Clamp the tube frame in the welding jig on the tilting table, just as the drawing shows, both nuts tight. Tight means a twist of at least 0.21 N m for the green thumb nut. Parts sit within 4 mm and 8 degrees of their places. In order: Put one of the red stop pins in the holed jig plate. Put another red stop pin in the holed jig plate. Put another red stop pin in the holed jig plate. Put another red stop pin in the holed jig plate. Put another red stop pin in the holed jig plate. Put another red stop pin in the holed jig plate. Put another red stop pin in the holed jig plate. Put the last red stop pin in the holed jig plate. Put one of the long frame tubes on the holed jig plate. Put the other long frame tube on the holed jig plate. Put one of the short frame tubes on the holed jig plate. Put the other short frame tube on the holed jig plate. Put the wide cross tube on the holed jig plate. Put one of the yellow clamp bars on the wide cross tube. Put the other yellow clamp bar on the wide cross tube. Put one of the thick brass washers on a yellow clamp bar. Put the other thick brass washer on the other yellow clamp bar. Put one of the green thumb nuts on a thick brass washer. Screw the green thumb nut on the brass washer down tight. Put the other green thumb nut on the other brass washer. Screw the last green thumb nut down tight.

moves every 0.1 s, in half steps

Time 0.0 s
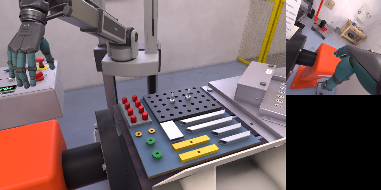C532 R425554377500600500492500400093t515490622i521603619m504605623r487605619l472601598e430515426

R499500498
hold
R499502498
Re500500500
hold
Re498498501
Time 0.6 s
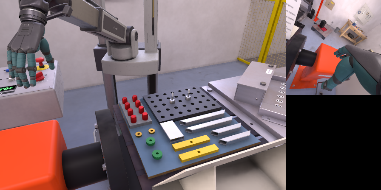C532 R425554377500600500492500400093t515490622i521603619m504605623r487605619l472601598e430515426

Re501498502
Re501496502
Re501496502
Re501494502
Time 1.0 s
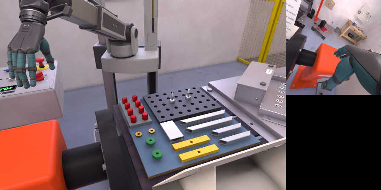C532 R425554377500600500492500400093t515490622i521603619m504605623r487605619l472601598e430514426

Re501496502
Re501496502
R500502500e501496502
Re501496502
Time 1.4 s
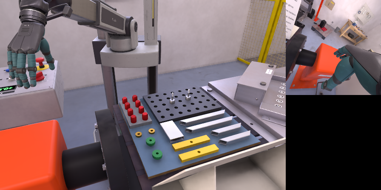C532 R425555377500600500492500400093t515490622i521603619m504605623r487605619l472601598e430513427

R499502498e501494502
Re501494502
Re501494502
Re501494502
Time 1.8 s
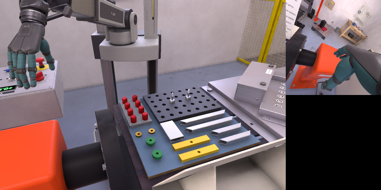C532 R425555377500600500492500400093t515490622i521603619m504605623r487605619l472601598e430512427

Re501492502
Re501492502
Re501492502
Re499494503
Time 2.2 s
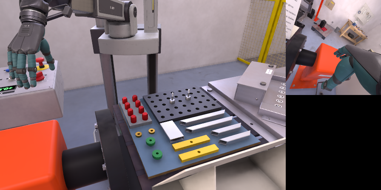C532 R425555377500600500492500400093t515490622i521603619m504605623r487605619l472601598e430510427

R499498498e498494501
Re501494502
Re501494502
Re501496502
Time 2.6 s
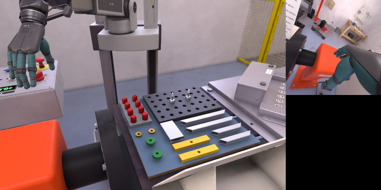C532 R425555377500600500492500400093t515490622i521603619m504605623r487605619l472601598e431509428

Re501496502
Re499496503
hold
hold
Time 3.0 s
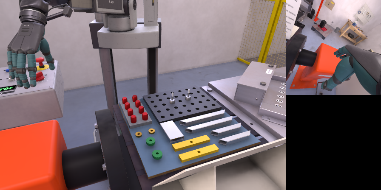C532 R425555377500600500492500400093t515490622i521603619m504605623r487605619l472601598e431509428

hold
hold
hold
Rr500497501
Ri501500500m501500500r500478503l501490505
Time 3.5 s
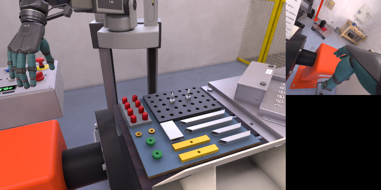C532 R425555377500600500492500400093t515490622i521603619m504605623r487603620l472601599e431509428

Ri502500500m502500500r501450493l503466506
Ri502500500r503435467l507442491
Rr503453460l508446473
Rr502477467l505468472
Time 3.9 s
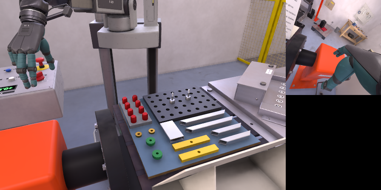C532 R425554377500600500492500400093t515490622i523603619m506605623r490535588l478539587e431509428

Rr501496489l504488478
Rr501499497l503497493
R503496501t500503500i500498501m500498500r501499496l502498494
R513488508500504500500t500506500i500495502m500494500
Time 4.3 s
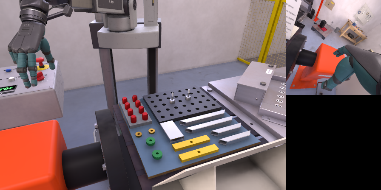C532 R425554377500600500492500400093t515491622i523603619m506605623r491532581l481533574e431508428

R531482517500508500500t500509500i500492502m500491500
R561486533500516500500t500510500i500491503m500489500
R585494546500524500500t500511500i500491502m500489500
R599498553500530500500t500511500i500492502m500489500
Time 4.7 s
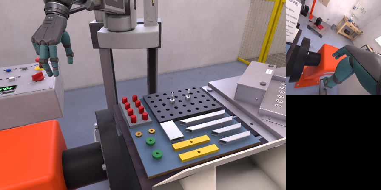C532 R440551385500600500478499402072t515504622i523591622m506591623r492531578l481532571e444506435

R604500557502536499500t500510500i500492501m501489500
R606500559502540499500t500508500i500491500m501489500
R604500557502542499500t500506500i500490500m500489500
R603500555502542499500t500505500i500490500m500495500
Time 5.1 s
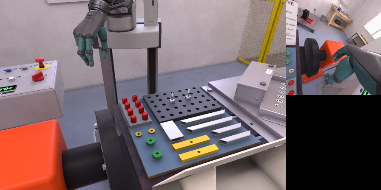C532 R463551398500600499450500413049t515514622i523580623m506577623r492531578l481532571e469507447

R602500554502542499500t500505500i500495500m500495500
R602500554502544499500t500506500i500496500m500496500
R605502554503544501500t500498500i500497500m500498500
R605504554503542501500t501511497i500490499m500492498r500499497l501500498
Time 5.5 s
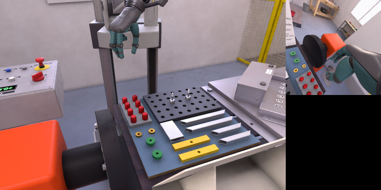C532 R485551410499600499425499434040t515518622i523574623m506573623r492531578l481532571e493507454

R603510555503540498500t500498500i500498500m500499500r499500500l501500500
R603520555503538498500t500501500m500501500
R602534554503536498500t499499501r500500501
R595556551503532498500t500502500
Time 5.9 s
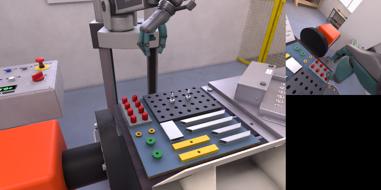C532 R505555421500600499411499455037t515520622i523572623m506572623r491531578l482532570e516510458

R584574544504526499500
R561590533504516499500
R540594519503508498500
R517576508
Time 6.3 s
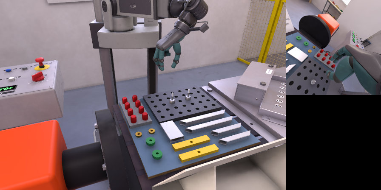C532 R519575429499600499405499467036t515522622i523572623m506573623r492531578l482532571e529525461

R506548501502502499500
R500522500
R499506498
hold
hold
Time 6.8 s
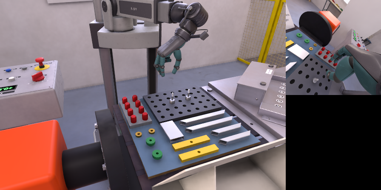C532 R520580429499600500405499468036t515522622i523572623m506573623r492531578l482532571e530530461

hold
hold
R496500498
R495500496
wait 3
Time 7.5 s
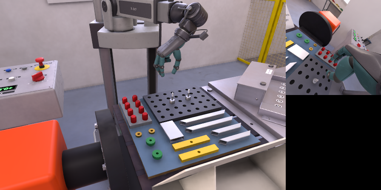C532 R520580429500600500405500468036t515522622i523572623m506573623r492531578l482532571e530530461

B498495500
B495483500
B491470499
B487460499
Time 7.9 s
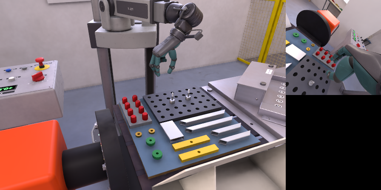C532 R513580431499600500405499468036t515522622i523572623m506573623r492531578l482532571e522530464

B485454499
B486455499
B489463499
B492474500
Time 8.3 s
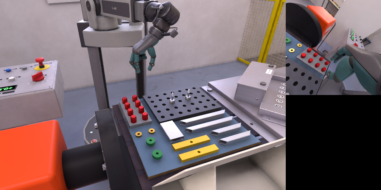C532 R494579439500600500405500468036t515522622i523572623m506573623r492531578l482532571e505530470

hold
hold
hold
hold
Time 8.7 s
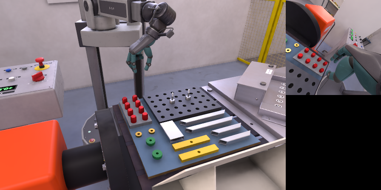C532 R492580440499600500405499468036t515522622i523572623m506573623r492531578l482532571e502530472

hold
hold
hold
hold
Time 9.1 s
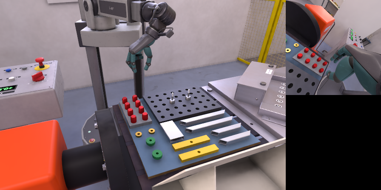C532 R492580440500600500405500468036t515522622i523572623m506573623r492531578l482532571e502530472

R493496500500510500500t500501500m500499500
R488494501500522500500
R482494502499540498500
R478500503498556497500
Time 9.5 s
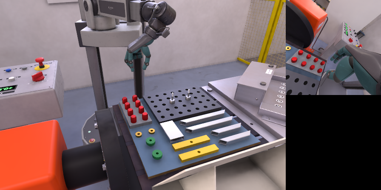C532 R490579440500600499401500484034t515523622i523572623m506572623r492531578l482532571e502529469

R478522503497562495500
R478548503498558494500
R482576502501544497500
R488594501504528502500
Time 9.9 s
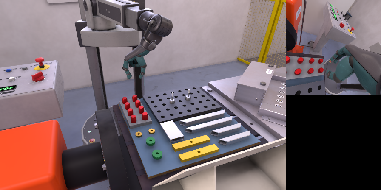C532 R486591441502600497404502527034t515523622i523572623m506572623r492531578l482532571e499536460

R494598499507516503500
R496590498506508501500
R496568498
R497544499
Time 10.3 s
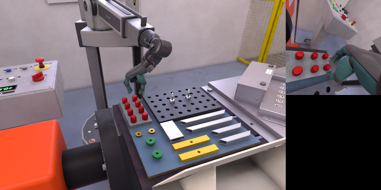C532 R485609441500600500405500533034t515523622i523572623m506572623r492531578l482532571e500553457

R499520498500500500500
R499506498
hold
hold
R497508499t500501500i500498500m500499500
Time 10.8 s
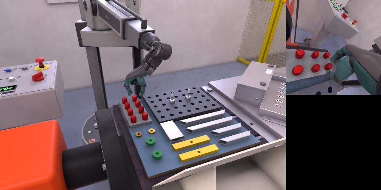C532 R485610441500600500405500533034t515523622i523572623m506572623r492531578l482532571e500555456

R494516499t500504500i500494500m500496500
R494522499m500496500
R497520499t499504500i500494500m500496500
R499512498t499504500i500494499m500495500
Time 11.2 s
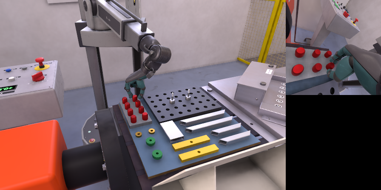C532 R485614442500600500405500533025t515527622i523566623m506568623r492531578l482532571e500558457

Rt500504500i500494499
Rt500504500i500499500m500495500
Rt500499500i500501500m500495500
Rt500502500i500499500m500499500
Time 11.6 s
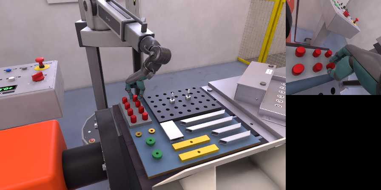C532 R485615442500600500405500533020t515529622i524564623m507564623r492531578l482532571e500559456

Rt501509497i499495499m500497498r500499497l501500498
Rt501510497i499496499m500497498r500499496l502499496
Rt501510497i499496499m499495498r500499496
Rt501510497i500495499m499494498r500499496l502499496
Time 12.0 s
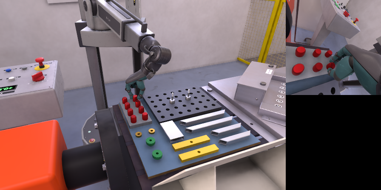C532 R485615442500600500405500533018t515531622i523563623m506564623r492530575l483531567e500559456

Rt501510497i500494499m499493498r500499496l501499496
R497494499r500499496l501499496
R497488499t501511497r500499496l501499496
R499478498r500499496l501500497
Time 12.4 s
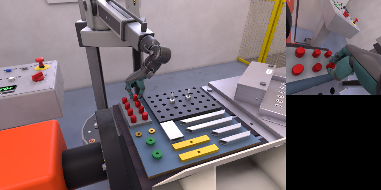C532 R485614442500600500405500533017t515531622i524562623m506563623r492529572l484530563e500558457

R502472499r500499496l501500497
R518470505502498499500t500511497r500499496
R538474513502496499500
R568482521500490500500r500500496l500501499
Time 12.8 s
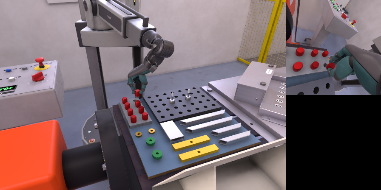C532 R489608443501600500405500531017t515531622i524562623m506563623r492528568l484530559e503553458

R590492528500484500500
R602498532500482500500
R605500533500480500500t501513496i499494499m500493497r500501497l500501500
R606500534502478499500t501514495i498493498m500492496
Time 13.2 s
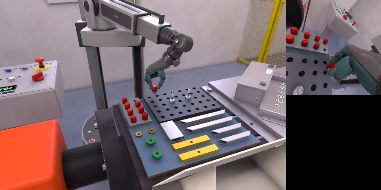C532 R510607450499600500402499519017t515531622i524562623m506563623r492528565l483531557e522552466

R606498534501478497500t502516494i498492498m500491496
R605498533501478497500
R605500533501480497500
R601502530502482499500
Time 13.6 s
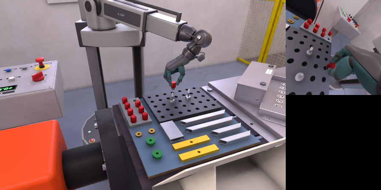C532 R533607458500600500400500503016t515531622i523562623m506563623r492529564l483531557e542552475

R591504527502484499500
R565510521501490497500
R538514513499496498500
R518510505
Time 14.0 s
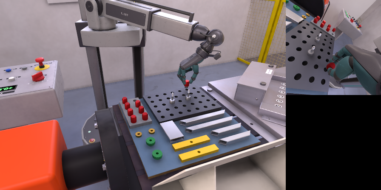C532 R548609463500600500400500495016t515531622i523562623m506563623r492529564l483531557e555554481

Rt500510497i499495499m500494498
hold
hold
R496500498502498499500
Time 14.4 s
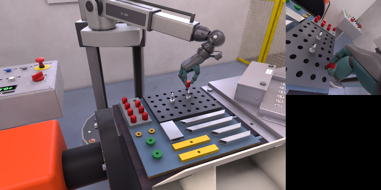C532 R549609463500600500400500495017t515531622i523562623m506563623r492529564l483531557e556555481

R495502496
R494506495
R497508495
R499510498
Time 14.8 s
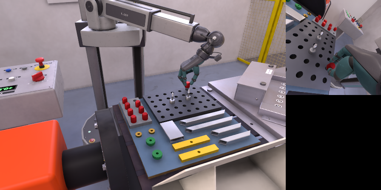C532 R549610462500600500400500494017t514531622i523562623m506563623r492529564l483531557e555556481

R497510499
R497510499
R497510499
R499512498
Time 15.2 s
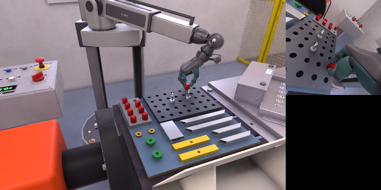C532 R549613462500600500400500494017t514531622i523562623m506563623r492529564l483531557e555558481

R499510498
hold
hold
Rt501508498i500496499m500495498
Rt500502500i500499500m500499500r500500499
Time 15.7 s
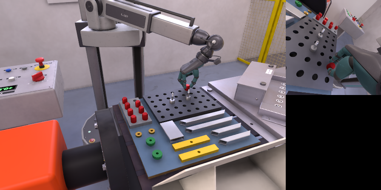C532 R549614462500600500400500494017t514531622i523562623m506563623r492529564l483531557e556559481

Rt500499500i500501500m500501500r500500501l500500501
Rr499500500l500500499
Rt500499500m500501500r500500499l500500499
Rt500499500i500501500m500501500r500500499l501500500
Rt500497500i499504500m500504500l500500501
Rt500494500i500509500m500507500r500500503l500501504
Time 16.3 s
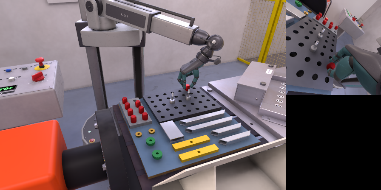C532 R549614462500600500400500494021t514529622i524564623m506566623r492529564l483531556e556559481

Rr499501507l499500506
Rt501497500r499501505l500500507
Ri500501500l500500509
Rr500501503l500500506
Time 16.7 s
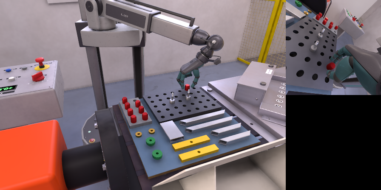C532 R549614462500600500400500494034t515523622i524572623m506572623r492530570l482531563e556559481

Rr500501503l500501505
Rr500501503l501501504
Rr500501503
Rr500501503l500501502
R498498497l500501502
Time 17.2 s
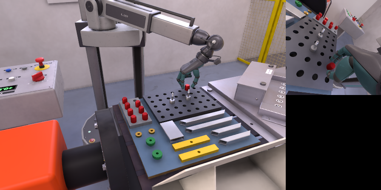C532 R549614462500600500400500494034t515523622i523572623m506572623r492531577l482532569e556559481

R498492497
R497484499
R497474499
R493468497500502500500
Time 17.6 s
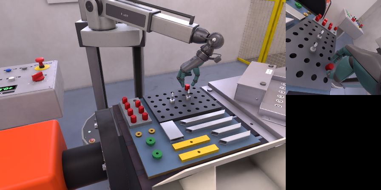C532 R549611462500600500400500494034t515523622i523572623m506572623r492532578l482533570e555556481

R477468487500504500500
R453474474500506500500
R426486459500512500500
R407494450500516500500
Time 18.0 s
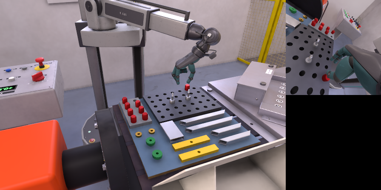C532 R539606457500600500400500499034t515523622i523572623m506572623r492532578l482533570e547551476

R401498447500518500500
R398500446500520500500
R398500446498522501500
R399500445498524501500
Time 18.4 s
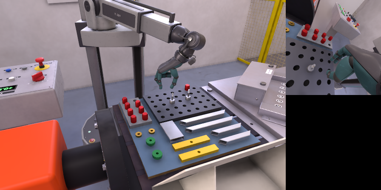C532 R521606447501600500401501512034t515523622i523572623m506572623r492532578l482533570e528551463

R399500445499522503500
R399502445501520502500
R405506449500518500500
R415512454498514501500
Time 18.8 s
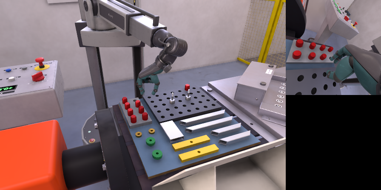C532 R497606435501600500404501529034t515523622i523572623m506572623r492532578l482533570e510551450

R441520467498508501500
R469524483
R488516493
hold
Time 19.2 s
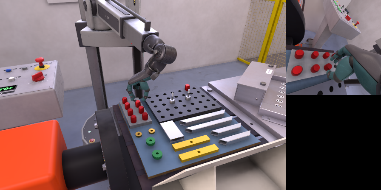C532 R489610430501600500406501533034t515523622i523572623m506572623r492532578l482533570e503555446

hold
hold
hold
R496510498501502502500t500503500i500495500m500497500
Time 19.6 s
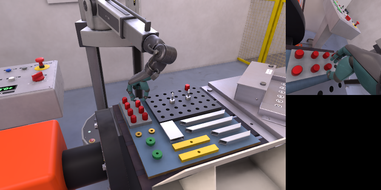C532 R489610430501600500406501533034t515523622i523572623m506572623r492532578l482533570e504555446

R495520496t500505500i500492500m500494500
R496524498t500505500i500492500
R497520499t500505500i500492499m501494500
R497512499t500505500i500493499m501494500
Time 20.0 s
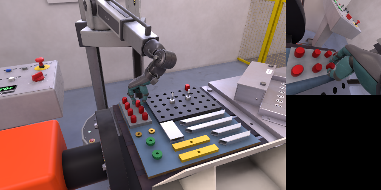C532 R488615430500600500406500534021t515529622i524564623m506566623r492532578l482533570e504559445

Rt500505500i500499500m500494500
R499502498t500501500i500499500m500498500
Rt500508497i499496499m499497498r500499499l501500499
Rt501514495i499492498m499494497r500499496l501499497
Rt502518494i498490498m499491496l502499496
Rt501511496i499493498m500494497r500499496l502499496
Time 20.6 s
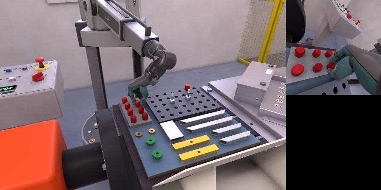C532 R488615430500600500406500534017t515531622i524562623m506563623r492531575l482532568e504560445

Rr500499496l502499496
Rt501511496r500499496l501499496
Rt501512496m500495498r500499496l501499496
R499494498r500499496l501499496
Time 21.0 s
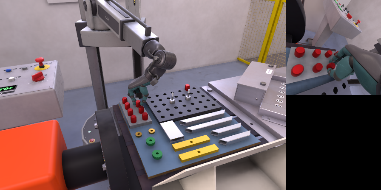C532 R488615430500600500406500534017t515530622i524561623m506562622r492530572l483531563e504560445

R499488498r500499496
R499478498r500499496l500500498
R500470500500498500500r500499496
R512462504500492500500
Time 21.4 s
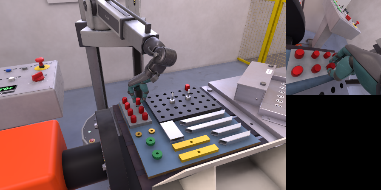C532 R489611430500600500406500533017t515530622i524561623m506562622r492528567l483530559e504556445

R526460509500480500500t502514495i499493498m500494498r499500497l500501499
R547470516500462500500t502515495m500493498
R566482523500446500500t502516495i498492498r500500497l501501499
R573494525500436500500t502514495i498492498
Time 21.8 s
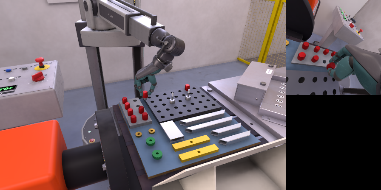C532 R497605433500600500401500513016t515530622i524561623m506563623r492528565l483531557e512551455

R570498525500430500500t502515495i498491498
R567500524500428500500t502516495m499492497
R566500523502428499500r499501498
R565500521501426497500
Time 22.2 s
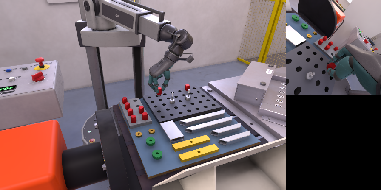C532 R514605439499600501410499456016t515530622i524561623m506562623r492528564l483531556e520550472

R562500520499426498500t502517494
R561500521499424498500
R562500520501424497500
R562498520501426497500
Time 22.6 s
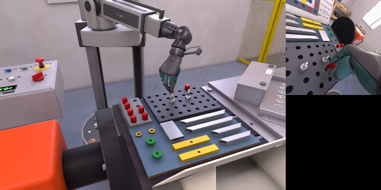C532 R528605444499600500448500415016t515530622i523561623m506562623r492529564l483531556e521550485

R564498522501426497500
R564500522501426497500
R565500521501426497500
R568500521501428497500
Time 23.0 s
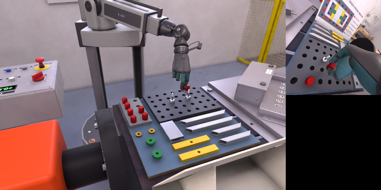C532 R541605449499600500493500400016t515530622i523561623m506562623r492529564l483531556e520550492

R569500523501430497500
R569506523501436497500
R566512523501444497500
R549522515502462496500
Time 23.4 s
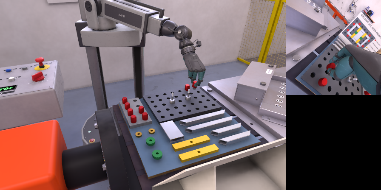C532 R558606455498600499546500411016t515530622i523561623m506562623r492529564l483531556e523551492

R527526508502478496500
R510518500
hold
hold
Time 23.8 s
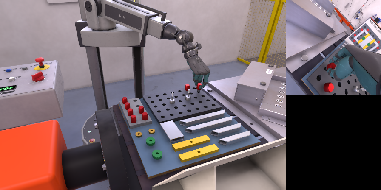C532 R562610456500600500555500416016t515530622i523561623m506562623r492529564l483531556e524554491

hold
R498500501
R499502503
R500506500
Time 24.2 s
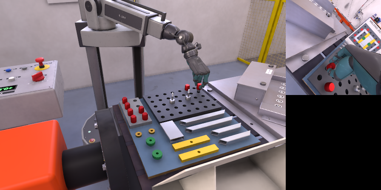C532 R562610456500600500554500416016t515530622i523561623m506562623r492529564l483531556e524554492

R499508498
R499510498
R497510499
R497510499
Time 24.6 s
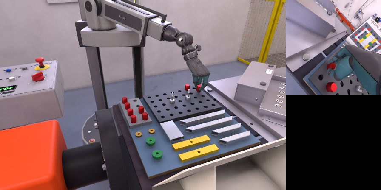C532 R562613456500600500554500416016t515530622i523561623m506562623r492529564l483531556e524556492

R499510498
R499510498
R497508499
R496504498
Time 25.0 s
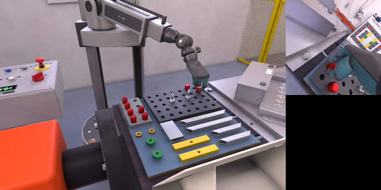C532 R562615456500600500554500416016t514530622i523561622m506562623r492529564l483531556e524558492

hold
R499502498
hold
Rt502510497i499495499m500496498r500500499l500500501
Rt500502500i500499500m500499500r500500499l500500501
Rt500499500i500501500m500501500r499500500l501500500
Rr499500500l501500500
Ri500501500m500501500r500500499
Rt500499500i500501500m500501500r500500499
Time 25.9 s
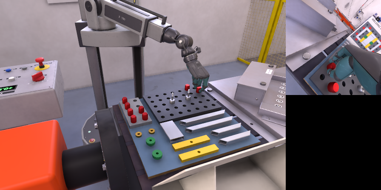C532 R562615456500600500554500416020t514528622i524562623m506564623r492529564l483531556e524558492

Rt500496500i500505500m500505500
Rt501492500i500510500m500508500r500501506l500501504
Rt501494500l500500505
Rt501498500m501504500l500500509
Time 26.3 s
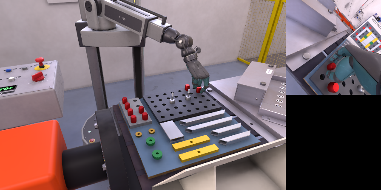C532 R562615456500600500554500416035t515521622i524571623m506571623r492530569l483531560e524558492

Rt500501500r499502508l499501507
Rr499501507l500501508
Rl500501506
Rr500500502
Rr500500501l500501502
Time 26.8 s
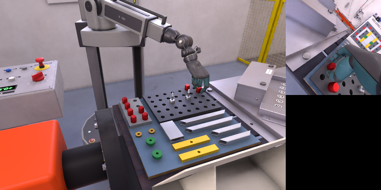C532 R562615456500600500554500416035t515523622i524572623m507572623r491531578l482532569e524558492

R499498498
R496492498
R495478496l500500501
R484464491500498500500
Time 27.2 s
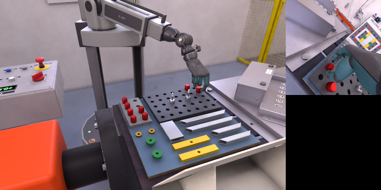C532 R561612456500600500555500416035t515523622i524572623m507572623r491531578l482532570e524557492

R461450478500496500500
R437450465500492500500
R418464454500488500500
R405480449500484500500
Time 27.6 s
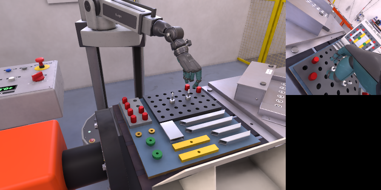C532 R547603448500600500561500420035t515523622i524572623m507572623r491531578l482532570e512549486

R399492445500482500500
R401498444500482500500
R402500446500482500500
R401500447500482500500
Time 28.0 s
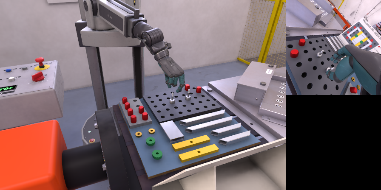C532 R529603438501600500570500428035t515523622i524572623m507572623r491531578l482532570e492548476

R399500445499482503500
R399500445499482503500
R402502446500482500500
R405508449500484500500
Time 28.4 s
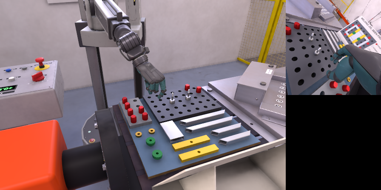C532 R508603427501600500579500438035t515523622i524572623m507572623r491531578l482532570e474548464

R411520452501488502500
R430532461499492503500
R460536477498494501500
R480530489
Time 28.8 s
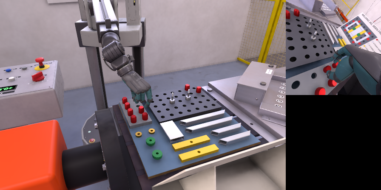C532 R493609419500600500583499444035t515523622i524572623m507572623r491531578l482532570e462553455

R492516496
hold
hold
hold
hold
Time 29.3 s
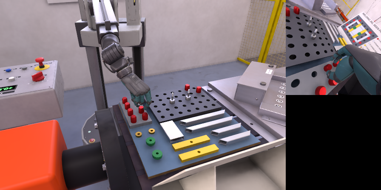C532 R493611419500600500583500445035t515523622i524572623m507572623r491531578l482532570e462555455

R498510501t500503500i500498500m500496500
R497518502503502501500t500506500i500496500m500494500
R496522501i500496500m500494500
R497522499500500500500t500505500i500496500m500494500
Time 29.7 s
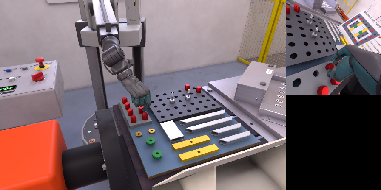C532 R492614419500600501583501444025t515527622i524569623m507567623r491531578l482532570e462557455

Rt500505500i500496500m500494500
R499504498i500496500m500496500
Rt500500499i500496500m500500499
Ri500496500
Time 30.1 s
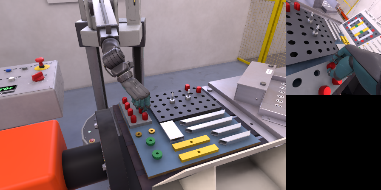C532 R492616419500600500583500444020t515529622i524564623m507564624r491531578l482532570e462559455

Ri500495499
Rt500502500i500499500m500498500
Rt501508498i499498500m500496499r500500498l501500499
Rt501511497i499497499m499495498r500499496l502499496
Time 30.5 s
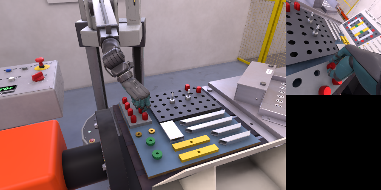C532 R492616419500600500583500444019t515529622i524563623m507564623r491531578l482532570e462559455

Rt501512497i499496499m499495498
R497498499t501511497i499495499m500494498r500499496l502499496
R497494499m500494498r500499496l501499496
R499488498i499494499r500499496l501499496
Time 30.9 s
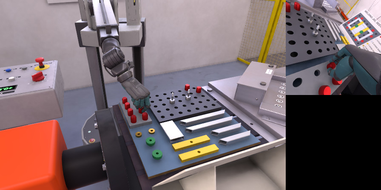C532 R492615419500600500583500444017t515531622i523563623m506563623r491530574l483531564e462558455

R499480498r500499496l501499496
R499470498r500499496l501500497
R508460502r500499496l501500497
R525454505r500499496
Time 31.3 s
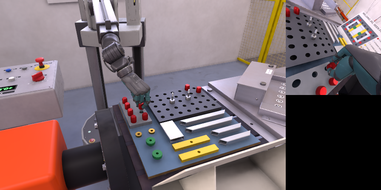C532 R493610419500600500583500444017t515531622i523562623m506563623r492529570l484530560e462553455

R560460513r500499496l500501498
R591470520
R606486524
R612494525t500511497r500500497
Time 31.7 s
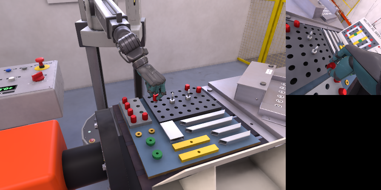C532 R508603423499600500583501444017t515531622i523562623m506563623r492528567l484531557e477548458

R613498527t501513495i499494498m500493497
R613500527t501515495i499493498m500492497r500501498
R613500527r500501498
R612500525
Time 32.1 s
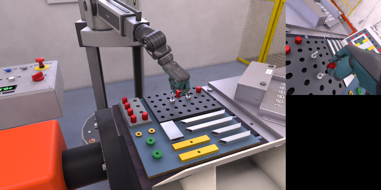C532 R535603429499600500583501444017t515531622i523562623m506563623r492528565l483531557e498548462

R612500525r500501498
R610502526
R605512525
R590524521
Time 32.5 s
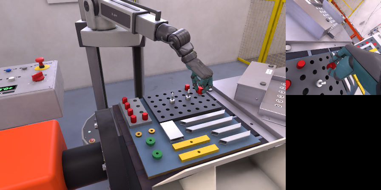C532 R557603435499600500583501444017t515531622i523562623m506563623r492529565l483531557e518549466

R558534514
R526534506
R507520500
Rt501513496i499494499r499500498
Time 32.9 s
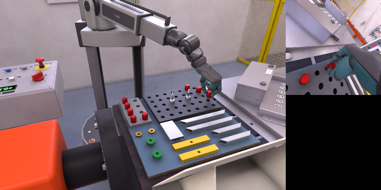C532 R568610437499600500583501444017t515531622i523562623m506563623r492529565l483531557e526555467

R496500498t501510497i500495499m499494498
hold
Rr500500498
hold
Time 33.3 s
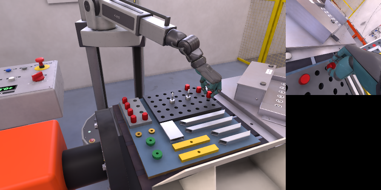C532 R568610437500600500583500444017t515531622i524562623m506563623r492529565l483531557e526555467

R499500498
R497504499
R498506501
R497508499
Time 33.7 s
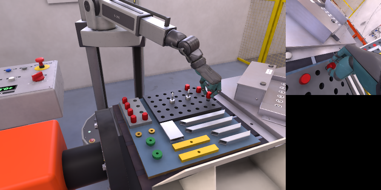C532 R568611438500600500583500444017t515531622i524562623m506563623r492529564l483531557e526556467

R499510498
R499510498
R499510498
R497510499
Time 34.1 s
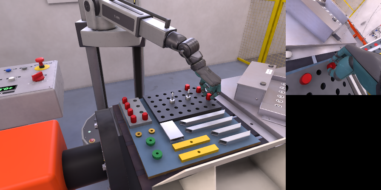C532 R568613438500600500583500444017t515531622i524562623m506563623r492529564l483531557e526558467

R497510499
R499508498
hold
hold
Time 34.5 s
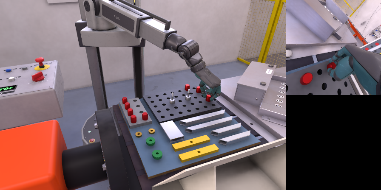C532 R568615438500600500583500444017t515531622i524562623m506563623r492529564l483531557e526559467

Rt501508498i499497499m500495498l501500500
Rt500503499i500499500m500498499r500500499l501500500
Rt500499500i500501500m500501500r500500501l500500501
Rr500500501l500500501
Rt500499500i500501500m500501500r500500499
Ri500501500m500501500r500500499
Rt500497500i500503500m500503500
Rt500494500i500507500m500507500r500500503l500500502
Ri500507500r500500505l500499506
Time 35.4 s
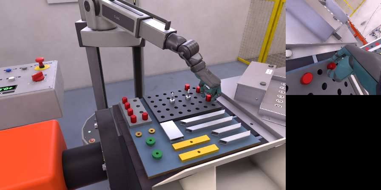C532 R568615438500600500583500444029t515525622i524568623m506570623r492528567l483531558e526559467

Rr499502509l500501507
Ri500503500m501501500l500500507
Rr499502505l500502508
Rr500501503
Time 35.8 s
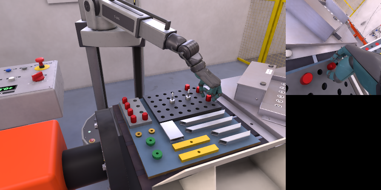C532 R568615438500600500583500444034t515523622i524572623m506572623r491531576l483531567e526559467

Rr500501503
hold
Rl500500502
hold
R496494498
R496488498
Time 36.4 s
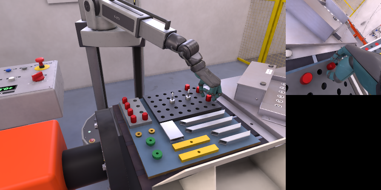C532 R568615438500600500583500444034t515523622i524572623m507572623r491532578l482532570e526559467

R492476496
R483466492
R452464479500502500500
R421470467500504500500
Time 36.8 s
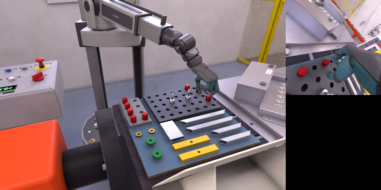C532 R561608435500600500582500443034t515523622i524572623m507572623r491532578l482532570e521554466

R400482457502504499500
R392492452500506500500
R390498452501506502500
R391500454501506502500
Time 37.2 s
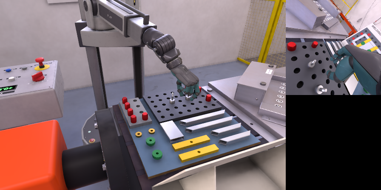C532 R541606426500600501580500440034t515523622i524572623m507572623r491532578l482532570e503551460

R391500454500506500500
R388500453500508500500
R388502453
R390502452499506503500
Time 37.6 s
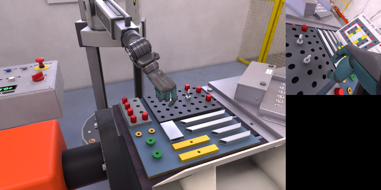C532 R515606415501600501577500437034t515523622i524572623m507572623r492532578l482532570e483552453

R395504456499506503500
R402510460501506502500
R431520470
R460526481
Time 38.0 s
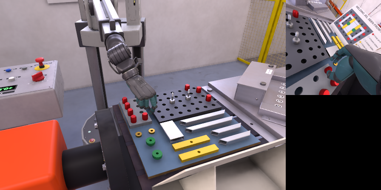C532 R497609408500600501575500434034t515523622i524572623m507572623r492532578l482532570e468553447

R483518492498500501500
R493506497
hold
hold
R500508500t500501500i499497500m500498500
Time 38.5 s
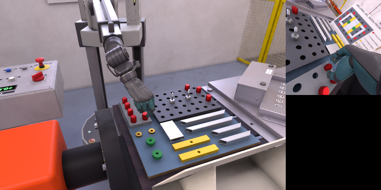C532 R496611408500600500575500434034t515523622i524572623m507572623r492532578l482532570e466555446

R500518500t500505500i499493500m500495500
R498522501i500493500m500495500
R498520501t500505500i500492499m500495500
R499512498t500504500i500493499m500495500
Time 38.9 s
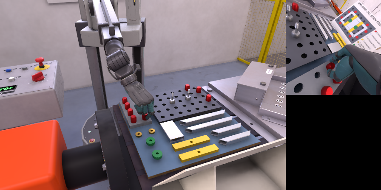C532 R496615408500600500575500434023t515527622i524564623m506566623r492532578l482532570e467559446

Rt500504500i500494499m500495500
Rt500499500i500501500m500495500
R497500499t500502499i499500500m500499499
Rt501508497i499497499m500496498r500499498l500500499
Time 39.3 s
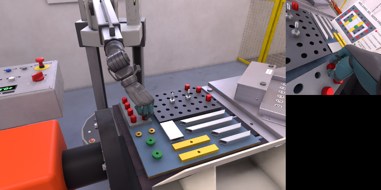C532 R496616408500600500575500434019t515528622i523562623m507563623r491532578l482532570e467559446

Rt502514496i499494499m499494497r500499496l501499497
Rt501512497l502499496
Ri499494499r500499496l502500496
Rr500499496l502500496
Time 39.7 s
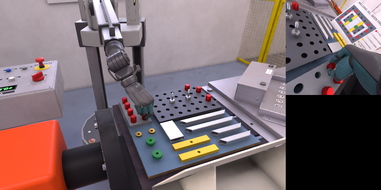C532 R496616408500600500575500434017t515530622i523561623m506562623r492530574l483531565e467559446

Rr500499496l501499496
R497494499r500499496l501499496
R497486499r500499496l500499496
R499478498t501512496r500499496
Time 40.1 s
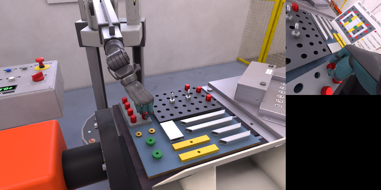C532 R496614408500600500575500434017t515530622i523561623m506562623r492529570l484530560e467558446

R502472499498500501500r500499496l500500498
R517470503t501513496i499494499m500493498r500499496
R538474510t501515495i499493498m500492497r500500496l500501499
R567484517t501516495i499492498
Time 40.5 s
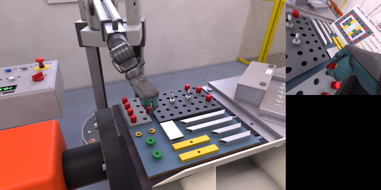C532 R502608409499600500575500434017t515530622i523561623m506562623r492528566l483530558e470553448

R591492523r500500497l500501499
R605498525r500500497
R609498528
R609498528
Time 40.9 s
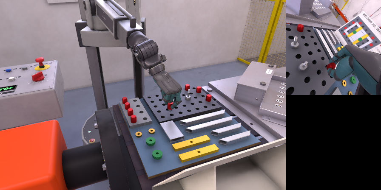C532 R525608415499600500575501434016t515530622i524561623m506562623r492528564l483531556e489553452

R609500528
R609500528
R606500527
R600500526
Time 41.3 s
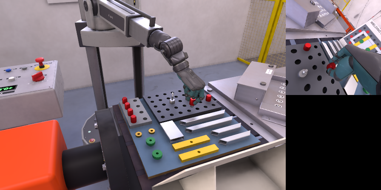C532 R549608421499600500575501434016t515530622i524561623m506562623r492528564l483531556e509553456

R591502523
R566508515501500497500
R540514509
R515510504
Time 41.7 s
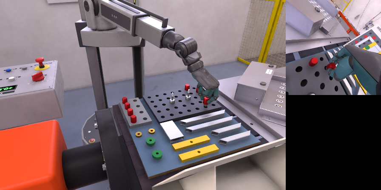C532 R562610425499600500575500434016t515530622i524561623m506562623r492528564l483531556e522555458

hold
R497500499
hold
hold
R499502498
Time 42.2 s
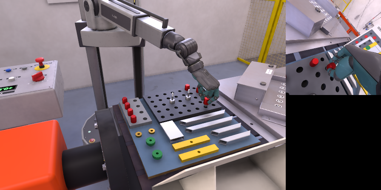C532 R562610425500600500575500434016t515530622i524561623m506562623r492528564l483531556e522555459

R499504498
R499506498
R499508498
R497510499
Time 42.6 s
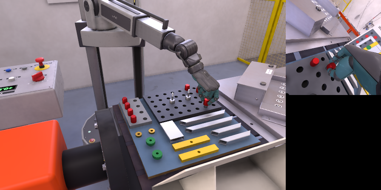C532 R562612425500600500575500434016t515530622i524561623m506562623r492528564l483531556e523557459

R497510499
R499510498
R499510498
R499510498
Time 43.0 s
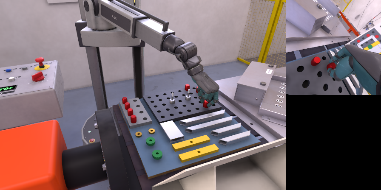C532 R562614425500600500575500434016t515530622i524561623m506562623r492528564l483531556e523559459

hold
R497502499
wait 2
Rt500508498i499496499m500496498
Rt500499500i500499500m500499500r500499500
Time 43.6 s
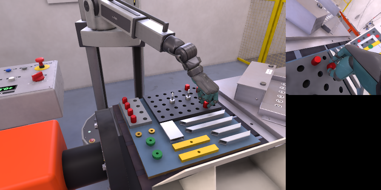C532 R562615425500600500575500434017t514530622i524561623m506563623r492528564l483531556e523559459

Ri500501500m500501500r500499500
Rr500501500
Rt500499500i500501500m500501500r500501500
Ri500501500m500501500
Rt500495500i500506500m500505500
Rt500493500i500510500m500508500r500500503l500500502
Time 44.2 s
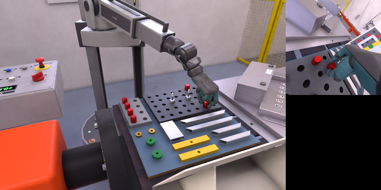C532 R562615425500600500575500434021t514528622i524563623m506565623r492529565l483531557e523559459

Rt501495500i500508500r499502509l500500509
Rt501499500l500500506
Rr499501505l500501509
Rr500501504
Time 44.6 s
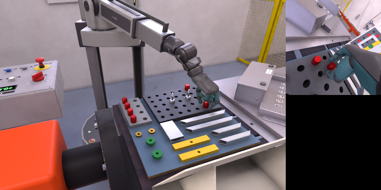C532 R562615425500600500575500434034t515523622i524572623m506572623r491530574l483531564e523559459

Rr500501503l500501503
Rr500501503l500501502
R498498497l500501502
Rl500501503
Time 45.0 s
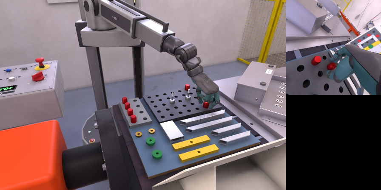C532 R562615425500600500575500434034t515523622i524572623m506572623r491531578l482532569e523559459

R499496498
R499492498
R494482499l500500501
R488470496500502500500
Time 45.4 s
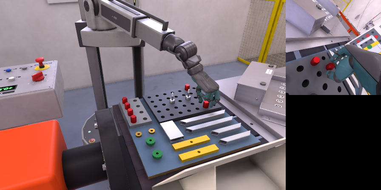C532 R561613425500600500575500434034t515523622i524572623m506572623r491532579l482532570e522558459

R467464491500508500500
R436466481500516500500
R413476475502524499500
R401488473500530500500
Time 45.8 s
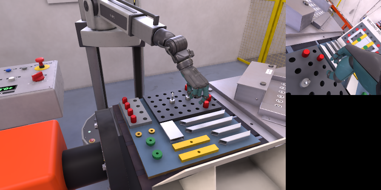C532 R547606421500600500565500424034t515523622i524572623m506572623r491532579l482532570e513552459

R399496472501536502500
R399500472501538502500
R400500471500540500500
R400500471498540501500
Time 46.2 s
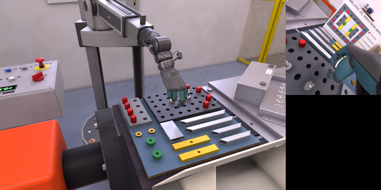C532 R526606415501600500541500409034t515523622i524572623m506572623r491532579l482532570e499551459

R399500472499540503500
R399502472499540503500
R398502471499538503500
R398500471501538502500
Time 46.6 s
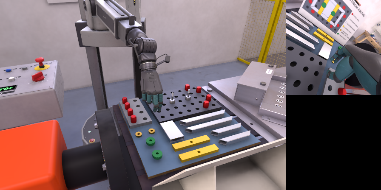C532 R507606410500600500517500401034t515523622i524572623m506572623r491532579l482532570e487551458

R400504471501534502500
R406508472498528501500
R422516478498522501500
R449524486501514502500
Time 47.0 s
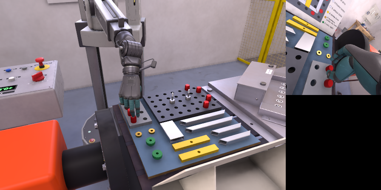C532 R488608405501600500496500400034t515523622i524572623m506572623r491532579l482532570e476553455

R474522491
hold
R497504499498500501500
hold
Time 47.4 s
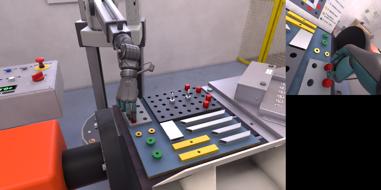C532 R484611404500600500493500400034t515523622i524572623m506572623r491532579l482532570e474555454

R499500498
R499504498t500503500i500495500m500496500
R499514498t500505500i500494500m500494500
R499522498i500494500m500494500
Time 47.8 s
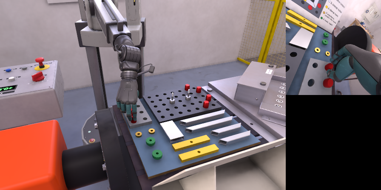C532 R485613404499600500493500400026t515526622i524567623m506568623r491532579l482532570e475556454

R499522498t500504500i500494500m500494500
R499516498t500504500i500494499m500494500
R497508499t500504500i500494499m500494500
R497502499t499500500i500499500m500499499
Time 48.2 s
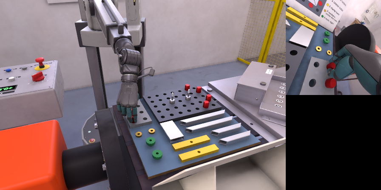C532 R485616404499600500493500400018t515529622i524562623m506563624r491532579l482532570e475559454

Rt500506498i499498500m500496498r500499498l500500499
Rt501513496i498494499m500493497r500499496l501499496
Rt502517494i498492498m500491496
Rr500499496l502499496
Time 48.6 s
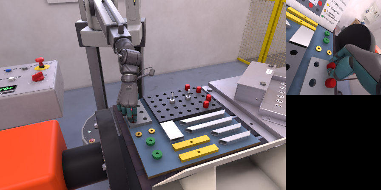C532 R485616404499600500493500400017t515530622i523562623m506562623r492531576l483532567e475559454

Rt502517495i499491498m499491497r500499496l502500496
Rr500499496l501500496
Rt501517494r500499496l501499496
R499498498r500499496l500499496
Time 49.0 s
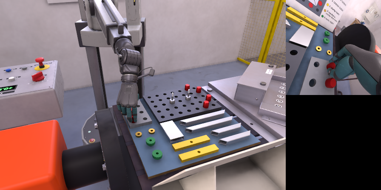C532 R485616404499600500493500400016t515530622i524561623m506562623r492529571l484531561e475559454

R499492498r500499496
R497484499m500491496r500499496l500500498
R497476499r500499496l500501498
R507470500
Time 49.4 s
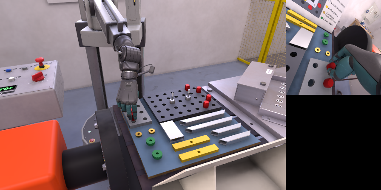C532 R485612404500600500493500400016t515530622i524561623m506562623r492528567l483531558e475557454

R524470503r500500497
R550478509
R575488514
R595494518i499493498r500501498
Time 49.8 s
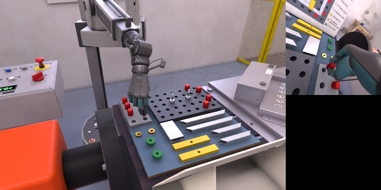C532 R498608406499600500493500400016t515530622i524561623m506562623r492528565l483531557e484553456

R601498520
R598500520
R590502518
R572508514
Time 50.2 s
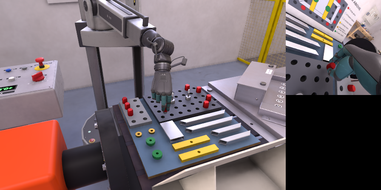C532 R519608411499600500493500400016t515530622i524561623m506562623r492529565l483531557e502553459

R547514509
R525512505
R507506500
hold
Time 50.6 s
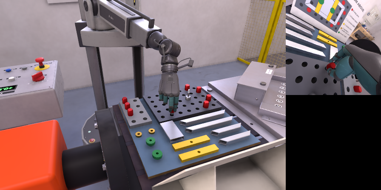C532 R524610412499600500493500400016t515530622i524561623m506562623r492529565l483531557e508555459

hold
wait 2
R499502498
R499506498
R499508498
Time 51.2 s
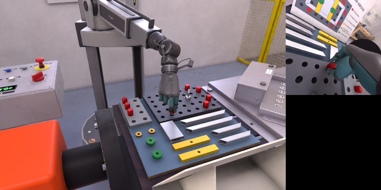C532 R524611412499600500493500400016t515530622i524561623m506562623r492529565l483531557e508556459

R497510499
R497510499
R497512499
R499512498
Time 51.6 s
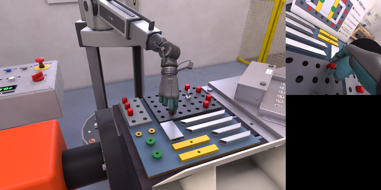C532 R524613412499600500493500400016t515530622i524561623m506562623r492529565l483531557e508558459

R499512498
R497508499
hold
hold
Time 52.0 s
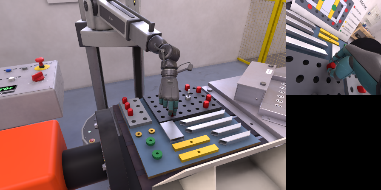C532 R523615412499600500493500400017t515530622i524562623m506563623r492529565l483531557e508559459

hold
Rt501509497i499496499m500496498
Rt500501500i500501500m500501500r500500501
Rt500499500r500500501
R499500498r500500499
Rt500499500i500501500m500501500r500500499
hold
Rt500495500i500505500m500505500r499500500
Rt500492500i500509500m500508500r499501506l499501504
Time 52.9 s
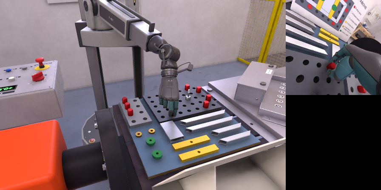C532 R524615412499600500493500400025t515526622i524565623m506567623r492529566l483531557e508559459

Rt500494500l499500508
Rt500499500l500500510
Rr500501503l500500506
Rr500501503
Rr500501503l500501502
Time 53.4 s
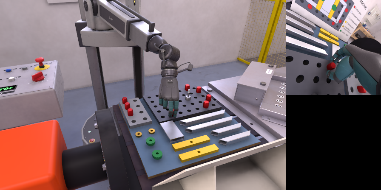C532 R524615412499600500493500400034t515523622i524572623m506572623r492531574l482531566e508559459

Rr500501503l500501502
Rr500501503l500501502
Rl500501502
R494490499l500500503
R486476500
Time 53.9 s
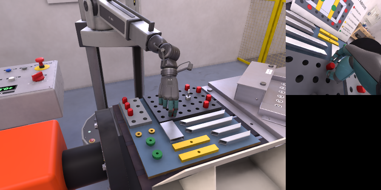C532 R523614412499600500493500400034t515523622i524572623m506572623r491532578l482532570e508558459

R460468501500504500500
R423472504500508500500
R395482506500510500500
R382492508500510500500
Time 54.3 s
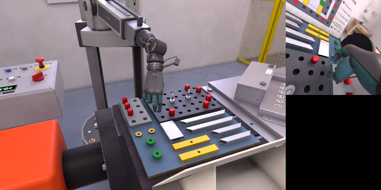C532 R506609413500600500488500401034t515523622i524572623m506572623r492532578l482532570e496553461

R380498509500512500500
R384502507500512500500
R402508506500508500500
R435516504501504502500
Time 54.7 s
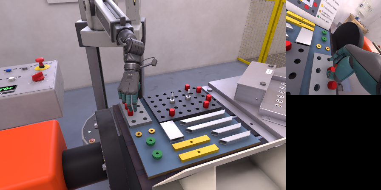C532 R484610415501600500481500402034t515523622i524572623m506572623r492532578l482532570e477553465

R464516500501504502500
R484508499
hold
hold
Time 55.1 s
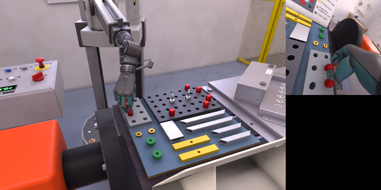C532 R481611415500600500480500402034t515523622i524572623m506572623r492532578l482532570e474555465

R499508498t500502500i499499500m500498500
R499518498500498500500t500506500i499495500m500494500
R497522499
R497520499t500505500i500495500m501494500
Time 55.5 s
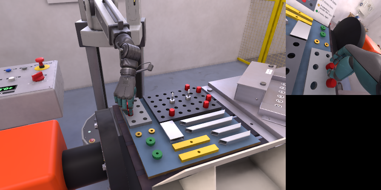C532 R481614415500600500481500402025t515527622i523568623m506567623r492532578l482532570e474557465

Rt500505500i500495500m501494500
R499504498t500505500i500495500m500494500
Rt500500499i500494499m500499499
Rt500502499i500499500m500497499
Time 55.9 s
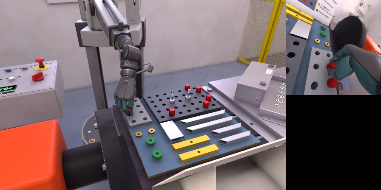C532 R481616415500600500481500402019t515529622i524563623m506564623r492532578l482532570e474558465

Rt501509497i500497499m500494498r500499499l501500499
Rt502515496i499495499m499492498r500499496l502499496
hold
Rr500499496l502499496
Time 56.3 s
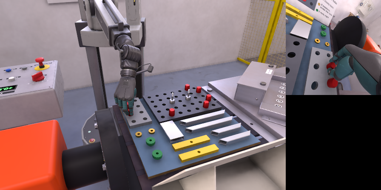C532 R481616415500600500481500402017t515531622i524563623m506562624r492531575l483531567e474559465

Rt501513496i499494499m500493497r500499496l501499496
Rr500499496l501499496
R497494499r500499496l501499496
R497488499r500499496l501500497
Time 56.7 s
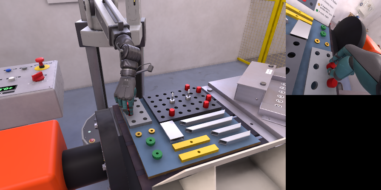C532 R481615415500600500480500402017t515531622i524562623m506562623r492529571l484530561e474558465

R499480498t500513496r500499496l501500497
R502472499r500499496
R517470500r500499496l500501498
R538474503
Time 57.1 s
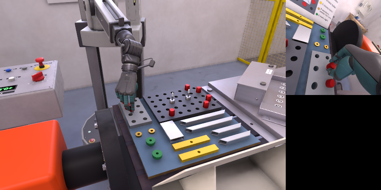C532 R484609416500600500481500402017t515531622i524562623m506562623r492528567l484530558e475554465

R567482505r500500496l500501499
R591492508t501514495
R599500510
R592504507t501515495i499494499m500492497r500501498
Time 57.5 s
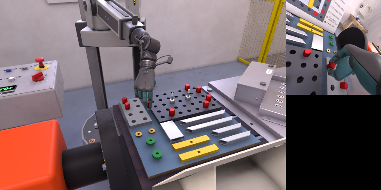C532 R503608418499600500480500402017t515531622i524562623m506562623r492528565l483531557e490552466

R567510505t502517494i499493498m500491496
R538514503t502518494i499492498m500490496
R516510501
Rt501515495i499494499m499492497r499500498
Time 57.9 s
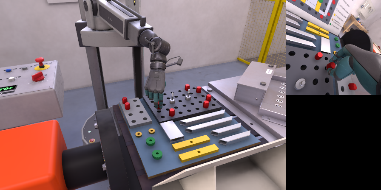C532 R511610418500600500480500402016t515531622i524562623m507562623r492529564l483531557e499554466

Rt501512496i499495499m499493497
hold
hold
R498502497
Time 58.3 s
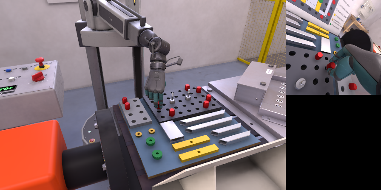C532 R511610419500600500480500402017t515531622i524562623m506562623r492529564l483531557e499554466

R498504497
R498508497
R499510498
R499512498
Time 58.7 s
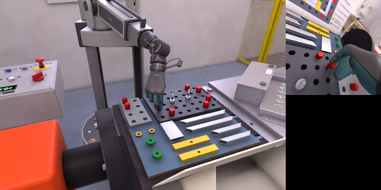C532 R511612418500600500481500402017t515531622i524562623m506562623r492529564l483531557e499556466

R497510499
R497510499
R499510498
R499510498
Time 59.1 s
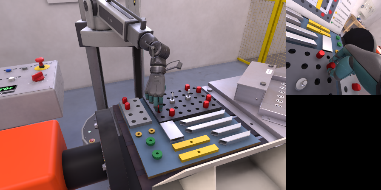C532 R511614418500600500481500402017t515531622i524562623m506562623r492529564l483531557e499558466

R497508499
hold
Rt501514495i498494498
Rt501516495i498493498m500492497
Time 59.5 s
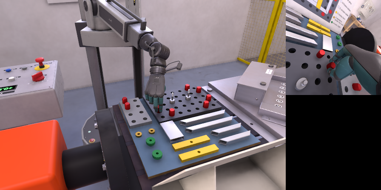C532 R511615418500600500481500402017t515531622i523563623m506562623r492529564l483531557e499559466

Rt501514495
Rt500506499i500497500m500497499r500500499
Rt500499500i501500500m499500500r500501500l499500500
Rm500501500r499500500l499500500
Rt500499500i500501500m500501500r500500499l501500500
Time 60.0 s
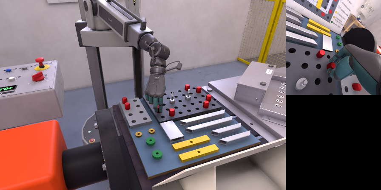C532 R511615418500600500481500402019t515529622i524564623m506563623r492529565l482531556e499559466

Rt500499500m500501500r500499500l501500500
R499500498t500498500i500503500m500502500
Rt500494500i500507500m500507500r500500503l500500502
Rt500494500i500508500m500508500r500500505l500500508
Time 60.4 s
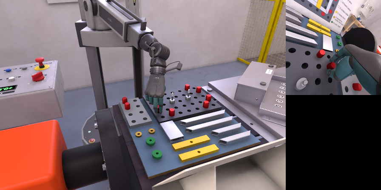C532 R511615418500600500480500402025t515527622i524567623m506567623r492528565l483531557e499559466

Rt500496500r500502509l500500506
Ri500502500l500501508
Rr500501504
Rr499501504l500501506
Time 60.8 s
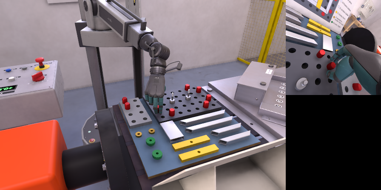C532 R511615418500600500480500402035t515523622i524572623m506573623r492530574l482531566e499559466

hold
Rr499501503l500501503
Rl500501502
R496498498
R492486498500502500500
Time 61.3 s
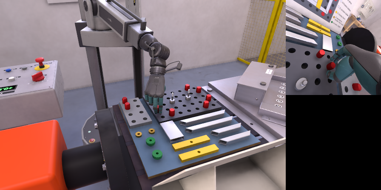C532 R510615418500600500480500402035t515523622i524572623m506573623r491531579l482532570e499559466

R482472502500506500500l500500501
R458470509500520500500
R431474516500536500500
R414484520501550502500
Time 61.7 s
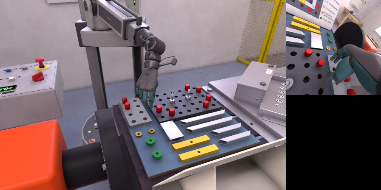C532 R500609421500600500462500407035t515523622i524572623m506573623r491531579l482532570e495554468

R408494522501558502500
R407500520501556502500
R411502519501552502500
R431508516501540502500
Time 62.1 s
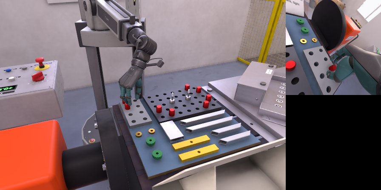C532 R482609426500600500429500429035t515523622i524572623m506573623r491531579l482532570e487553469

R451516509501524502500
R473514504501510502500
hold
hold
hold
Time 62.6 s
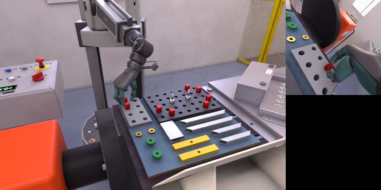C532 R477611427500600501425500434035t515523622i524572623m506573623r491531579l482532570e484555469

R497510499t500504500i500494500m500496500
R497520499t500506500i500492500m500493500
R498522497i500491499
R498520497t500505500i500492499m500493500
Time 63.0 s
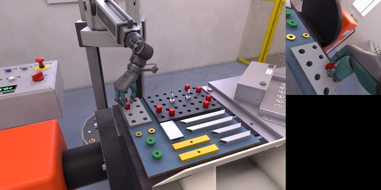C532 R477614427500600501425500434023t515527622i524565623m506567623r491531579l482532570e484557468

R499512498t500505500i500494499m500493500
R497504499t500500499i499501500m500493499
R497502499t501503499i499499500m500497499
Rt501510496i499496499m500496497r500499497l501500499
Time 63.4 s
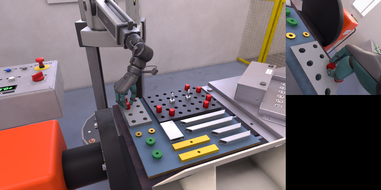C532 R477616427500600501425500434019t515528622i524563623m506562624r491531579l482532570e484559468

Rt501514496i499494499m500495497r501499496l502499496
Rr501499496
Ri499494499m500494498r500499496l502499496
Rr500499496l501499496
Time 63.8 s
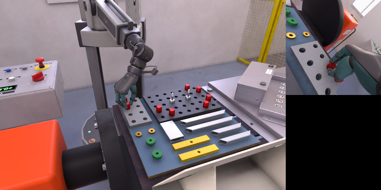C532 R477616427500600501425500434017t515530622i524562623m506562623r492530575l483531566e484559468

Rr500499496l501499496
Rr500499496l501499496
R499494498i499495499r500499496l501500497
R499488498r500499496l501500497
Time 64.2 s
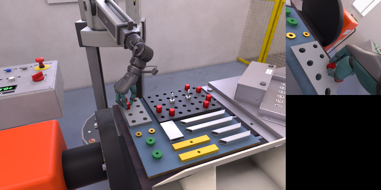C532 R477615427500600501425500434017t515530622i524561623m506562623r492529570l484530561e484558468

R499480498r500499496
R500472500
R515470504r500500496l500501499
R535474512
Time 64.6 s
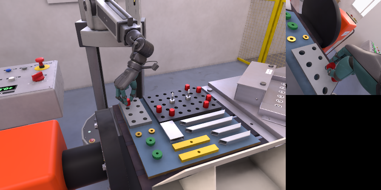C532 R478610427500600501425500434017t515530622i524562623m506562623r492528567l484530558e485554469

R565482524
R583492533
R590500536t501514496i499494499r500500497
R585504532t501515495i499493498m500493497
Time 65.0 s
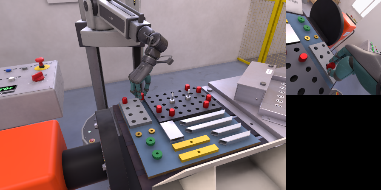C532 R495608434499600500425499434017t515530622i524561623m506562623r492528566l484531557e499552474

R561512521t501517494i499492498m500492496
R535516512m500492497
R515510504t501514496i498494499m499493498l500501500
R503504501t501511497i498495499m499494498
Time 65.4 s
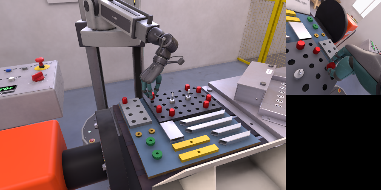C532 R504610437499600500425500434016t515531622i524562623m506562623r492528565l483531557e507554476

hold
Rl500499501
hold
R499500498
R501504497
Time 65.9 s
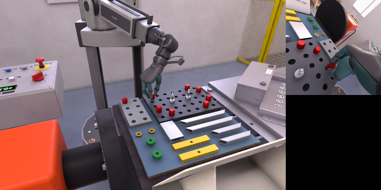C532 R504610437500600501425500434017t515530622i524562623m506562623r492528564l483531557e507555476

R499508498
R499510498
R499510498
R498510497
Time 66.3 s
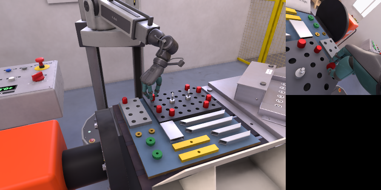C532 R505613437499600501425500434017t515530622i523562623m506562623r492528564l483531557e507556476

R498510497
R499512498
R497510499
R497506499
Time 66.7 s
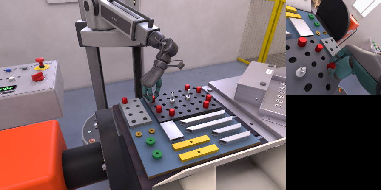C532 R505615437500600501425500434017t515530622i523562623m506562623r492528564l483531557e507558476

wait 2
Rt500506498i500497499m500497499
Rt499500500i500499500m500499500r500500499
Rt500499500i500501500m500501500r500500499
Rr499500500
Rt500499500i500501500m500501500r499500500
Rt500499500i500501500m500502500r500501500
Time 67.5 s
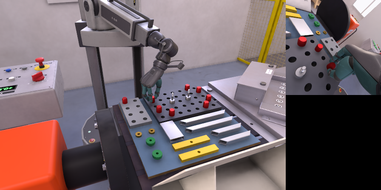C532 R504615437500600501425500434021t514528622i524564623m506564623r492528564l483531557e507558476

Rt500495500i499505500m500506500r500500501l500500501
Rt500493500i500509500m500509500r500501505l500500502
Rt500495500i500507500m500507500r500501506l500501508
Rt501499500l500500506
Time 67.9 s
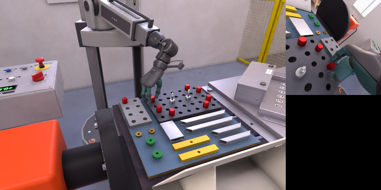C532 R504615437500600501425500434035t514522622i524572623m506572623r492529570l482531562e507558476

Rr499501505l500500507
Rm501500500l500500505
Rr499501503l500501504
Rr500501503
Rr500501503l501501502
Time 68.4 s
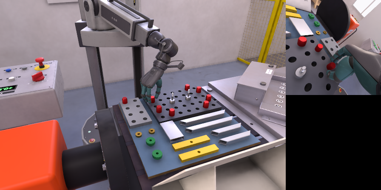C532 R504615437500600501425500434034t515523622i524572623m507573623r491531576l482531568e507558476

Rr500501503l500501502
R499494498l500501502
R499486498l500501502
R494478499500502500500
R487468499500504500500
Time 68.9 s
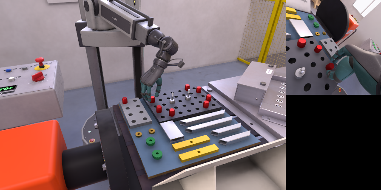C532 R504612437499600501424500435034t515523622i524572623m507573623r491532578l482532570e507556476

R467464498500510500500
R438466499500520500500
R418478500499530498500
R406490501500536500500
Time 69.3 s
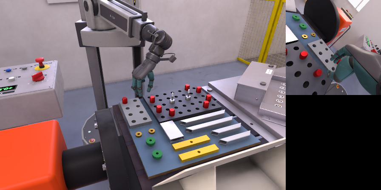C532 R495606437500600500418500443034t515523622i524572623m507573623r491532578l482532570e499550475

R409502502500536500500
R413514501500532500500
R432522500501524502500
R458528499501514502500
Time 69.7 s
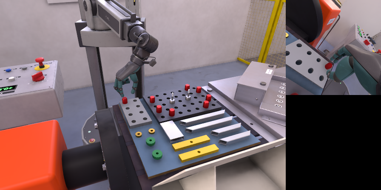C532 R475608438501600500406501466034t515523622i524572623m507573623r491532579l482532570e487552471

R482524498
hold
R497502499
hold
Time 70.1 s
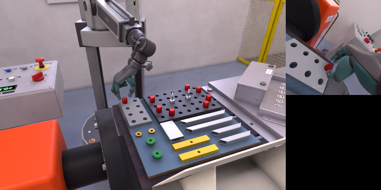C532 R473611438500600500405501469034t515523622i524572623m507573623r491532579l482532570e486555471

hold
R498510497t500504500i500494500m500495500
R498518497t500506500i500493500m500494500
R499522498i500492500m500494500
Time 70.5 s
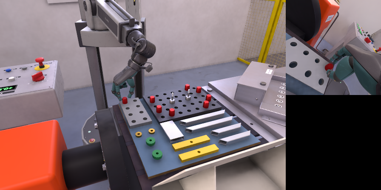C532 R473613438500600500405500469027t515526622i524568623m507569623r491532579l482532570e486556471

R499520498t500505500i500492499m500494500
R499512498t500504500i500493499m500494500
R497504499t500502500i500499500m500494500
R497502499t500504499i499498500m500498499
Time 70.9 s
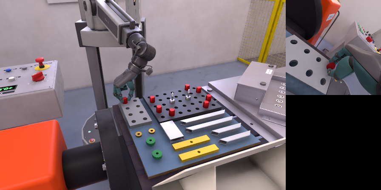C532 R473616438500600500405500469019t515529623i524562623m507563624r491532579l482532570e486558471

Rt501511496i499495499m499496497r500499497l501499498
Rt501517494i499491498m499493496r500499496l501499496
Rt501515495i499492498r500499496l502499496
Rr500499496l502500496
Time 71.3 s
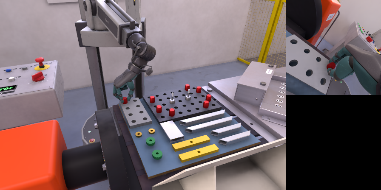C532 R473616438500600500405500469016t515530622i524561623m506563623r491531575l483531566e486559471

Rr500499496l501500496
Rr500499496l501499496
Rr500499496l501499496
R499494498r500499496l501500496
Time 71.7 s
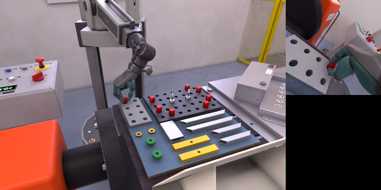C532 R473616438500600500405500469017t515530622i524561623m506563623r492529571l484530561e486559471

R499488498
R499480498r500499496l500500498
R500472500
R514470503r500500496l500500499
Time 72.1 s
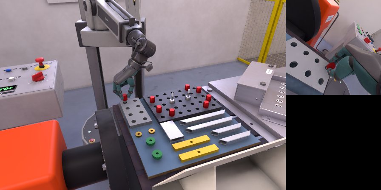C532 R473612438500600500405500469017t515530622i524561623m506563623r492528567l484531558e486555471

R533474509t502516494i498492498m500493497r500500496
R561482519t502517494i498491498m500492497
R583492526r500500497
R595498529t502516494
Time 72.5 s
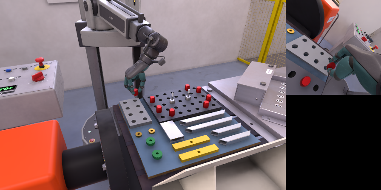C532 R488608443500600500405500469016t515531622i524561623m506563623r492528565l483531556e497552474

R598500530
R594502528
R585504525
R560510517
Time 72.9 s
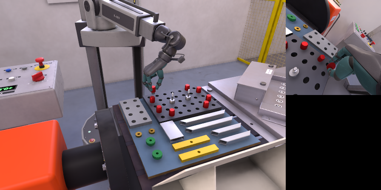C532 R508608449500600500405500469016t515530622i524561623m506562623r492528565l483531556e514553478

R534514511
R512510504
R502504499
hold
R499500498
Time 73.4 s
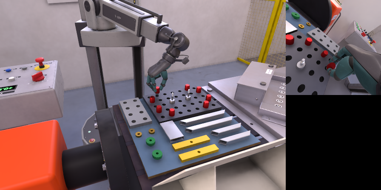C532 R511610450500600500405500469016t515530622i524561623m506562623r492528565l483531556e518555479

hold
R498502497
R498504497
R498508497
R499510498
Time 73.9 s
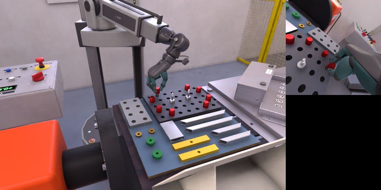C532 R511611450500600500405500469016t515530622i524561623m506562623r492528565l483531556e518555479

R499512498
R499510498
R499510498
R499510498
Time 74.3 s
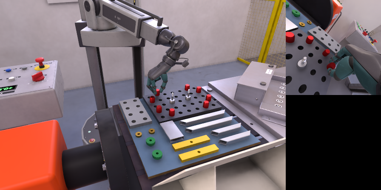C532 R511614450500600500405500469016t515530622i524561623m506562623r492528565l483531556e518557478

R499510498
R497506499
hold
hold
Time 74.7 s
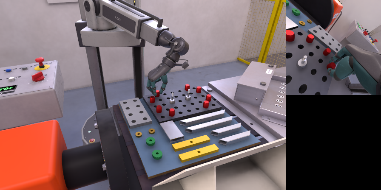C532 R511615450500600500405500469018t515530622i524562623m506563623r492528565l483531556e518559478

hold
R499502498t501509497i499496499m500497499r500500499
Rt500501500i500501500m500501500r500500499l499500500
R499500498t500499500r499500500l500500499
Rr499500500l501500500
Rt500499500i500501500m500501500r501500500l501500500
Rt500499500r501500500
Rt500495500i500505500m500505500l500500501
Rt500494500i500509500m500507500r499501505l500499505
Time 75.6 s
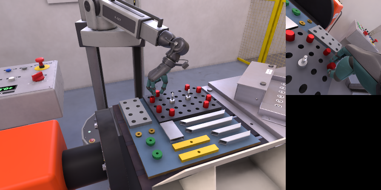C532 R511615450500600500405500469023t514527622i524564623m506566623r493528565l483531556e518559478

Rt500496500i500507500m500505500r499501506l499501507
Rt501499500l499501510
Rr500501503l499501508
Rr500501503l500501505
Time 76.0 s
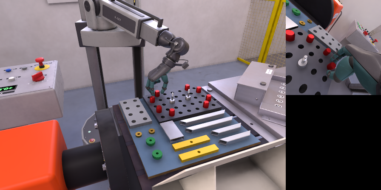C532 R511615450500600500405500469032t515523622i524571623m506571623r492530573l482531566e518559478

Rt500501500r500501503
Rr500501503l500501502
Rr499501503l500501502
Rl500501502
R498494497
R498482497r500500501
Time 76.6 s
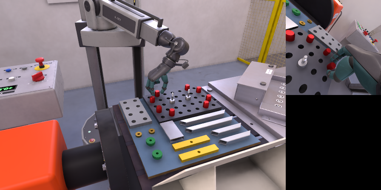C532 R511615450500600500405500469032t515524622i524571623m506571623r491531578l482533569e518558478

R497474499
R497472499
R499480498l500500501
R499490498
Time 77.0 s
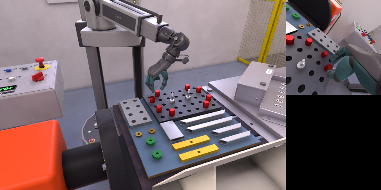C532 R511610450500600500405500469032t515524622i524571623m506571623r491531578l482533569e518554479

hold
hold
Rl501500501
R501492494500498500500t500504500i500496500m500496500
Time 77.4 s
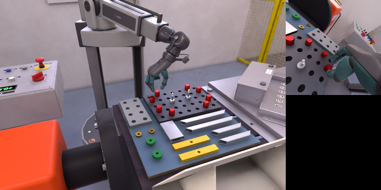C532 R511609450500600500405500468031t515524622i524571623m506571623r491531579l482533570e518554479

R507476488500494500500t500504499i500497499m500498499r500500499
R522470473500484500500t501509498i499495499m500495499r500499496l501499498
R544474451501468497500t500501500i500499500m500499500r500500499l500500501
R557482434502452496500t500503499i500498500m500498499r500500499l501500500
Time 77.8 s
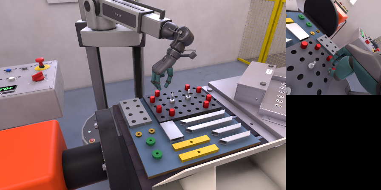C532 R516604444501600501410501456021t516531621i523566622m506566622r491531577l482532569e521549476

R561492429502442496500t500508498i500496500m500496499r500499496l501500498
R561498429502438496500t499498501i500500501m500501501r500500501l500501501
R559500431502436496500t500501500i500501500m500499500r500500499l500500501
R559500431504434495500t499494502i500503500m500503501r500501502l500501502
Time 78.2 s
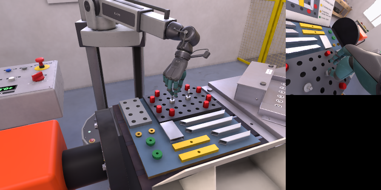C532 R531603428501600505442505418019t515532621i523566623m506565622r491531578l482532569e526548468

R559500431504432495500t500496501l500500502
R559500433504432495500i500501500
R559500433504432495500
R561502429502434496500
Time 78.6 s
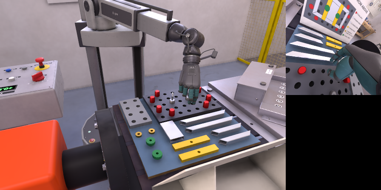C532 R544603413499600510489510401024t515528622i523567623m506567623r491532579l482532571e527547457

R562506428502438496500
R562520431503444498500
R557538434503452498500
R543550449502466499500
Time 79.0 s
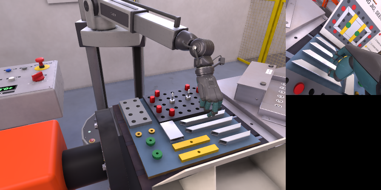C532 R557609399495599512527513405024t515528622i523567623m506567623r491532579l482532571e532551440

R523550470501482497500
R508536490
R499518498
hold
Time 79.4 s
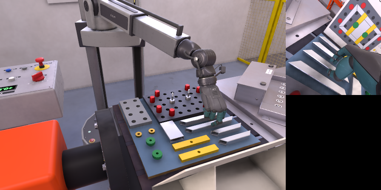C532 R559615397496599512532512406024t515528622i523567623m506567623r491532579l482532571e534557435

hold
hold
R499508498
R499518498
R499522498
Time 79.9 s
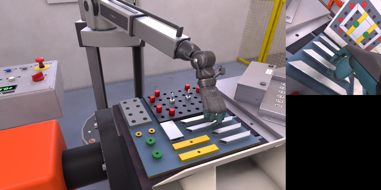C532 R559616397496599511532512406024t515528622i523567623m506567623r491532579l482532571e534559435

R499522498
R499514498
hold
hold
Rt500502500i500499500m500499500
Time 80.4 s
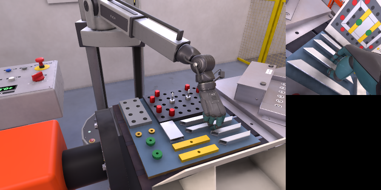C532 R559620397496599512531512406024t515528622i523567623m506567623r491532579l482532571e534562435

R497498499502498499500t500506500i500496500m500495500
hold
R497500499t500505500i500496500m500495500
Rt500503499i500498500m500498499r500500499l501500500
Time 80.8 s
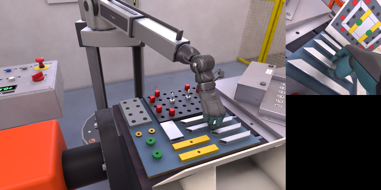C532 R559620397496599512532513406018t515532622i524565623m506564623r491532579l482532571e534562435

Rt501509497i499495499m500495498r500499496l501500497
Rt502515494i499492498m499492496l502499496
Rt502516494r500499496
Rt501516494i499491498m499490497r500499496l502499496
R499498498r500499496l502499496
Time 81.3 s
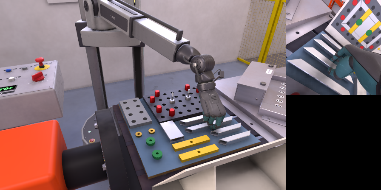C532 R559620397496599512532513406015t515533622i524564623m506564623r492531575l483531566e534562435

R499492498r500499496l501499496
R497482499t502516494m500491496r500499496l501499496
R497464502
R492450510r500499496l501500498
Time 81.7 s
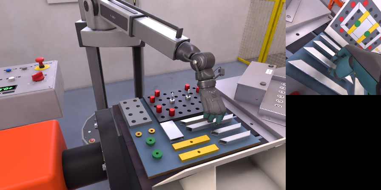C532 R559618397496599512532513406015t515533622i524564623m506563623r492529571l484530561e533558435

R481434532
R468426556r500499496l500501499
R455442579
R448464594r500500496l500501499
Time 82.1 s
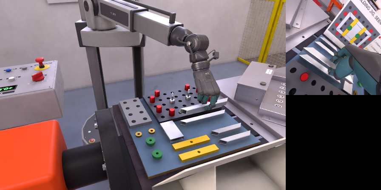C532 R553603409496599512532512406015t515533622i524564623m507564623r492528567l483530559e527547447

R445482603
R443492604
R442498607r500500497l500500499
R441502606
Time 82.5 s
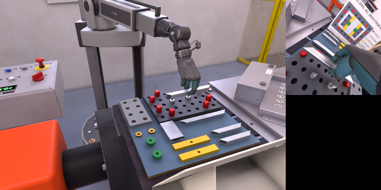C532 R542601431497599511532512406015t515533622i524564623m507564623r492528565l483531557e514544469

R444510599
R452520589
R467528559
R483532528
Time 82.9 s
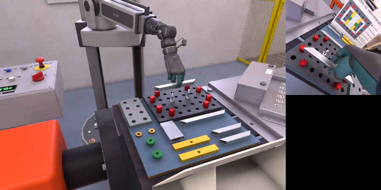C532 R532605450497599511532512406015t515533622i524564623m507563623r492528564l483531556e504547486

R494520509
hold
hold
hold
R499500498
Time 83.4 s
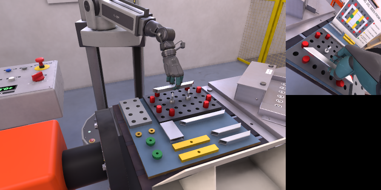C532 R531607451496599512532513406015t515533622i524564623m507564623r492528564l483531556e504549487

R499504498
R499506498497500499500
R499508498
R499508498
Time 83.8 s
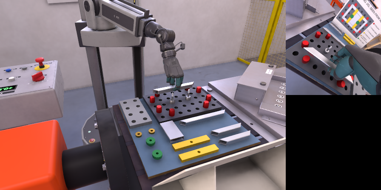C532 R531609451496599511532512406015t515533622i524564623m507563623r492528564l483531556e504551488

R499510498
R497510499
R497510499
R499510498
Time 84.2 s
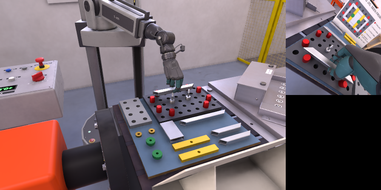C532 R531611451496599511532511406015t515533622i524564623m507564623r492528564l483531556e504553488

R499510498
R499508498
R496508498
R496510498
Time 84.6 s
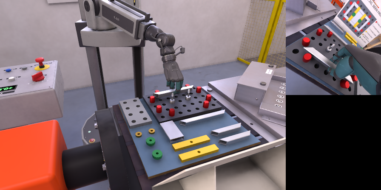C532 R532614451496599511532511406015t515533622i524564623m507563623r492528564l483531556e504555488

R497510499
R499510498
hold
R499498498
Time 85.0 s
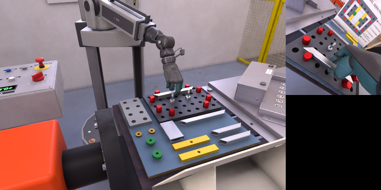C532 R531616451496599511532511406015t515533622i524563623m507563623r492528564l483531556e504556488

hold
hold
hold
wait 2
R497500499t502515495i499492498m499492497
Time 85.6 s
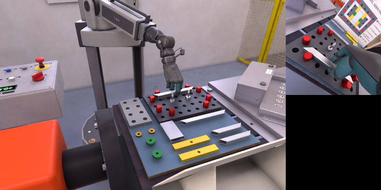C532 R532616451496599511532511406015t515533622i524563623m507563623r492528564l483531556e504556488

Rt501507498i499497499m500496499
Rt500499500i500501500m501500500r500500499
Rm500501500r500500499
Rt500499500r499500500
Rt500499500i500501500m500501500r499500500
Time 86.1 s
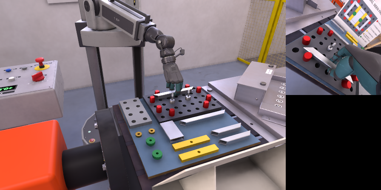C532 R531616451496599511532511406019t515531622i524565623m507565623r492528564l483531556e504556488

Rt500498500i500502500m500502500r501500500
Rt500494500i500505500m500505500r500500502l500500502
Rt500495500r500501505l500500505
Ri500502500m500502500r499501505l500501510
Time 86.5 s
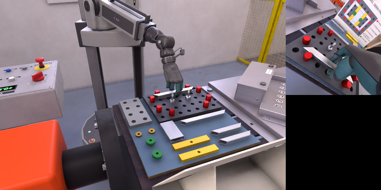C532 R531616451496599511532511406029t515526622i524570623m507570623r492529568l483530560e504556488

Rr499503507l500501506
Rr499502507
Rr500501506l500501502
Rl500501502
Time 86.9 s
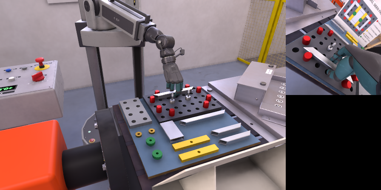C532 R531616451496599511532511406029t515526622i524569623m507569623r491531576l482532565e504556488

R497498499l500501506
R497490499
R498480497
R498474497
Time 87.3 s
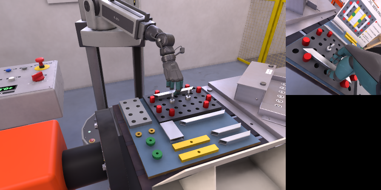C532 R531613451496599511532511406029t515526622i524569623m507569623r492531578l482532570e504554488

R499474498
R499480498
hold
hold
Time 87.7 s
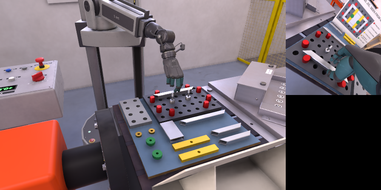C532 R531610451496599511532511406029t515526622i524569623m507569623r492531578l482532570e504551488

R504490488t500501500i500499500m500499500
R512482472t500503500i500498500m500498500
R527484448t501508498i500496499m499495498r500500498l500500499
R540492424t500501500i500499500m500499500r499500500l500500501
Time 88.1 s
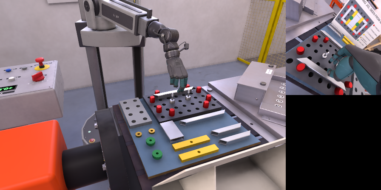C532 R536607443496599511532512406021t516530621i524566623m506566622r492531578l482532569e507549482

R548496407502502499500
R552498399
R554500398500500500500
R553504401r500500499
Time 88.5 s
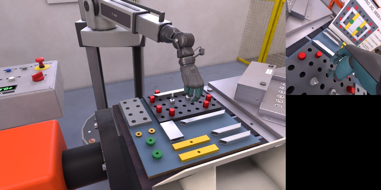C532 R548607422496599512532513406024t515528622i524568623m507567623r491531579l482532570e519549462

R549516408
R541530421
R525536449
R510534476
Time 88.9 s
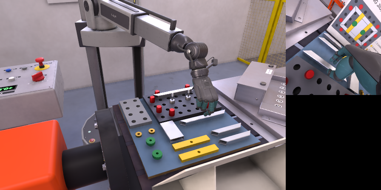C532 R555612409496599512532513406025t515528622i524568623m507567623r491531578l482532570e529554446

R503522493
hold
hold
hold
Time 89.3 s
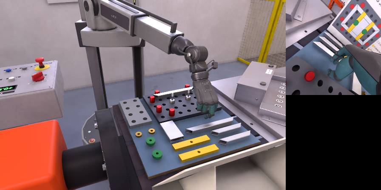C532 R556615408496599512532512406025t515528622i524568623m507567623r491531578l482532570e530557446

R497500499
R498498497
R500492490
R504488478
R511490459500502500500
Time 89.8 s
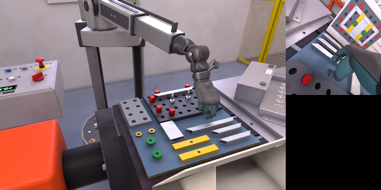C532 R556613405496599512532512406025t515528622i524568623m507567623r491531578l482532570e530556444

R514496447
R512504453
R507510468
R503508486
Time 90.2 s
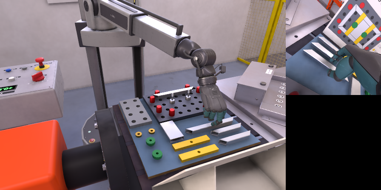C532 R559615396496599512531513406025t515528622i524568623m507567623r491531578l482532570e534557435

hold
hold
hold
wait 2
R500498500
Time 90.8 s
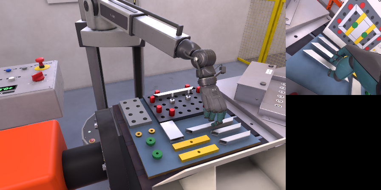C532 R559615396496599512531512406025t515528622i524568623m507567623r491531578l482532570e534557435

hold
hold
hold
R498510497
R498520497
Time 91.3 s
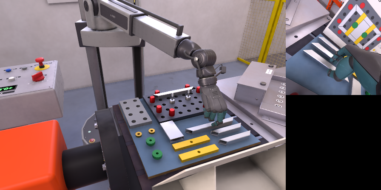C532 R559615396496599512531512406025t515528622i524568623m507567623r491531578l482532570e534558435

R499526498
R497524499
R497514499
hold
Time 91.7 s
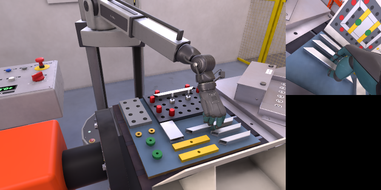C532 R559620396496599512531512406024t515528622i524568623m507566623r491531578l482532570e534561434

hold
R499504496t500504500i500496500m500501500
R499506496t500505500i500495500
R499506496503500501500t500505500i500494500
Rt500505500
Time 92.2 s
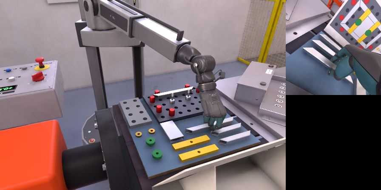C532 R559620396496599512531512406018t515531622i524564623m506564621r491531578l482532570e534562434

Rt500505498m500500501l501500500
Rt501512496i499494499m500498500r501499496l501500497
Rt502517493i498491498m500495499l502499496
Rr500499496
Rt502518493i499491498m499495498r500499496l502499496
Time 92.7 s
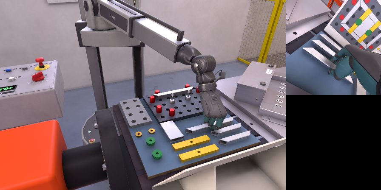C532 R560620396496599512531513406015t515532622i523562623m506562622r492530575l483531566e534562434

Rr500499496l501499496
R499500498r500499496l501499496
R497494499r500499496l501499496
R497486499r500499496
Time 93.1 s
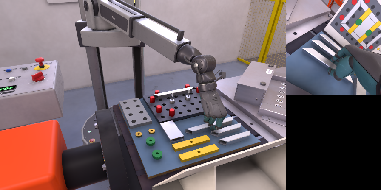C532 R559620396496599512531513406015t515532622i524562623m506563622r492529570l484530561e534561434

R497476499500498500500m500494498r500499496l500500498
R497464502500492500500r500499496l500501499
R493452507502482499500
R487452516502456499500t503517494r500500497l500501499
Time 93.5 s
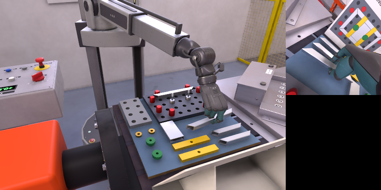C532 R559613396495599512537513408015t514532622i524562623m506563622r492528567l483530558e532555434

R481460525500432500500
R478470527499418498500
R480480528501412497500r500500497l500500499
R481488525502410499500
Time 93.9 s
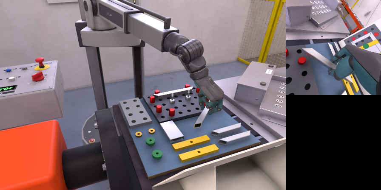C532 R555606403489599506585513450015t514532622i524562623m506563622r492528565l483531557e522550432

R481492525502410499500
R481494525502408499500
R483496524502408499500
R481496522502408499500
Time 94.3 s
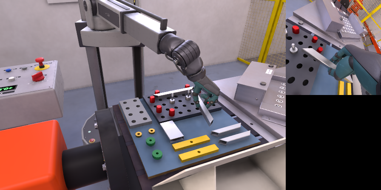C532 R551605408488599497598512514015t514532622i524562623m506563622r492528564l483531556e518549424

R481498522503408501500
R483498524503410501500
R481498525503408501500
R481498525503408501500
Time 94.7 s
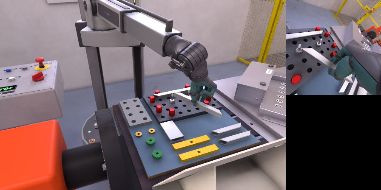C532 R548605414492599491567512573015t514532622i524562623m506563622r492528564l483531556e522549417

R480500524503408501500
R478500525503410501500
R479500526501410502500
R479500529501414502500
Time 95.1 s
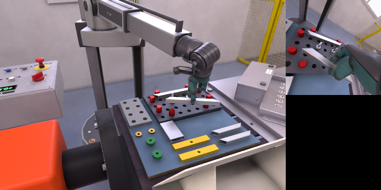C532 R544606419500599488507512599015t514532622i524562623m506563622r492528564l483531556e530549417

R478504527501420502500
R481508522501440502500t504517494i498491498m500492497r500501498
R487510516501462502500
R493508507501482502500
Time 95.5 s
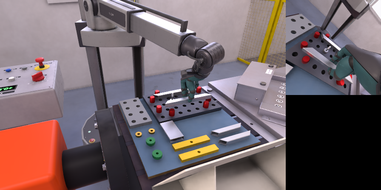C532 R541608424505599489469511595015t515532622i524562623m507563622r492529563l483531556e536551423

hold
hold
R497498499
hold
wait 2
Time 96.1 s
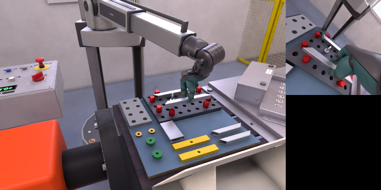C532 R541608424504599490469511594015t515532622i524562623m507562622r492529563l483531556e536551424

R496500501499500498500
R496504501
R498508501
R498510501
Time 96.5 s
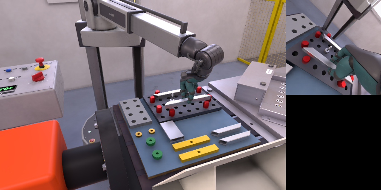C532 R541610424505599489469512594015t515532622i524562623m507562622r492529563l483531556e536552424

R497508499
R497508499
R499510498
R499510498
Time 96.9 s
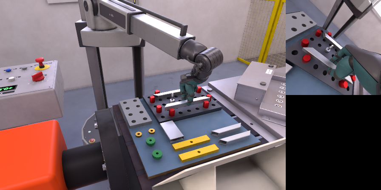C532 R540612424505599489469512594015t515532622i524562623m507562622r492529563l483531556e536555424

R499508498
R497508499
R497510499
R499510498
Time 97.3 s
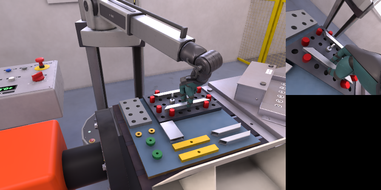C532 R540614424505599489469512594015t515532622i524562623m507562622r492529563l483531556e536557424

R499510498
R499508498
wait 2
R499498498
hold
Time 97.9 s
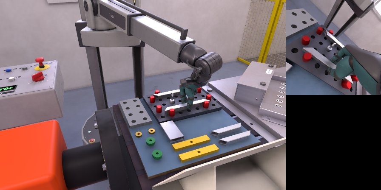C532 R541616424505599489469512594015t516532622i524562623m507562622r492529563l483531556e536558424

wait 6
Rt502513496i499494499m499495498
R499500498t500505499i500498500m500498500r500500499
R499502498t500499500i500501500m500501500r500501500
Rr499500500
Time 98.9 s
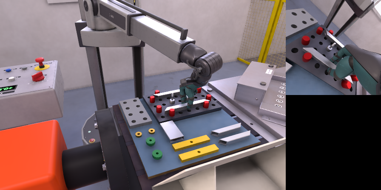C532 R541616424505599489469512594018t515530622i524563623m507563622r493529564l483531556e536558424

Rt500499500i500501500m500501500r499500500
Ri500501500m500501500r500500499
Rt500497500i500503500m500503500r500500499
Rt500494500i500508500m500507500r500500503l500500503
Rt500494500m500507501r499501507l500500508
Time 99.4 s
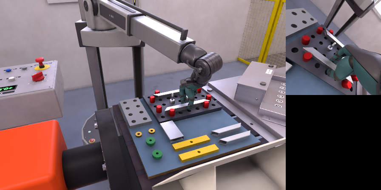C532 R541616424505599489469512594028t515526622i524569623m507569622r492529566l482530558e536558424

Rr499501505l500500506
Ri500501500r499502509l500501509
hold
Rr500500505
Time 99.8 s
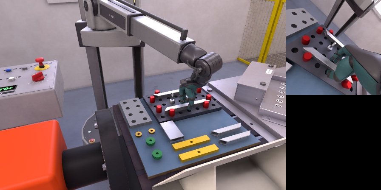C532 R541616424505599489469512594033t515524622i524572623m507572623r491531575l482531566e536558424

Rr500501503l500501502
Rl500501502
Rl500501502
R497498499l500501502
R497496499
R497492499
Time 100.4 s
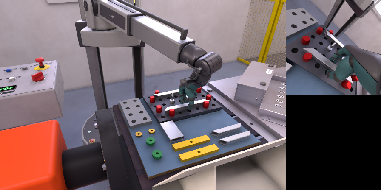C532 R541616424505599489469512594033t515523622i524572623m507572623r491532578l482532570e536558424

R499486498
R498482497502502499500
R504478492502510499500
R511476485502524499500
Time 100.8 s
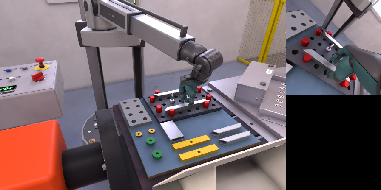C532 R541612423505599490472511595033t515523622i524572623m507572623r491532578l482532570e535555423

R520480476502544499500
R526486468503562501500
R528492466503574501500
R528496466503580498500
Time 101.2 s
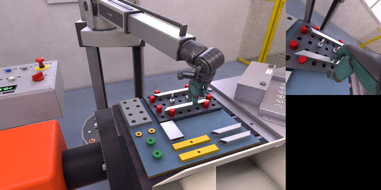C532 R546609418500599490506510599033t515523622i524572623m507572623r491532578l482532570e533553415

R526498468503582498500
R525500469503584498500
R524500471502584496500
R522500473502584496500
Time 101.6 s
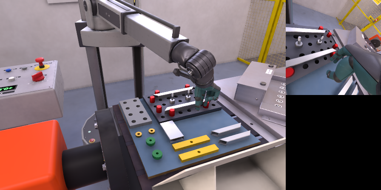C532 R552609411495600494568508573033t515523622i524572623m507572623r491532578l482532570e526553412

R522500473502584496500
R522500473501584494500
R521498471499584496500
R522498473499584496500
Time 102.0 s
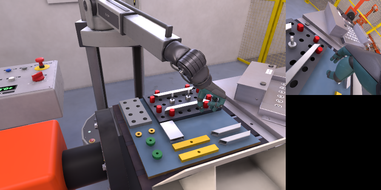C532 R557609406495600499596506527033t515523622i524572623m507572623r491532578l482532570e521553417

R522500473498584497500
R522500473497584495500
R524498471497582495500
R524500471498582497500
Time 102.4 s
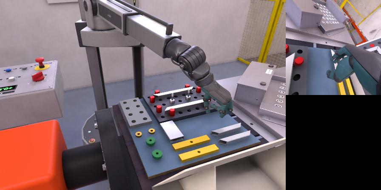C532 R562609400497600502594504466033t515523622i524572623m507572623r491532578l482532570e524554427

R526502470496582498500
R529506468496580498500
R529512468496576498500
R527518469494566499500
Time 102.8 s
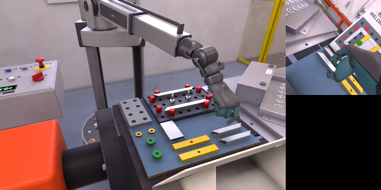C532 R569610393500600503553502415033t515523622i524572623m507572623r491532578l482532570e536555432

R520526476494546499500
R511528485497526499500
R504518495498510501500
R499506498
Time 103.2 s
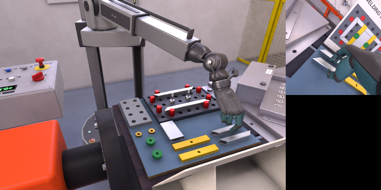C532 R572615389501600501532500405033t515523622i524572623m507572623r491532578l482532570e544560433

hold
hold
R499508498t500504500i500495500m500496500
R499518498t500506500i500493500m500494500
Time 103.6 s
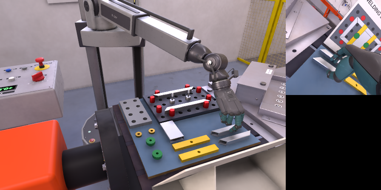C532 R572616389500600500532500405032t515524622i524571623m507571623r491532578l482532570e544561433

R499522498i500493500m500494500
R499520498t500505500i500493499m500494500
R499512498t500505500i500493499m500494500
Rt500505500i500499500m500494500
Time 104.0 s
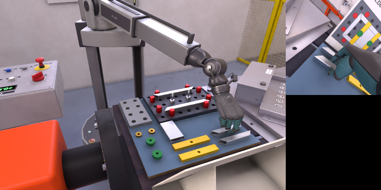C532 R573620389500600500532500405018t515530622i524563623m507563623r491532578l482532570e544565433

Rt500502499m500499499
Rt500507497i499497499m499497498r500499498l501500499
Rt501513495i499493498m499493496r500499496l501499496
Rt501515495i498492498m499491497l502499496
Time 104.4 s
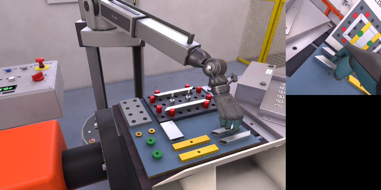C532 R573620389500600500532500405016t515532622i524563623m506563623r491531577l482532568e544565433

Rm500492497r500499496l502499496
Rr500499496l502500496
Rr500499496l501499496
R497498499r500499496l501499496
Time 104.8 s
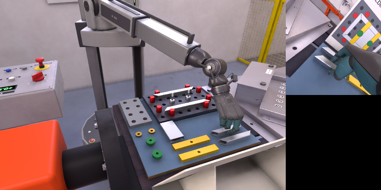C532 R573620389500600500532500405015t515532622i523562623m506562623r492530572l484531563e544565433

R497494499r500499496l500499496
R497486499
R496470501r500499496l500500498
R492456503500496500500r500499496
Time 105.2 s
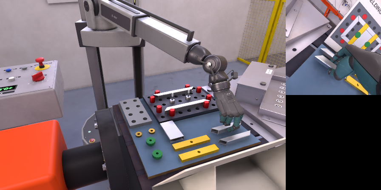C532 R572616390500600500533500405015t515532622i523562623m506562623r492529568l484530558e544562433

R477440513500488500500
R459432525500478500500r500500496l500501499
R441440538500466500500
R431458545500454500500
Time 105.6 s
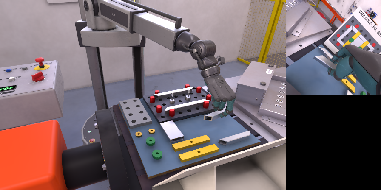C532 R563603396500600500551500414015t515532622i523562623m506562623r492528565l483531556e533551437

R426476548500446500500
R428488547501444502500
R428494544503442501500
R428498544502438499500
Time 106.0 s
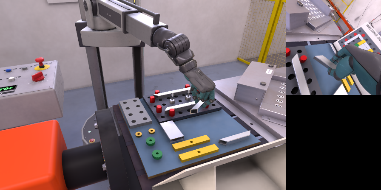C532 R548601406500600499582500442015t515532622i523562623m506562623r492528565l483531556e512547440

R428500544502438499500
R430502546503438501500
R430502546503438501500
R428500544503440501500
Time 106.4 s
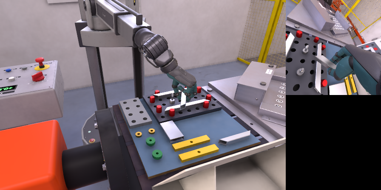C532 R533601416500600499599500484015t515532622i523562623m506562623r492528565l483531556e496547440

R427500545503442501500
R426504548503444501500
R428512547503450501500
R432520542503458501500
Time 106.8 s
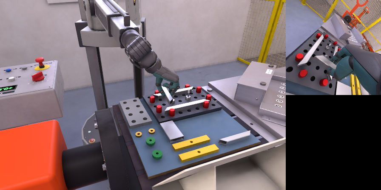C532 R520602425501600499598500519015t515532622i523562623m506562623r492528565l483531556e484548440

R454528529503472501500
R474532515501486502500
R489522505
hold
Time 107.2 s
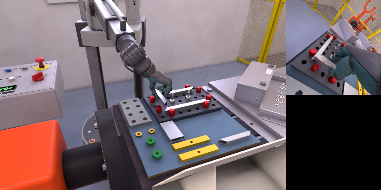C532 R513608430500600499595500532015t515532622i523562623m506562623r492528565l483531556e479553441

hold
hold
R497500499503500501500
R498502501
R498506501
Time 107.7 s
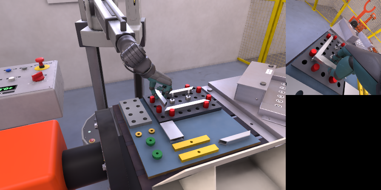C532 R513608430500600501595500532015t515532622i523562623m506562623r492528565l483531556e480553440

R499508498
R499510498
R497510499
R497510499
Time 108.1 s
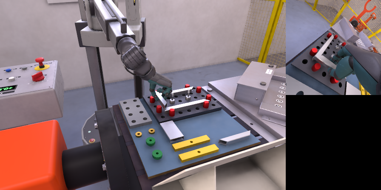C532 R513610430500600501595500532015t515532622i523562623m506562623r492528565l483531556e480555440

R497510499
R499510498
R499510498
R499510498
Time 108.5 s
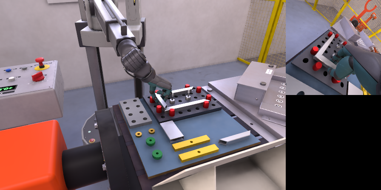C532 R513613430500600501595500532015t515532622i523562623m506562623r492528565l483531556e480557440

R497510499
R497510499
R497510499
R497510499
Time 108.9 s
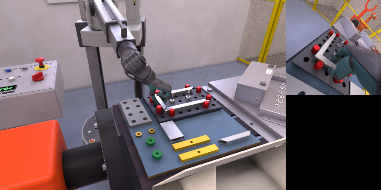C532 R513615430500600501595500532015t515532622i523562623m506562623r492528565l483531556e480559440

hold
hold
Rt500510497i500495499m499495498
Rt500503499i500499499m500498499r500500499
Rt500499500i500501500m500501500r500500501
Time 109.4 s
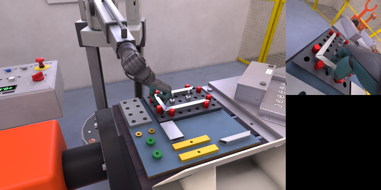C532 R513616430500600501595500532017t515531622i523563623m506563623r492528565l483531556e480560440

Rr499500500
Rt500499500i500501500m500501500r500500499
Rt500499500m500501500r500500499
Rt500497500i500503500m500503500
Rt500493500i500507500m500507500r500500503l500500502
Rl500500508
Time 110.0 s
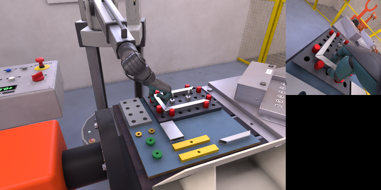C532 R513616430500600501595500532025t515527622i523567623m506568623r492528566l483531557e480560440

Rr500502508l499500506
Rr500502507l499501509
Rr500501505l500501505
Rr499502505l500501506
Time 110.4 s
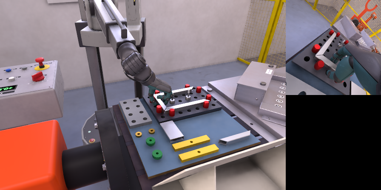C532 R513616430500600501595500532033t515523622i523571623m506571623r492530575l482531566e480560440

Rr499501503
hold
Rl500501502
R499496498
R499490498
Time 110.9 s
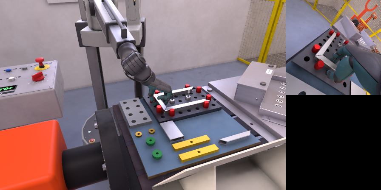C532 R513616430500600501595500532033t515523622i523571623m506571623r491531578l482532570e480560440

R501482497
R506472491500504500500
R519466482502510499500
R541470465502524499500
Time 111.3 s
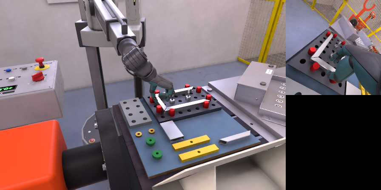C532 R514611429500600501596500530033t515523622i523571623m506571623r491531578l482532570e481555439

R559480448501536497500
R568490439499546498500
R570496440498552497500
R569498441498554497500
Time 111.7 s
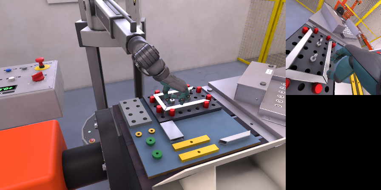C532 R529607416501600501600499497033t515523622i523571623m506572623r491531578l482532570e491553435

R567500442498556497500
R567500442497558495500
R566500445497558495500
R566500445495558496500
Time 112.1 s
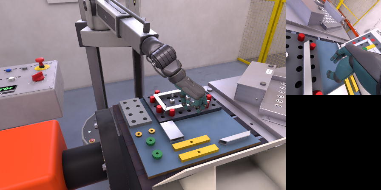C532 R544608404503600500590497457033t515523622i523571623m506572623r491531578l482532570e504554434

R566498445495560496500
R568498444495558496500
R570500443495556496500
R571502441494554499500
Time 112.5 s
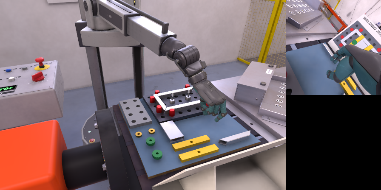C532 R559608392504600497564495423033t515523622i523571623m506572623r491531578l482532570e522555433

R570506440494552499500
R567518442494544499500
R558530450496536501500
R539536468497522499500
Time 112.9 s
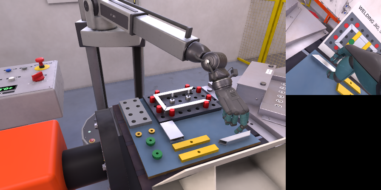C532 R573611380502600493536493407033t515523622i523571623m506572623r491531578l482532570e543559427

R516534484497510499500
R503520493
R499506498
hold
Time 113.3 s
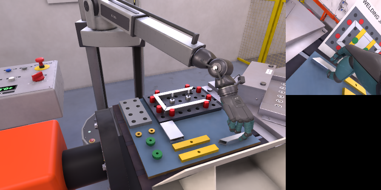C532 R576616378502600492532492406033t515523622i523571623m506572623r491531578l482532570e547563426

hold
R500510500t500502500m500497500
R500518500t500505500i500497500m500494500
R500520500
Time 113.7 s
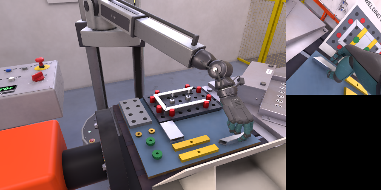C532 R576618379502600492532492406030t515525622i523571623m506569623r491531578l482532570e547565426

R497518499t500505500m500494500
R497510499t500504500i500497500m500494500
Rt500504500m500494500
Rt500504500i500497500m500500499
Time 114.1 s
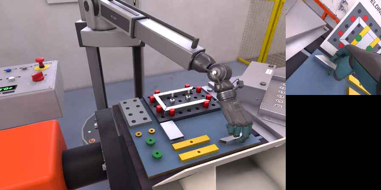C532 R576620379502600492532492406020t515530622i523567623m506563624r491531578l482532570e547567426

Rt500499500i500497500m500501499
Rt500499500i500497500
R499500498i500497500
Ri500497500
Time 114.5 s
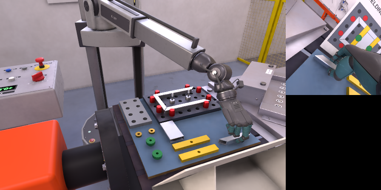C532 R576620379502600492532492406019t515530622i523564623m506564623r491531578l482532570e547567426

Ri500496500
Rt501506498i500499499m500497499l501500500
R497498499t501512496i499496499m500495498r500499496l501499497
R497494499t502516494i499494498m499493497l502499496
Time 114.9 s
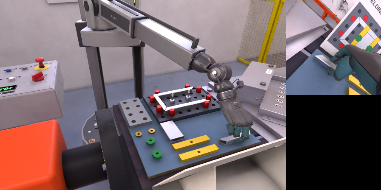C532 R576620379502600492532492406017t515531622i524563623m507563622r491531578l482532570e547567426

R497486499t501515495i499493498r501499496
R497470502500502500500m499493498r501499496l502500496
R497456509500506500500r500499496l501499496
R492444534500518500500r500499496l501499496
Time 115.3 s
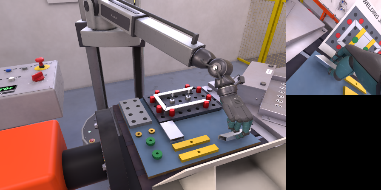C532 R576615380502600492530492405015t515532621i523563623m506563623r492530573l484531564e547562428

R483442560500532500500m500493497r500499496l500499496
R480454577500544500500
R478474585500554500500t501513496r500499496l500500497
R478488585500562500500r500499496
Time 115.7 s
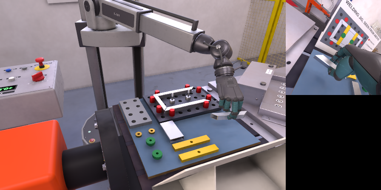C532 R572606395500600491500491400015t515532621i523563623m506563622r492529569l483530559e551554444

R479494582501564502500
R479498582501566502500r500500497l500501499
R478500581501568502500
R479500580501568502500
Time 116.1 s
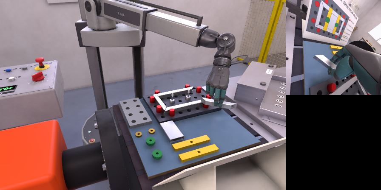C532 R567605413497600492453491412015t515532622i523563623m506562622r492528566l483531557e559554459

R480498581502566503500r500501498l501500500
R479498582504564502500
R477500583503562501500
R477502583503558501500
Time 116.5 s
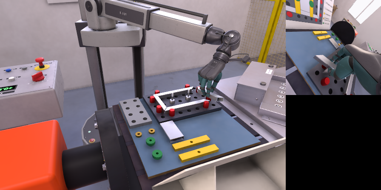C532 R563605431494600495418492443015t515532622i523563623m506562622r492529565l483531556e566553467

R479504580504552502500
R483510560504536502500
R490514538501520502500
R494510519501510502500
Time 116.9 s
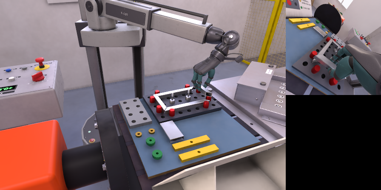C532 R560607444492600497406491467015t515532622i523563623m506562622r492529565l483531556e568555472

hold
hold
hold
R498500497502500499500
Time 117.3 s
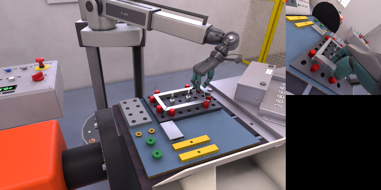C532 R560607445491600497406491469015t515532622i523563623m506562622r492529565l483531556e568556472

hold
R498500497502498499500
R496504498
R496508498502498499500
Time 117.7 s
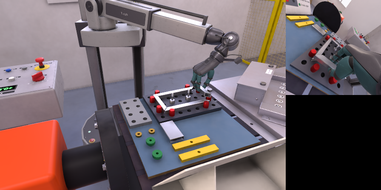C532 R559608445492600498406492468015t515532622i523563623m506562622r492529565l483531556e568556472

R498508497
R498508497
R499510498
R499510498
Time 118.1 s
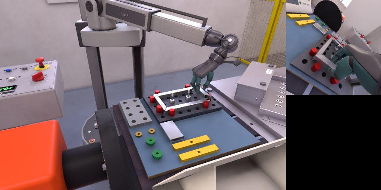C532 R559610445492600499406492467015t515532622i523563623m506562622r492529565l483531556e567558472

R499510498
R497510499
R497510499
R499510498
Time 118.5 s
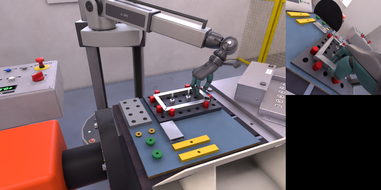C532 R559613445492600499406492467015t515532622i523563623m506562622r492529565l483531556e568560472

R499510498
R499510498
R499510498
R499510498
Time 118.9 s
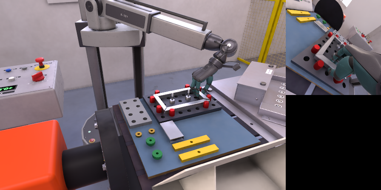C532 R559615445492600499406492467015t515532622i523563623m506562622r492529565l483531556e568562472

hold
hold
R499498498
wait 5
R499500498t500507498i500496499m500496499
Rt500499500i500499500m500499500r500500499
Ri500501500m500501500r500500499
Rt500499500r499500500
Ri500501500m500501500r499500500
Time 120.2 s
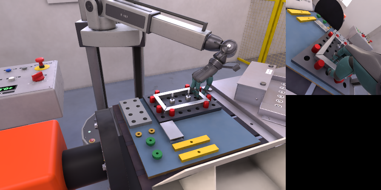C532 R560616445492600499406492467019t515530622i524565623m506565623r492529565l483531556e568563471

Rt500499500i500501500m500501500r500500499
Rt500495500i500505500m500505500r500500501l500500501
Rt500491500i500509500m500509500r500500504l500500502
Rt500489500i500512500m500511500r499502509l499500508
Rt500489500i500512500m500511500l500499508
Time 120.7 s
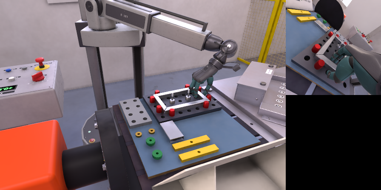C532 R560616445492600499406492467039t515521622i524576623m506575623r492529571l483531561e568563472

Rt500489500i500512500m500511500r499502507l499501510
Rt500488500i500511500m500511500r500501503
Rt500490500i500509500m500509500r500501503
Ri500504500m500507500l500501502
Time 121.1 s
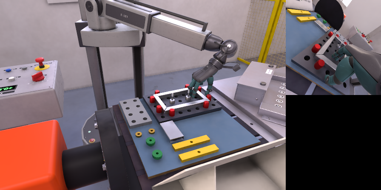C532 R560616445492600499406492467065t515508622i524589623m506587623r491531577l482532569e568563472

Rm500505500l500501502
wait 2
Rm501503500
Rt501500500
hold
R496496498m501502499
R496490498
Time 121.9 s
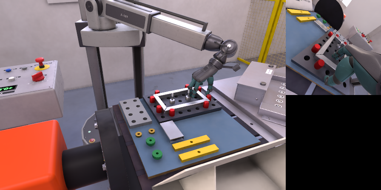C532 R560616445492600499406492467068t515506622i524589623m506589623r491532578l482532570e568562472

R498480497
R499470498
R499464498
R497458499m500499501
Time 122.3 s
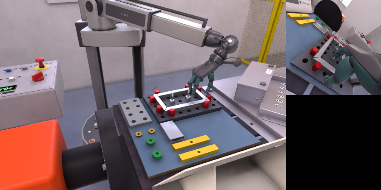C532 R560610445492600499406492467068t515506622i524589623m507591622r491532578l482532570e568557472

R489456488
R474462469
R454474447502500499500
R436488428501500497500
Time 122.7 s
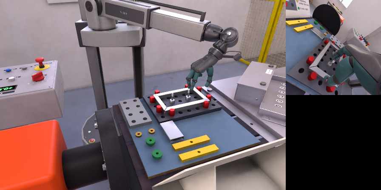C532 R554602439493600499406493467068t515506622i524589623m507590623r491532578l482532570e563550466

R425498415499500496500
R423500412501500494500
R423500412
R423500412499502496500
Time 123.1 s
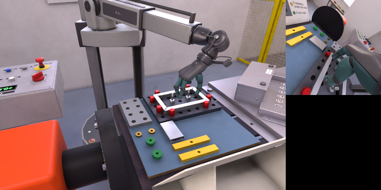C532 R541602423496600500406496467068t515506622i524589623m507590623r491532578l482532570e548549450

R424504414499502496500
R424512414499500496500
R431530421501500497500
R443550435
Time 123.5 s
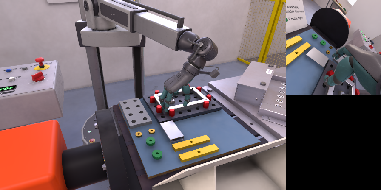C532 R523605403499600501405500468068t515506622i524589623m507590623r491532578l482532570e534551434

R461558457499500498500
R480550477
R493532493
hold
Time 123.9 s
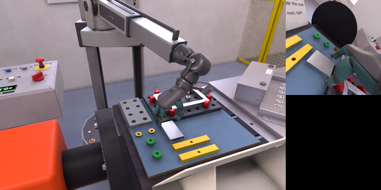C532 R518615397500600501405500468068t515506622i524589623m507590623r491532578l482532570e529560429

R497502499
hold
hold
R498510501t500503500i500499500m499497500
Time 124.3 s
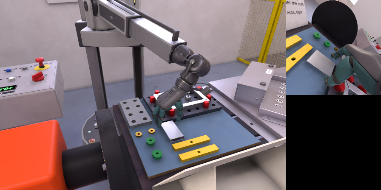C532 R518616397500600501405500468068t515506622i524589623m507590623r491532578l482532570e529560429

R497520499t500505500i500497500m499495500
R499522498i500496500
R499520498i500495500m500495500
R499512498i500495500m500495500
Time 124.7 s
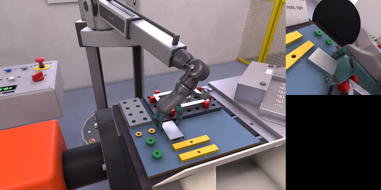C532 R518620397500600501405500468057t516511622i524584623m506584623r491532578l482532570e529564429

Rt499502500i500495500m500495500
Ri500495500m500494500
Rt500503500i501500500m500500499
Rt500501500i500499500m500499499
Rt501511499i499495500m500494499r500499498l501500499
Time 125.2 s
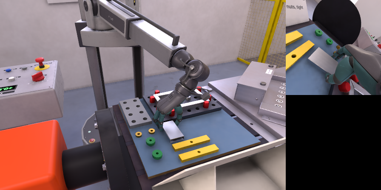C532 R518621397500600501405500468052t515513622i524580623m506580623r491531578l482532570e529565429

Rt501520496i499489499m500488498r500499496l501499496
Rt502527494i499485499m500485497l502499496
Rr500499496l502499496
Rt502528493i499485498m500484496r500499496l502500496
R497490499r500499496l501499496
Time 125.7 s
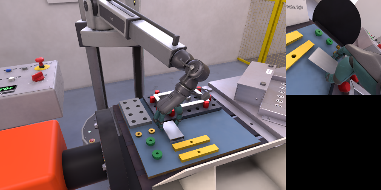C532 R518621397500600501405500468049t515514622i524579623m506579623r492530573l483531564e529565429

R498476501r500499496l501499496
R499460503r500499496l500499496
R503448508
R506434527r500499496
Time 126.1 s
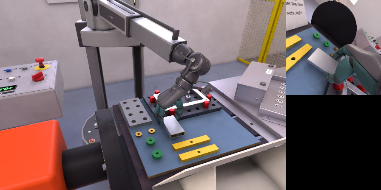C532 R518613398500600501405500468049t515514622i524578623m507578623r492529569l483530559e529558430

R515428550497500499500r500500496l500501499
R523440576
R529460592496500498500r500500496l500501499
R533480601496500498500
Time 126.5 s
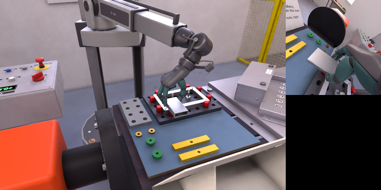C532 R522602410500600499405500468049t515514622i524578623m507578623r492529566l483531557e532548445

R532492604496500498500
R532498604496502498500
R533504601496502498500
R528522587497500499500
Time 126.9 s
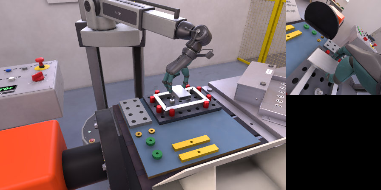C532 R531600435502600494405500469049t515514622i524578623m507578623r492529565l483531557e536547467

R522538567
R512542538
R502536511
R499522498
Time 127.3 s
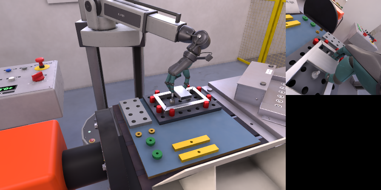C532 R534608444501600494405499468049t515514622i524578623m507578623r492529565l483531557e539554475

hold
hold
hold
R496500498501500497500
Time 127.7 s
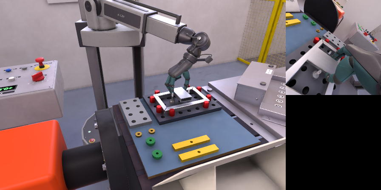C532 R534609444502600494405500468049t515514622i524578623m507578623r492529565l483531557e539555475

R496502498504500495500
R496504498505500497500
R496506498
R496508498
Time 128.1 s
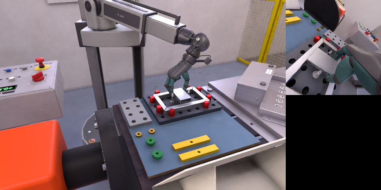C532 R533611444504600496405502468049t515514622i524578623m507578623r492529565l483531557e538555474

R499510498
R499510498
R499510498
R497510499
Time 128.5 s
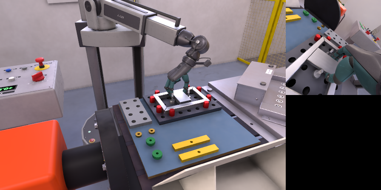C532 R533614444503600496405502468049t515514622i524578623m507578623r492529565l483531557e538557474

R497510499
R499508498
R499508498
R499506498
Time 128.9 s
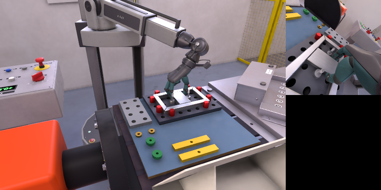C532 R533616444504600496405502468049t515514622i524578623m507578623r492529565l483531557e538559474

Rt503528492m499485496r500500498
hold
hold
R497500499t502517496i499491499m500491498r500500499
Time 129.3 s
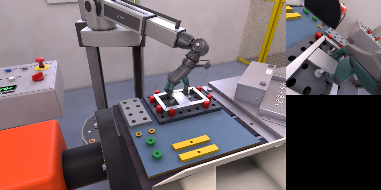C532 R534616444504600496405502468049t516514622i524579623m506578623r492528564l483531557e538560474

Rt500503500i500498500m500498500r500500501
Rt499499500i501500500m500501500
Rt499499500i500501500
Rt499500500m500501500r500500499
Rt499499500i500501500m500501500r500500499
Rt499496499i500504500m500504500
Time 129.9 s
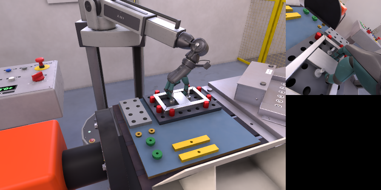C532 R533616444504600496405502468054t516512623i524581623m506581623r492528565l483531557e538560474

Rt499494499i500506500m500507500r500500503l500501504
Rt500496499r500499505l500500508
Rt500499500m500503500r499502509l500501510
R498498497l500500505
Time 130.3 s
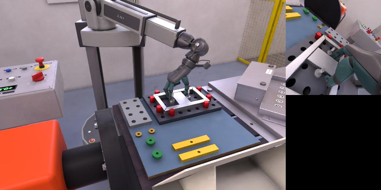C532 R533616444504600496405502468065t515507622i524586623m506587623r492528569l483531562e538560474

Rt500501500r499501504l500500502
Rt500501500r500501503l500501502
Rr500501503
R499496498l500501505
R499486498
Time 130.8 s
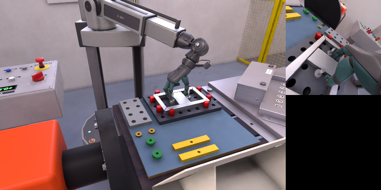C532 R533616444504600496405502468064t515508622i524587623m506587623r491531577l482532568e538559474

R499476498l500500502
R497472499l500500501
R497476499
R499486498
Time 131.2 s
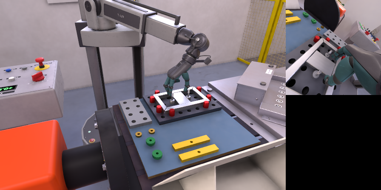C532 R533610444504600496405502468064t515508622i524587623m506587623r491531578l482532570e538555474

hold
hold
R497496499i499497500m500499500
R497490499t500504500i499494500m500495500
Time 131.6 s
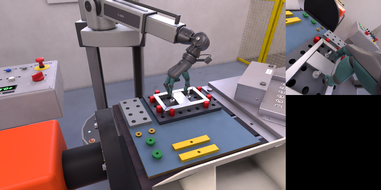C532 R533610444504600496405502468064t515508622i524586623m506587623r491531578l482532570e538554474

R498482497t500507500i500491500m500492500
R498476494t500510500m500490500
R498470482500494500500t500509500i500494500m500495500
R498468465500484500500t500507500i500495500m500495500
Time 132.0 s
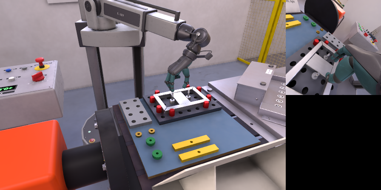C532 R533605443504600496406502467045t515517622i524577623m506577623r491531578l482532570e537550473

R500478440501468502500t500497500i500498500m500498500
R501488417501454502500t501505499i499494500m500493499r500499497l501500498
R502494407501444502500t500497500i500499500m500498500r500500499l500500501
R500498408498440501500t500501500
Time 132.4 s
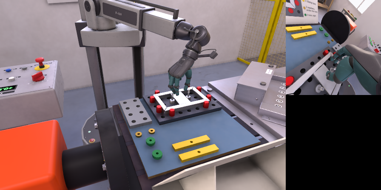C532 R534601427503600499420502440036t515520621i523572623m506572622r491531577l482532569e534547464

R499500411498436501500i500501500m500501500r500501501
R501500412498434501500t501511498i500495499m500495498r500500498l501500499
R501500412497434502500t500501500i500501500m500501500r499500500l500501501
R500502415496434501500t500502500i500500501m500500501r500500499
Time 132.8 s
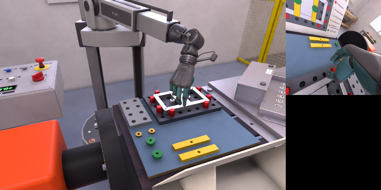C532 R535601408501600500457501410031t516525621i524570622m506570622r491531577l482532570e526548454

R500502415497434499500t499497501i500503501m500503501r500500501
R501504412497436499500i500501500
R500510408496438501500l501500500
R501522410496442501500
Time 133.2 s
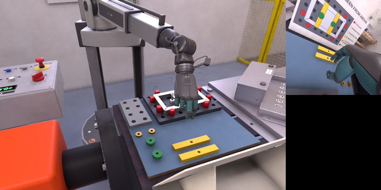C532 R535602390500600500504500400037t515522622i524573623m506573623r491531579l481533571e517549438

R500542418496452498500r500500499
R499558431498464497500
R498558455499478498500
R498548479
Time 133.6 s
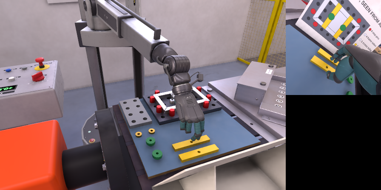C532 R535613375500600499531499405037t515521622i524573623m506573623r491532578l482532570e511558423

R499526496499498498500
hold
hold
hold
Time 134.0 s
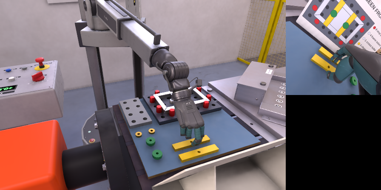C532 R536616375501600498532498405037t515521622i524573623m506573623r491532578l482532570e511562422

R500510500t500504500i500496500m500497500
R500518500t500505500i500495500m500495500
R500522500t500505500i500495500
R499520498t500504500i500495500m500495500
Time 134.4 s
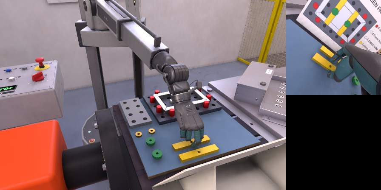C532 R536619375501600498532498405028t515526622i524569623m506569623r491532578l482532570e511564422

R499512498t500504500i500495500m500495500
R497504499t500504500i500494500m500495500
Rt500504500i500494499m500495500
Rt500503499i500497499m500499499
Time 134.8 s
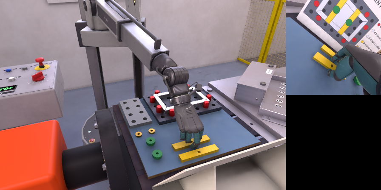C532 R536621375501600498532498405021t515529622i524564623m506565623r491532578l482532570e511566422

Rt501508497i499495499m500496498r500499497l501500498
Rt501514495i499493498m500494497r500499496l501499496
Rt501515495i499492498m500493497r500499496l502499496
Ri499492498r500499496l502499496
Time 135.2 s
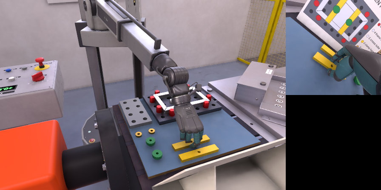C532 R536621375501600498532498405020t515530622i524564623m507564622r492531576l482532567e511566422

Rm499493498r500499496l502500496
Rr500499496l501499496
R499494498r500499496l501499496
R499486498r500499496l500499496
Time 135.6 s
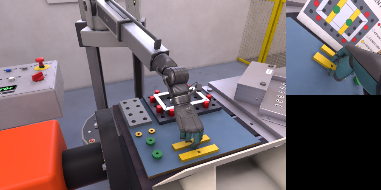C532 R536621375501600498532498405019t515530622i524564623m506564623r492529571l484530561e511565422

R499470503
R498454508500496500500t502515495r500499496
R502434528500486500500r500500496l500501498
R506422547500474500500
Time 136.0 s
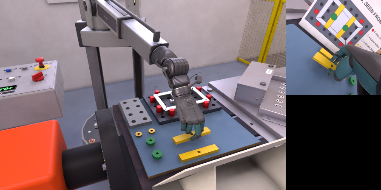C532 R536612378501600498536498407019t515530622i524564623m506564623r492528567l483530558e510557425

R509432569500460500500m500493497r500500497
R509452581500448500500r500500497
R512470584500440500500
R512484584502436499500
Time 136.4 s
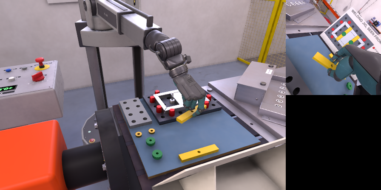C532 R539600394501600497566497425019t515530622i524564623m507564623r492529565l483531556e505548435

R510492583503432498500
R510498583502432499500
R512500581502432499500
R510500583503432498500
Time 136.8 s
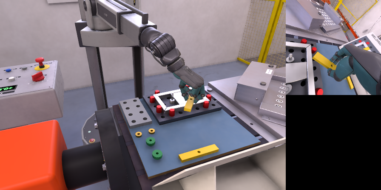C532 R542600412502600498594498466019t515530622i524564623m507564623r492529565l483531556e501547441

R510500583503432498500
R512500584503434501500
R513502586503440501500
R512504581503448501500
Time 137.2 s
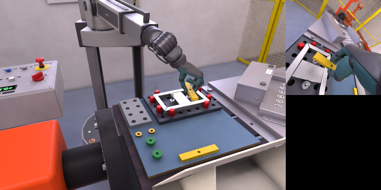C532 R544600431503600499599498513019t515530622i524564623m507564623r492529565l483531556e503547445

R507510563502462499500
R504516541503478498500
R501512519503490501500
hold
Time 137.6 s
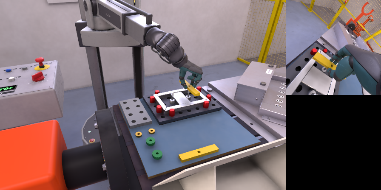C532 R546602440503600500595497531019t515530622i524564623m507564623r492529565l483531556e506549449

hold
R499498498502500499500
hold
hold
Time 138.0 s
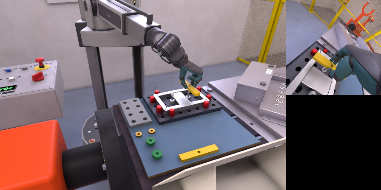C532 R546602441503600501595497532019t515530622i524564623m507564623r492529565l483531556e506549448

R497500499
R497502499
R497504499498502501500
R499506498
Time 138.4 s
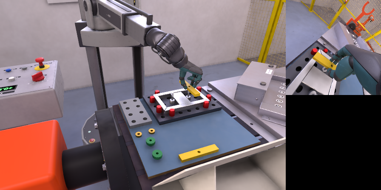C532 R546603441502600500595498531019t515530622i524564623m507564623r492529565l483531556e506549449

R499510498
R499510498
R497510499
R497510499
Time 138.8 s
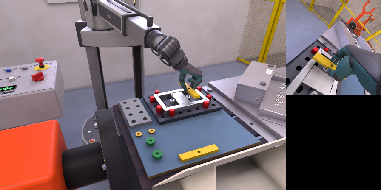C532 R546605441502600500595498531019t515530622i524564623m507564623r492529565l483531556e506551449

R497510499
R499510498
R499510498
R499510498
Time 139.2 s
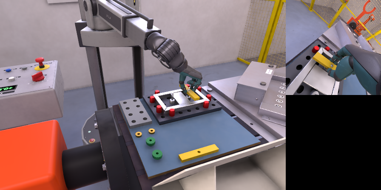C532 R546608441502600500595498531019t515530622i524564623m507564623r492529565l483531556e506553449

R497510499t503514495i498492498
R497510499
R497510499
R499510498
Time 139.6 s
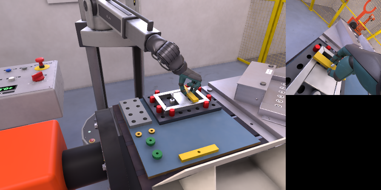C532 R546610441502600500595498531019t516530621i523564623m507564622r492529565l483531556e506555449

R499510498
R499510498
hold
R499498498
Rt501514496
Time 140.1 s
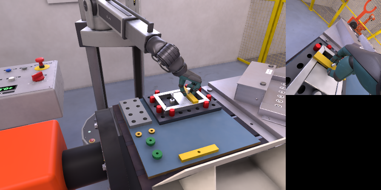C532 R546612441502600500595498531019t516530621i523564623m506564622r492529565l483531556e506557449

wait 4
R496500498t500512496i499493499m499495498
Rt500505499i500497500m500498500r500500499
Rt500499500i500500499m501500500r500500499
Ri500500499m501500500r499500500
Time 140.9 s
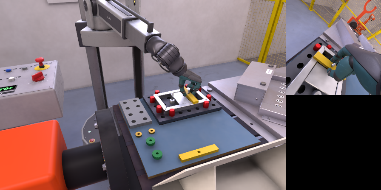C532 R546612440502600500595498531022t516528622i523565623m507565623r492529565l483531556e506557449

Rt500499500i500501500m500501500r499500500
Rt500499500i500502500r500500499
Rt500498500i500503500m500503500r500500499
Rt500494500i500507500m500506500r500500502l500500502
Rm500507500r500501506l500500505
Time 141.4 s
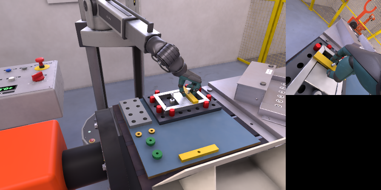C532 R546612440502600500595498531031t516524622i524570623m507570623r492528566l483531557e506557449

Rl500500510
Rt499499500l500500506
Rr500501503l500500506
Ri500501500r500501503l500500504
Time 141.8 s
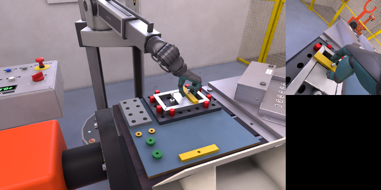C532 R546612440502600500595498531036t515522622i524573623m507573623r492530573l482531565e506557449

Rr499501503l500500504
Rr499501503l500501502
R499498498r499501503l500501502
hold
R497488492500502500500r500500501l500501502
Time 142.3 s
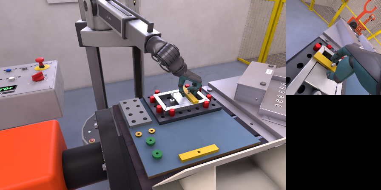C532 R546611440502600500595498531036t515522622i524574623m507573623r491531578l482531569e506557449

R496478483500506500500
R495478460500518500500
R493486432502530499500
R492492414502542499500
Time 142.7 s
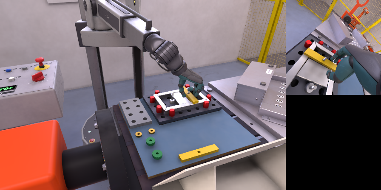C532 R545608430502600501599498515036t515522622i524574623m507573623r491531578l482532570e505554444

R491496409500548500500
R489498410498554501500
R491500412497556499500
R492500414499558498500
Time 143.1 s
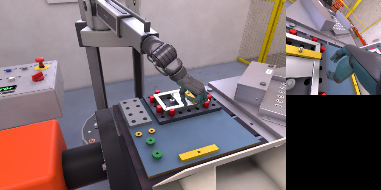C532 R544607413502600500598498480036t515522622i524574623m507573623r491531578l482532570e503553436

R492498414499560498500
R490498415497560499500
R490500415498558501500
R492500414498558501500
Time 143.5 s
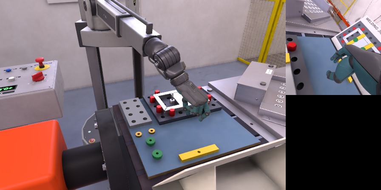C532 R542608393502600500577499437036t515522622i524574623m507573623r491531578l482532570e505554430

R492500414497558499500
R491500412497556499500
R491504409498552501500
R493516412498546501500
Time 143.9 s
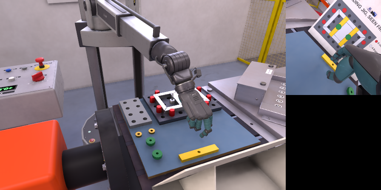C532 R540608374501600499547499412036t515522622i524574623m507573623r491531578l482532570e511554420

R493530420498538501500
R493538444498526501500
R495538472
R497524492497504499500
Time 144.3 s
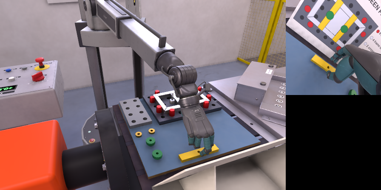C532 R540615364501600499533499405036t515522622i524574623m507573623r491531578l482532570e515561411

hold
R497502499
hold
hold
hold
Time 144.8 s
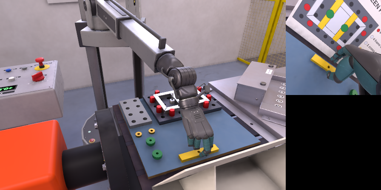C532 R539616364501600498532498405036t515522622i524574623m507573623r491531578l482532570e515562411

R500508500t500503500i500494500m500497500
R501516502499500503500t500505500i500491500m500495500
R500522500i500491500
R500520500t500504500i500492499m500495500
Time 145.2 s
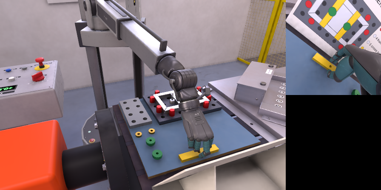C532 R540620364500600498532498405026t515526622i524566623m507569623r491531578l482532570e516565411

Rt500504500m500495500
R497504499t500504500i500498500m500495500
R497500499t500499500m500495500
Rt500502500m500499500
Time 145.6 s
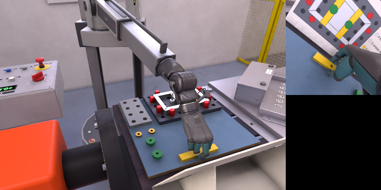C532 R540621364500600498532498405022t515527622i524564623m507564623r491531578l482532570e516566411

Rt501508498i499495499m499497499r500500498l501500500
Rt501514496i499493499m499495498r500499496l502500497
Rt502516495i499492498m499493497l502499496
Ri499492498r500499496l502499496
Rt502516495i499491498m500492497r500499496l501499496
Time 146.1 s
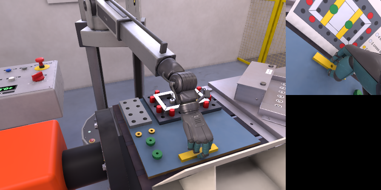C532 R540621364500600498532498405019t515529622i524563623m506563623r491530575l483531566e516566411

Rr500499496l501499496
R499494498r500499496l501500496
R497486499t501516495i498491498r500499496l501500496
R498472501r500499496
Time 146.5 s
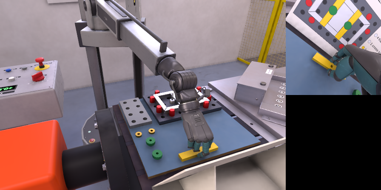C532 R540619364500600498532498405019t515528622i524562623m507563623r492529570l484530560e516565411

R497456507500498500500r500499496l500500498
R494438523500490500500i499492498r500500496l500500498
R491426540500480500500r500500496
R486432561502468499500
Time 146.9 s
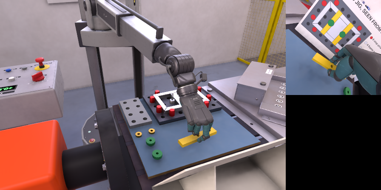C532 R539606370500600497542498409019t514528622i524562623m507563623r492529566l483530557e513554416

R484450576502458499500r500500497l500501500
R483466582502450499500
R483480582502444499500
R483490582502440499500
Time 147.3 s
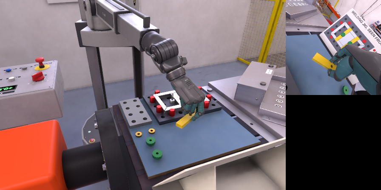C532 R535600388501600498572498431019t514528622i524562623m507563623r492529565l483531557e503547426

R483496582502438499500
R484498579502438499500
R484500579502438499500t503517494r500500498
R484500579503438501500
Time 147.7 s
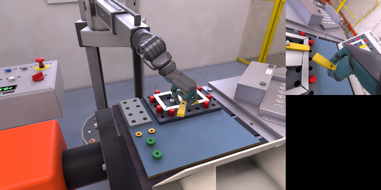C532 R532599405502600498595497470019t515529622i524562623m507563623r492529565l483531557e494547433

R484500579503440501500
R483500582504440499500
R483500585504442499500
R482502583503448501500
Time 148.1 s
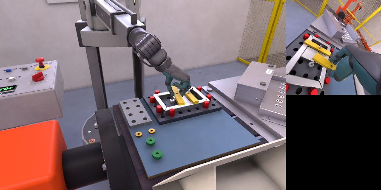C532 R529599421502600499600498507019t515529622i524562623m507563623r492529564l483531556e491546438

R483506577503456501500
R488512557503470501500
R492514534503482501500
R496510515
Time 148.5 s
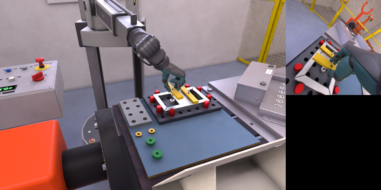C532 R527602434502600500595498531019t515529622i524562623m507563623r492529564l483531556e490548443

R496504505
R498500501
hold
hold
R499502498502502499500
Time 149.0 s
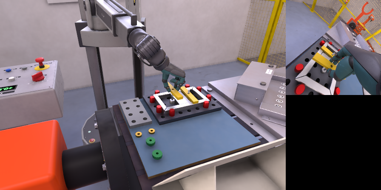C532 R527602434502600501595498531019t515529622i524562623m507563623r492529564l483531556e490548444

R500504500501504497500
R500506500
R498510501
R499512498
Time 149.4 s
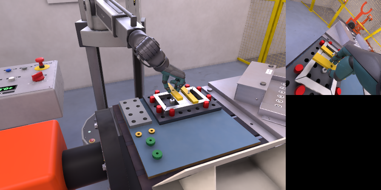C532 R527603435503600501595497530019t515529622i524562623m507563623r492529564l483531556e490550444

R499510498
R499510498
R497510499
R497510499
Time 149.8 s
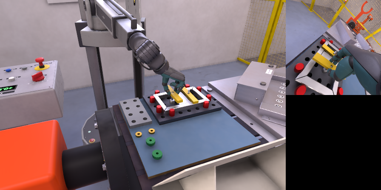C532 R527606434503600501595497530019t515529622i524562623m507563623r492529564l483531556e490552444

R499510498
R499510498
R497510499
R497512499
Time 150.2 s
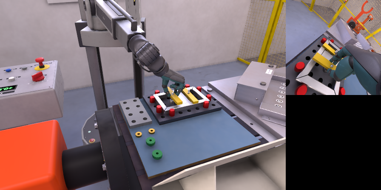C532 R527608434503600501595497530019t515529622i524562623m507563623r492529564l483531556e490554444

R499510498
R499510498
R499510498
R499508498
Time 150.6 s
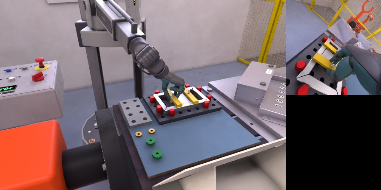C532 R527611434503600501595497530019t515529622i524562623m507563623r492529564l483531556e490557444

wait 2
R497502499t501511497i499494499m499495498
Rt500503500i500499500m500499500r500500499
R499500498t500499500i500501500m500501500r500500501l500500501
Rr499500500l500500499
Rt500500499i500501500m500501499r500500499l500500499
Rt500499500i500501500m500501500r500500499l501500500
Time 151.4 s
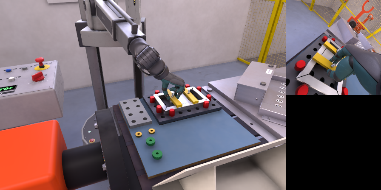C532 R527612434503600501595497530023t515526622i524564623m507565623r492528564l482531556e490557444

Rt500497500i500504500m500504500l500500501
Rt500494500i500508500m500507500r500500503l500499504
Rt500496500r499502506l500500509
Rt500499500r500502508l500501510
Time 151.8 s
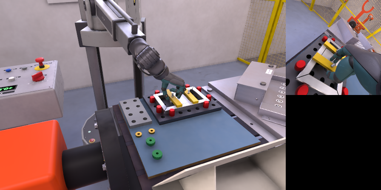C532 R527612434503600501595497530035t515522622i524571623m507571623r492529569l482531562e490557444

Rt500502500r500501505l500501508
Rr500501503l500501504
Rr499501503l500501502
Ri500499500r499501503l500501502
Rl500501502
Rr500500502l500501502
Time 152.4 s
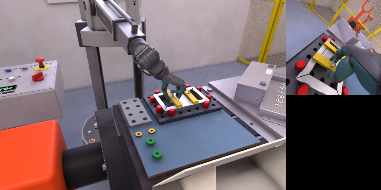C532 R527612434503600501595497530033t515524622i524571623m507572623r491531577l482532568e490557444

R497496499
R497490499
R499482498
R499472498
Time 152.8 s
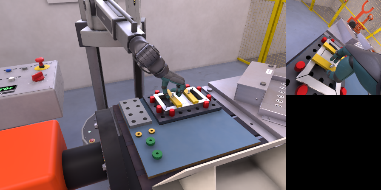C532 R527610434503600501595497530033t515524622i524571623m507572623r491531578l482533569e490555444

R499468498
R497474499
R497482499
R499490498
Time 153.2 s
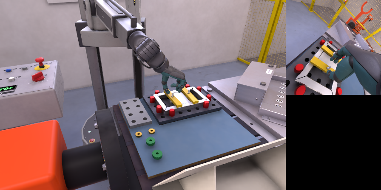C532 R527604435503600501595497530033t515524622i524571623m507572623r491531578l482533569e490551444

R499496498
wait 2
Ri499501500
Rt500495501i499507500m499495498
Rt500484502i497518499m498484492
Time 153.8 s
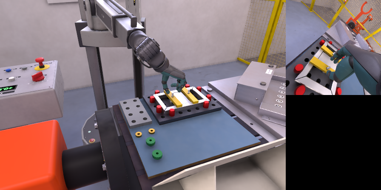C532 R527604434503600501595497530036t515521623i523576623m506569621r491531578l482533569e490550444

Rt500473501i494526497m499474481
Rt500473499i493524496m500473473
Rt500481498i495515496m501484478
Rm501492487
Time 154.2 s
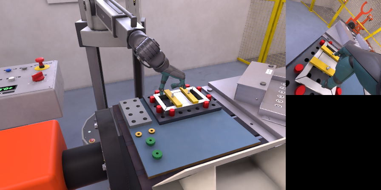C532 R527604434503600501595497530064t515492623i516602619m505540594r491531578l482533569e490550444

Rm501496493
Rm501497494
Rt500502500i499498501l501500502
R498494497t500506500i499495502
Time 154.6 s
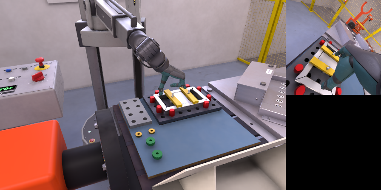C532 R527604434503600501595497530063t515491622i515602619m507536587r491531578l482533570e490550444

R495490493t500509500i499492502
R490488485500504500500t500511500i500491503
R485488479500506500500t500509498i500491499
R481490472500510500500t500510492i500491495
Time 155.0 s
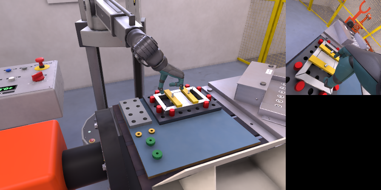C532 R525601431503600501596497527045t515504621i515591621m507536587r491531579l482533570e488548442

R478494464500512500500t500510488i500491490
R476498458499514498500t501509488i501491487
R474498455499518498500t501509491i501490489
R472498456500520500500t501509494i501490494
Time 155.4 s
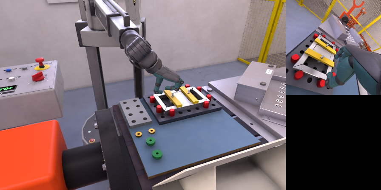C532 R521601424504600500599496517028t516515608i516580608m507536587r491531579l482533570e484548438

R471500454500520500500i500500499
R471500454500522500500t501505498i501497498m500500499r500500498l500500499
R472500456499522498500t500501499i500496499m499500500r500500499l500500501
R472500456499522498500t500503499i500498499l500500501
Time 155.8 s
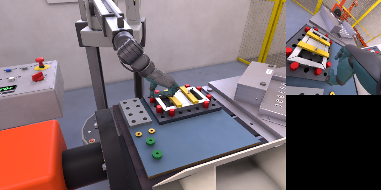C532 R515601413504600500600496499018t517522605i517573605m506536587r491531578l482532570e478548433

R473502458500522500500t500501500
R472504456500520500500t500503499i500497499m500500499r500500499l501500499
R474506455499520498500t500501500i500498500m501500500l501500500
R475510456499520498500t500502499i500497499m501500499
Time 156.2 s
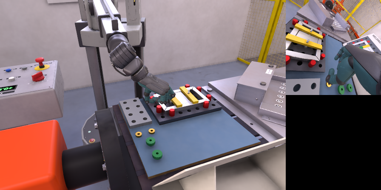C532 R510602403505600499598495483015t517524604i517572605m506536586r491532578l482532570e473549429

R473516458500520500500t500499500i500500501m500500501l500500501
R475524459498516501500
R476530461497514499500
R477538467499512498500
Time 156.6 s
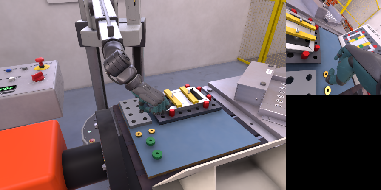C532 R505607396505600498596495473016t517523604i517572606m506536587r491532578l482532570e469554424

R482542474500510500500i500499499
R488542482
R492540488
R494534492500502500500
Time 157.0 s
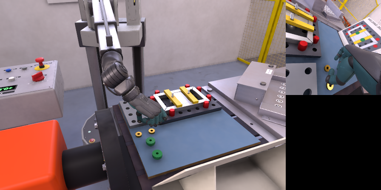C532 R502617391505600498595495469015t517523604i517571605m506536587r491532578l482532570e467561421

R495528496
R496518498
R499512498
hold
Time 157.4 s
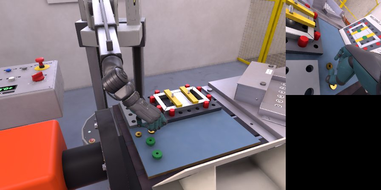C532 R502620391505600499595495468015t517523604i517571605m506536587r491532578l482532570e467565420

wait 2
R497500499
R496504501
R497508502499502498500
R498510501
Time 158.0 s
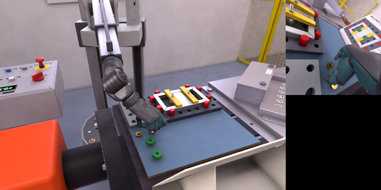C532 R502622391505600498594495467015t517523604i517571605m506536587r491532578l482532570e467567421

R497510499
R497510499
R497510499
R499512498
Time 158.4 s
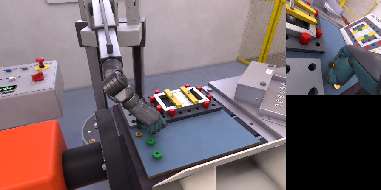C532 R502624391505600498594494467015t517523604i517571605m506536587r491532578l482532570e467569421

R499512498
R497510499
R497508499
R497500499t501500500
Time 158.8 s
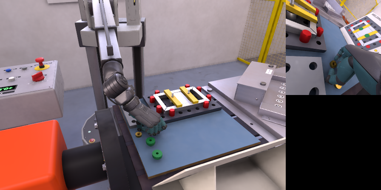C532 R502626391505600498594494467015t517524604i517571605m506536587r491532578l482532570e467570421

hold
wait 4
Rt500501500
Rt500504500i500496500
Rt500505500
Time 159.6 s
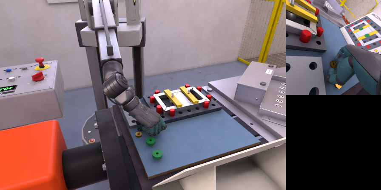C532 R502626391505600498594494467012t517525604i517570605m506536587r491532578l482532570e467570421

Ri500495500
Rt500503500i500495500
Ri500495499
Rt501502500i501495499
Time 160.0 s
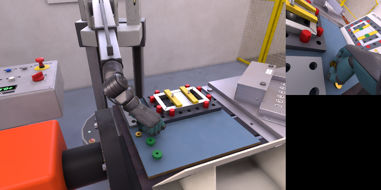C532 R502626391505600498594494467007t517529604i518565605m506536587r491532578l482532570e467570421

Rt500499500i500499499m500500499
Rt500502499i500497498m500499497r500499497l501500498
R499502498m500498496r500499496l502499496
Rt501504499i501496499m500498496r500499496
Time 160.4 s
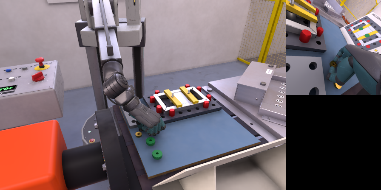C532 R502626391505600498594494467006t517529604i518564604m506535584r491531576l482532568e467570421

R499502498m500498496r500499496l502499496
Rm500498496r500499496l501499496
R498504501t500502499m500499496r500499496
Rm500499496r500499496l501500498
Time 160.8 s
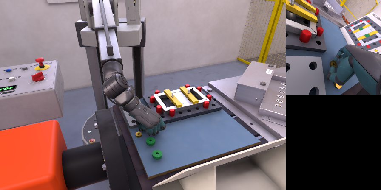C532 R502626391505600498594494467004t517530604i518565605m506533579r492530572l483530563e467570421

Ri500495498r500499496l501501498
R499502498m500500497r500499496
hold
hold
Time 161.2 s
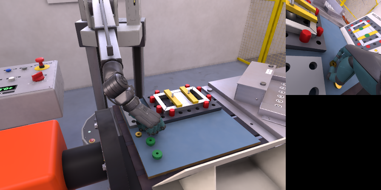C532 R502626391505600498594494467004t518530604i518565605m506533576r492529569l483531560e467570421

R500496500m500500498r500500498
R500488500
R501470502
R505452507
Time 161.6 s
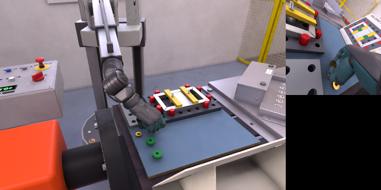C532 R503621392505600498594494467004t518530604i518565605m506533574r492529568l483531560e467568421

R519430524
R539420546
R559432569
R571454582
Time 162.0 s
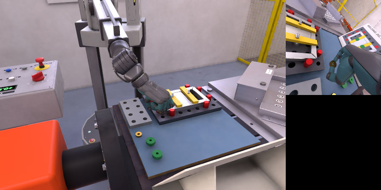C532 R512607403505600498594494467004t518530604i518565605m506533574r492529568l483531560e474555431

R578476589
R582488592
R583496593
R580500593
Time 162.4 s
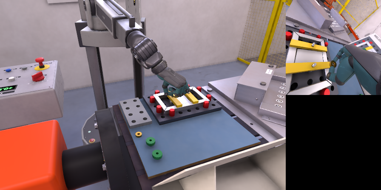C532 R530605423505600498594495467004t518530604i518564605m506533574r492529568l483531560e488551449

R578502589
R571502582
R553510560
R533516538
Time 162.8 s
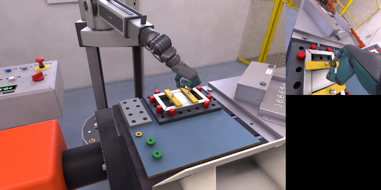C532 R543606438505600498594495467004t518530604i518564605m506533574r492529568l483531560e500552465

R513512515
R502502503
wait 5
R498500497
hold
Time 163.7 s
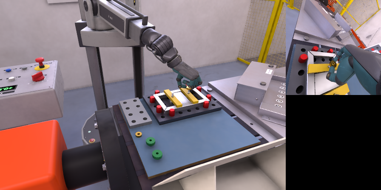C532 R545607440505600498594494467004t518530604i518564605m506533574r492529568l483531560e501553466

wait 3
R498500497t499502498r500501498
R498502497
R498506497
R497510499
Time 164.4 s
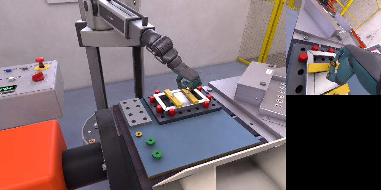C532 R545608440505600498594494467004t518530604i518565605m506533574r492529568l483531560e501554466

R497512499
R497510499
R499510498
R499512498
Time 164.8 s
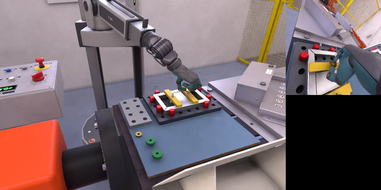C532 R545610440505600498594494467004t518530604i518565605m506533574r492529568l483531560e501556466

R497512499
R496510498
R498510497
R499508498
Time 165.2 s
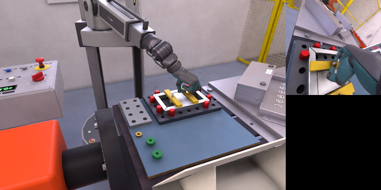C532 R545613440505600498594494467004t518530604i518565605m506533574r492529568l483531560e501558466

R497504499
hold
hold
Ri501497499
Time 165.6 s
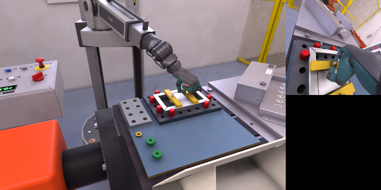C532 R545613440505600498594494467004t517530603i518565605m506533574r492529568l483531560e501559466

Rt500501500i500499500r500500499l500500501
Rt500499500i500501500r500500501l501500500
Rr499500500l501500500
Rt500498500r500500499l501500500
Rt500498500i500501500r500500499l499500500
Rt499496500i499503500l499500500
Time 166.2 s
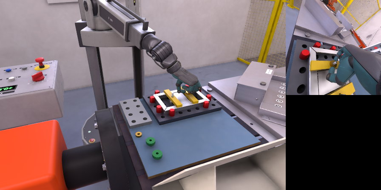C532 R545614440505600498594494467007t517528603i518567605m506533574r492529568l483531560e501559466

Rt500495500i499506500m500501505r500500503l500500502
Rm500502508r499501504l500500503
R499498498t500498501i500502500m500503509r499502505l500500506
Rm500502507r500501503l500500506
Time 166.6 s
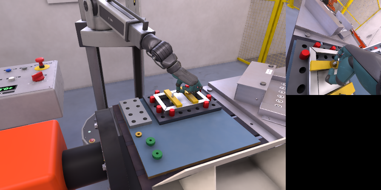C532 R545613440505600498594494467015t517524604i517572606m506535582r491531573l483531564e501559466

Rm500501503r500501503l500500505
Rm500501503r500501503l500500504
Rl500501502
R498498497r500500502l500501502
R498492497l500501502
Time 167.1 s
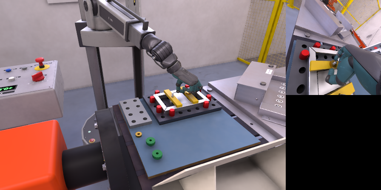C532 R545613440505600498594494467015t517524604i517572606m506536586r492532577l482531568e501559466

R496484498l500501502
R489474491500504500500
R476468480500514500500l500501501
R458474461500530500500
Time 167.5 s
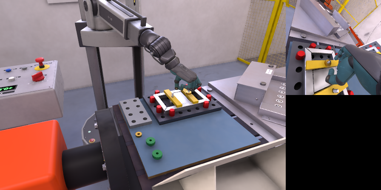C532 R542608437505600497592494460015t517524604i517572606m506536586r492532578l482532570e499554466

R441484446500544500500
R433492437500556500500
R433496437500562500500
R435498438498564501500
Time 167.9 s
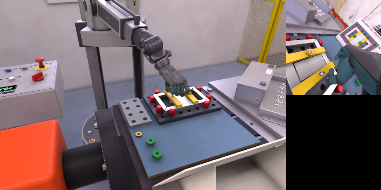C532 R528606424504600497568495427015t517524604i517572606m506536586r492532578l482532570e493553464

R438500441498566501500
R439500442498568501500
R439498442498568501500
R438498441499568503500
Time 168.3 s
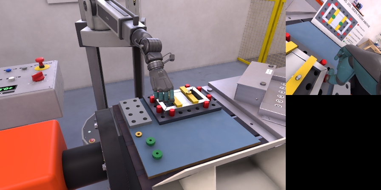C532 R517606413502600495530495405015t517524604i517572606m506536586r492532578l482532570e491552462

R438500441499568503500
R437500439498568504500
R437504439499566503500
R435512438498564501500
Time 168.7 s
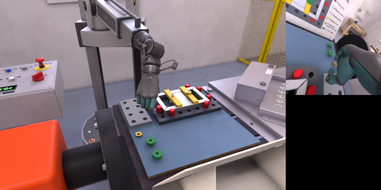C532 R503606401499600496482496402015t517524604i517572606m506536586r492532578l482532570e494553452

R434522439498560501500
R439542442499548503500
R450558452499536503500
R468558471499522503500
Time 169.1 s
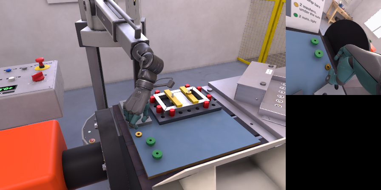C532 R490616388497600496446495416015t517524604i517572606m506536586r492532578l482532570e493560438

R487546487
R495524496500502500500
hold
hold
hold
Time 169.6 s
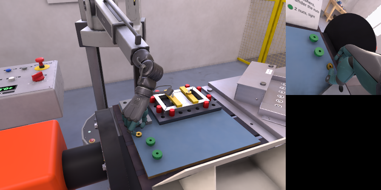C532 R489621388497600496445495417015t517524604i517572606m506536586r492532578l482532570e493565436

hold
R497504499
R498508501
R498510501
R497510499
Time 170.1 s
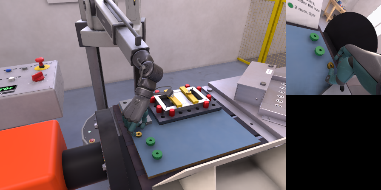C532 R489622388497600496445495417015t517524604i517572606m506536586r492532578l482532570e493567437

R497512499
R499512498
R499512498
R499512498
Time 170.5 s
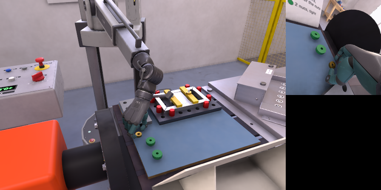C532 R489624388497600496445495417015t517524604i517572606m506536586r492532578l482532570e493569436

R497512499
R497510499
R499500498
hold
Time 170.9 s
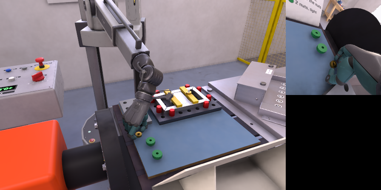C532 R489626388497600496445495417015t517524604i517572606m506536586r492532578l482532570e493570436

hold
R497500499
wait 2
Rt500501500i500498500
Rt500505500i500495500
Ri500495500
Ri501495499
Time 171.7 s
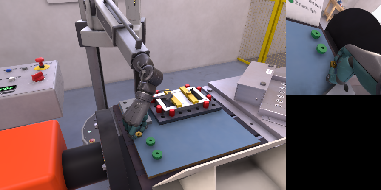C532 R489626388497600496445495417010t517527604i517568606m506536586r492532578l482532570e493570436

Rt501502500i501495499
Rt501502500i501495499
Rt500501500i499500500
Rt500500499i500498499r500499499
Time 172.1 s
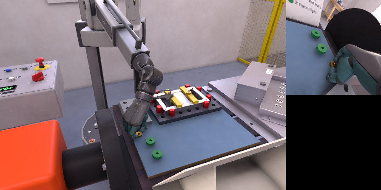C532 R489626388497600496445495417007t517529604i518565605m507536586r492532578l482532570e493570436

R499502498t500502498i501497498m500498496r500499496l501499496
R497504499500502500500
Rt500503499i500496498m500498496r500499496l502499496
Ri500495499m500498496r500499496l501499496
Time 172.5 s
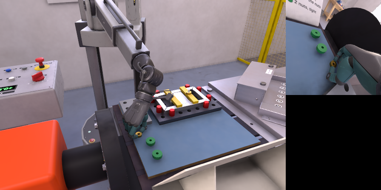C532 R489626388497600496444495417005t518529603i518565605m507534582r492530574l483531566e493570436

R499504498m500499496r500499496
Ri501495498m500499496r500499496l501500497
R499502498m500499496r500499496l501500497
hold
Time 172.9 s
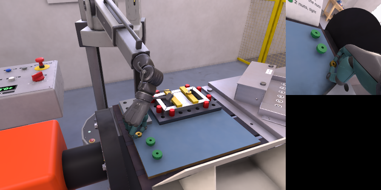C532 R489626388497600496444495417004t518530604i518565605m507532577r492529570l483531561e493570436

Rm500500497r500500496
hold
hold
R499498498
R499488498
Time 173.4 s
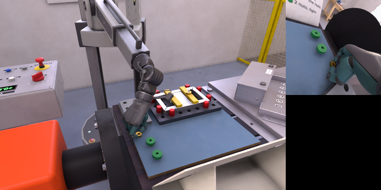C532 R489625388497600496444495417004t518530604i518564605m507533575r492529568l483531560e493570436

R498472501
R502456506
R515436521
R530422537
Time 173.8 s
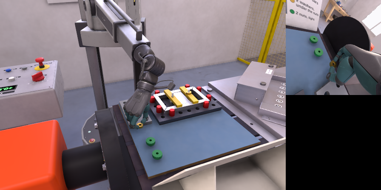C532 R492614391497600496444495417004t518530604i518564605m507533575r492529568l483531560e494562439

R546432560
R560452577
R570470588
R572486591
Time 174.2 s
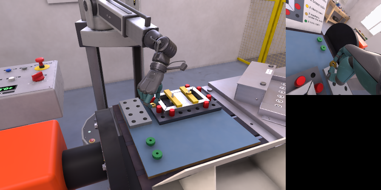C532 R505605408496600495444494417004t518530604i518564605m507533575r492529568l483531560e504552453

R572496591
R572500591
R568502589
R563504581
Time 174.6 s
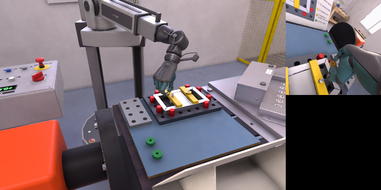C532 R520605427496600495444494417004t518530604i518564605m507533575r492529568l483531560e516551471

R547510558
R528516534
R513514515
hold
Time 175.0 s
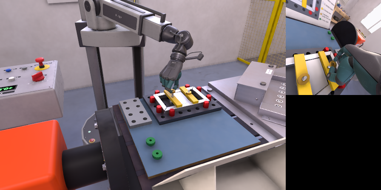C532 R526607434496600496444494417004t518530604i518564605m507533575r492529568l483531560e522553478

hold
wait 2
R499502498
R499504498
R499508498
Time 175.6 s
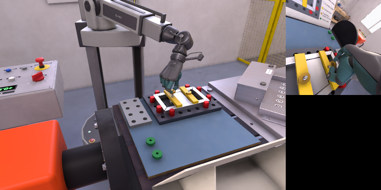C532 R526607434496600496444495417004t518530604i518564605m507533575r492529568l483531560e522554478

R497510499
R497512499
R499512498
R499510498
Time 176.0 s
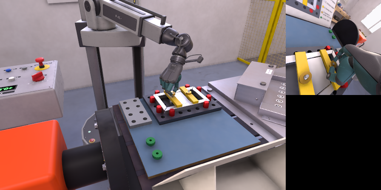C532 R526610434497600496444495417004t518530604i518564605m507533575r492529568l483531560e522556478

R499510498
R497512499
R497512499
R499510498
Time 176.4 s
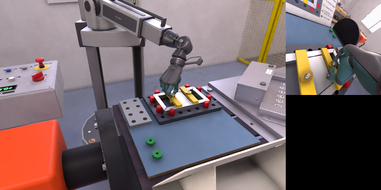C532 R526613435496600496444495417004t518530604i518564605m507533575r492529568l483531560e522558478

R499508498
hold
hold
hold
Rt499501499i500498499r500500499
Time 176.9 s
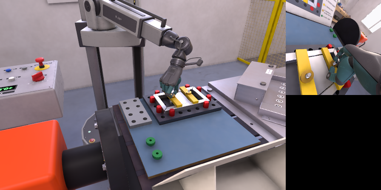C532 R526613435497600496444495417004t518530604i518565605m507533575r492529568l483531560e522559478

Rt500499500i500501500r500500499
Rr499500500
Rr499500500
Rt500498500i500501500r500500499
Rt500497500i500502500r500500499
Rt499494501i499506500m500500501r500500501l500500501
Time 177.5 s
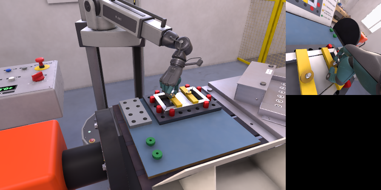C532 R526614435497600496444495417007t518528603i518567605m507533575r492529568l483531560e522559478

Rt499490502i499508500m500502506r500501503l499501504
Rt498488503i498509500m500503509l499501505
Rt499489503i499506500m500503508r500501503l500500503
Rt499497501m500502506r499501503l500501502
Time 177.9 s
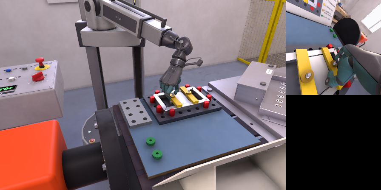C532 R526614435497600496444495417025t516516607i516577605m507535583r492530572l482531564e522559478

Rt500502499r499501503l500501502
Rm499501502r499501503l500501502
R499498498r500501503l500501503
Rt500501500m500500501
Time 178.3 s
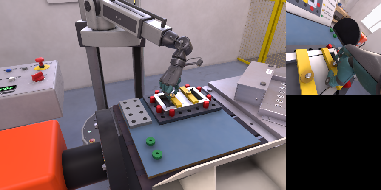C532 R526613435496600496444495417024t516518606i516578605m506536586r491531576l482532566e522559478

Rr500500502
R497488495l500500503
R493472490
R482464464502498499500
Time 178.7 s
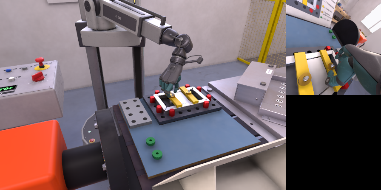C532 R526611434497600496444495417024t516518606i516578605m506536587r491531578l482532569e522556477

R466466429
R454476401502498499500
R449490387502498499500
R447498384502498496500
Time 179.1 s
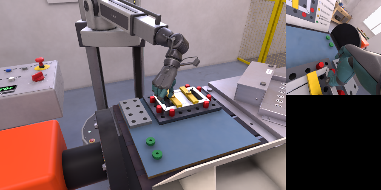C532 R517606415497600498445497416024t516518606i516578605m506536587r491531578l482532570e515552460

R447500384502496496500
R444504383
R445510385500498500500
R451528393502498499500
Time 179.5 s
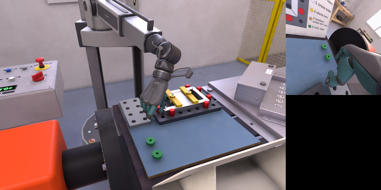C532 R506606391499600500447500415024t516518606i516578605m506536587r491531578l482532570e506552437

R458550407501498497500
R470560435
R483554468
R493538490
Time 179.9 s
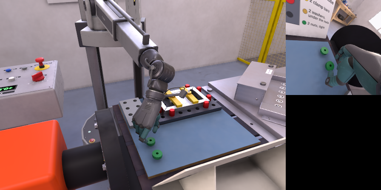C532 R500618376500600501448501415024t516518606i516578605m506536587r491531578l482532570e501562423

hold
hold
hold
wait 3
R498500501
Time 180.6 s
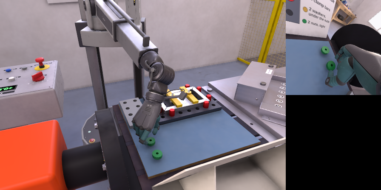C532 R500619376500600500448500415024t516518606i516578605m506536587r491531578l482532570e501563423

hold
hold
R499502498
R498510497t501503498i500496500
R496516498t501504498i500495500
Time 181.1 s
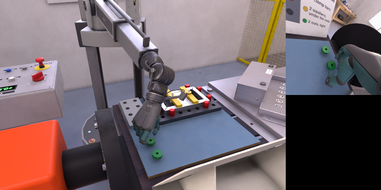C532 R500620376500600500448500415024t516518606i516578605m506536587r491531578l482532570e501564423

R497520499t501504498i501495500
R499520498t501505499i501495500
R499512498t501505499i501495500
Ri500495500
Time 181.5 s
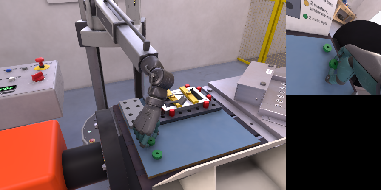C532 R500624376500600500448500415013t517525604i518570605m507536587r491531578l482532570e501568423

Rt500501500i500495500
Rt499500500i500498499r500500499
Rt500503499i501496498m500499496r500499496l501499497
Rm500498496l502499496
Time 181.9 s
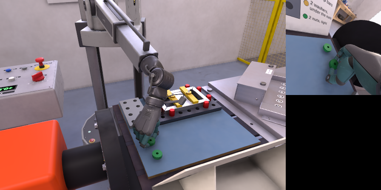C532 R500624376500600500448500415012t517525604i518568605m507536586r491531577l482532569e501568423

Rt501506498i501494498m500498496r500499496
Rt500504499i500495499m500498496r500499496l502500496
Rt500503499i500497499m500498496r500499496l501499496
Rt500502499m500499496r500499496l500500497
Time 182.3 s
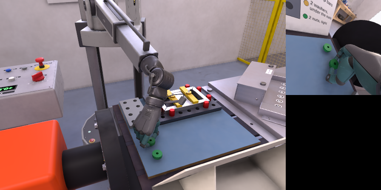C532 R500624376500600500448500415010t517526604i517568605m507534581r491530574l483531564e501567423

Rr500499496l500500499
Rr500500497l500500501
R499494498
R499486498
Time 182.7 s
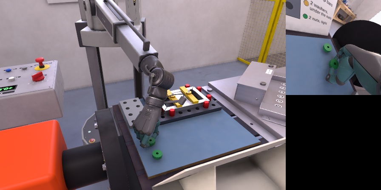C532 R500624376500600500448500415010t517526604i517569605m507533578r492529570l483531562e501567423

R498472501500498500500
R502456506500492500500
R512438518500478500500
R521430531500462500500
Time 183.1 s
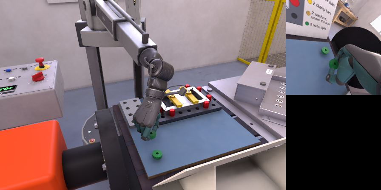C532 R501615378500600500454500411010t517526604i517569605m507533578r492529570l483531562e500559426

R528440541500446500500
R532456546500432500500
R533470548500424500500t500503499i501496499
R532482546502422499500i501495498m500500498r500500497l501500500
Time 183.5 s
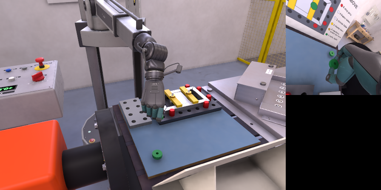C532 R508604388499600500500500400010t517526604i517568605m507533578r492529570l483531562e495550438

R530488545502420499500t500504498m500500497l501500499
R529492543501418497500m500500497r500499496l501500498
R528496541501418497500i501494498m500499496r500499496l501500498
R527498540501418497500t501505498m500499496r500500496l501500498
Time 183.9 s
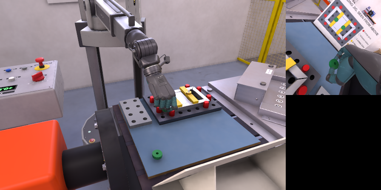C532 R515603398498600499557500418009t517526604i518568605m507533574r492529568l483530560e487549441

R527498540503418498500m500500496r500500496l500501498
R526498538503416498500
R526500538503416498500
R528500537503416498500
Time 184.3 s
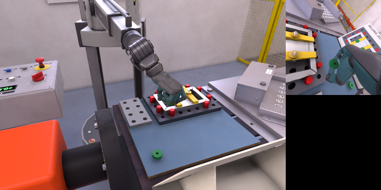C532 R521602405499600499591501458009t518527604i518568605m507533570r492529565l483531557e486548436

R528500537503416498500
R527500540503416498500
R527502540502416499500
R527502540503416501500
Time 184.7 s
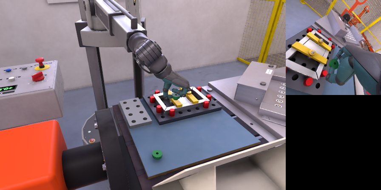C532 R528602415500600498596500527009t518527604i518568605m507533570r492529565l483531557e492549427

R527500540503418501500
R530500540503418501500
R529500543503418501500
R530500545504418502500
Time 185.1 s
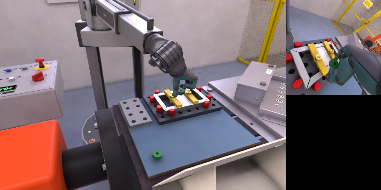C532 R534602423501600498569501572009t518527604i518568605m507533570r492529565l483531557e508549423

R533500545503420501500
R534502547501422502500
R534502550501426502500
R533504548500434500500
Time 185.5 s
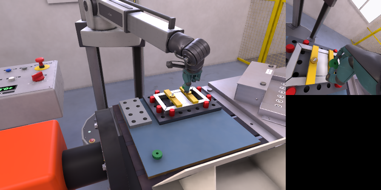C532 R542602435502600499511501599009t518527604i518568605m507533570r492529565l483531557e528549427

R525510536501452502500
R516514523503470505500
R507510510502484503500
R502504503
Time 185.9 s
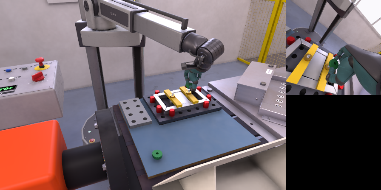C532 R546605440500600500485500599009t518527604i518568605m507533570r492529565l483531557e538551433

hold
hold
R498500497
R498502497
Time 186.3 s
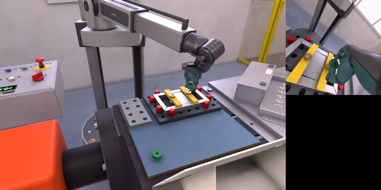C532 R546605441500600500485500599009t518527604i518568605m507533570r492529565l483531557e538551433

R499504498
R499506498
R499510498
R499510498
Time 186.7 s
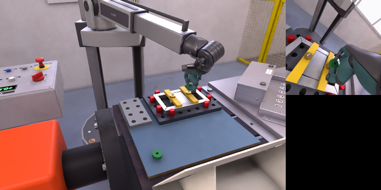C532 R546607440500600500485500599009t518527604i518568605m507533570r492529565l483531557e539553433

R497510499
R497510499
R499510498
R499506498
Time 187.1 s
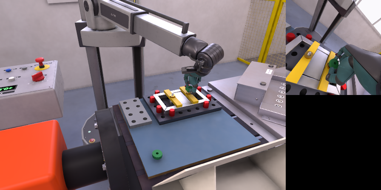C532 R546609441500600500485500599009t518527604i518568605m507533570r492529565l483531557e539555433

R499498498
hold
hold
Rt499504499r500500498l501500500
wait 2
R498500497502510499500
R498500497502522499500t499507497i501491496m500500501l501500501
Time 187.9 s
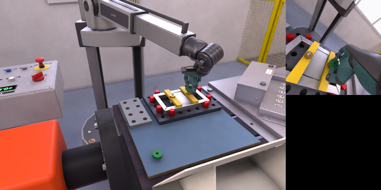C532 R546609441500600500488500599009t517527604i518568605m507533570r492529564l483531556e538555432

R498500497500542500500t500510496i502487494
R498500497500562500500
R498500497500582500500t501511496m500500499l500500501
R497500495500598500500t502511496
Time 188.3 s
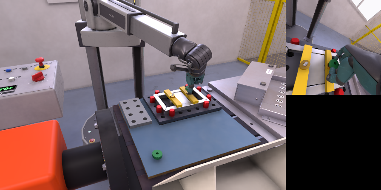C532 R546609440500600500530500595008t516527604i518567605m507533571r492529564l483531557e527555433

R497498495502604499500
R497498495502604499500
R495500496500602500500
R496500498499604498500
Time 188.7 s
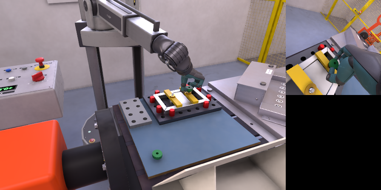C532 R546609440499600501588500548007t517527604i518567605m507533570r492529564l483531557e510554443

R496500498499604498500
R494500499499604498500
R494500499498604501500
R496500501498602501500
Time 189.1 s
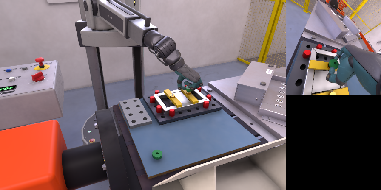C532 R545609440499600502596501473007t517528604i518567605m507533570r492529564l483531557e504554463

R496498501497598499500
R496498501497596499500
R497498502497594499500
R497500502498594501500
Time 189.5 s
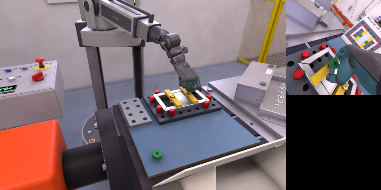C532 R545609440500600502555501417007t517528604i518567605m507533570r492529564l483531557e510553478

R498500501498596501500
R498498501498600501500
R498498501498604501500
R498500501499604503500
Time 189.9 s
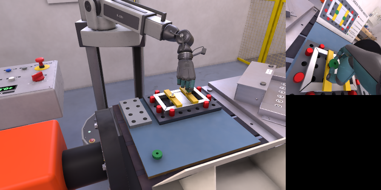C532 R545609441501600501485501401007t517528604i518567605m507533570r492529564l483531557e526553483

R501500502499604503500
R501498502499604503500
R501498502501604502500
R500498500502604503500
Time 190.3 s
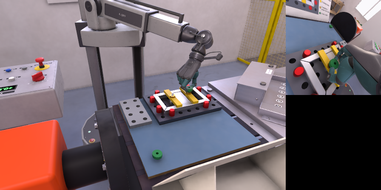C532 R545609441502600500421501439007t517528604i518567605m507533570r492529564l483531557e544554476

R502498499502604503500
R502500499501602502500
R502498499503590501500
R502498499503570501500
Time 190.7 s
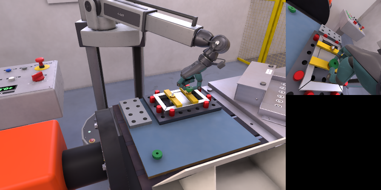C532 R546609441501600499400501500007t517528604i518567605m507533570r492529564l483531557e554554459

R501498497501542502500
R499498498501518502500
hold
hold
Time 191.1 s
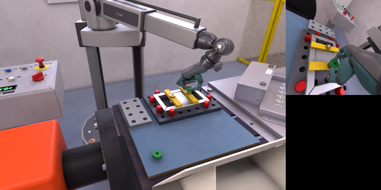C532 R546609441500600500404500526007t517528604i518567605m507533570r492529564l483531557e555555454

Rt501508497i501491497l501500500
R500498500502498499500t500502499i500497499r500500499l501500500
R500500500500494500500t500499500i500501500r500500501l500500501
R499500498500486500500r500500501l500500501
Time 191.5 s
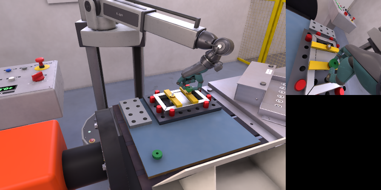C532 R546609441500600500403500523009t517527604i517569606m507533570r492529565l483531557e555555454

R497500499500464500500t500499500r499500500
R497500499500438500500t500498500i500500499r500500499
R497500499499414498500t499496500i500502499
R496500498499398498500t499494501i500505500m500501506r500500503l500500502
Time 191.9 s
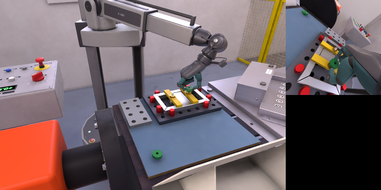C532 R546609441501600501402501483012t517525604i517571605m507533570r492529565l483531557e553554464

R496498498500392500500t500497501i500504500m500502509r500499505l500500508
R496498498497390499500t500499500m500502509r499502509l500500505
R496498498497388499500i499500500m500502508r499502507l500501508
R496498498499388498500m500502507r499501504l500501505
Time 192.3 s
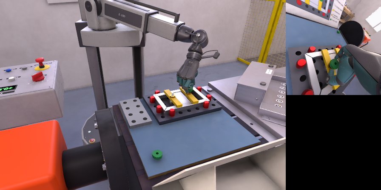C532 R545609441500600501445501416018t516522605i517575605m507535580r492530573l482531564e538554480

R496498498499390498500i500499500m499501506r500502504l500501506
R496498498498390497500r500501503
R495498496498394497500
R497498495499398496500l500501502
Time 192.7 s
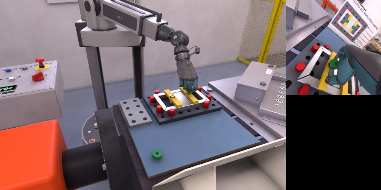C532 R545609441499600501522501403018t516522605i517574605m506536586r492531578l482532569e518553483

R497498495499400496500m500501501
R498498494499404496500
R498498494501402497500
R499498496501398497500
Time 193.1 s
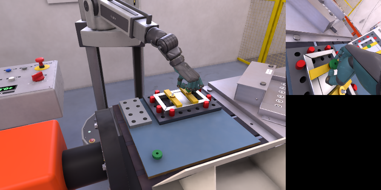C532 R545609440498600500587501450019t516522605i517574605m506536587r491531578l482532570e506553472

R499496496502394496500
R499496496502392496500
R501498497502390496500
R501498497502390499500
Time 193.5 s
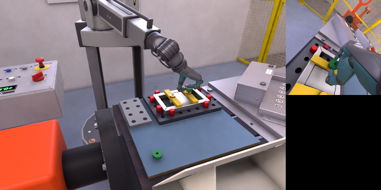C532 R546609440500600499596500528019t516522605i517574605m506536587r491531578l482532570e506554452

R501498497503400501500
R501498497504422499500
R499498498504450499500
R497498499503478501500
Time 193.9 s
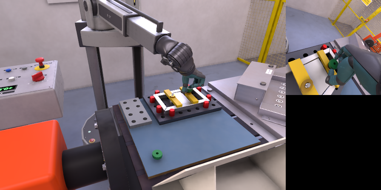C532 R546609440500600500571500570019t516522605i517574605m506536587r491531578l482532570e515554439

hold
hold
R498500497500500500500
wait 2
Rt501503499i500497500
Rt501505499i500495500
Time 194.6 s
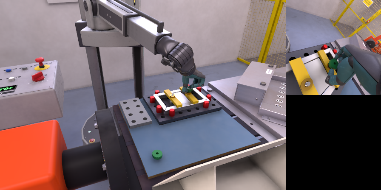C532 R546609440500600500571500571019t516522605i517574605m506536587r491531578l482532570e516554438

Ri500495500
R499498498500502500500t501504500i501495500
Rt500498500i501495499
R497498499500504500500t500498500i500499499
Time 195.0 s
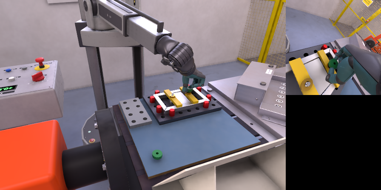C532 R546609440500600500571500570012t517525604i518569606m506536587r491531578l482532570e516554438

R497500499500510500500t500503499i501496498m500499498r500500498l501500499
R497500499502518499500t500508498i501492496m501498496r500499496l501499496
R497498499502540499500t500505499i501494498m501498496
R496498498500566500500m500498496r500499496l502499496
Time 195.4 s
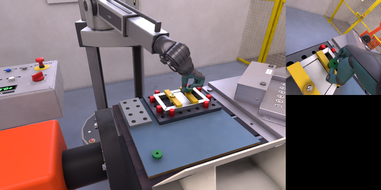C532 R546609440500600501578499562010t517526604i518567605m506535584r492531576l482532567e512554441

R496500498498588501500t502505499i501495498m500498496r500499496l502500496
R497500499500602500500t502506498i501493497m500498496r500499496l501500496
R496498501499608498500t501507497i501492496m500499496r500499496l501499496
R496498501497608499500t501508497i501492496m500499496r500499496l500499496
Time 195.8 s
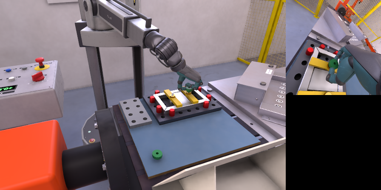C532 R546609440499600502600501500008t517526604i518567605m507533579r492529572l484531562e504554458

R496498501497602499500t501509496i501491495m500499496r500499496l500500496
R497498502497598499500m500499496r500499496
R498498501497594499500m500499496r500500496
R498498501497594499500i502490496m500500497r500500496l500500499
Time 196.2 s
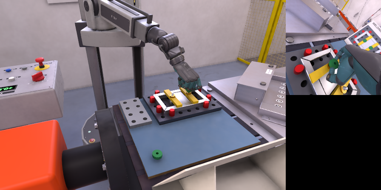C532 R545609440500600502567501426007t517527604i518567604m507531574r492528567l483531558e508553476

R499498503498598501500
R501498502498602501500m500501498r500500497
R501498502498608501500
R501498502499610503500
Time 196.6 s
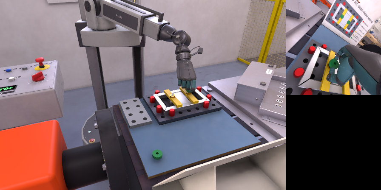C532 R545609441501600501498501400007t516528604i518567604m507532571r492528565l483531556e523554483

R501498502499610503500
R501498502499608503500
R503498501501608504500
R503498501502610503500
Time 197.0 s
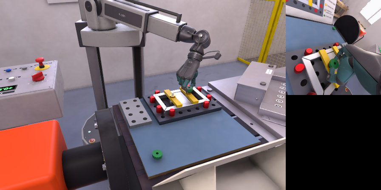C532 R545609441501600500426501433007t517528604i518567605m507532571r492528564l483531556e543554477

R503498501502610503500
R502498499502610503500
R503498498503598501500
R502496499503576501500
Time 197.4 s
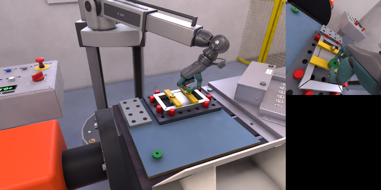C532 R546609441501600499400501504007t517528604i518567605m507532571r492528564l483531556e554555460

R502496499503548501500
R501498497503522501500
hold
hold
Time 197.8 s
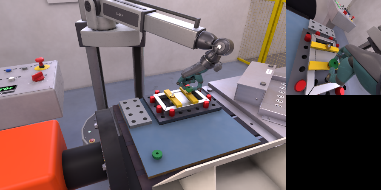C532 R546609441500600500404500526007t517528604i518567605m507532571r492528564l483531556e555555454

Rt502506497i501492497m500500499
Rt501502499i500497499r500500499
R499498498500494500500t500499500i500501500m500500501r500500499
R499498498500484500500m500500501r499500500
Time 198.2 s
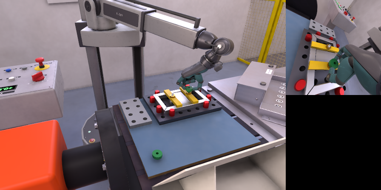C532 R546609441500600500403500525008t517527604i518569605m507532570r492528564l483531556e555555454

R499498498500462500500t499499500r499500500
R497498499500438500500t499499500i500500499r500500499
R497500499500416500500t499497500i500502499r500500499
R496500498500400500500t500495501i500504500m500501504r500500503l500500502
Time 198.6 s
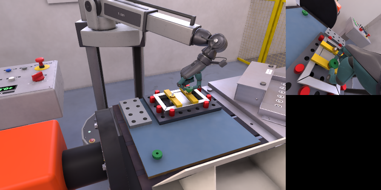C532 R546609441500600501402501482011t516525604i518571605m507532571r492528565l483531556e553554465

R496498498499392498500t500496500i499504500m500502509r500501506l500500508
R496498498499390498500i499502500m500502511l500500506
R496498498497388499500m500502510r499503506l500501509
R496498498497390499500m499502507r499502506
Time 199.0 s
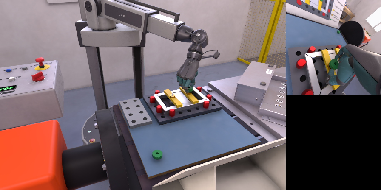C532 R545609441500600501445501416018t516522605i517574605m507534582r492530572l483531564e538554480

R496500498499390498500r500502506l500501506
R498500497499390496500m500501502r500501503
R498498497499394496500r500500501
R496498498499398496500m500501501l500501502
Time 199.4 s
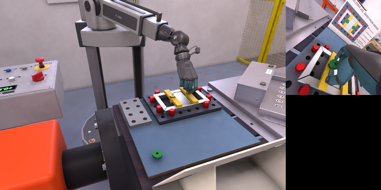C532 R545609441499600501523501403018t516522605i517575605m506536586r491532578l482532569e518553482

R497498495499402496500
R498498494499404496500
R498498494501402497500
R499498496501398497500
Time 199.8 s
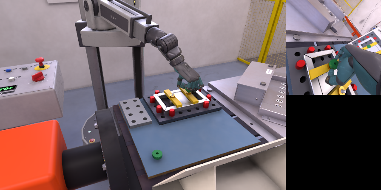C532 R545609440498600500587501451019t516522605i517575605m506536587r491531578l482532570e506553472

R499498496502396496500
R502498496503392498500
R502498496503390498500
R501498497503388498500
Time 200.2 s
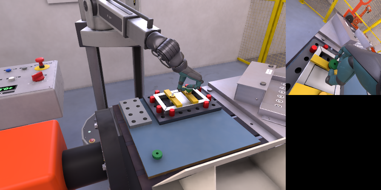C532 R546609440499600499596501528019t516522605i517575605m506536587r491531578l482532570e506554452

R499498498503400498500
R501498497504424499500
R499498498504450499500
R499498498503476501500
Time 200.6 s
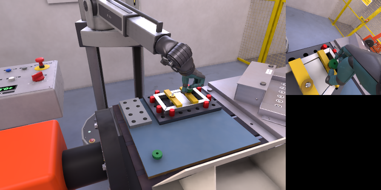C532 R546609440501600500571500571019t516522605i517575605m506536587r491531578l482532570e515554439

hold
R499498498
hold
Rt501503499i500497500
Rt501505499i501496500
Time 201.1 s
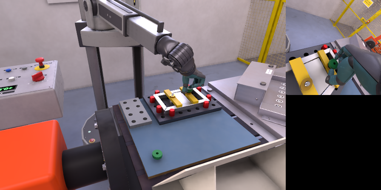C532 R546609440500600500570500571018t517522604i517574605m506536587r491531578l482532570e516554438

R497498499500502500500i501496501
Rt500504500i500496500
Rt500498500i500495500
R499500498500502500500i500495499
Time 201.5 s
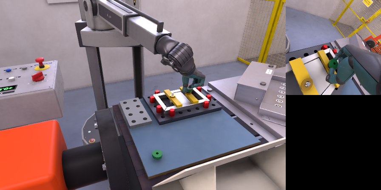C532 R546609440500600500571500570013t517525604i517569605m506536587r491531578l482532570e515554438

R499500498500506500500t500500499i500499499
R499500498500512500500t500505499i501495498m500499497r500499497l501500498
R496500498502528499500t500506499i501495498m500498496r500499496l501499496
R496498498502550499500t501504499i501496498m500498496r500499496l502499496
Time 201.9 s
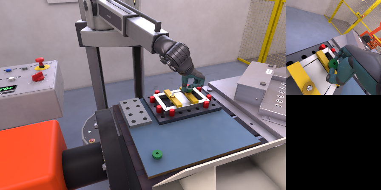C532 R546609440500600501581499558010t516526604i518567605m506535584r491531576l483532567e513554440

R496500498500574500500t502506499i501494498m500498496r500499496l501499496
R497500499500594500500t502507498i501493497m500498496r500499496l501499496
R496500501500604500500t501508498i501492497m501499496r500499496l501499496
R497500502500608500500t501509497i501491496m501499496r500499496l501500496
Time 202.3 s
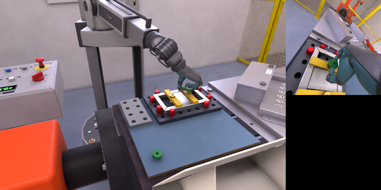C532 R546609440499600502600501492009t516527604i518567605m507533579r492529572l484530562e505554455

R497500502497606499500t502510497i502490496m500499496r500499496l501500497
R498500501497602499500t503511496i502489495m500499496r500499496l500500497
R498500501497596499500m500499496r500499496
R499500503497594499500m500500496r500500496l500501498
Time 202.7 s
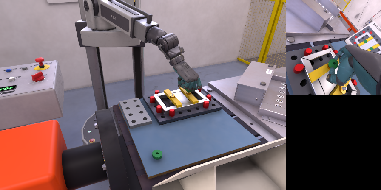C532 R545609440500600502568501427008t516527604i518567605m507532574r492528567l483530558e506553473

R499500503497596499500m500500497r500500496
R501500502498600501500
R501500502498606501500m500500498r500500497
R501500502498608501500
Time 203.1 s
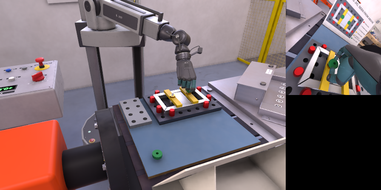C532 R545609441501600502500502400007t516527604i518567605m507532571r492528565l483531556e520553483

R503500501498608504500
R503500501498610504500
R503500501499610503500
R503500501501610502500
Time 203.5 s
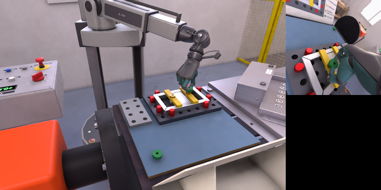C532 R545609441502600500427501431007t516527604i518567605m507532570r492528565l483531556e540554479

R503500498501610502500
R503500498502608503500
R503500498502608503500
R502500496502590503500
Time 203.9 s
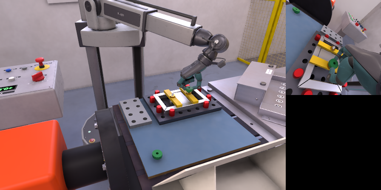C532 R546609441501600499400501503007t516527604i518567605m507532570r492528565l483531556e553554462

R501500497502566503500
R501498497503538501500
hold
hold
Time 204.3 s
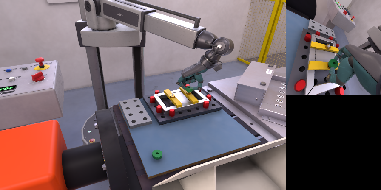C532 R546609441501600500403501526007t516527604i518567605m507532570r492528565l483531556e555554454

Rt503509496i501490496
Rt501504499i500496499r500500499
R499500498501494502500t500499500i501500500r501500500l501500500
R499500498501484502500i501501500r499500500l500500499
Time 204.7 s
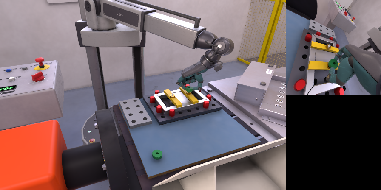C532 R546609441500600500403500523009t517527604i518569606m507532570r493528565l484531556e555555454

R499500498500462500500r499500500l499500500
R498500497500440500500t500499500i500500499l500500501
R496500498500416500500t499497500i499501499l500500501
R496500498499398498500t499495501i499504499m500500504r500500503l501500503
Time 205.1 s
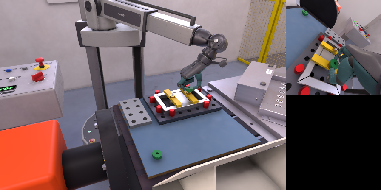C532 R546609441500600501404500473012t516524604i518571605m507532570r492528565l483531556e553554464

R497500499499392498500t500496500i499504499m500502509r500501505l500500505
R496498498499390498500i499503500m500503512r500501505l500500509
R496498498499390498500m499503510l499501510
R496500498499390498500i500500501m499502507r500501503
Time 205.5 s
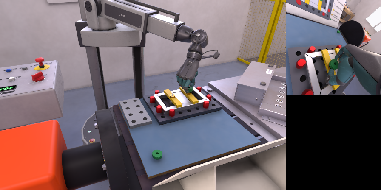C532 R545609441500600502445501417018t517522605i517575605m507535582r492529572l482531564e538554480

R496500498499390498500m500502504r500501503
R496500498498390497500i500499500m500501503r500501503
R496498498498394497500r500501503l501501502
R497498495499398496500r500501503
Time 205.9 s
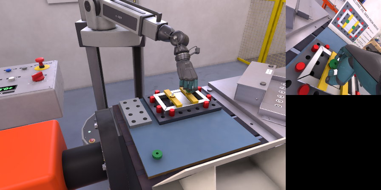C532 R545609441498600501532501405018t517522605i517574605m506536586r492531576l482532569e518553483

R498498494499402496500l501500502
R498498494499404496500
R497498495501404497500
R499498496502400496500
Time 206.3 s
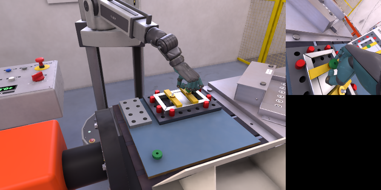C532 R545609440498600500582501442018t517522605i517574605m506536587r492531578l482532570e506554472

R501500497503394498500
R502498496503392498500
R502498496503390498500
R501498497503390498500
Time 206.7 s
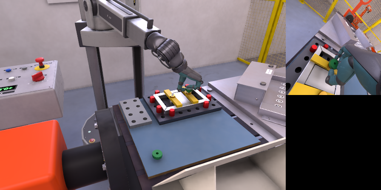C532 R546610440499600499596501528018t517522605i517574605m506536587r492531578l482532570e506554452

R501498497503400498500
R499498498504422499500
R499498498504450499500
R499498498504478499500
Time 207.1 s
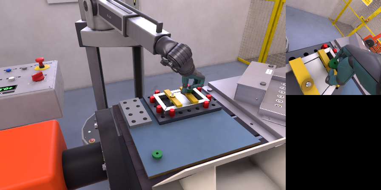C532 R546609440501600500571500570018t517522605i517574605m506536587r492531578l482532570e515555439

R499498498503494501500
hold
hold
Rt500503499i500497500
R497498499500502500500t501505499i501495500
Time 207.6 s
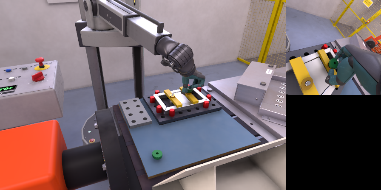C532 R546609440500600500570500571016t517523604i517573605m506536587r492531578l482532570e516555438

hold
Rt501504500i501495500
R499500498500502500500i499500500
R499500498500504500500t500499500i500498499
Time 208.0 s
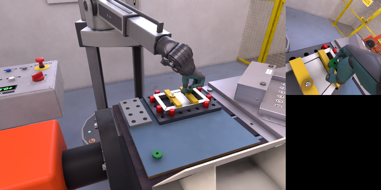C532 R546609440500600500572500570012t517526604i517570606m506536587r492531578l482532570e515555438

R499500498500510500500t500504498i501493497m500499497r500499496l501500498
R499500498502518499500t500508497i502489495m500498496l501499496
R497498499502540499500t500509497m500498496r500499496l502499496
R496498498500566500500t501511496i502489495m500498496r500499496l502499496
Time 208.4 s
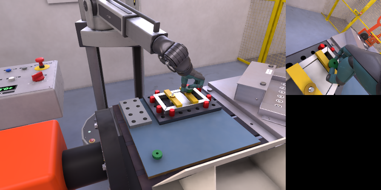C532 R546609440500600501585500552009t516526604i518567604m506534583r492530574l483531566e512555441

R496500498500588500500m500498496r500499496l502500496
R497500499500602500500t502511496m500499496r500499496l501499496
R496500501500608500500m500499496r500499496l501499496
R496500501499608498500m501499496r500499496l500500497
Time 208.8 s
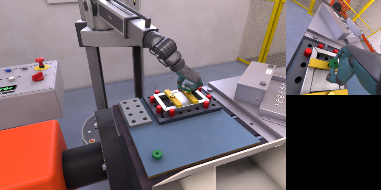C532 R545610440499600502598501480007t517527604i518567604m506532577r492529570l484530561e504554458

R496498501497602499500m501499496r500499496
R498498501497596499500m500499496r500499496l500501498
R498498501498594501500
R498498501498594501500m500500497r500500497l500501498
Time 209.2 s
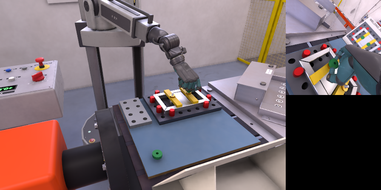C532 R545610440500600502560501420007t516527604i518567604m507531573r492528566l483531558e508554475

R498498501498598501500
R501498502498604501500
R501498502498608501500i502490496m500501498r499501498
R500498500499610503500
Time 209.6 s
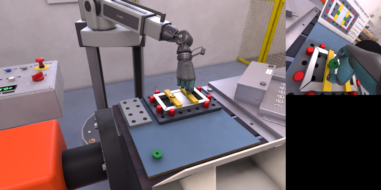C532 R545610441502600501487501401007t516528604i518567605m507532571r492529565l483531557e522554483

R502498499499610503500
R502498499501608504500
R502498499501608504500
R502498499502610503500
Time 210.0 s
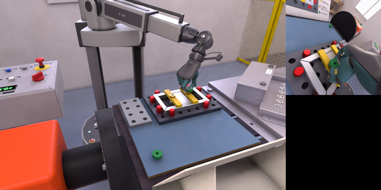C532 R545610441501600500426501433007t516528604i519567605m507532570r492529564l483531556e543554477

R503498498502610503500t504510495r500500498
R502498496502610503500
R502498496503598501500
R502498496503576501500
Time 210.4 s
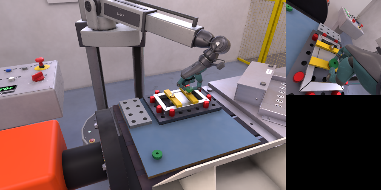C532 R546610441501600499401501511007t517528604i519567605m507532570r492529564l483531556e554555460

R499498496504548502500
R499498496503522501500
hold
hold
R499500498500500500500
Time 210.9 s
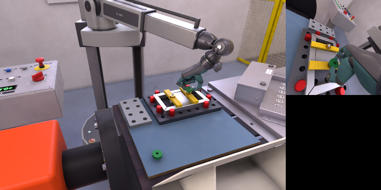C532 R546610441500600500403500526007t517528604i518567605m507532570r492529564l483531556e555555454

hold
hold
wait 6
R498498497t501505498i500495499r500500499
R499498496503498501500t500501500i500501500r500501500
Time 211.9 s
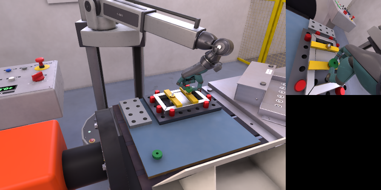C532 R546610441500600500403500526007t517528604i518568605m507532570r492529564l483531556e555555454

R499498496503494501500t500499500r499500500
R498498497502486499500r500500499
R496500498500464500500t500498500i500500499r500500499
R496500498500438500500t500498500m500500501r500500501l500500501
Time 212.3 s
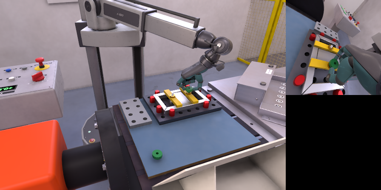C532 R546610441500600501401500513010t517526604i518570605m507532570r492529564l483531556e555555457

R496500498500414500500t500494501i500504500m500500502
R496498498499398498500t499494501i499504500m500501508r499501505l500499505
R497498499499392498500t499497500m499502511r500501506l500499507
R494498499499390498500i499501500m499502511l500500506
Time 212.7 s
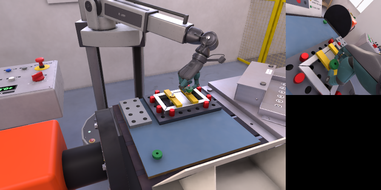C532 R545610441500600501422501437018t517521605i517574605m506534579r492530570l482530562e547555473

R496498498497390499500m499503508r500501503l500500506
R496498498497390499500t500501500m500502505r499501503l500502507
R496500498499390498500r499501503
R496500498501390497500m500501502r500501503l500502505
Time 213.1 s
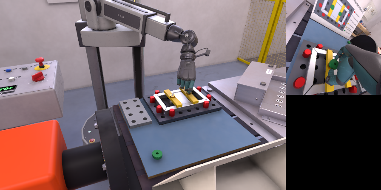C532 R545610440499600501483501401018t517522605i517574605m506536585r491531575l482532568e528554483

R498498497499394496500r500500502l500501502
R498498497499398496500r500500502l501500502
R497498495499402496500l501500501
R498498494499404496500
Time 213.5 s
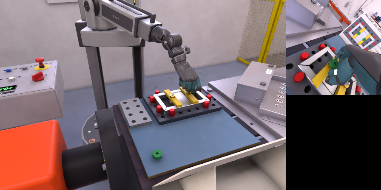C532 R545610440499600501556501417018t517522605i517574605m506536586r491531578l482532570e510554478

R498498494501402497500
R499498496501398497500
R499498496502394496500
R499498496503392498500
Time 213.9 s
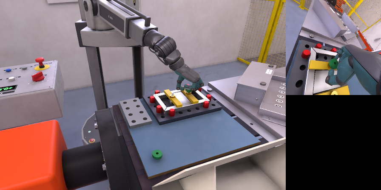C532 R545610440499600499599501488018t517522605i517574605m506536586r491531578l482532570e504554462

R502496496503390498500
R503496498503390498500
R501498497503400498500
R499498498504422499500
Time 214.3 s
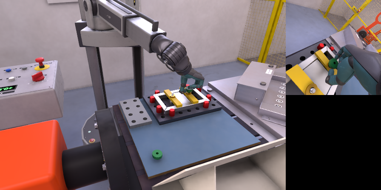C532 R546609440500600499581500559018t517522605i517574605m506536586r491531578l482532570e511554443

R499498498504450499500
R499498498503478501500
hold
hold
Rt500503499i500497500
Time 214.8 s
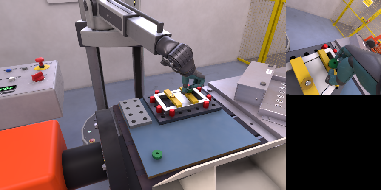C532 R546609440500600500571500571018t517522605i517574605m506536586r491531578l482532570e515555438

Rt501504499i501495500
Rt501504499
Rt501503500i501495500
R497500499500502500500t500502500i499500500
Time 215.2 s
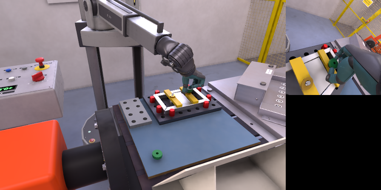C532 R546609440500600500571500570012t517526604i518570606m506536586r491531578l482532570e515555438

R497500499500504500500t500499500i500499500
R497498499500510500500t500502499i501495498m500500499r500500499l501500499
R499498498502520499500t501506498i502490496m500498496r500499496l501499497
R498500497500542500500t501510497i502488495l502499496
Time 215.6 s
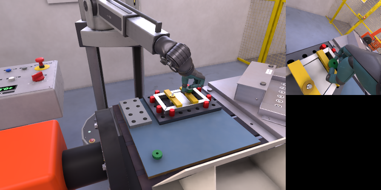C532 R546609440500600501579500561010t517526604i518568605m506535584r492531576l482531568e514555439

R496500498500564500500m500498496r500499496l502499496
R494500499500586500500t501507498i501492497m500498496r500499496l502500496
R494500499500602500500t502508497i501491496m501499496r500499496l501499496
R496500501499608498500t501510497i501490496m501499496r500499496l501499496
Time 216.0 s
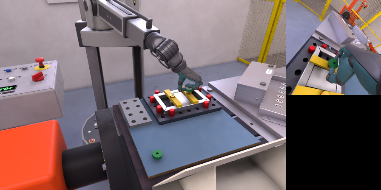C532 R545609439499600501600501500009t517527604i518568605m507533579r492530572l483530563e505554453

R497500499499608498500t501511496i501489495m500499496r500499496l501500496
R497500499497602499500i502489495m500499496r500499496l501500497
R497500499497598499500m500499496r500499496
R498500501497596499500m500499496r500499496l500500498
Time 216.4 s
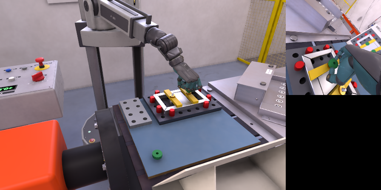C532 R545609440500600502573501431008t516527604i518568605m507532574r492528568l484530559e506554472

R500500500497594499500
R500500500498596501500t502510496m500500497r500500497l500501499
R500500500498602501500
R502500499498608501500
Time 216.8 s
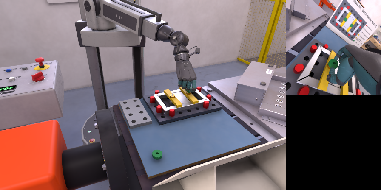C532 R545609440501600502518502402008t516527604i518567605m507532571r492528565l483531557e518554482

R502500499498610501500t503511496m500501499r500501498
R502500499499610503500
R502500499501610504500
R502500496501610504500
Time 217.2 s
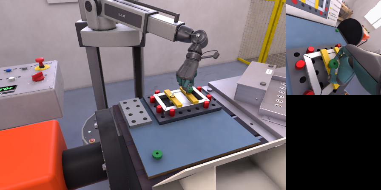C532 R545609441502600500433501426008t514527604i518567605m507533570r492529565l483531557e538554480

R502500496501610504500
R500498500502610503500t506511495i501491496r499500498
R500498500501610502500
R501498497501600502500
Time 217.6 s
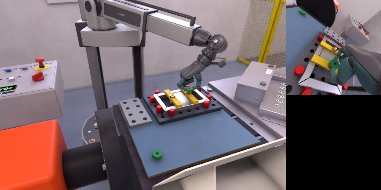C532 R546609441501600499400501496007t514527604i519567605m507533570r492529564l483531557e553555464

R499498498504578502500
R498498501504550502500
R497498499500488500500
hold
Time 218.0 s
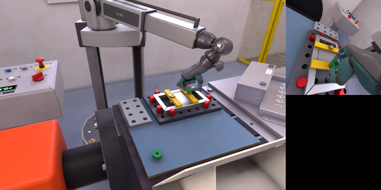C532 R546609440501600500401501516008t516527604i519567605m507533570r492529564l483531557e555555456

hold
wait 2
Rt502508497i500493498r500500499
R498498501500498500500t501502499i500498499l501500500
R498500501500492500500t500499500i500501500r499500500l499500500
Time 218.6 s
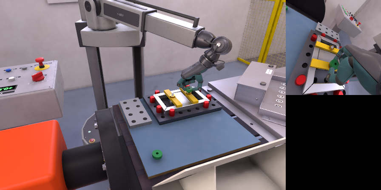C532 R546609440501600499401501510008t518527605i518568605m507533570r492529564l483531556e554555457

R498500501498484501500r499500500l500500501
R497500502498464501500t499498500i500501500r500500499l500500501
R497500502500440500500i500501500r501500500l501500500
R497500502500424500500t499496500i500503500
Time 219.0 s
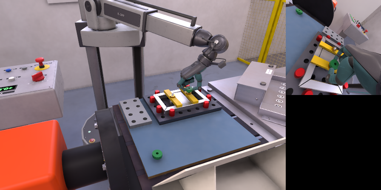C532 R546610441501600499401501485011t517525605i519569605m507533570r492529565l482531557e553555464

R497500502498418501500t499496500i499505500m500501506r500500503l501500504
R497500502498416501500m500502509r500499506l500500505
R498498501498416501500t500499500i499502500m500502509r499502509l500501509
R497498499498426501500m499502508r499502507l500500505
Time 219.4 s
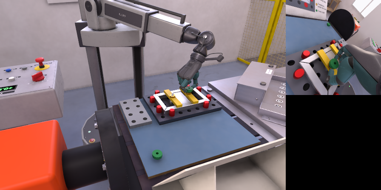C532 R545610441501600500427501431018t517521605i518574605m507534578r492529571l483531562e543555477

R497498499498442501500i499500500m499502507r499502505l500501505
R497500499497468499500m500501506r500501503l499502504
R497500499499488498500m500501503r500501503
Rm500501502l500501502
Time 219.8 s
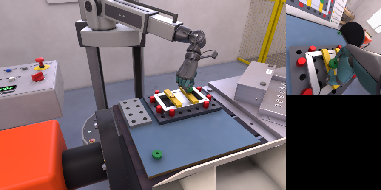C532 R545610441501600499448500415018t517521605i517574605m506536585r491531577l482533568e536555482

Rl501500503
hold
Rl500500501
Rl500500501
R498500497
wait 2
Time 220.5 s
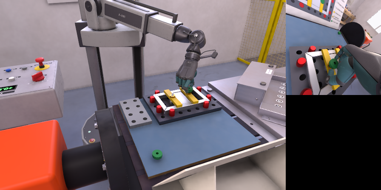C532 R545610441501600499448500414019t517521605i517574605m506536586r491531578l482532570e536555482

hold
Rt500503499i500496500
R497498499500502500500t501505499i501495500
Ri501495500
R499500498t501504500i501495500
Rt500502500i499500500
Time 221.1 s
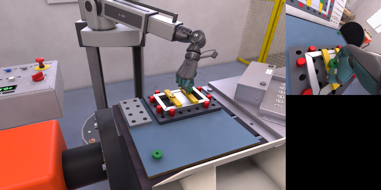C532 R545609441501600499448500415012t518526604i518570606m506536586r491531578l482532570e536554482

R499500498500504500500t500502500
R499500498500510500500t499499500i500497499
R499500498500518500500t500503499i502491497m500499497r500499497l501500498
R499500498502540499500t500507497i502488495m500498496r500499496l501499496
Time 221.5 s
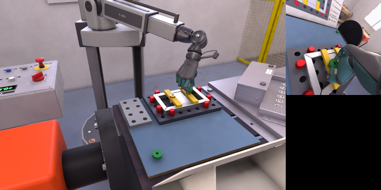C532 R545610441501600499441499419010t517527604i518568605m506536586r491531578l482532570e538555481

R500500500502564499500t501509496i502488494m500498496r500499496
R500500500500574500500t503511496i502488494m500498496r500499496l501499496
R500500500500578500500i502488495m500498496r500499496l502500496
R498498501503580501500m500499496r500499496
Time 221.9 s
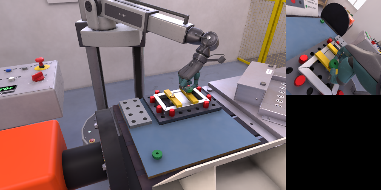C532 R546610441501600498413500451009t513527604i519568605m506534581r492530574l483531565e549555472

R497500502503576501500m501499496r500499496l501500496
R497498499500484500500m501499496r500499496l500499496
R499498498497452499500m500499496r500499496l500499496
Ri501489495m500499496r500499496l500500497
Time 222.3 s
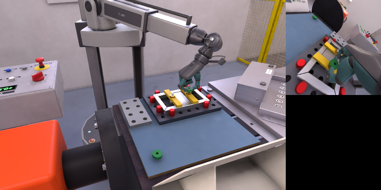C532 R545610441501600499407501464008t519527605i518567605m507532575r492529569l483531559e550555470

Rm500499496r500500496
hold
Rt500508497i501492497m500500499r500500498
Rt500502499i500498499m500500501r500500501
Rt500499500i501500500
Ri500501500
R499498498t500498500
hold
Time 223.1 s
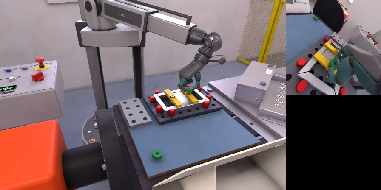C532 R546610441502600498407501464010t519526605i517570606m507532573r492528567l483531557e550555470

Rt500496500i500502500
Rt498494501i499507499m500502505r500500503l500499504
Rt498494502i499510499m500502509l499500504
Ri499506499m499503509r500500503l499501509
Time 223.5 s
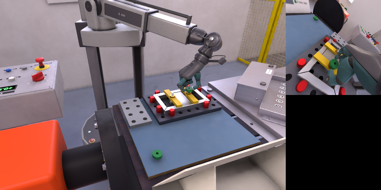C532 R546609441502600498407501464021t517519606i516578605m507533579r492528570l483531560e550555470

Rt499498501i500502500m499503508r500501503l500501506
Rm500502505r500501503
Rm500501504r500501503l500501502
Rm500501502r500501503l500501502
Rr499501503l500501502
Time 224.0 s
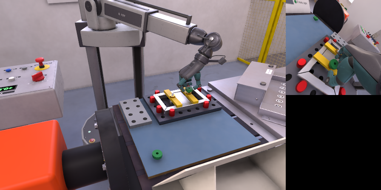C532 R546609441501600498407501464024t517518606i517578605m506536586r492530575l482532566e550555470

Rr499502503l500501505
R499496498l500501502
R499490498l500500502
R497484495l500500501
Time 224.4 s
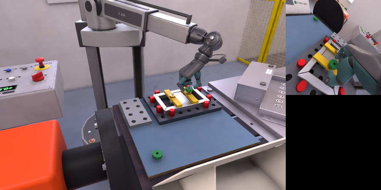C532 R546608441501600498407501464024t517518607i517578605m506536587r491532578l482532569e550554470

R490476482500496500500
R481474465500488500500l500500501
R468482439502478499500
R456490418500468500500
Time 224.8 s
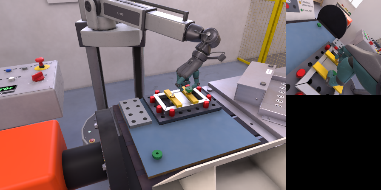C532 R542604433502600499410501456024t517518607i517578605m506536587r491532578l482532570e545550466

R451496407500460500500
R450498406500454500500
R450500406498450501500
R451500407498450501500
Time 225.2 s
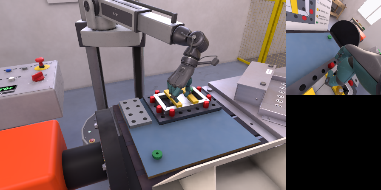C532 R531604411501600500433501426024t517518607i517578605m506536587r491532578l482532570e531549454

R452500409498450501500
R452500409497448499500
R452500409497448499500
R451500407497448499500
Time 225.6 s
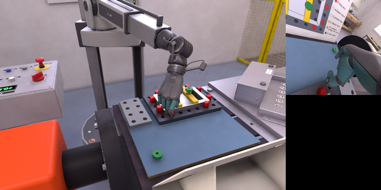C532 R521604392500600501465501406024t517518607i517578605m506536587r491532578l482532570e516550441

R451500407499450498500
R451502407499452498500
R450510406497454499500
R451524407497458499500
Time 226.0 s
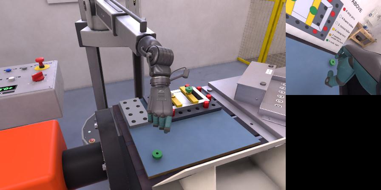C532 R511605372500600501500501400024t517518607i517578605m506536587r491532578l482532570e499551424

R456546418497468499500
R466562436499476498500
R480560463499486498500
R489546483
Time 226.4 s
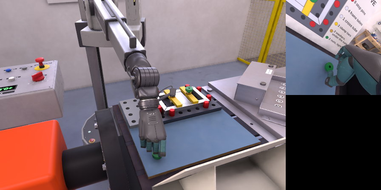C532 R505617361500600500515500401024t517518607i517578605m506536587r491532578l482532570e490560411

R495526496
R497508499500500500500
hold
hold
R498508501t500502499i500498500
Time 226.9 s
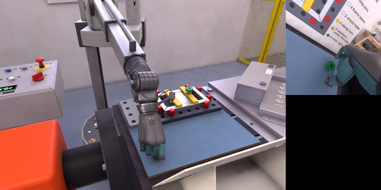C532 R505619361500600500515500401024t517518607i517578605m506536587r491532578l482532570e489563410

R498518501t500504498i500495500
R498522501t500504498
R498520501t500504498i500495500
R498512501t501504499i501495500
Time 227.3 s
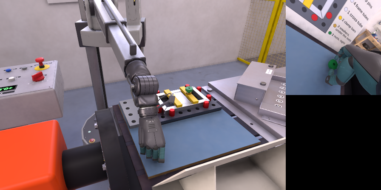C532 R505623361500600500515500401017t517522604i517573605m506536587r491532578l482532570e489567411

R499504498t501505499i501495500
Rt501504500i501495500
Ri500495500
Rt500499500i500499500
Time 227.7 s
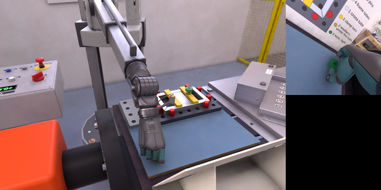C532 R505624361500600500515500401012t517526604i518569606m506536587r491532578l482532570e489568411

Rt500502499i500497498m500499497r500499497l501500499
Rt500503498i501496497m500498496r500499496l502499496
Ri501496498m500498496
Rt500505499i501495499m500498496r500499496l502499496
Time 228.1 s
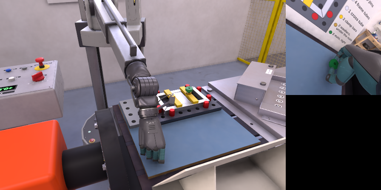C532 R505624361500600500515500401010t517526604i518568604m506535583r491531576l483531566e489568411

Rm500498496r500499496l501499496
Rm500499496r500499496l501499496
Rt500505498m500499496r500499496l501499496
R497494499m501499496r500499496l501500497
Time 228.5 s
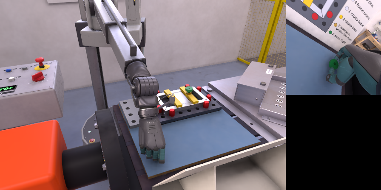C532 R505624361500600500515500401009t517526604i518568605m506533578r491530572l484530561e489568411

R498486501m501499496r500499496l500500498
R499472503m500499496r500499496l500500498
R500456507500496500500
R505438521500482500500m500500497r500500496l500501499
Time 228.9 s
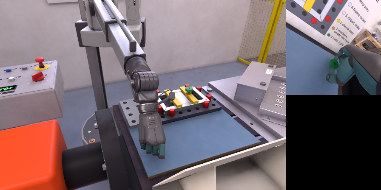C532 R505620362500600500515500401008t517526604i518568605m507532574r492529568l483530558e489563411

R510428539500466500500
R516438555500448500500
R517456561500436500500t501504498m500501498r500500497l501500500
R517472564502430499500
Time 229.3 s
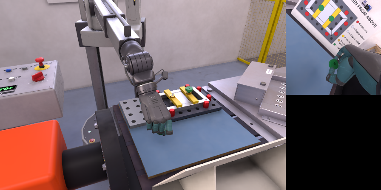C532 R509605373499600499549500413008t517526604i518568605m507532571r492529566l483531557e484552418

R517480561502426499500
R516488559502422499500
R516494559503420498500
R517496556503420498500
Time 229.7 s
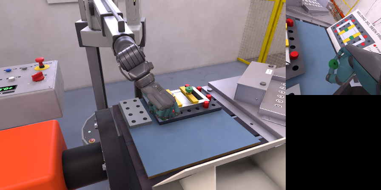C532 R512602386499600499588501453009t518526604i518568605m507533570r492529565l483531556e480549420

R516498555502420499500
R516500555502420499500
R516502555503420498500
R516502555504418499500
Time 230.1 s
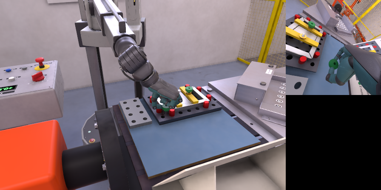C532 R516602398500600498600500510009t518526604i518568605m507533570r492529565l483531556e482549416

R516500555503418501500
R516500555503420501500
R517500556503420501500
R517500556503422501500
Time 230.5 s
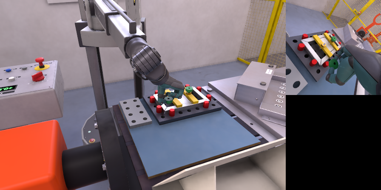C532 R520602410501600499577501564009t518526604i518568605m507533570r492529565l483531556e492549413

R518500558503422501500
R518500562501422502500
R520502564498426501500
R520502564498432501500
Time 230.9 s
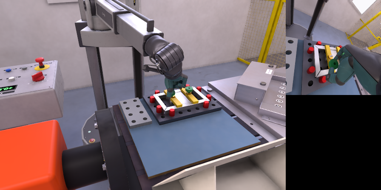C532 R524602421501600498537501593009t518526604i518568605m507533570r492529565l483531556e507548419

R518504562500438500500
R514510549502454503500
R509516530505470504500
R505512514
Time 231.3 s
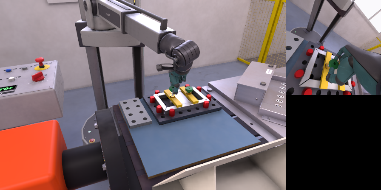C532 R528604434501600499496501600009t518526604i518568605m507533570r492529565l483531556e519550427

R499504503503496501500
hold
hold
hold
R497502499
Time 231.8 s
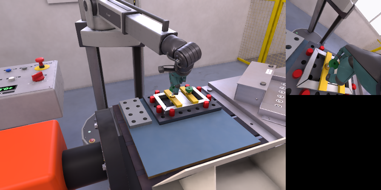C532 R528605434501600500494500600009t518526604i518568605m507533570r492529565l483531556e520551427

R496504501
R496506501
R497510499
R498512497
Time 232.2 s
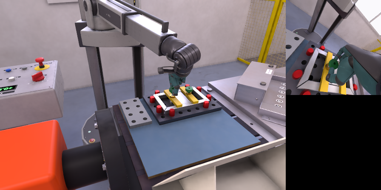C532 R527606435501600500494500600009t518526604i518568605m507533570r492529565l483531556e519552428

R499500498
hold
hold
R497498499
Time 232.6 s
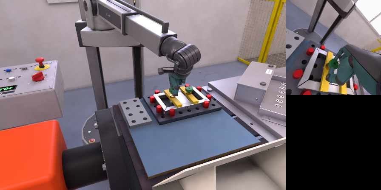C532 R527607434501600500494500600009t518526604i518568605m507533570r492529565l483531556e519553427

hold
hold
hold
hold
R499502498
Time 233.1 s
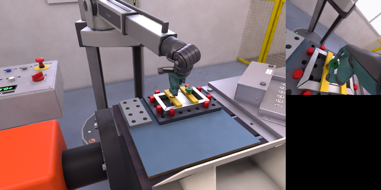C532 R527606434501600500494500600009t518526604i518568605m507533570r492529565l483531556e519552428

hold
R499502498
R497502499
R497502499
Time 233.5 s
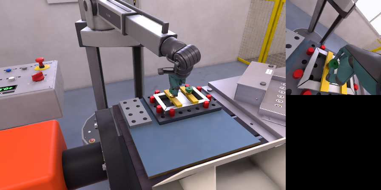C532 R527607434501600500494500600009t518526604i518568605m507533570r492529565l483531556e519553427

hold
R499502498
hold
R497502499
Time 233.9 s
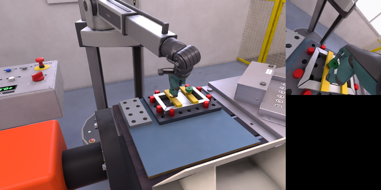C532 R527608434501600500494500600009t518526604i518568605m507533570r492529565l483531556e519553427

R497502499
R499502498
R499502498
R497502499
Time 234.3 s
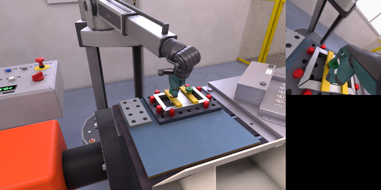C532 R527608434501600500494500600009t518526604i518568605m507533570r492529565l483531556e519554427

R497502499
R497502499
R499502498
R499504498
hold
R498502501
R499500498
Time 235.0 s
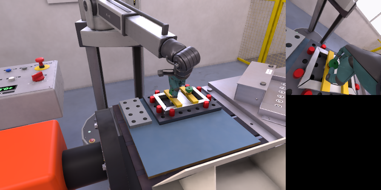C532 R527609434501600500494500600009t518527604i518568605m507533570r492529565l483531556e519554427

R497498499
R498498501
R498500501
R498502501
R499502498
R499504498
R498502501
R499500498
hold
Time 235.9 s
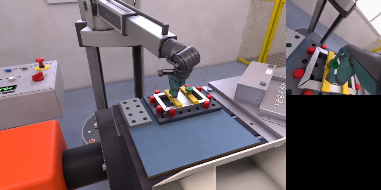C532 R527609434501600500494500600009t518526604i518568605m507533570r492529565l483531556e519554427

hold
hold
R499502498
R499504498
hold
R498502497
R496500498
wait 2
R497502499
R499504498
R497504499
R496500501
R497500499
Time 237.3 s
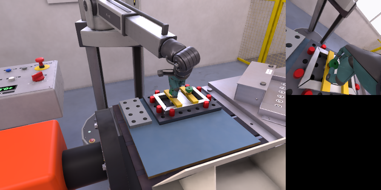C532 R527609434501600500494500600009t517527604i518568605m507533570r492529565l483531556e519554427

hold
hold
R497504499
hold
R497502499
R498500501
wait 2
R500502500
hold
R500504500
R498502501
R501500502
R502500499
Rt498504498r500500498
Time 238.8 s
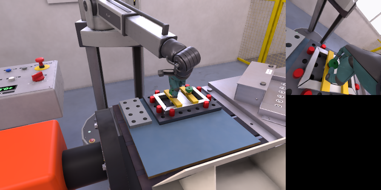C532 R527609434500600500494500600009t519526604i518568605m507533570r492529565l483531556e519554427

R499502498
hold
R500504500
R503502501
R502498499
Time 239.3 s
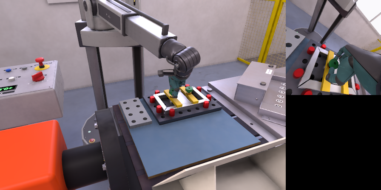C532 R527609434500600500494500600009t518527604i518568605m507533570r492528565l483531556e519554427

R501500497
hold
R499502498
R499504498
hold
R502502499
R502500496
R499500496
R498500497
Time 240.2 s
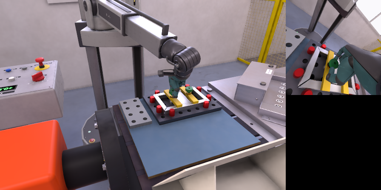C532 R527609434501600500494500600008t517527604i518569605m507533570r492528565l483531556e519555427

R498502497
hold
R499504498
R501502497
R499500496
hold
R498500497
R496502498
hold
R498504497
hold
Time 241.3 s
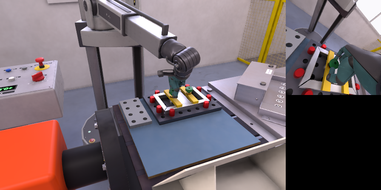C532 R527609434500600500494500600008t516527603i518569605m507533570r492528565l483531556e519555427

R497500495
R498500497
hold
R497502499
R497504499
hold
R498502497
R495500496t501503499i501493497
R494500499
R494498499
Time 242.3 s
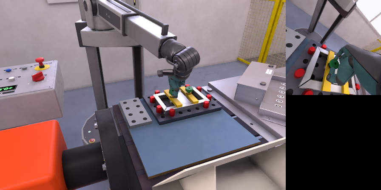C532 R527609434501600500494500600009t516527604i518568605m507533570r492528565l483531556e519554427

R496498498
hold
R498500497
R499502498
hold
R499504498
R496502498
R493500500
R498498501
R500500500
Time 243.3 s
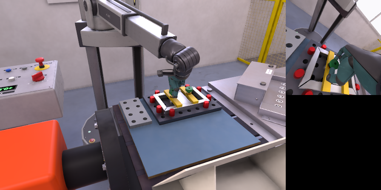C532 R527609434500600500494500600009t517527604i518568605m507533570r492528565l483531556e519554427

hold
R500502500
R499504498
R497504499
R497502502
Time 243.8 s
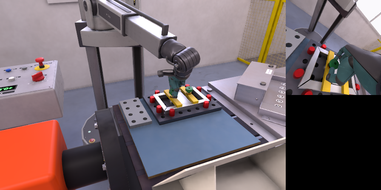C532 R527609434501600500494500600008t517527603i518567604m507533570r492528565l483531556e519555427

R497498502
R499498498
R499500498
R499502498
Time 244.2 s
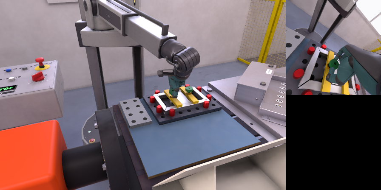C532 R527609434501600500494500600008t517527604i518567604m507533570r492528565l483531556e519555427

hold
R499504498
R498502501
R498500501
R500498500
R500500500t500504499i500496499
R499502498
hold
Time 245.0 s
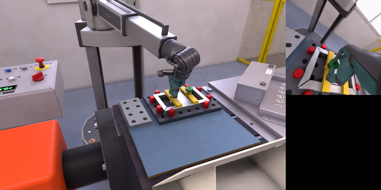C532 R527609434501600500494500600008t518527604i518567605m507533570r492528565l483531556e519555427

R499504498
R500504500
R501500502
R500500500
hold
R499502498
R499504498
hold
R500502500
R502500499
hold
R499502498
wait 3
R502500496
R502500499
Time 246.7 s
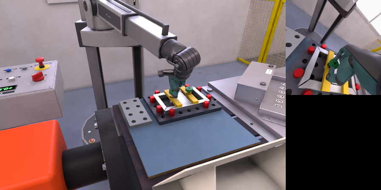C532 R527609434501600500494500600008t518527604i518568605m507533570r492528565l483531556e519555427

R500500500
R497502499
hold
R499504498
hold
R502500496
R501500497
hold
R499502498
hold
R498504497
hold
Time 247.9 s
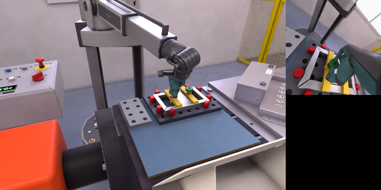C532 R527609434501600500494500600008t518528603i518568605m507533570r492528565l483531556e519555427

R499500496
R501500497
hold
R499502498
R499504498
hold
R499502496
R499500496
R498500497
hold
R498502497
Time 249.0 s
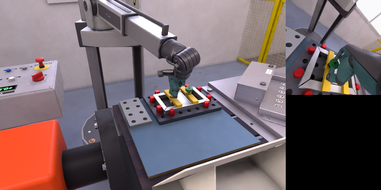C532 R527609434501600500494500600008t518528604i518568605m507533570r492528565l483531556e519555427

R498504497
hold
R497500495
hold
R498502497
R499502498
R499504498
hold
R498504497
R497500495
hold
R496502498
hold
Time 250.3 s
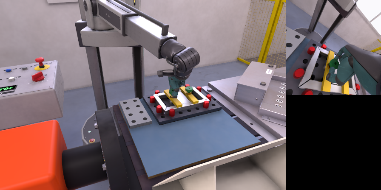C532 R527609434500600500494500600008t517528603i517568605m507533570r492528565l483531556e519555427

R498504497
hold
R495502496
R495500496
R498500497
R499502498
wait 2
R496502498500510500500t499504498i501493498
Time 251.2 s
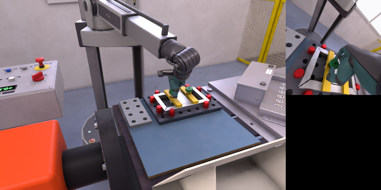C532 R527609434500600500494500600008t517528604i517568605m507533570r492528565l483531556e519555427

R498502497500522500500t499508497i502489496m500500501l500500502
R498502497500542500500t500509496i502488495
R497502495500562500500l500500501
R497502495500584500500m500500499
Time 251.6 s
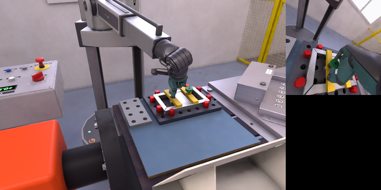C532 R527609434500600500523500597007t516528603i518567605m507533571r492528565l483531557e512555427

R495502493499598498500t502509497
R495500493499604498500
R495500493501606497500
R495502493501606497500
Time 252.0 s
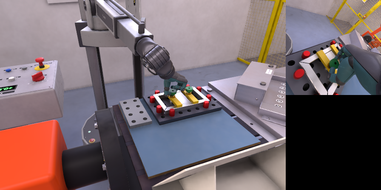C532 R527609434500600500583500556007t517528603i518567605m507533570r492528564l483531557e495555437

R494502495499606498500
R494502495499606498500
R494502495499606498500
R492502496498604501500
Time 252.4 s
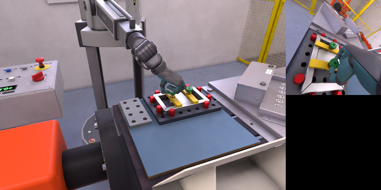C532 R527609434500600501598500481007t517528603i518567604m507533570r492528564l483531557e488554456

R492502496498604501500
R493502497497600499500
R493500497497594499500
R494500499499592498500
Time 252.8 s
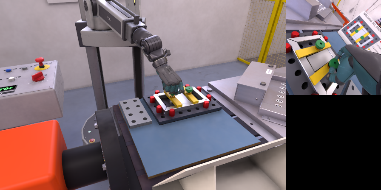C532 R526609434500600501560501420007t518528603i518567604m507533570r492528564l483531557e493553473

R494502499500594500500
R494502499498598501500
R494502499498602501500
R494502499498606501500
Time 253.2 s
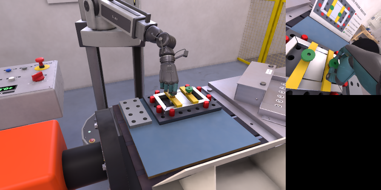C532 R526609434501600501493501400007t518528604i518567604m507533570r492528564l483531557e507553479

R494502499499606503500
R496502498501606502500
R496500498501606502500
R497500499501606502500
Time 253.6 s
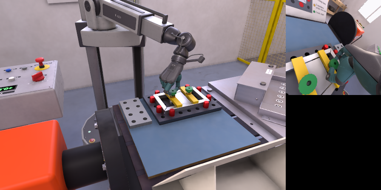C532 R526609434501600500425501434007t518527604i518566604m507533570r492528564l483531557e526554472

R497502499501606502500
R497502499503606501500
R496502498503606501500
R498500497503594501500
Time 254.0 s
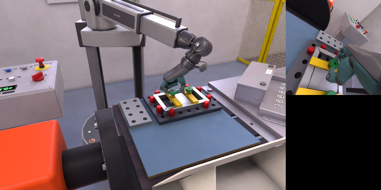C532 R526609435501600499400501496007t517527604i518566604m507533570r492528564l483531557e537555455

R498500497503572501500
R496502498503546501500
R496502498503522501500
hold
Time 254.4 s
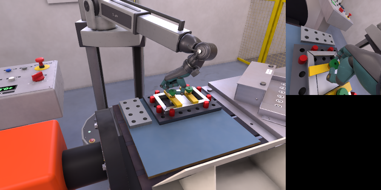C532 R527609435500600500409500541007t516528604i518566604m507533570r492528564l483531557e537555445

hold
R499500498500500500500
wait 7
Ri502491496
Rt501505498i501496499r500500499
R497502499502498499500t500499500i499500500r500500499
R494502499502494499500i499500500r499500500
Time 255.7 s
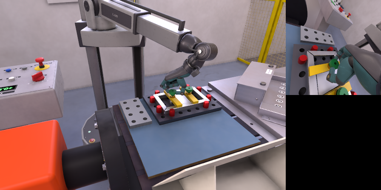C532 R527609435500600500409500541008t516527604i518568605m507533570r492528564l483531557e537555445

R494502499500486500500i500501500r499500500
R497502499499464498500t500499500r500500499
R497500499499438498500t500498500i500502500r500500499
R496500501500414500500t499495501i499505499m500500502r500500501l500500502
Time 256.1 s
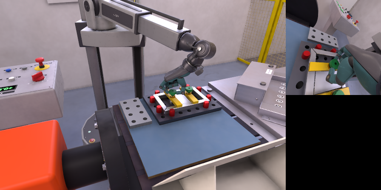C532 R527610434501600500403500523010t517526604i518569605m507533570r492528565l483531557e537555451

R496500501500398500500t499495501i499506500m500501508r500501506l500500506
R496498501499390498500t499496501i499504500m499501511l500499507
R497498499497390499500t500499500m499502511l500501508
R496498498497390499500m499503508r500501503l500501505
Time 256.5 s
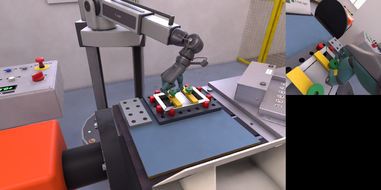C532 R526610435501600501413501451018t516520605i517574605m506533579r492529571l482530563e529554470

R496498498497388499500t501501499m500502506r500501503
R496498498497388499500i500499500m500501503r499501503l500501502
R496498498499390498500m500501502r499501503l500501502
R498498497499394498500r499501503l500501502
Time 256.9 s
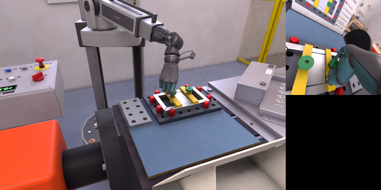C532 R526610434499600501486501401018t517522605i517574605m506536586r491531575l482531567e509554479

R498498497498398497500l500501502
R498498497499402496500r500500502l500501502
R497498495499406496500
R497496495498408497500
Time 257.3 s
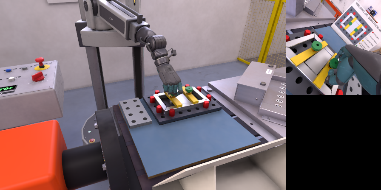C532 R526610434499600501549502413018t517522605i517574605m506536586r491531578l482532569e494553474

R498496494499404498500l501500502
R499498496501398497500
R502498496502394496500
R501498497501392497500
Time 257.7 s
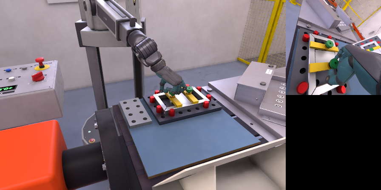C532 R526609434499600500597501476018t517522605i517574605m506536586r491531579l482532570e488554458

R501498497501390497500
R499498496502396499500
R499498496503418501500
R499498498504444499500
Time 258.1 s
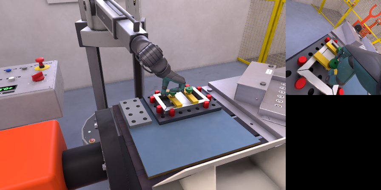C532 R527609434500600499589501547018t517522605i517574605m506536586r491531579l482532570e493554440

R499498498502472499500
R499498498
hold
R499500498503500501500
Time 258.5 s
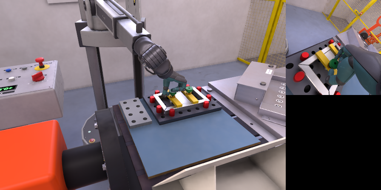C532 R527609434500600499582500557018t517522605i517574605m506536586r491531579l482532570e495554437

R499500498
hold
Rt500502499i500498500
Rt500505499i500495500
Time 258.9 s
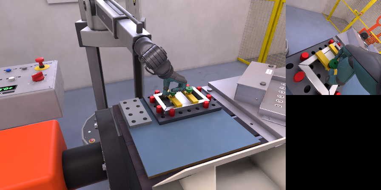C532 R527609434500600500582500557017t517523604i517573605m506536586r491531579l482532570e495554436

hold
Rt501504500i501495500
R497500499500502500500i500499500
Rt500498500i500499499
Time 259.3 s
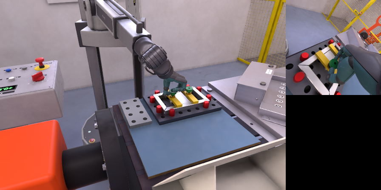C532 R527609434500600500583500556011t518527604i517570605m506536586r491531579l482532570e495554437

R499500498500504500500t500502499i501494498m500499498r500499497l500500498
R499498498500510500500t500507498i502490496m500498496r500499496l501499496
R496498498499524498500m500498496r500499496
R496500498499546498500m500498496r500499496l502499496
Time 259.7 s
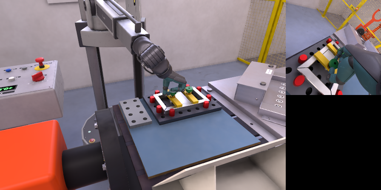C532 R527609434500600500587500549009t517527604i518568605m506534583r491530576l482531567e494554439

R496500498500570500500t501508497i501491496m501498496r500499496l502500496
R494498499500590500500t501509497i501490496m501499496r500499496l501500496
R494498499500604500500t502510496i502488495m500499496r500499496l501499496
R494500499500608500500m500499496r500499496l500499496
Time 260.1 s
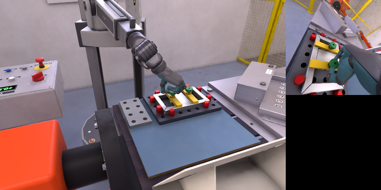C532 R526609434499600501598501479007t517528604i518568605m507533577r492529571l484531561e488554454

R496500501499606498500m500499496r500499496
R496498501497602499500m500499496r500499496l500500498
R496498501497598499500m500500496r500500496l500501498
R497498502497594499500
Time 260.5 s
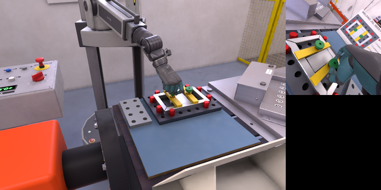C532 R526609434500600501564501423007t518528604i518567605m507532573r492528567l483530558e492553472

R497500502498590501500
R498500501498594501500m500501498r500500497
R498498501498602501500
R498498501498608501500
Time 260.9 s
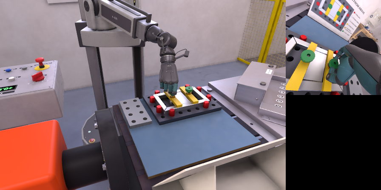C532 R526609434501600501489501401007t518528604i518567605m507533570r492528565l483531557e506553480

R498498501499610503500
R500498500501610502500
R500498500501608502500
R500498500501608502500
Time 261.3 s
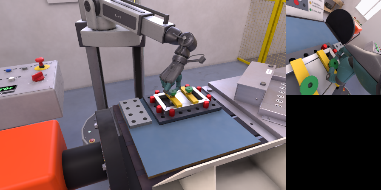C532 R526609435501600500421501439007t518528604i518567605m507533570r492528565l483531557e525554473

R500498500501610502500
R500498500501610502500
R501498497503608501500
R501498497503596501500
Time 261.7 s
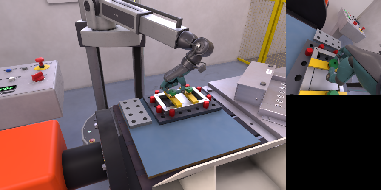C532 R527609435501600499400501505007t518528604i518567605m507533570r492528565l483531557e537554455

R499498498503574501500
R499498498503546501500
R498498497503520501500
R497498499503506501500
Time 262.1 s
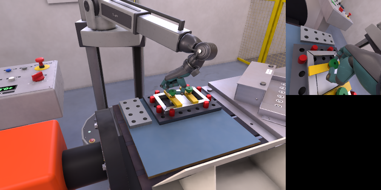C532 R527609435500600500409500541007t517528604i518567605m507533570r492528565l483531557e537555445

R497498499
hold
Rt501505498i501495498
Rt500500501i500500499r500500499
R497498499500496500500t500499500i500501500r500500499
R497500499500490500500r499500500
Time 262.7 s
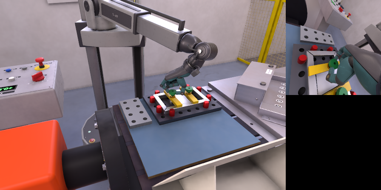C532 R527609435500600500409500540009t517526605i518569605m507533570r492528565l483531557e537555445

R497500499499474498500t500499499i500501500r499500500
R497500499499452498500t500499500r500500499
R497500499500428500500t499495501i499505500m500500501r501500500l500500501
R497500499500406500500t498494501i499506500m500501508r500500503l500500502
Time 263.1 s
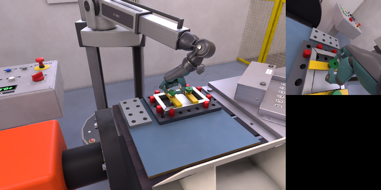C532 R527609435500600500400500508013t518524605i518571605m507533570r492528566l483531557e537555454

R497498499500394500500t498495500i499504500m500502509r500503506l499501507
R496498498497390499500t499499500i499501500m500502509r500502507l500500507
R496498498497390499500t500501499m499502508r500501506l500501509
R496498498499390498500m499502507r500501503l500501507
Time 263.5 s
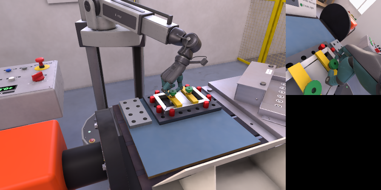C532 R526609435500600501425501434019t516521605i517574605m507535581r492530573l483531564e527554472

R496498498499390498500r499501503l499501504
R496500498499390498500r499501503l500501502
R498498497498392497500m500500502l500500502
R498498497498396497500l500500502
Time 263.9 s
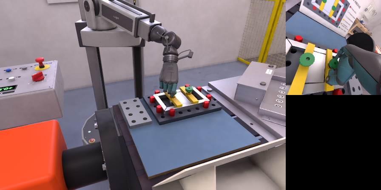C532 R526609434499600502496501400019t516522605i517575605m506536586r491531577l482532569e507553479

R498498497498400497500
R497498495498404497500
R498498494499408496500l501500501
R498498494501406497500
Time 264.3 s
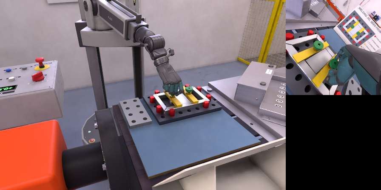C532 R526609434499600500563501422019t517522605i517575605m506536587r491531578l482532570e493553473

R498498494501402497500
R499498496501398497500
R502498496502392496500
R502498496503390498500
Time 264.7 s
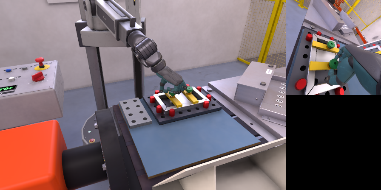C532 R526609434499600499599501486019t517522605i517575605m506536587r491531578l482532570e488554456

R502498496503390498500
R501498497503406498500
R501498497502430499500
R499498498502460499500
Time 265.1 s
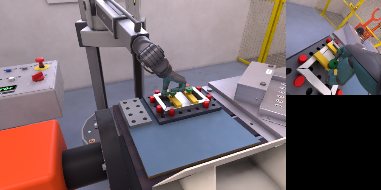C532 R527609434500600499588500547019t517522605i517575605m506536587r491531578l482532570e494554439

R499498498503484501500
hold
hold
Rt500501500i500499500
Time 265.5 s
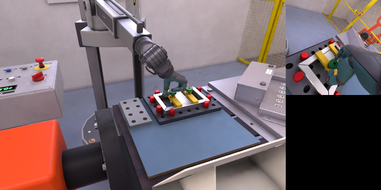C532 R527609434500600500582500558019t517522605i517575605m506536587r491531578l482532570e496554436

R497500499500502500500t501504499i501496500
Rt501505499i501495500
Ri501495500
R498500497500502500500t500503500i500495500
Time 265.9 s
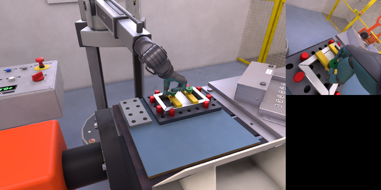C532 R527609434500600500582500557013t517525604i518570606m506536587r491531578l482532570e496554437

R499500498500504500500t500499500i500498499
R499498498502510499500t500503499i501494497m500499497r501499497l501500498
R499500498502518499500t501508497i502490495m500498496r501499496l501499496
R496500498500540500500t501510497i502489495m500498496r500499496l502499496
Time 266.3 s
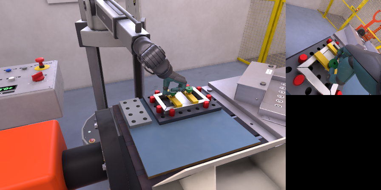C532 R527609433500600501588500547010t517526604i518568605m506534584r492531576l482531567e494554438

R496500498500566500500t501511496i501489495m501498496r500499496l502499496
R496500501499586498500t501510497i501490496m501498496r500499496l502500496
R496500501499600498500t502511497i502489496m500499496r500499496l501499496
R496500501500608500500m500499496r500499496l501499496
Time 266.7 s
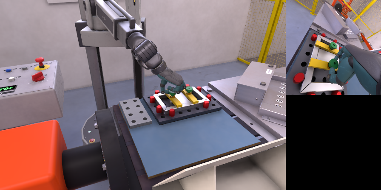C532 R526609434500600501598501483009t516527604i518568605m507532579r492529572l484530562e488554453

R497500499500608500500t502511496m500499496r500499496l500500497
R497500499497602499500i501489495m500499496r500499496l500500498
R498500501497596499500m500499496r500499496l500500498
R498500501497594499500m500500497r500499496l500501498
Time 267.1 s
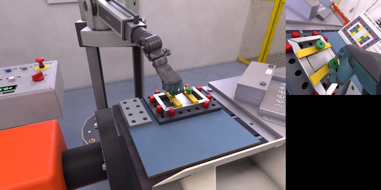C532 R526609434500600501567501426008t516527604i518568605m507531575r492528568l484530559e492553471

R498500501498592501500
R498500501498592501500m500501498r500500497
R500500500498600501500
R500500500498606501500m500501498r500501498
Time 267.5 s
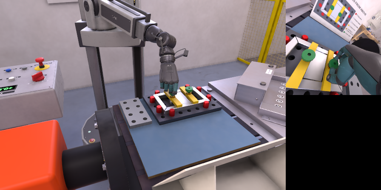C532 R526609434501600501493501400008t516527604i518568605m507532572r492528565l483531557e505553479

R500500500498608501500
R500500500499610503500
R500500500501610504500
R502500499502608503500
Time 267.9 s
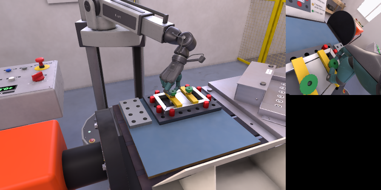C532 R526609435502600500430501429008t516527604i518568605m507533571r492529565l483531557e524554474

R501500497501608502500
R501500497501610502500
R501500497504610502500
R501500497504600502500
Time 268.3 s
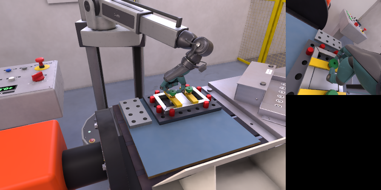C532 R527609435501600499401501511008t516527604i518568605m507533571r492529565l483531557e537554456

R499498498504578502500
R499498498504552502500
R499500498503524501500
hold
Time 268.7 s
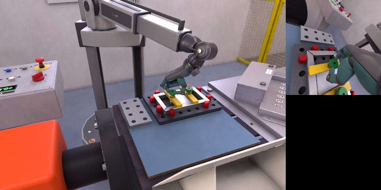C532 R527609435500600500409501541008t516527604i518568605m507533571r492529565l483531557e537555445

Rt503508496i501492497m500500499r500500498
Rt503505498i501496499
Rt501503499i500497499
Rt499501500i500499500m500500501r499500500
R496500498500498500500t499500500i500500499m500500501r500500501
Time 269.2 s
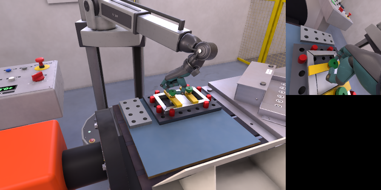C532 R527609435500600500409500541009t517527604i517569606m507533570r492528565l483531557e537555445

R496500498500494500500t499499500
R497500499500480500500t499499500i500500499
R497500499500456500500t499498500i500501500
R497500499500432500500t499495500i500504500r500500499
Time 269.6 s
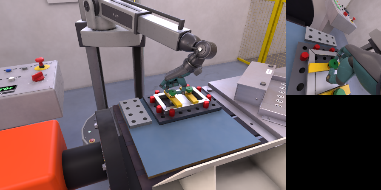C532 R527609435500600500403500525012t516525605i517570605m507533571r492528566l483531557e538555449

R497500499500410500500i499504500
R497498499500396500500t500497500m500500504r500500503l500500502
R496498498497390499500t501499500i500501500m500502509l499501505
R496498498497390499500m500502509r499502506l499500506
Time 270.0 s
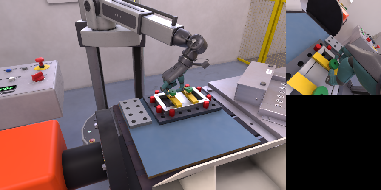C532 R526609435500600501411501454017t516521605i517574605m507533575r492528568l483531559e531554467

R496498498497390499500m500503509r499502506l499501509
R496500498499390498500m499502507r499501505l500500506
R496500498499390498500m499502506r500500505l500501504
R498498497498392497500r500501503l500501502
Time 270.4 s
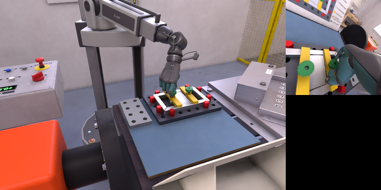C532 R526609434499600501473501404019t517521605i517574605m506536585r492530575l482532567e513554479

R498498497498396497500r500501502l500501502
R496500498501400497500r500501502l500500503
R495500496501404497500
R498498494499406496500
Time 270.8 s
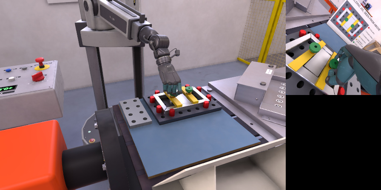C532 R526610434498600501546502411019t517521605i517574605m506536586r492531578l482532570e496553476

R498498494499406496500
R498498494499404496500
R499498496501398497500
R502498496501394497500
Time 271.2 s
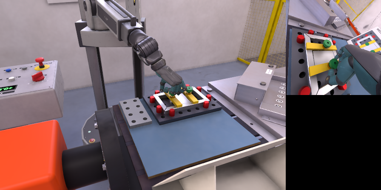C532 R526610434499600499589501454019t517521605i517574605m506536586r492531578l482532570e488554462

R502498496503390498500
R501498497503390498500
R499496496503402498500
R501498497503426498500
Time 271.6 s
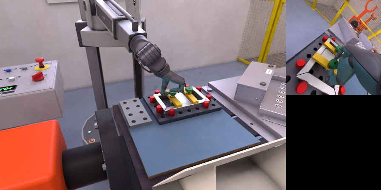C532 R527609434500600499592500539019t517521605i517574605m506536586r492531578l482532570e492554442

R499498498504454499500
R499498498503480501500
hold
hold
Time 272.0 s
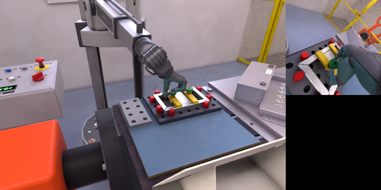C532 R527609434500600500582500557019t517521605i517574605m506536586r492531578l482532570e496554436

hold
Rt500503499i500497500
Rt500505499i500495500
R497500499500502500500
Rt501504500i501495500
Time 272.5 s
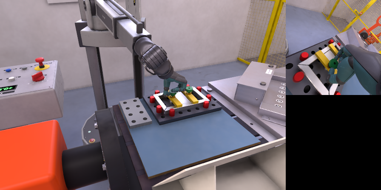C532 R527609434500600500582500557013t517526604i517570605m506536586r492531578l482532570e495555437

Ri500499500
R499500498500502500500t500499500i500498499r500500499
R499500498500510500500t500503498i501493497m501499497r500499497l501500498
R497500499500520500500t501508497i502489495m501498496r500499496l502499496
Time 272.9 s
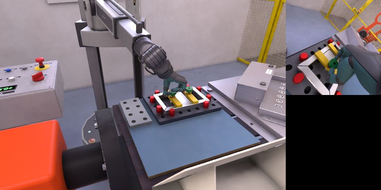C532 R527609434500600500584500554012t517526604i517569605m506536586r492531578l482532570e495555437

R496498498500542500500t501509497i502489495m500498496r500499496
R496498498500564500500t502511496i502488495m500498496r500499496l502499496
R494500499499586498500t501511496m500498496r500499496l501499496
R496500501499602498500m500499496r500499496l501499496
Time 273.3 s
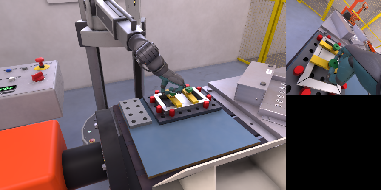C532 R527609433499600500600501503009t518526604i518568605m507533580r492529573l484530563e489554448

R496500501499608498500m500499496r500499496l501499496
R496500501499608498500m500499496r500499496l501500497
R496500501499602498500m500499496r500499496
R497500499499594498500m500499496r500499496l500500498
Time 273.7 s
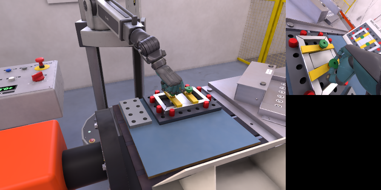C532 R526609434500600501579501439009t518527604i518568605m507532575r492528569l484530560e490553468

R498500501497590499500
R498500501498590501500m500500497r500500496l500501499
R498500501498592501500
R498500501498600501500
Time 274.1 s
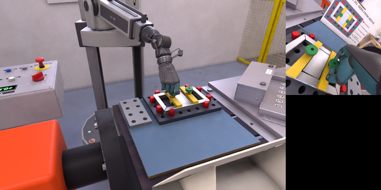C532 R526609434501600501515501401008t517527604i518568605m507532571r492528566l483531557e500553478

R500500500498606501500m500501498r500501498l500501500
R500500500498608501500
R500500500499610503500
R500500500499610503500
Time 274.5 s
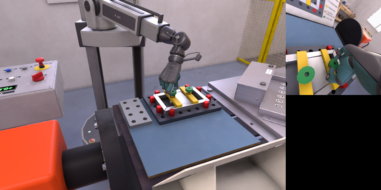C532 R526609435501600500439501421009t518527604i518568605m507533570r492529565l483531557e519554477

R502500499501610502500
R501500497501610502500
R501500497502608503500
R501500497504608502500
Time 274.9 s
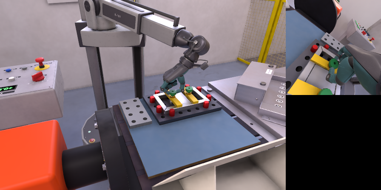C532 R527610435501600499401501489009t517527604i518568605m507533570r492529565l483532557e535555462

R501498497503602501500
R499498498503582501500
R499498498503556501500
R499498498503528501500
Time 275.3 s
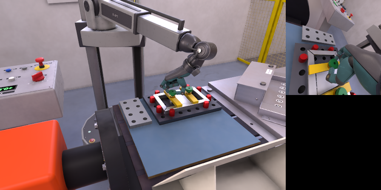C532 R527609435501600499409501540009t517527604i518568605m507533570r492529565l483532557e537555446

hold
hold
Rt500507497i501492497
Rt500502499i500498499
R499500498500494500500t500499500i500501500r500500499
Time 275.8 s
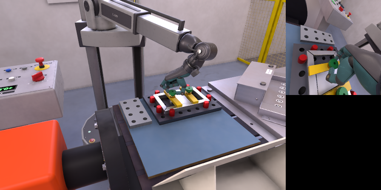C532 R527609435501600500409501541009t517527604i517569605m507533570r492529565l483532557e537555445

R497500499500484500500r500500499
R497500499500462500500t500498500r499500500
R496500498500440500500i500501500r499500500
R496498498500416500500t499496501i499504500r501500500
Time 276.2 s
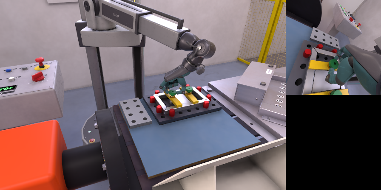C532 R527610435501600500400501508012t517525604i517570605m507533570r492529565l483532557e537555452

R497498499498398501500m500500502r500500501l500500501
R496498501497390499500m500501508r500500505l500499505
R496500498497390499500t500499500m500501511r499501509l500500509
R496500498497390499500m500502511l500500506
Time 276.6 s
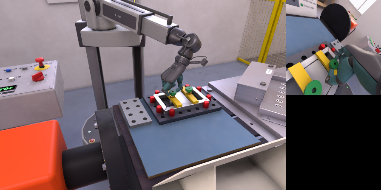C532 R526610434500600501419501442017t517521605i517574605m507533577r492529570l483531562e529554470

R496500498499390498500m500503508r499502506l500500505
R496498498499390498500m500502506l500500504
R496498498499390498500r500501503l500500504
R496498498499394498500
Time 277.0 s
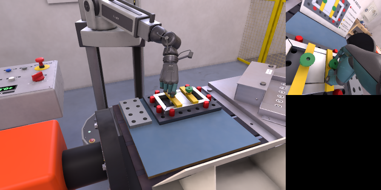C532 R526610434499600502497502400018t517521605i517574605m507536586r491531577l482531568e510554479

R497500495498398497500l500501502
R497500495499404496500
R497498495499408496500l500501502
R497496495499408496500
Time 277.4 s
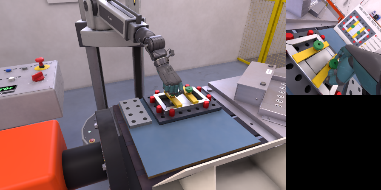C532 R526610434499600501563501422018t517521605i517574605m507536586r492531578l482532570e494553474

R498498494501404497500
R499498496501400497500
R502498496501394497500
R502498496501390497500
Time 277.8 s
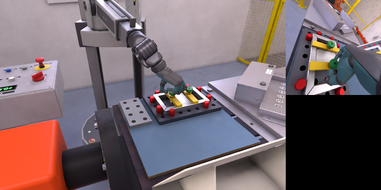C532 R527610434499600499599501487018t517521605i517574605m507536586r492531578l482532570e488554458

R501498497503390498500
R498498497503398498500
R499498496503418498500
R501500497504444499500
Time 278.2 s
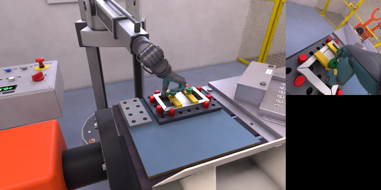C532 R527609433501600499586500551018t517521605i517574605m507536586r492531578l482532570e493554440

R500500500503472501500
hold
R497498499
hold
Rt500502499i500497500
Rt501505499i501495500
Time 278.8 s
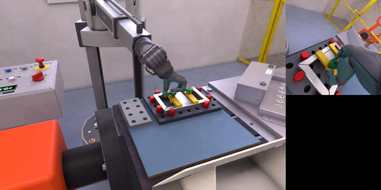C532 R527609434500600500582500557018t517521605i517574605m507536586r492531578l482532570e495555436

Ri501495500
Rt501504500i501495500
R499500498500502500500i500499500
Rt500502500
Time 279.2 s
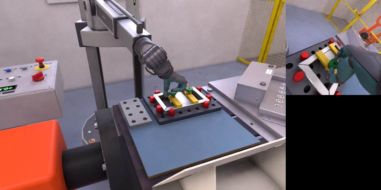C532 R527609434500600500582500557011t518526604i518569606m507536586r492531578l482532570e495555437

R497500499500504500500t499499499i500498499
R497500499500510500500t500503498i501493497m500500498r500499497l500500499
R498500497500524500500t500507497i502489495m500498496r500499496l501499497
R496498498500546500500t501509497i502488495m500498496r500499496l502499496
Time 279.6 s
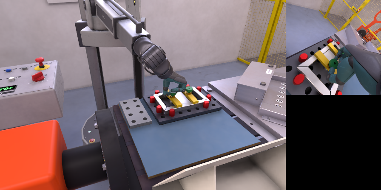C532 R527610434500600500587500549009t518527603i518567605m507535584r492531576l482531568e494555438

R496498498500570500500t501510497i502488495m500498496r500499496l502500496
R496500498501590497500m500498496r500499496l502500496
R494500499499604498500m500499496r500499496l501499496
R496500501500608500500m500499496r500499496l501499496
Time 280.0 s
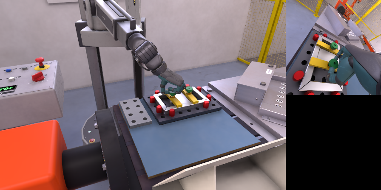C532 R527610433500600501599501488008t518527604i518567605m507533579r492529572l484531563e488554454

R496500501499606498500m500499496r500499496l500500496
R496500501497600499500m500499496r500499496
R496500501497592499500m500499496r500499496l500500498
R498500501499590498500t500510496m500500496r500500496l500501498
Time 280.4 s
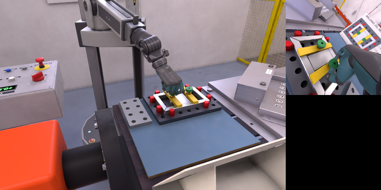C532 R526610434500600501571501430007t518527604i518567605m507532575r492528568l483530559e492553472

R498500501500590500500
R498500501498594501500
R498500501497602502500i502488494m500501498r500500497
R500500500498608501500
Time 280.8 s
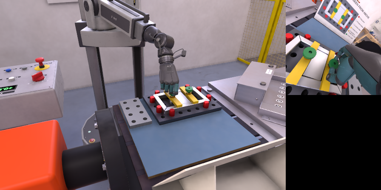C532 R526610434501600501511501401007t517527604i518567605m507532572r492528565l483531557e505554479

R500500500499610503500
R499500498499608503500
R499500498499608503500
R500500500501610502500
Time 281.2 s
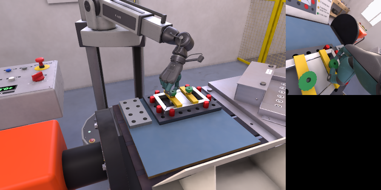C532 R526610435502600500437501423008t515527604i519567605m507533570r492528564l483531557e525554474

R500500500502612503500t506511495
R499500498502598503500
R497500499502568503500
R498498501500490500500
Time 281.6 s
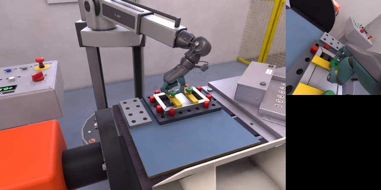C532 R526610434500600500401500489007t516527604i520565604m507533570r492528564l483531557e536555458

Ri500491496
R499496506
hold
hold
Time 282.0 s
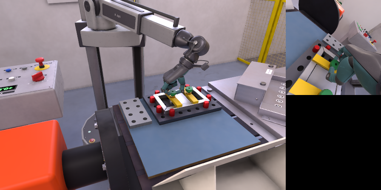C532 R527610434501600500403501474006t518528604i519566605m507533570r492528564l483531557e534555462

R497498499
hold
R498498501
hold
R497500499
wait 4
R499500498
hold
hold
hold
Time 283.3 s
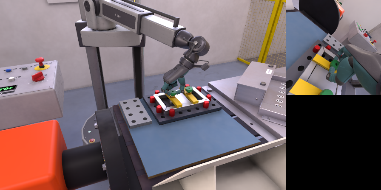C532 R527610433501600499403501474005t518529604i518566604m507533570r492528564l483531557e535555461

R497498499t502506498i501494498
R498496504t500501500i500499500r500500499
R498496504t500499500i500501500r500499500
R498498504r499500500
Rt500499499i500500499r500500499
Rt499499499i499500499r500501500
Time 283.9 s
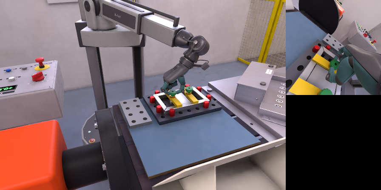C532 R527610434501600500403501474008t518527605i519568605m507533570r492528565l483531557e535555462

Rt499495501i499503500
Rt498492502i498508500m500501507r500500503l499501504
Rt498490502i498512500m500501511r500499506l500500508
Rt499494501i498509500m500502511r499502509l500500510
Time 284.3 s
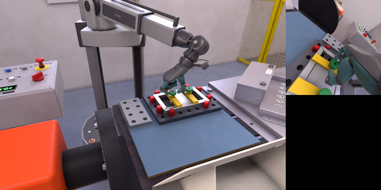C532 R527610434501600500403501474020t517519606i517576605m507533576r492528568l482532560e535555462

Ri499503500m499503508r499502507l500500506
Rm499502506r499501504l499501504
Rr500501503l500501502
Rl500501502
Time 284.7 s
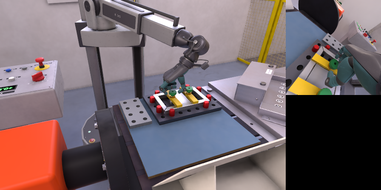C532 R527610434501600499403501474026t516517607i516579605m506536585r491530575l482532567e535555462

Rm500501501r500501502l500501502
R499498498l500500503
R499496498
R497494499
R496490498
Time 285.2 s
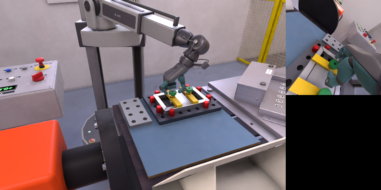C532 R527609434501600499403501474026t516517607i516579605m506536586r492531578l482532570e534554462

R498484497
R499474498
R497458499
R493440497500496500500
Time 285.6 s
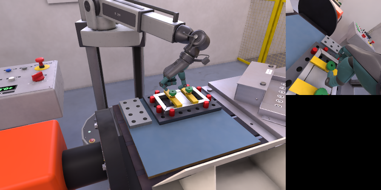C532 R527603434501600499403501474026t516517607i516579605m506536586r492531578l482532570e534549462

R490414492500488500500
R482400488500478500500
R473406482500462500500
R464422476500444500500
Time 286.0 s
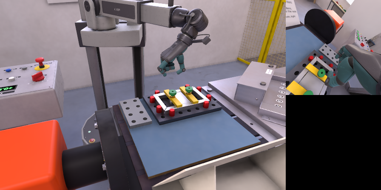C532 R524586433501600500407501463026t516517607i516579605m506536586r492531578l482532570e529533465

R462444473500430500500
R459464472498422501500
R460480474498418501500
R460492474498416501500
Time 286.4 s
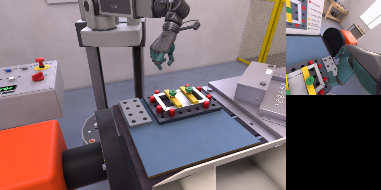C532 R516575427501600501438501421026t516517607i516579605m506536586r492531578l482532570e511525470

R462498473497414499500
R461500471499414498500
R459500472499414498500
R458500471499416498500
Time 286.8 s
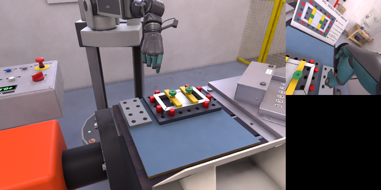C532 R509574422500600501497501400026t516517607i516579605m506536586r492531578l482532570e490525469

R455502470497422499500
R459506472498434497500
R468512478498454497500
R480514485499474498500
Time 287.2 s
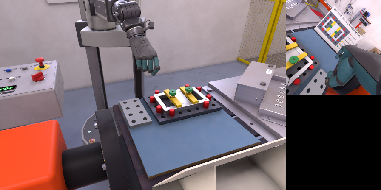C532 R501575416500600500548500412026t516517607i516579605m506536586r492531578l482532570e474526461

R490510492500488500500
hold
R496500498
hold
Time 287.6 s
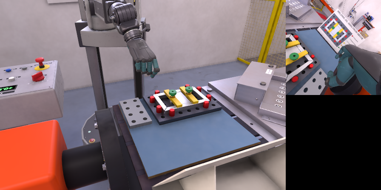C532 R499577415500600500555500417026t516517607i516579605m506536586r492531578l482532570e472527460

hold
hold
hold
hold
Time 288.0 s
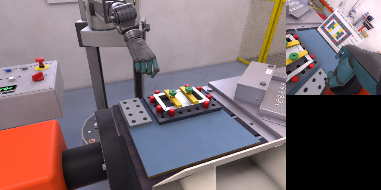C532 R499577415500600500555500417026t516517607i516579605m506536586r492531578l482532570e472527459

hold
hold
hold
hold
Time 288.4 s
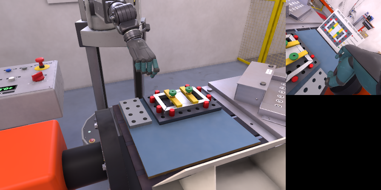C532 R499577415500600500555500417026t516517607i516579605m506536586r492531578l482532570e472527459

done
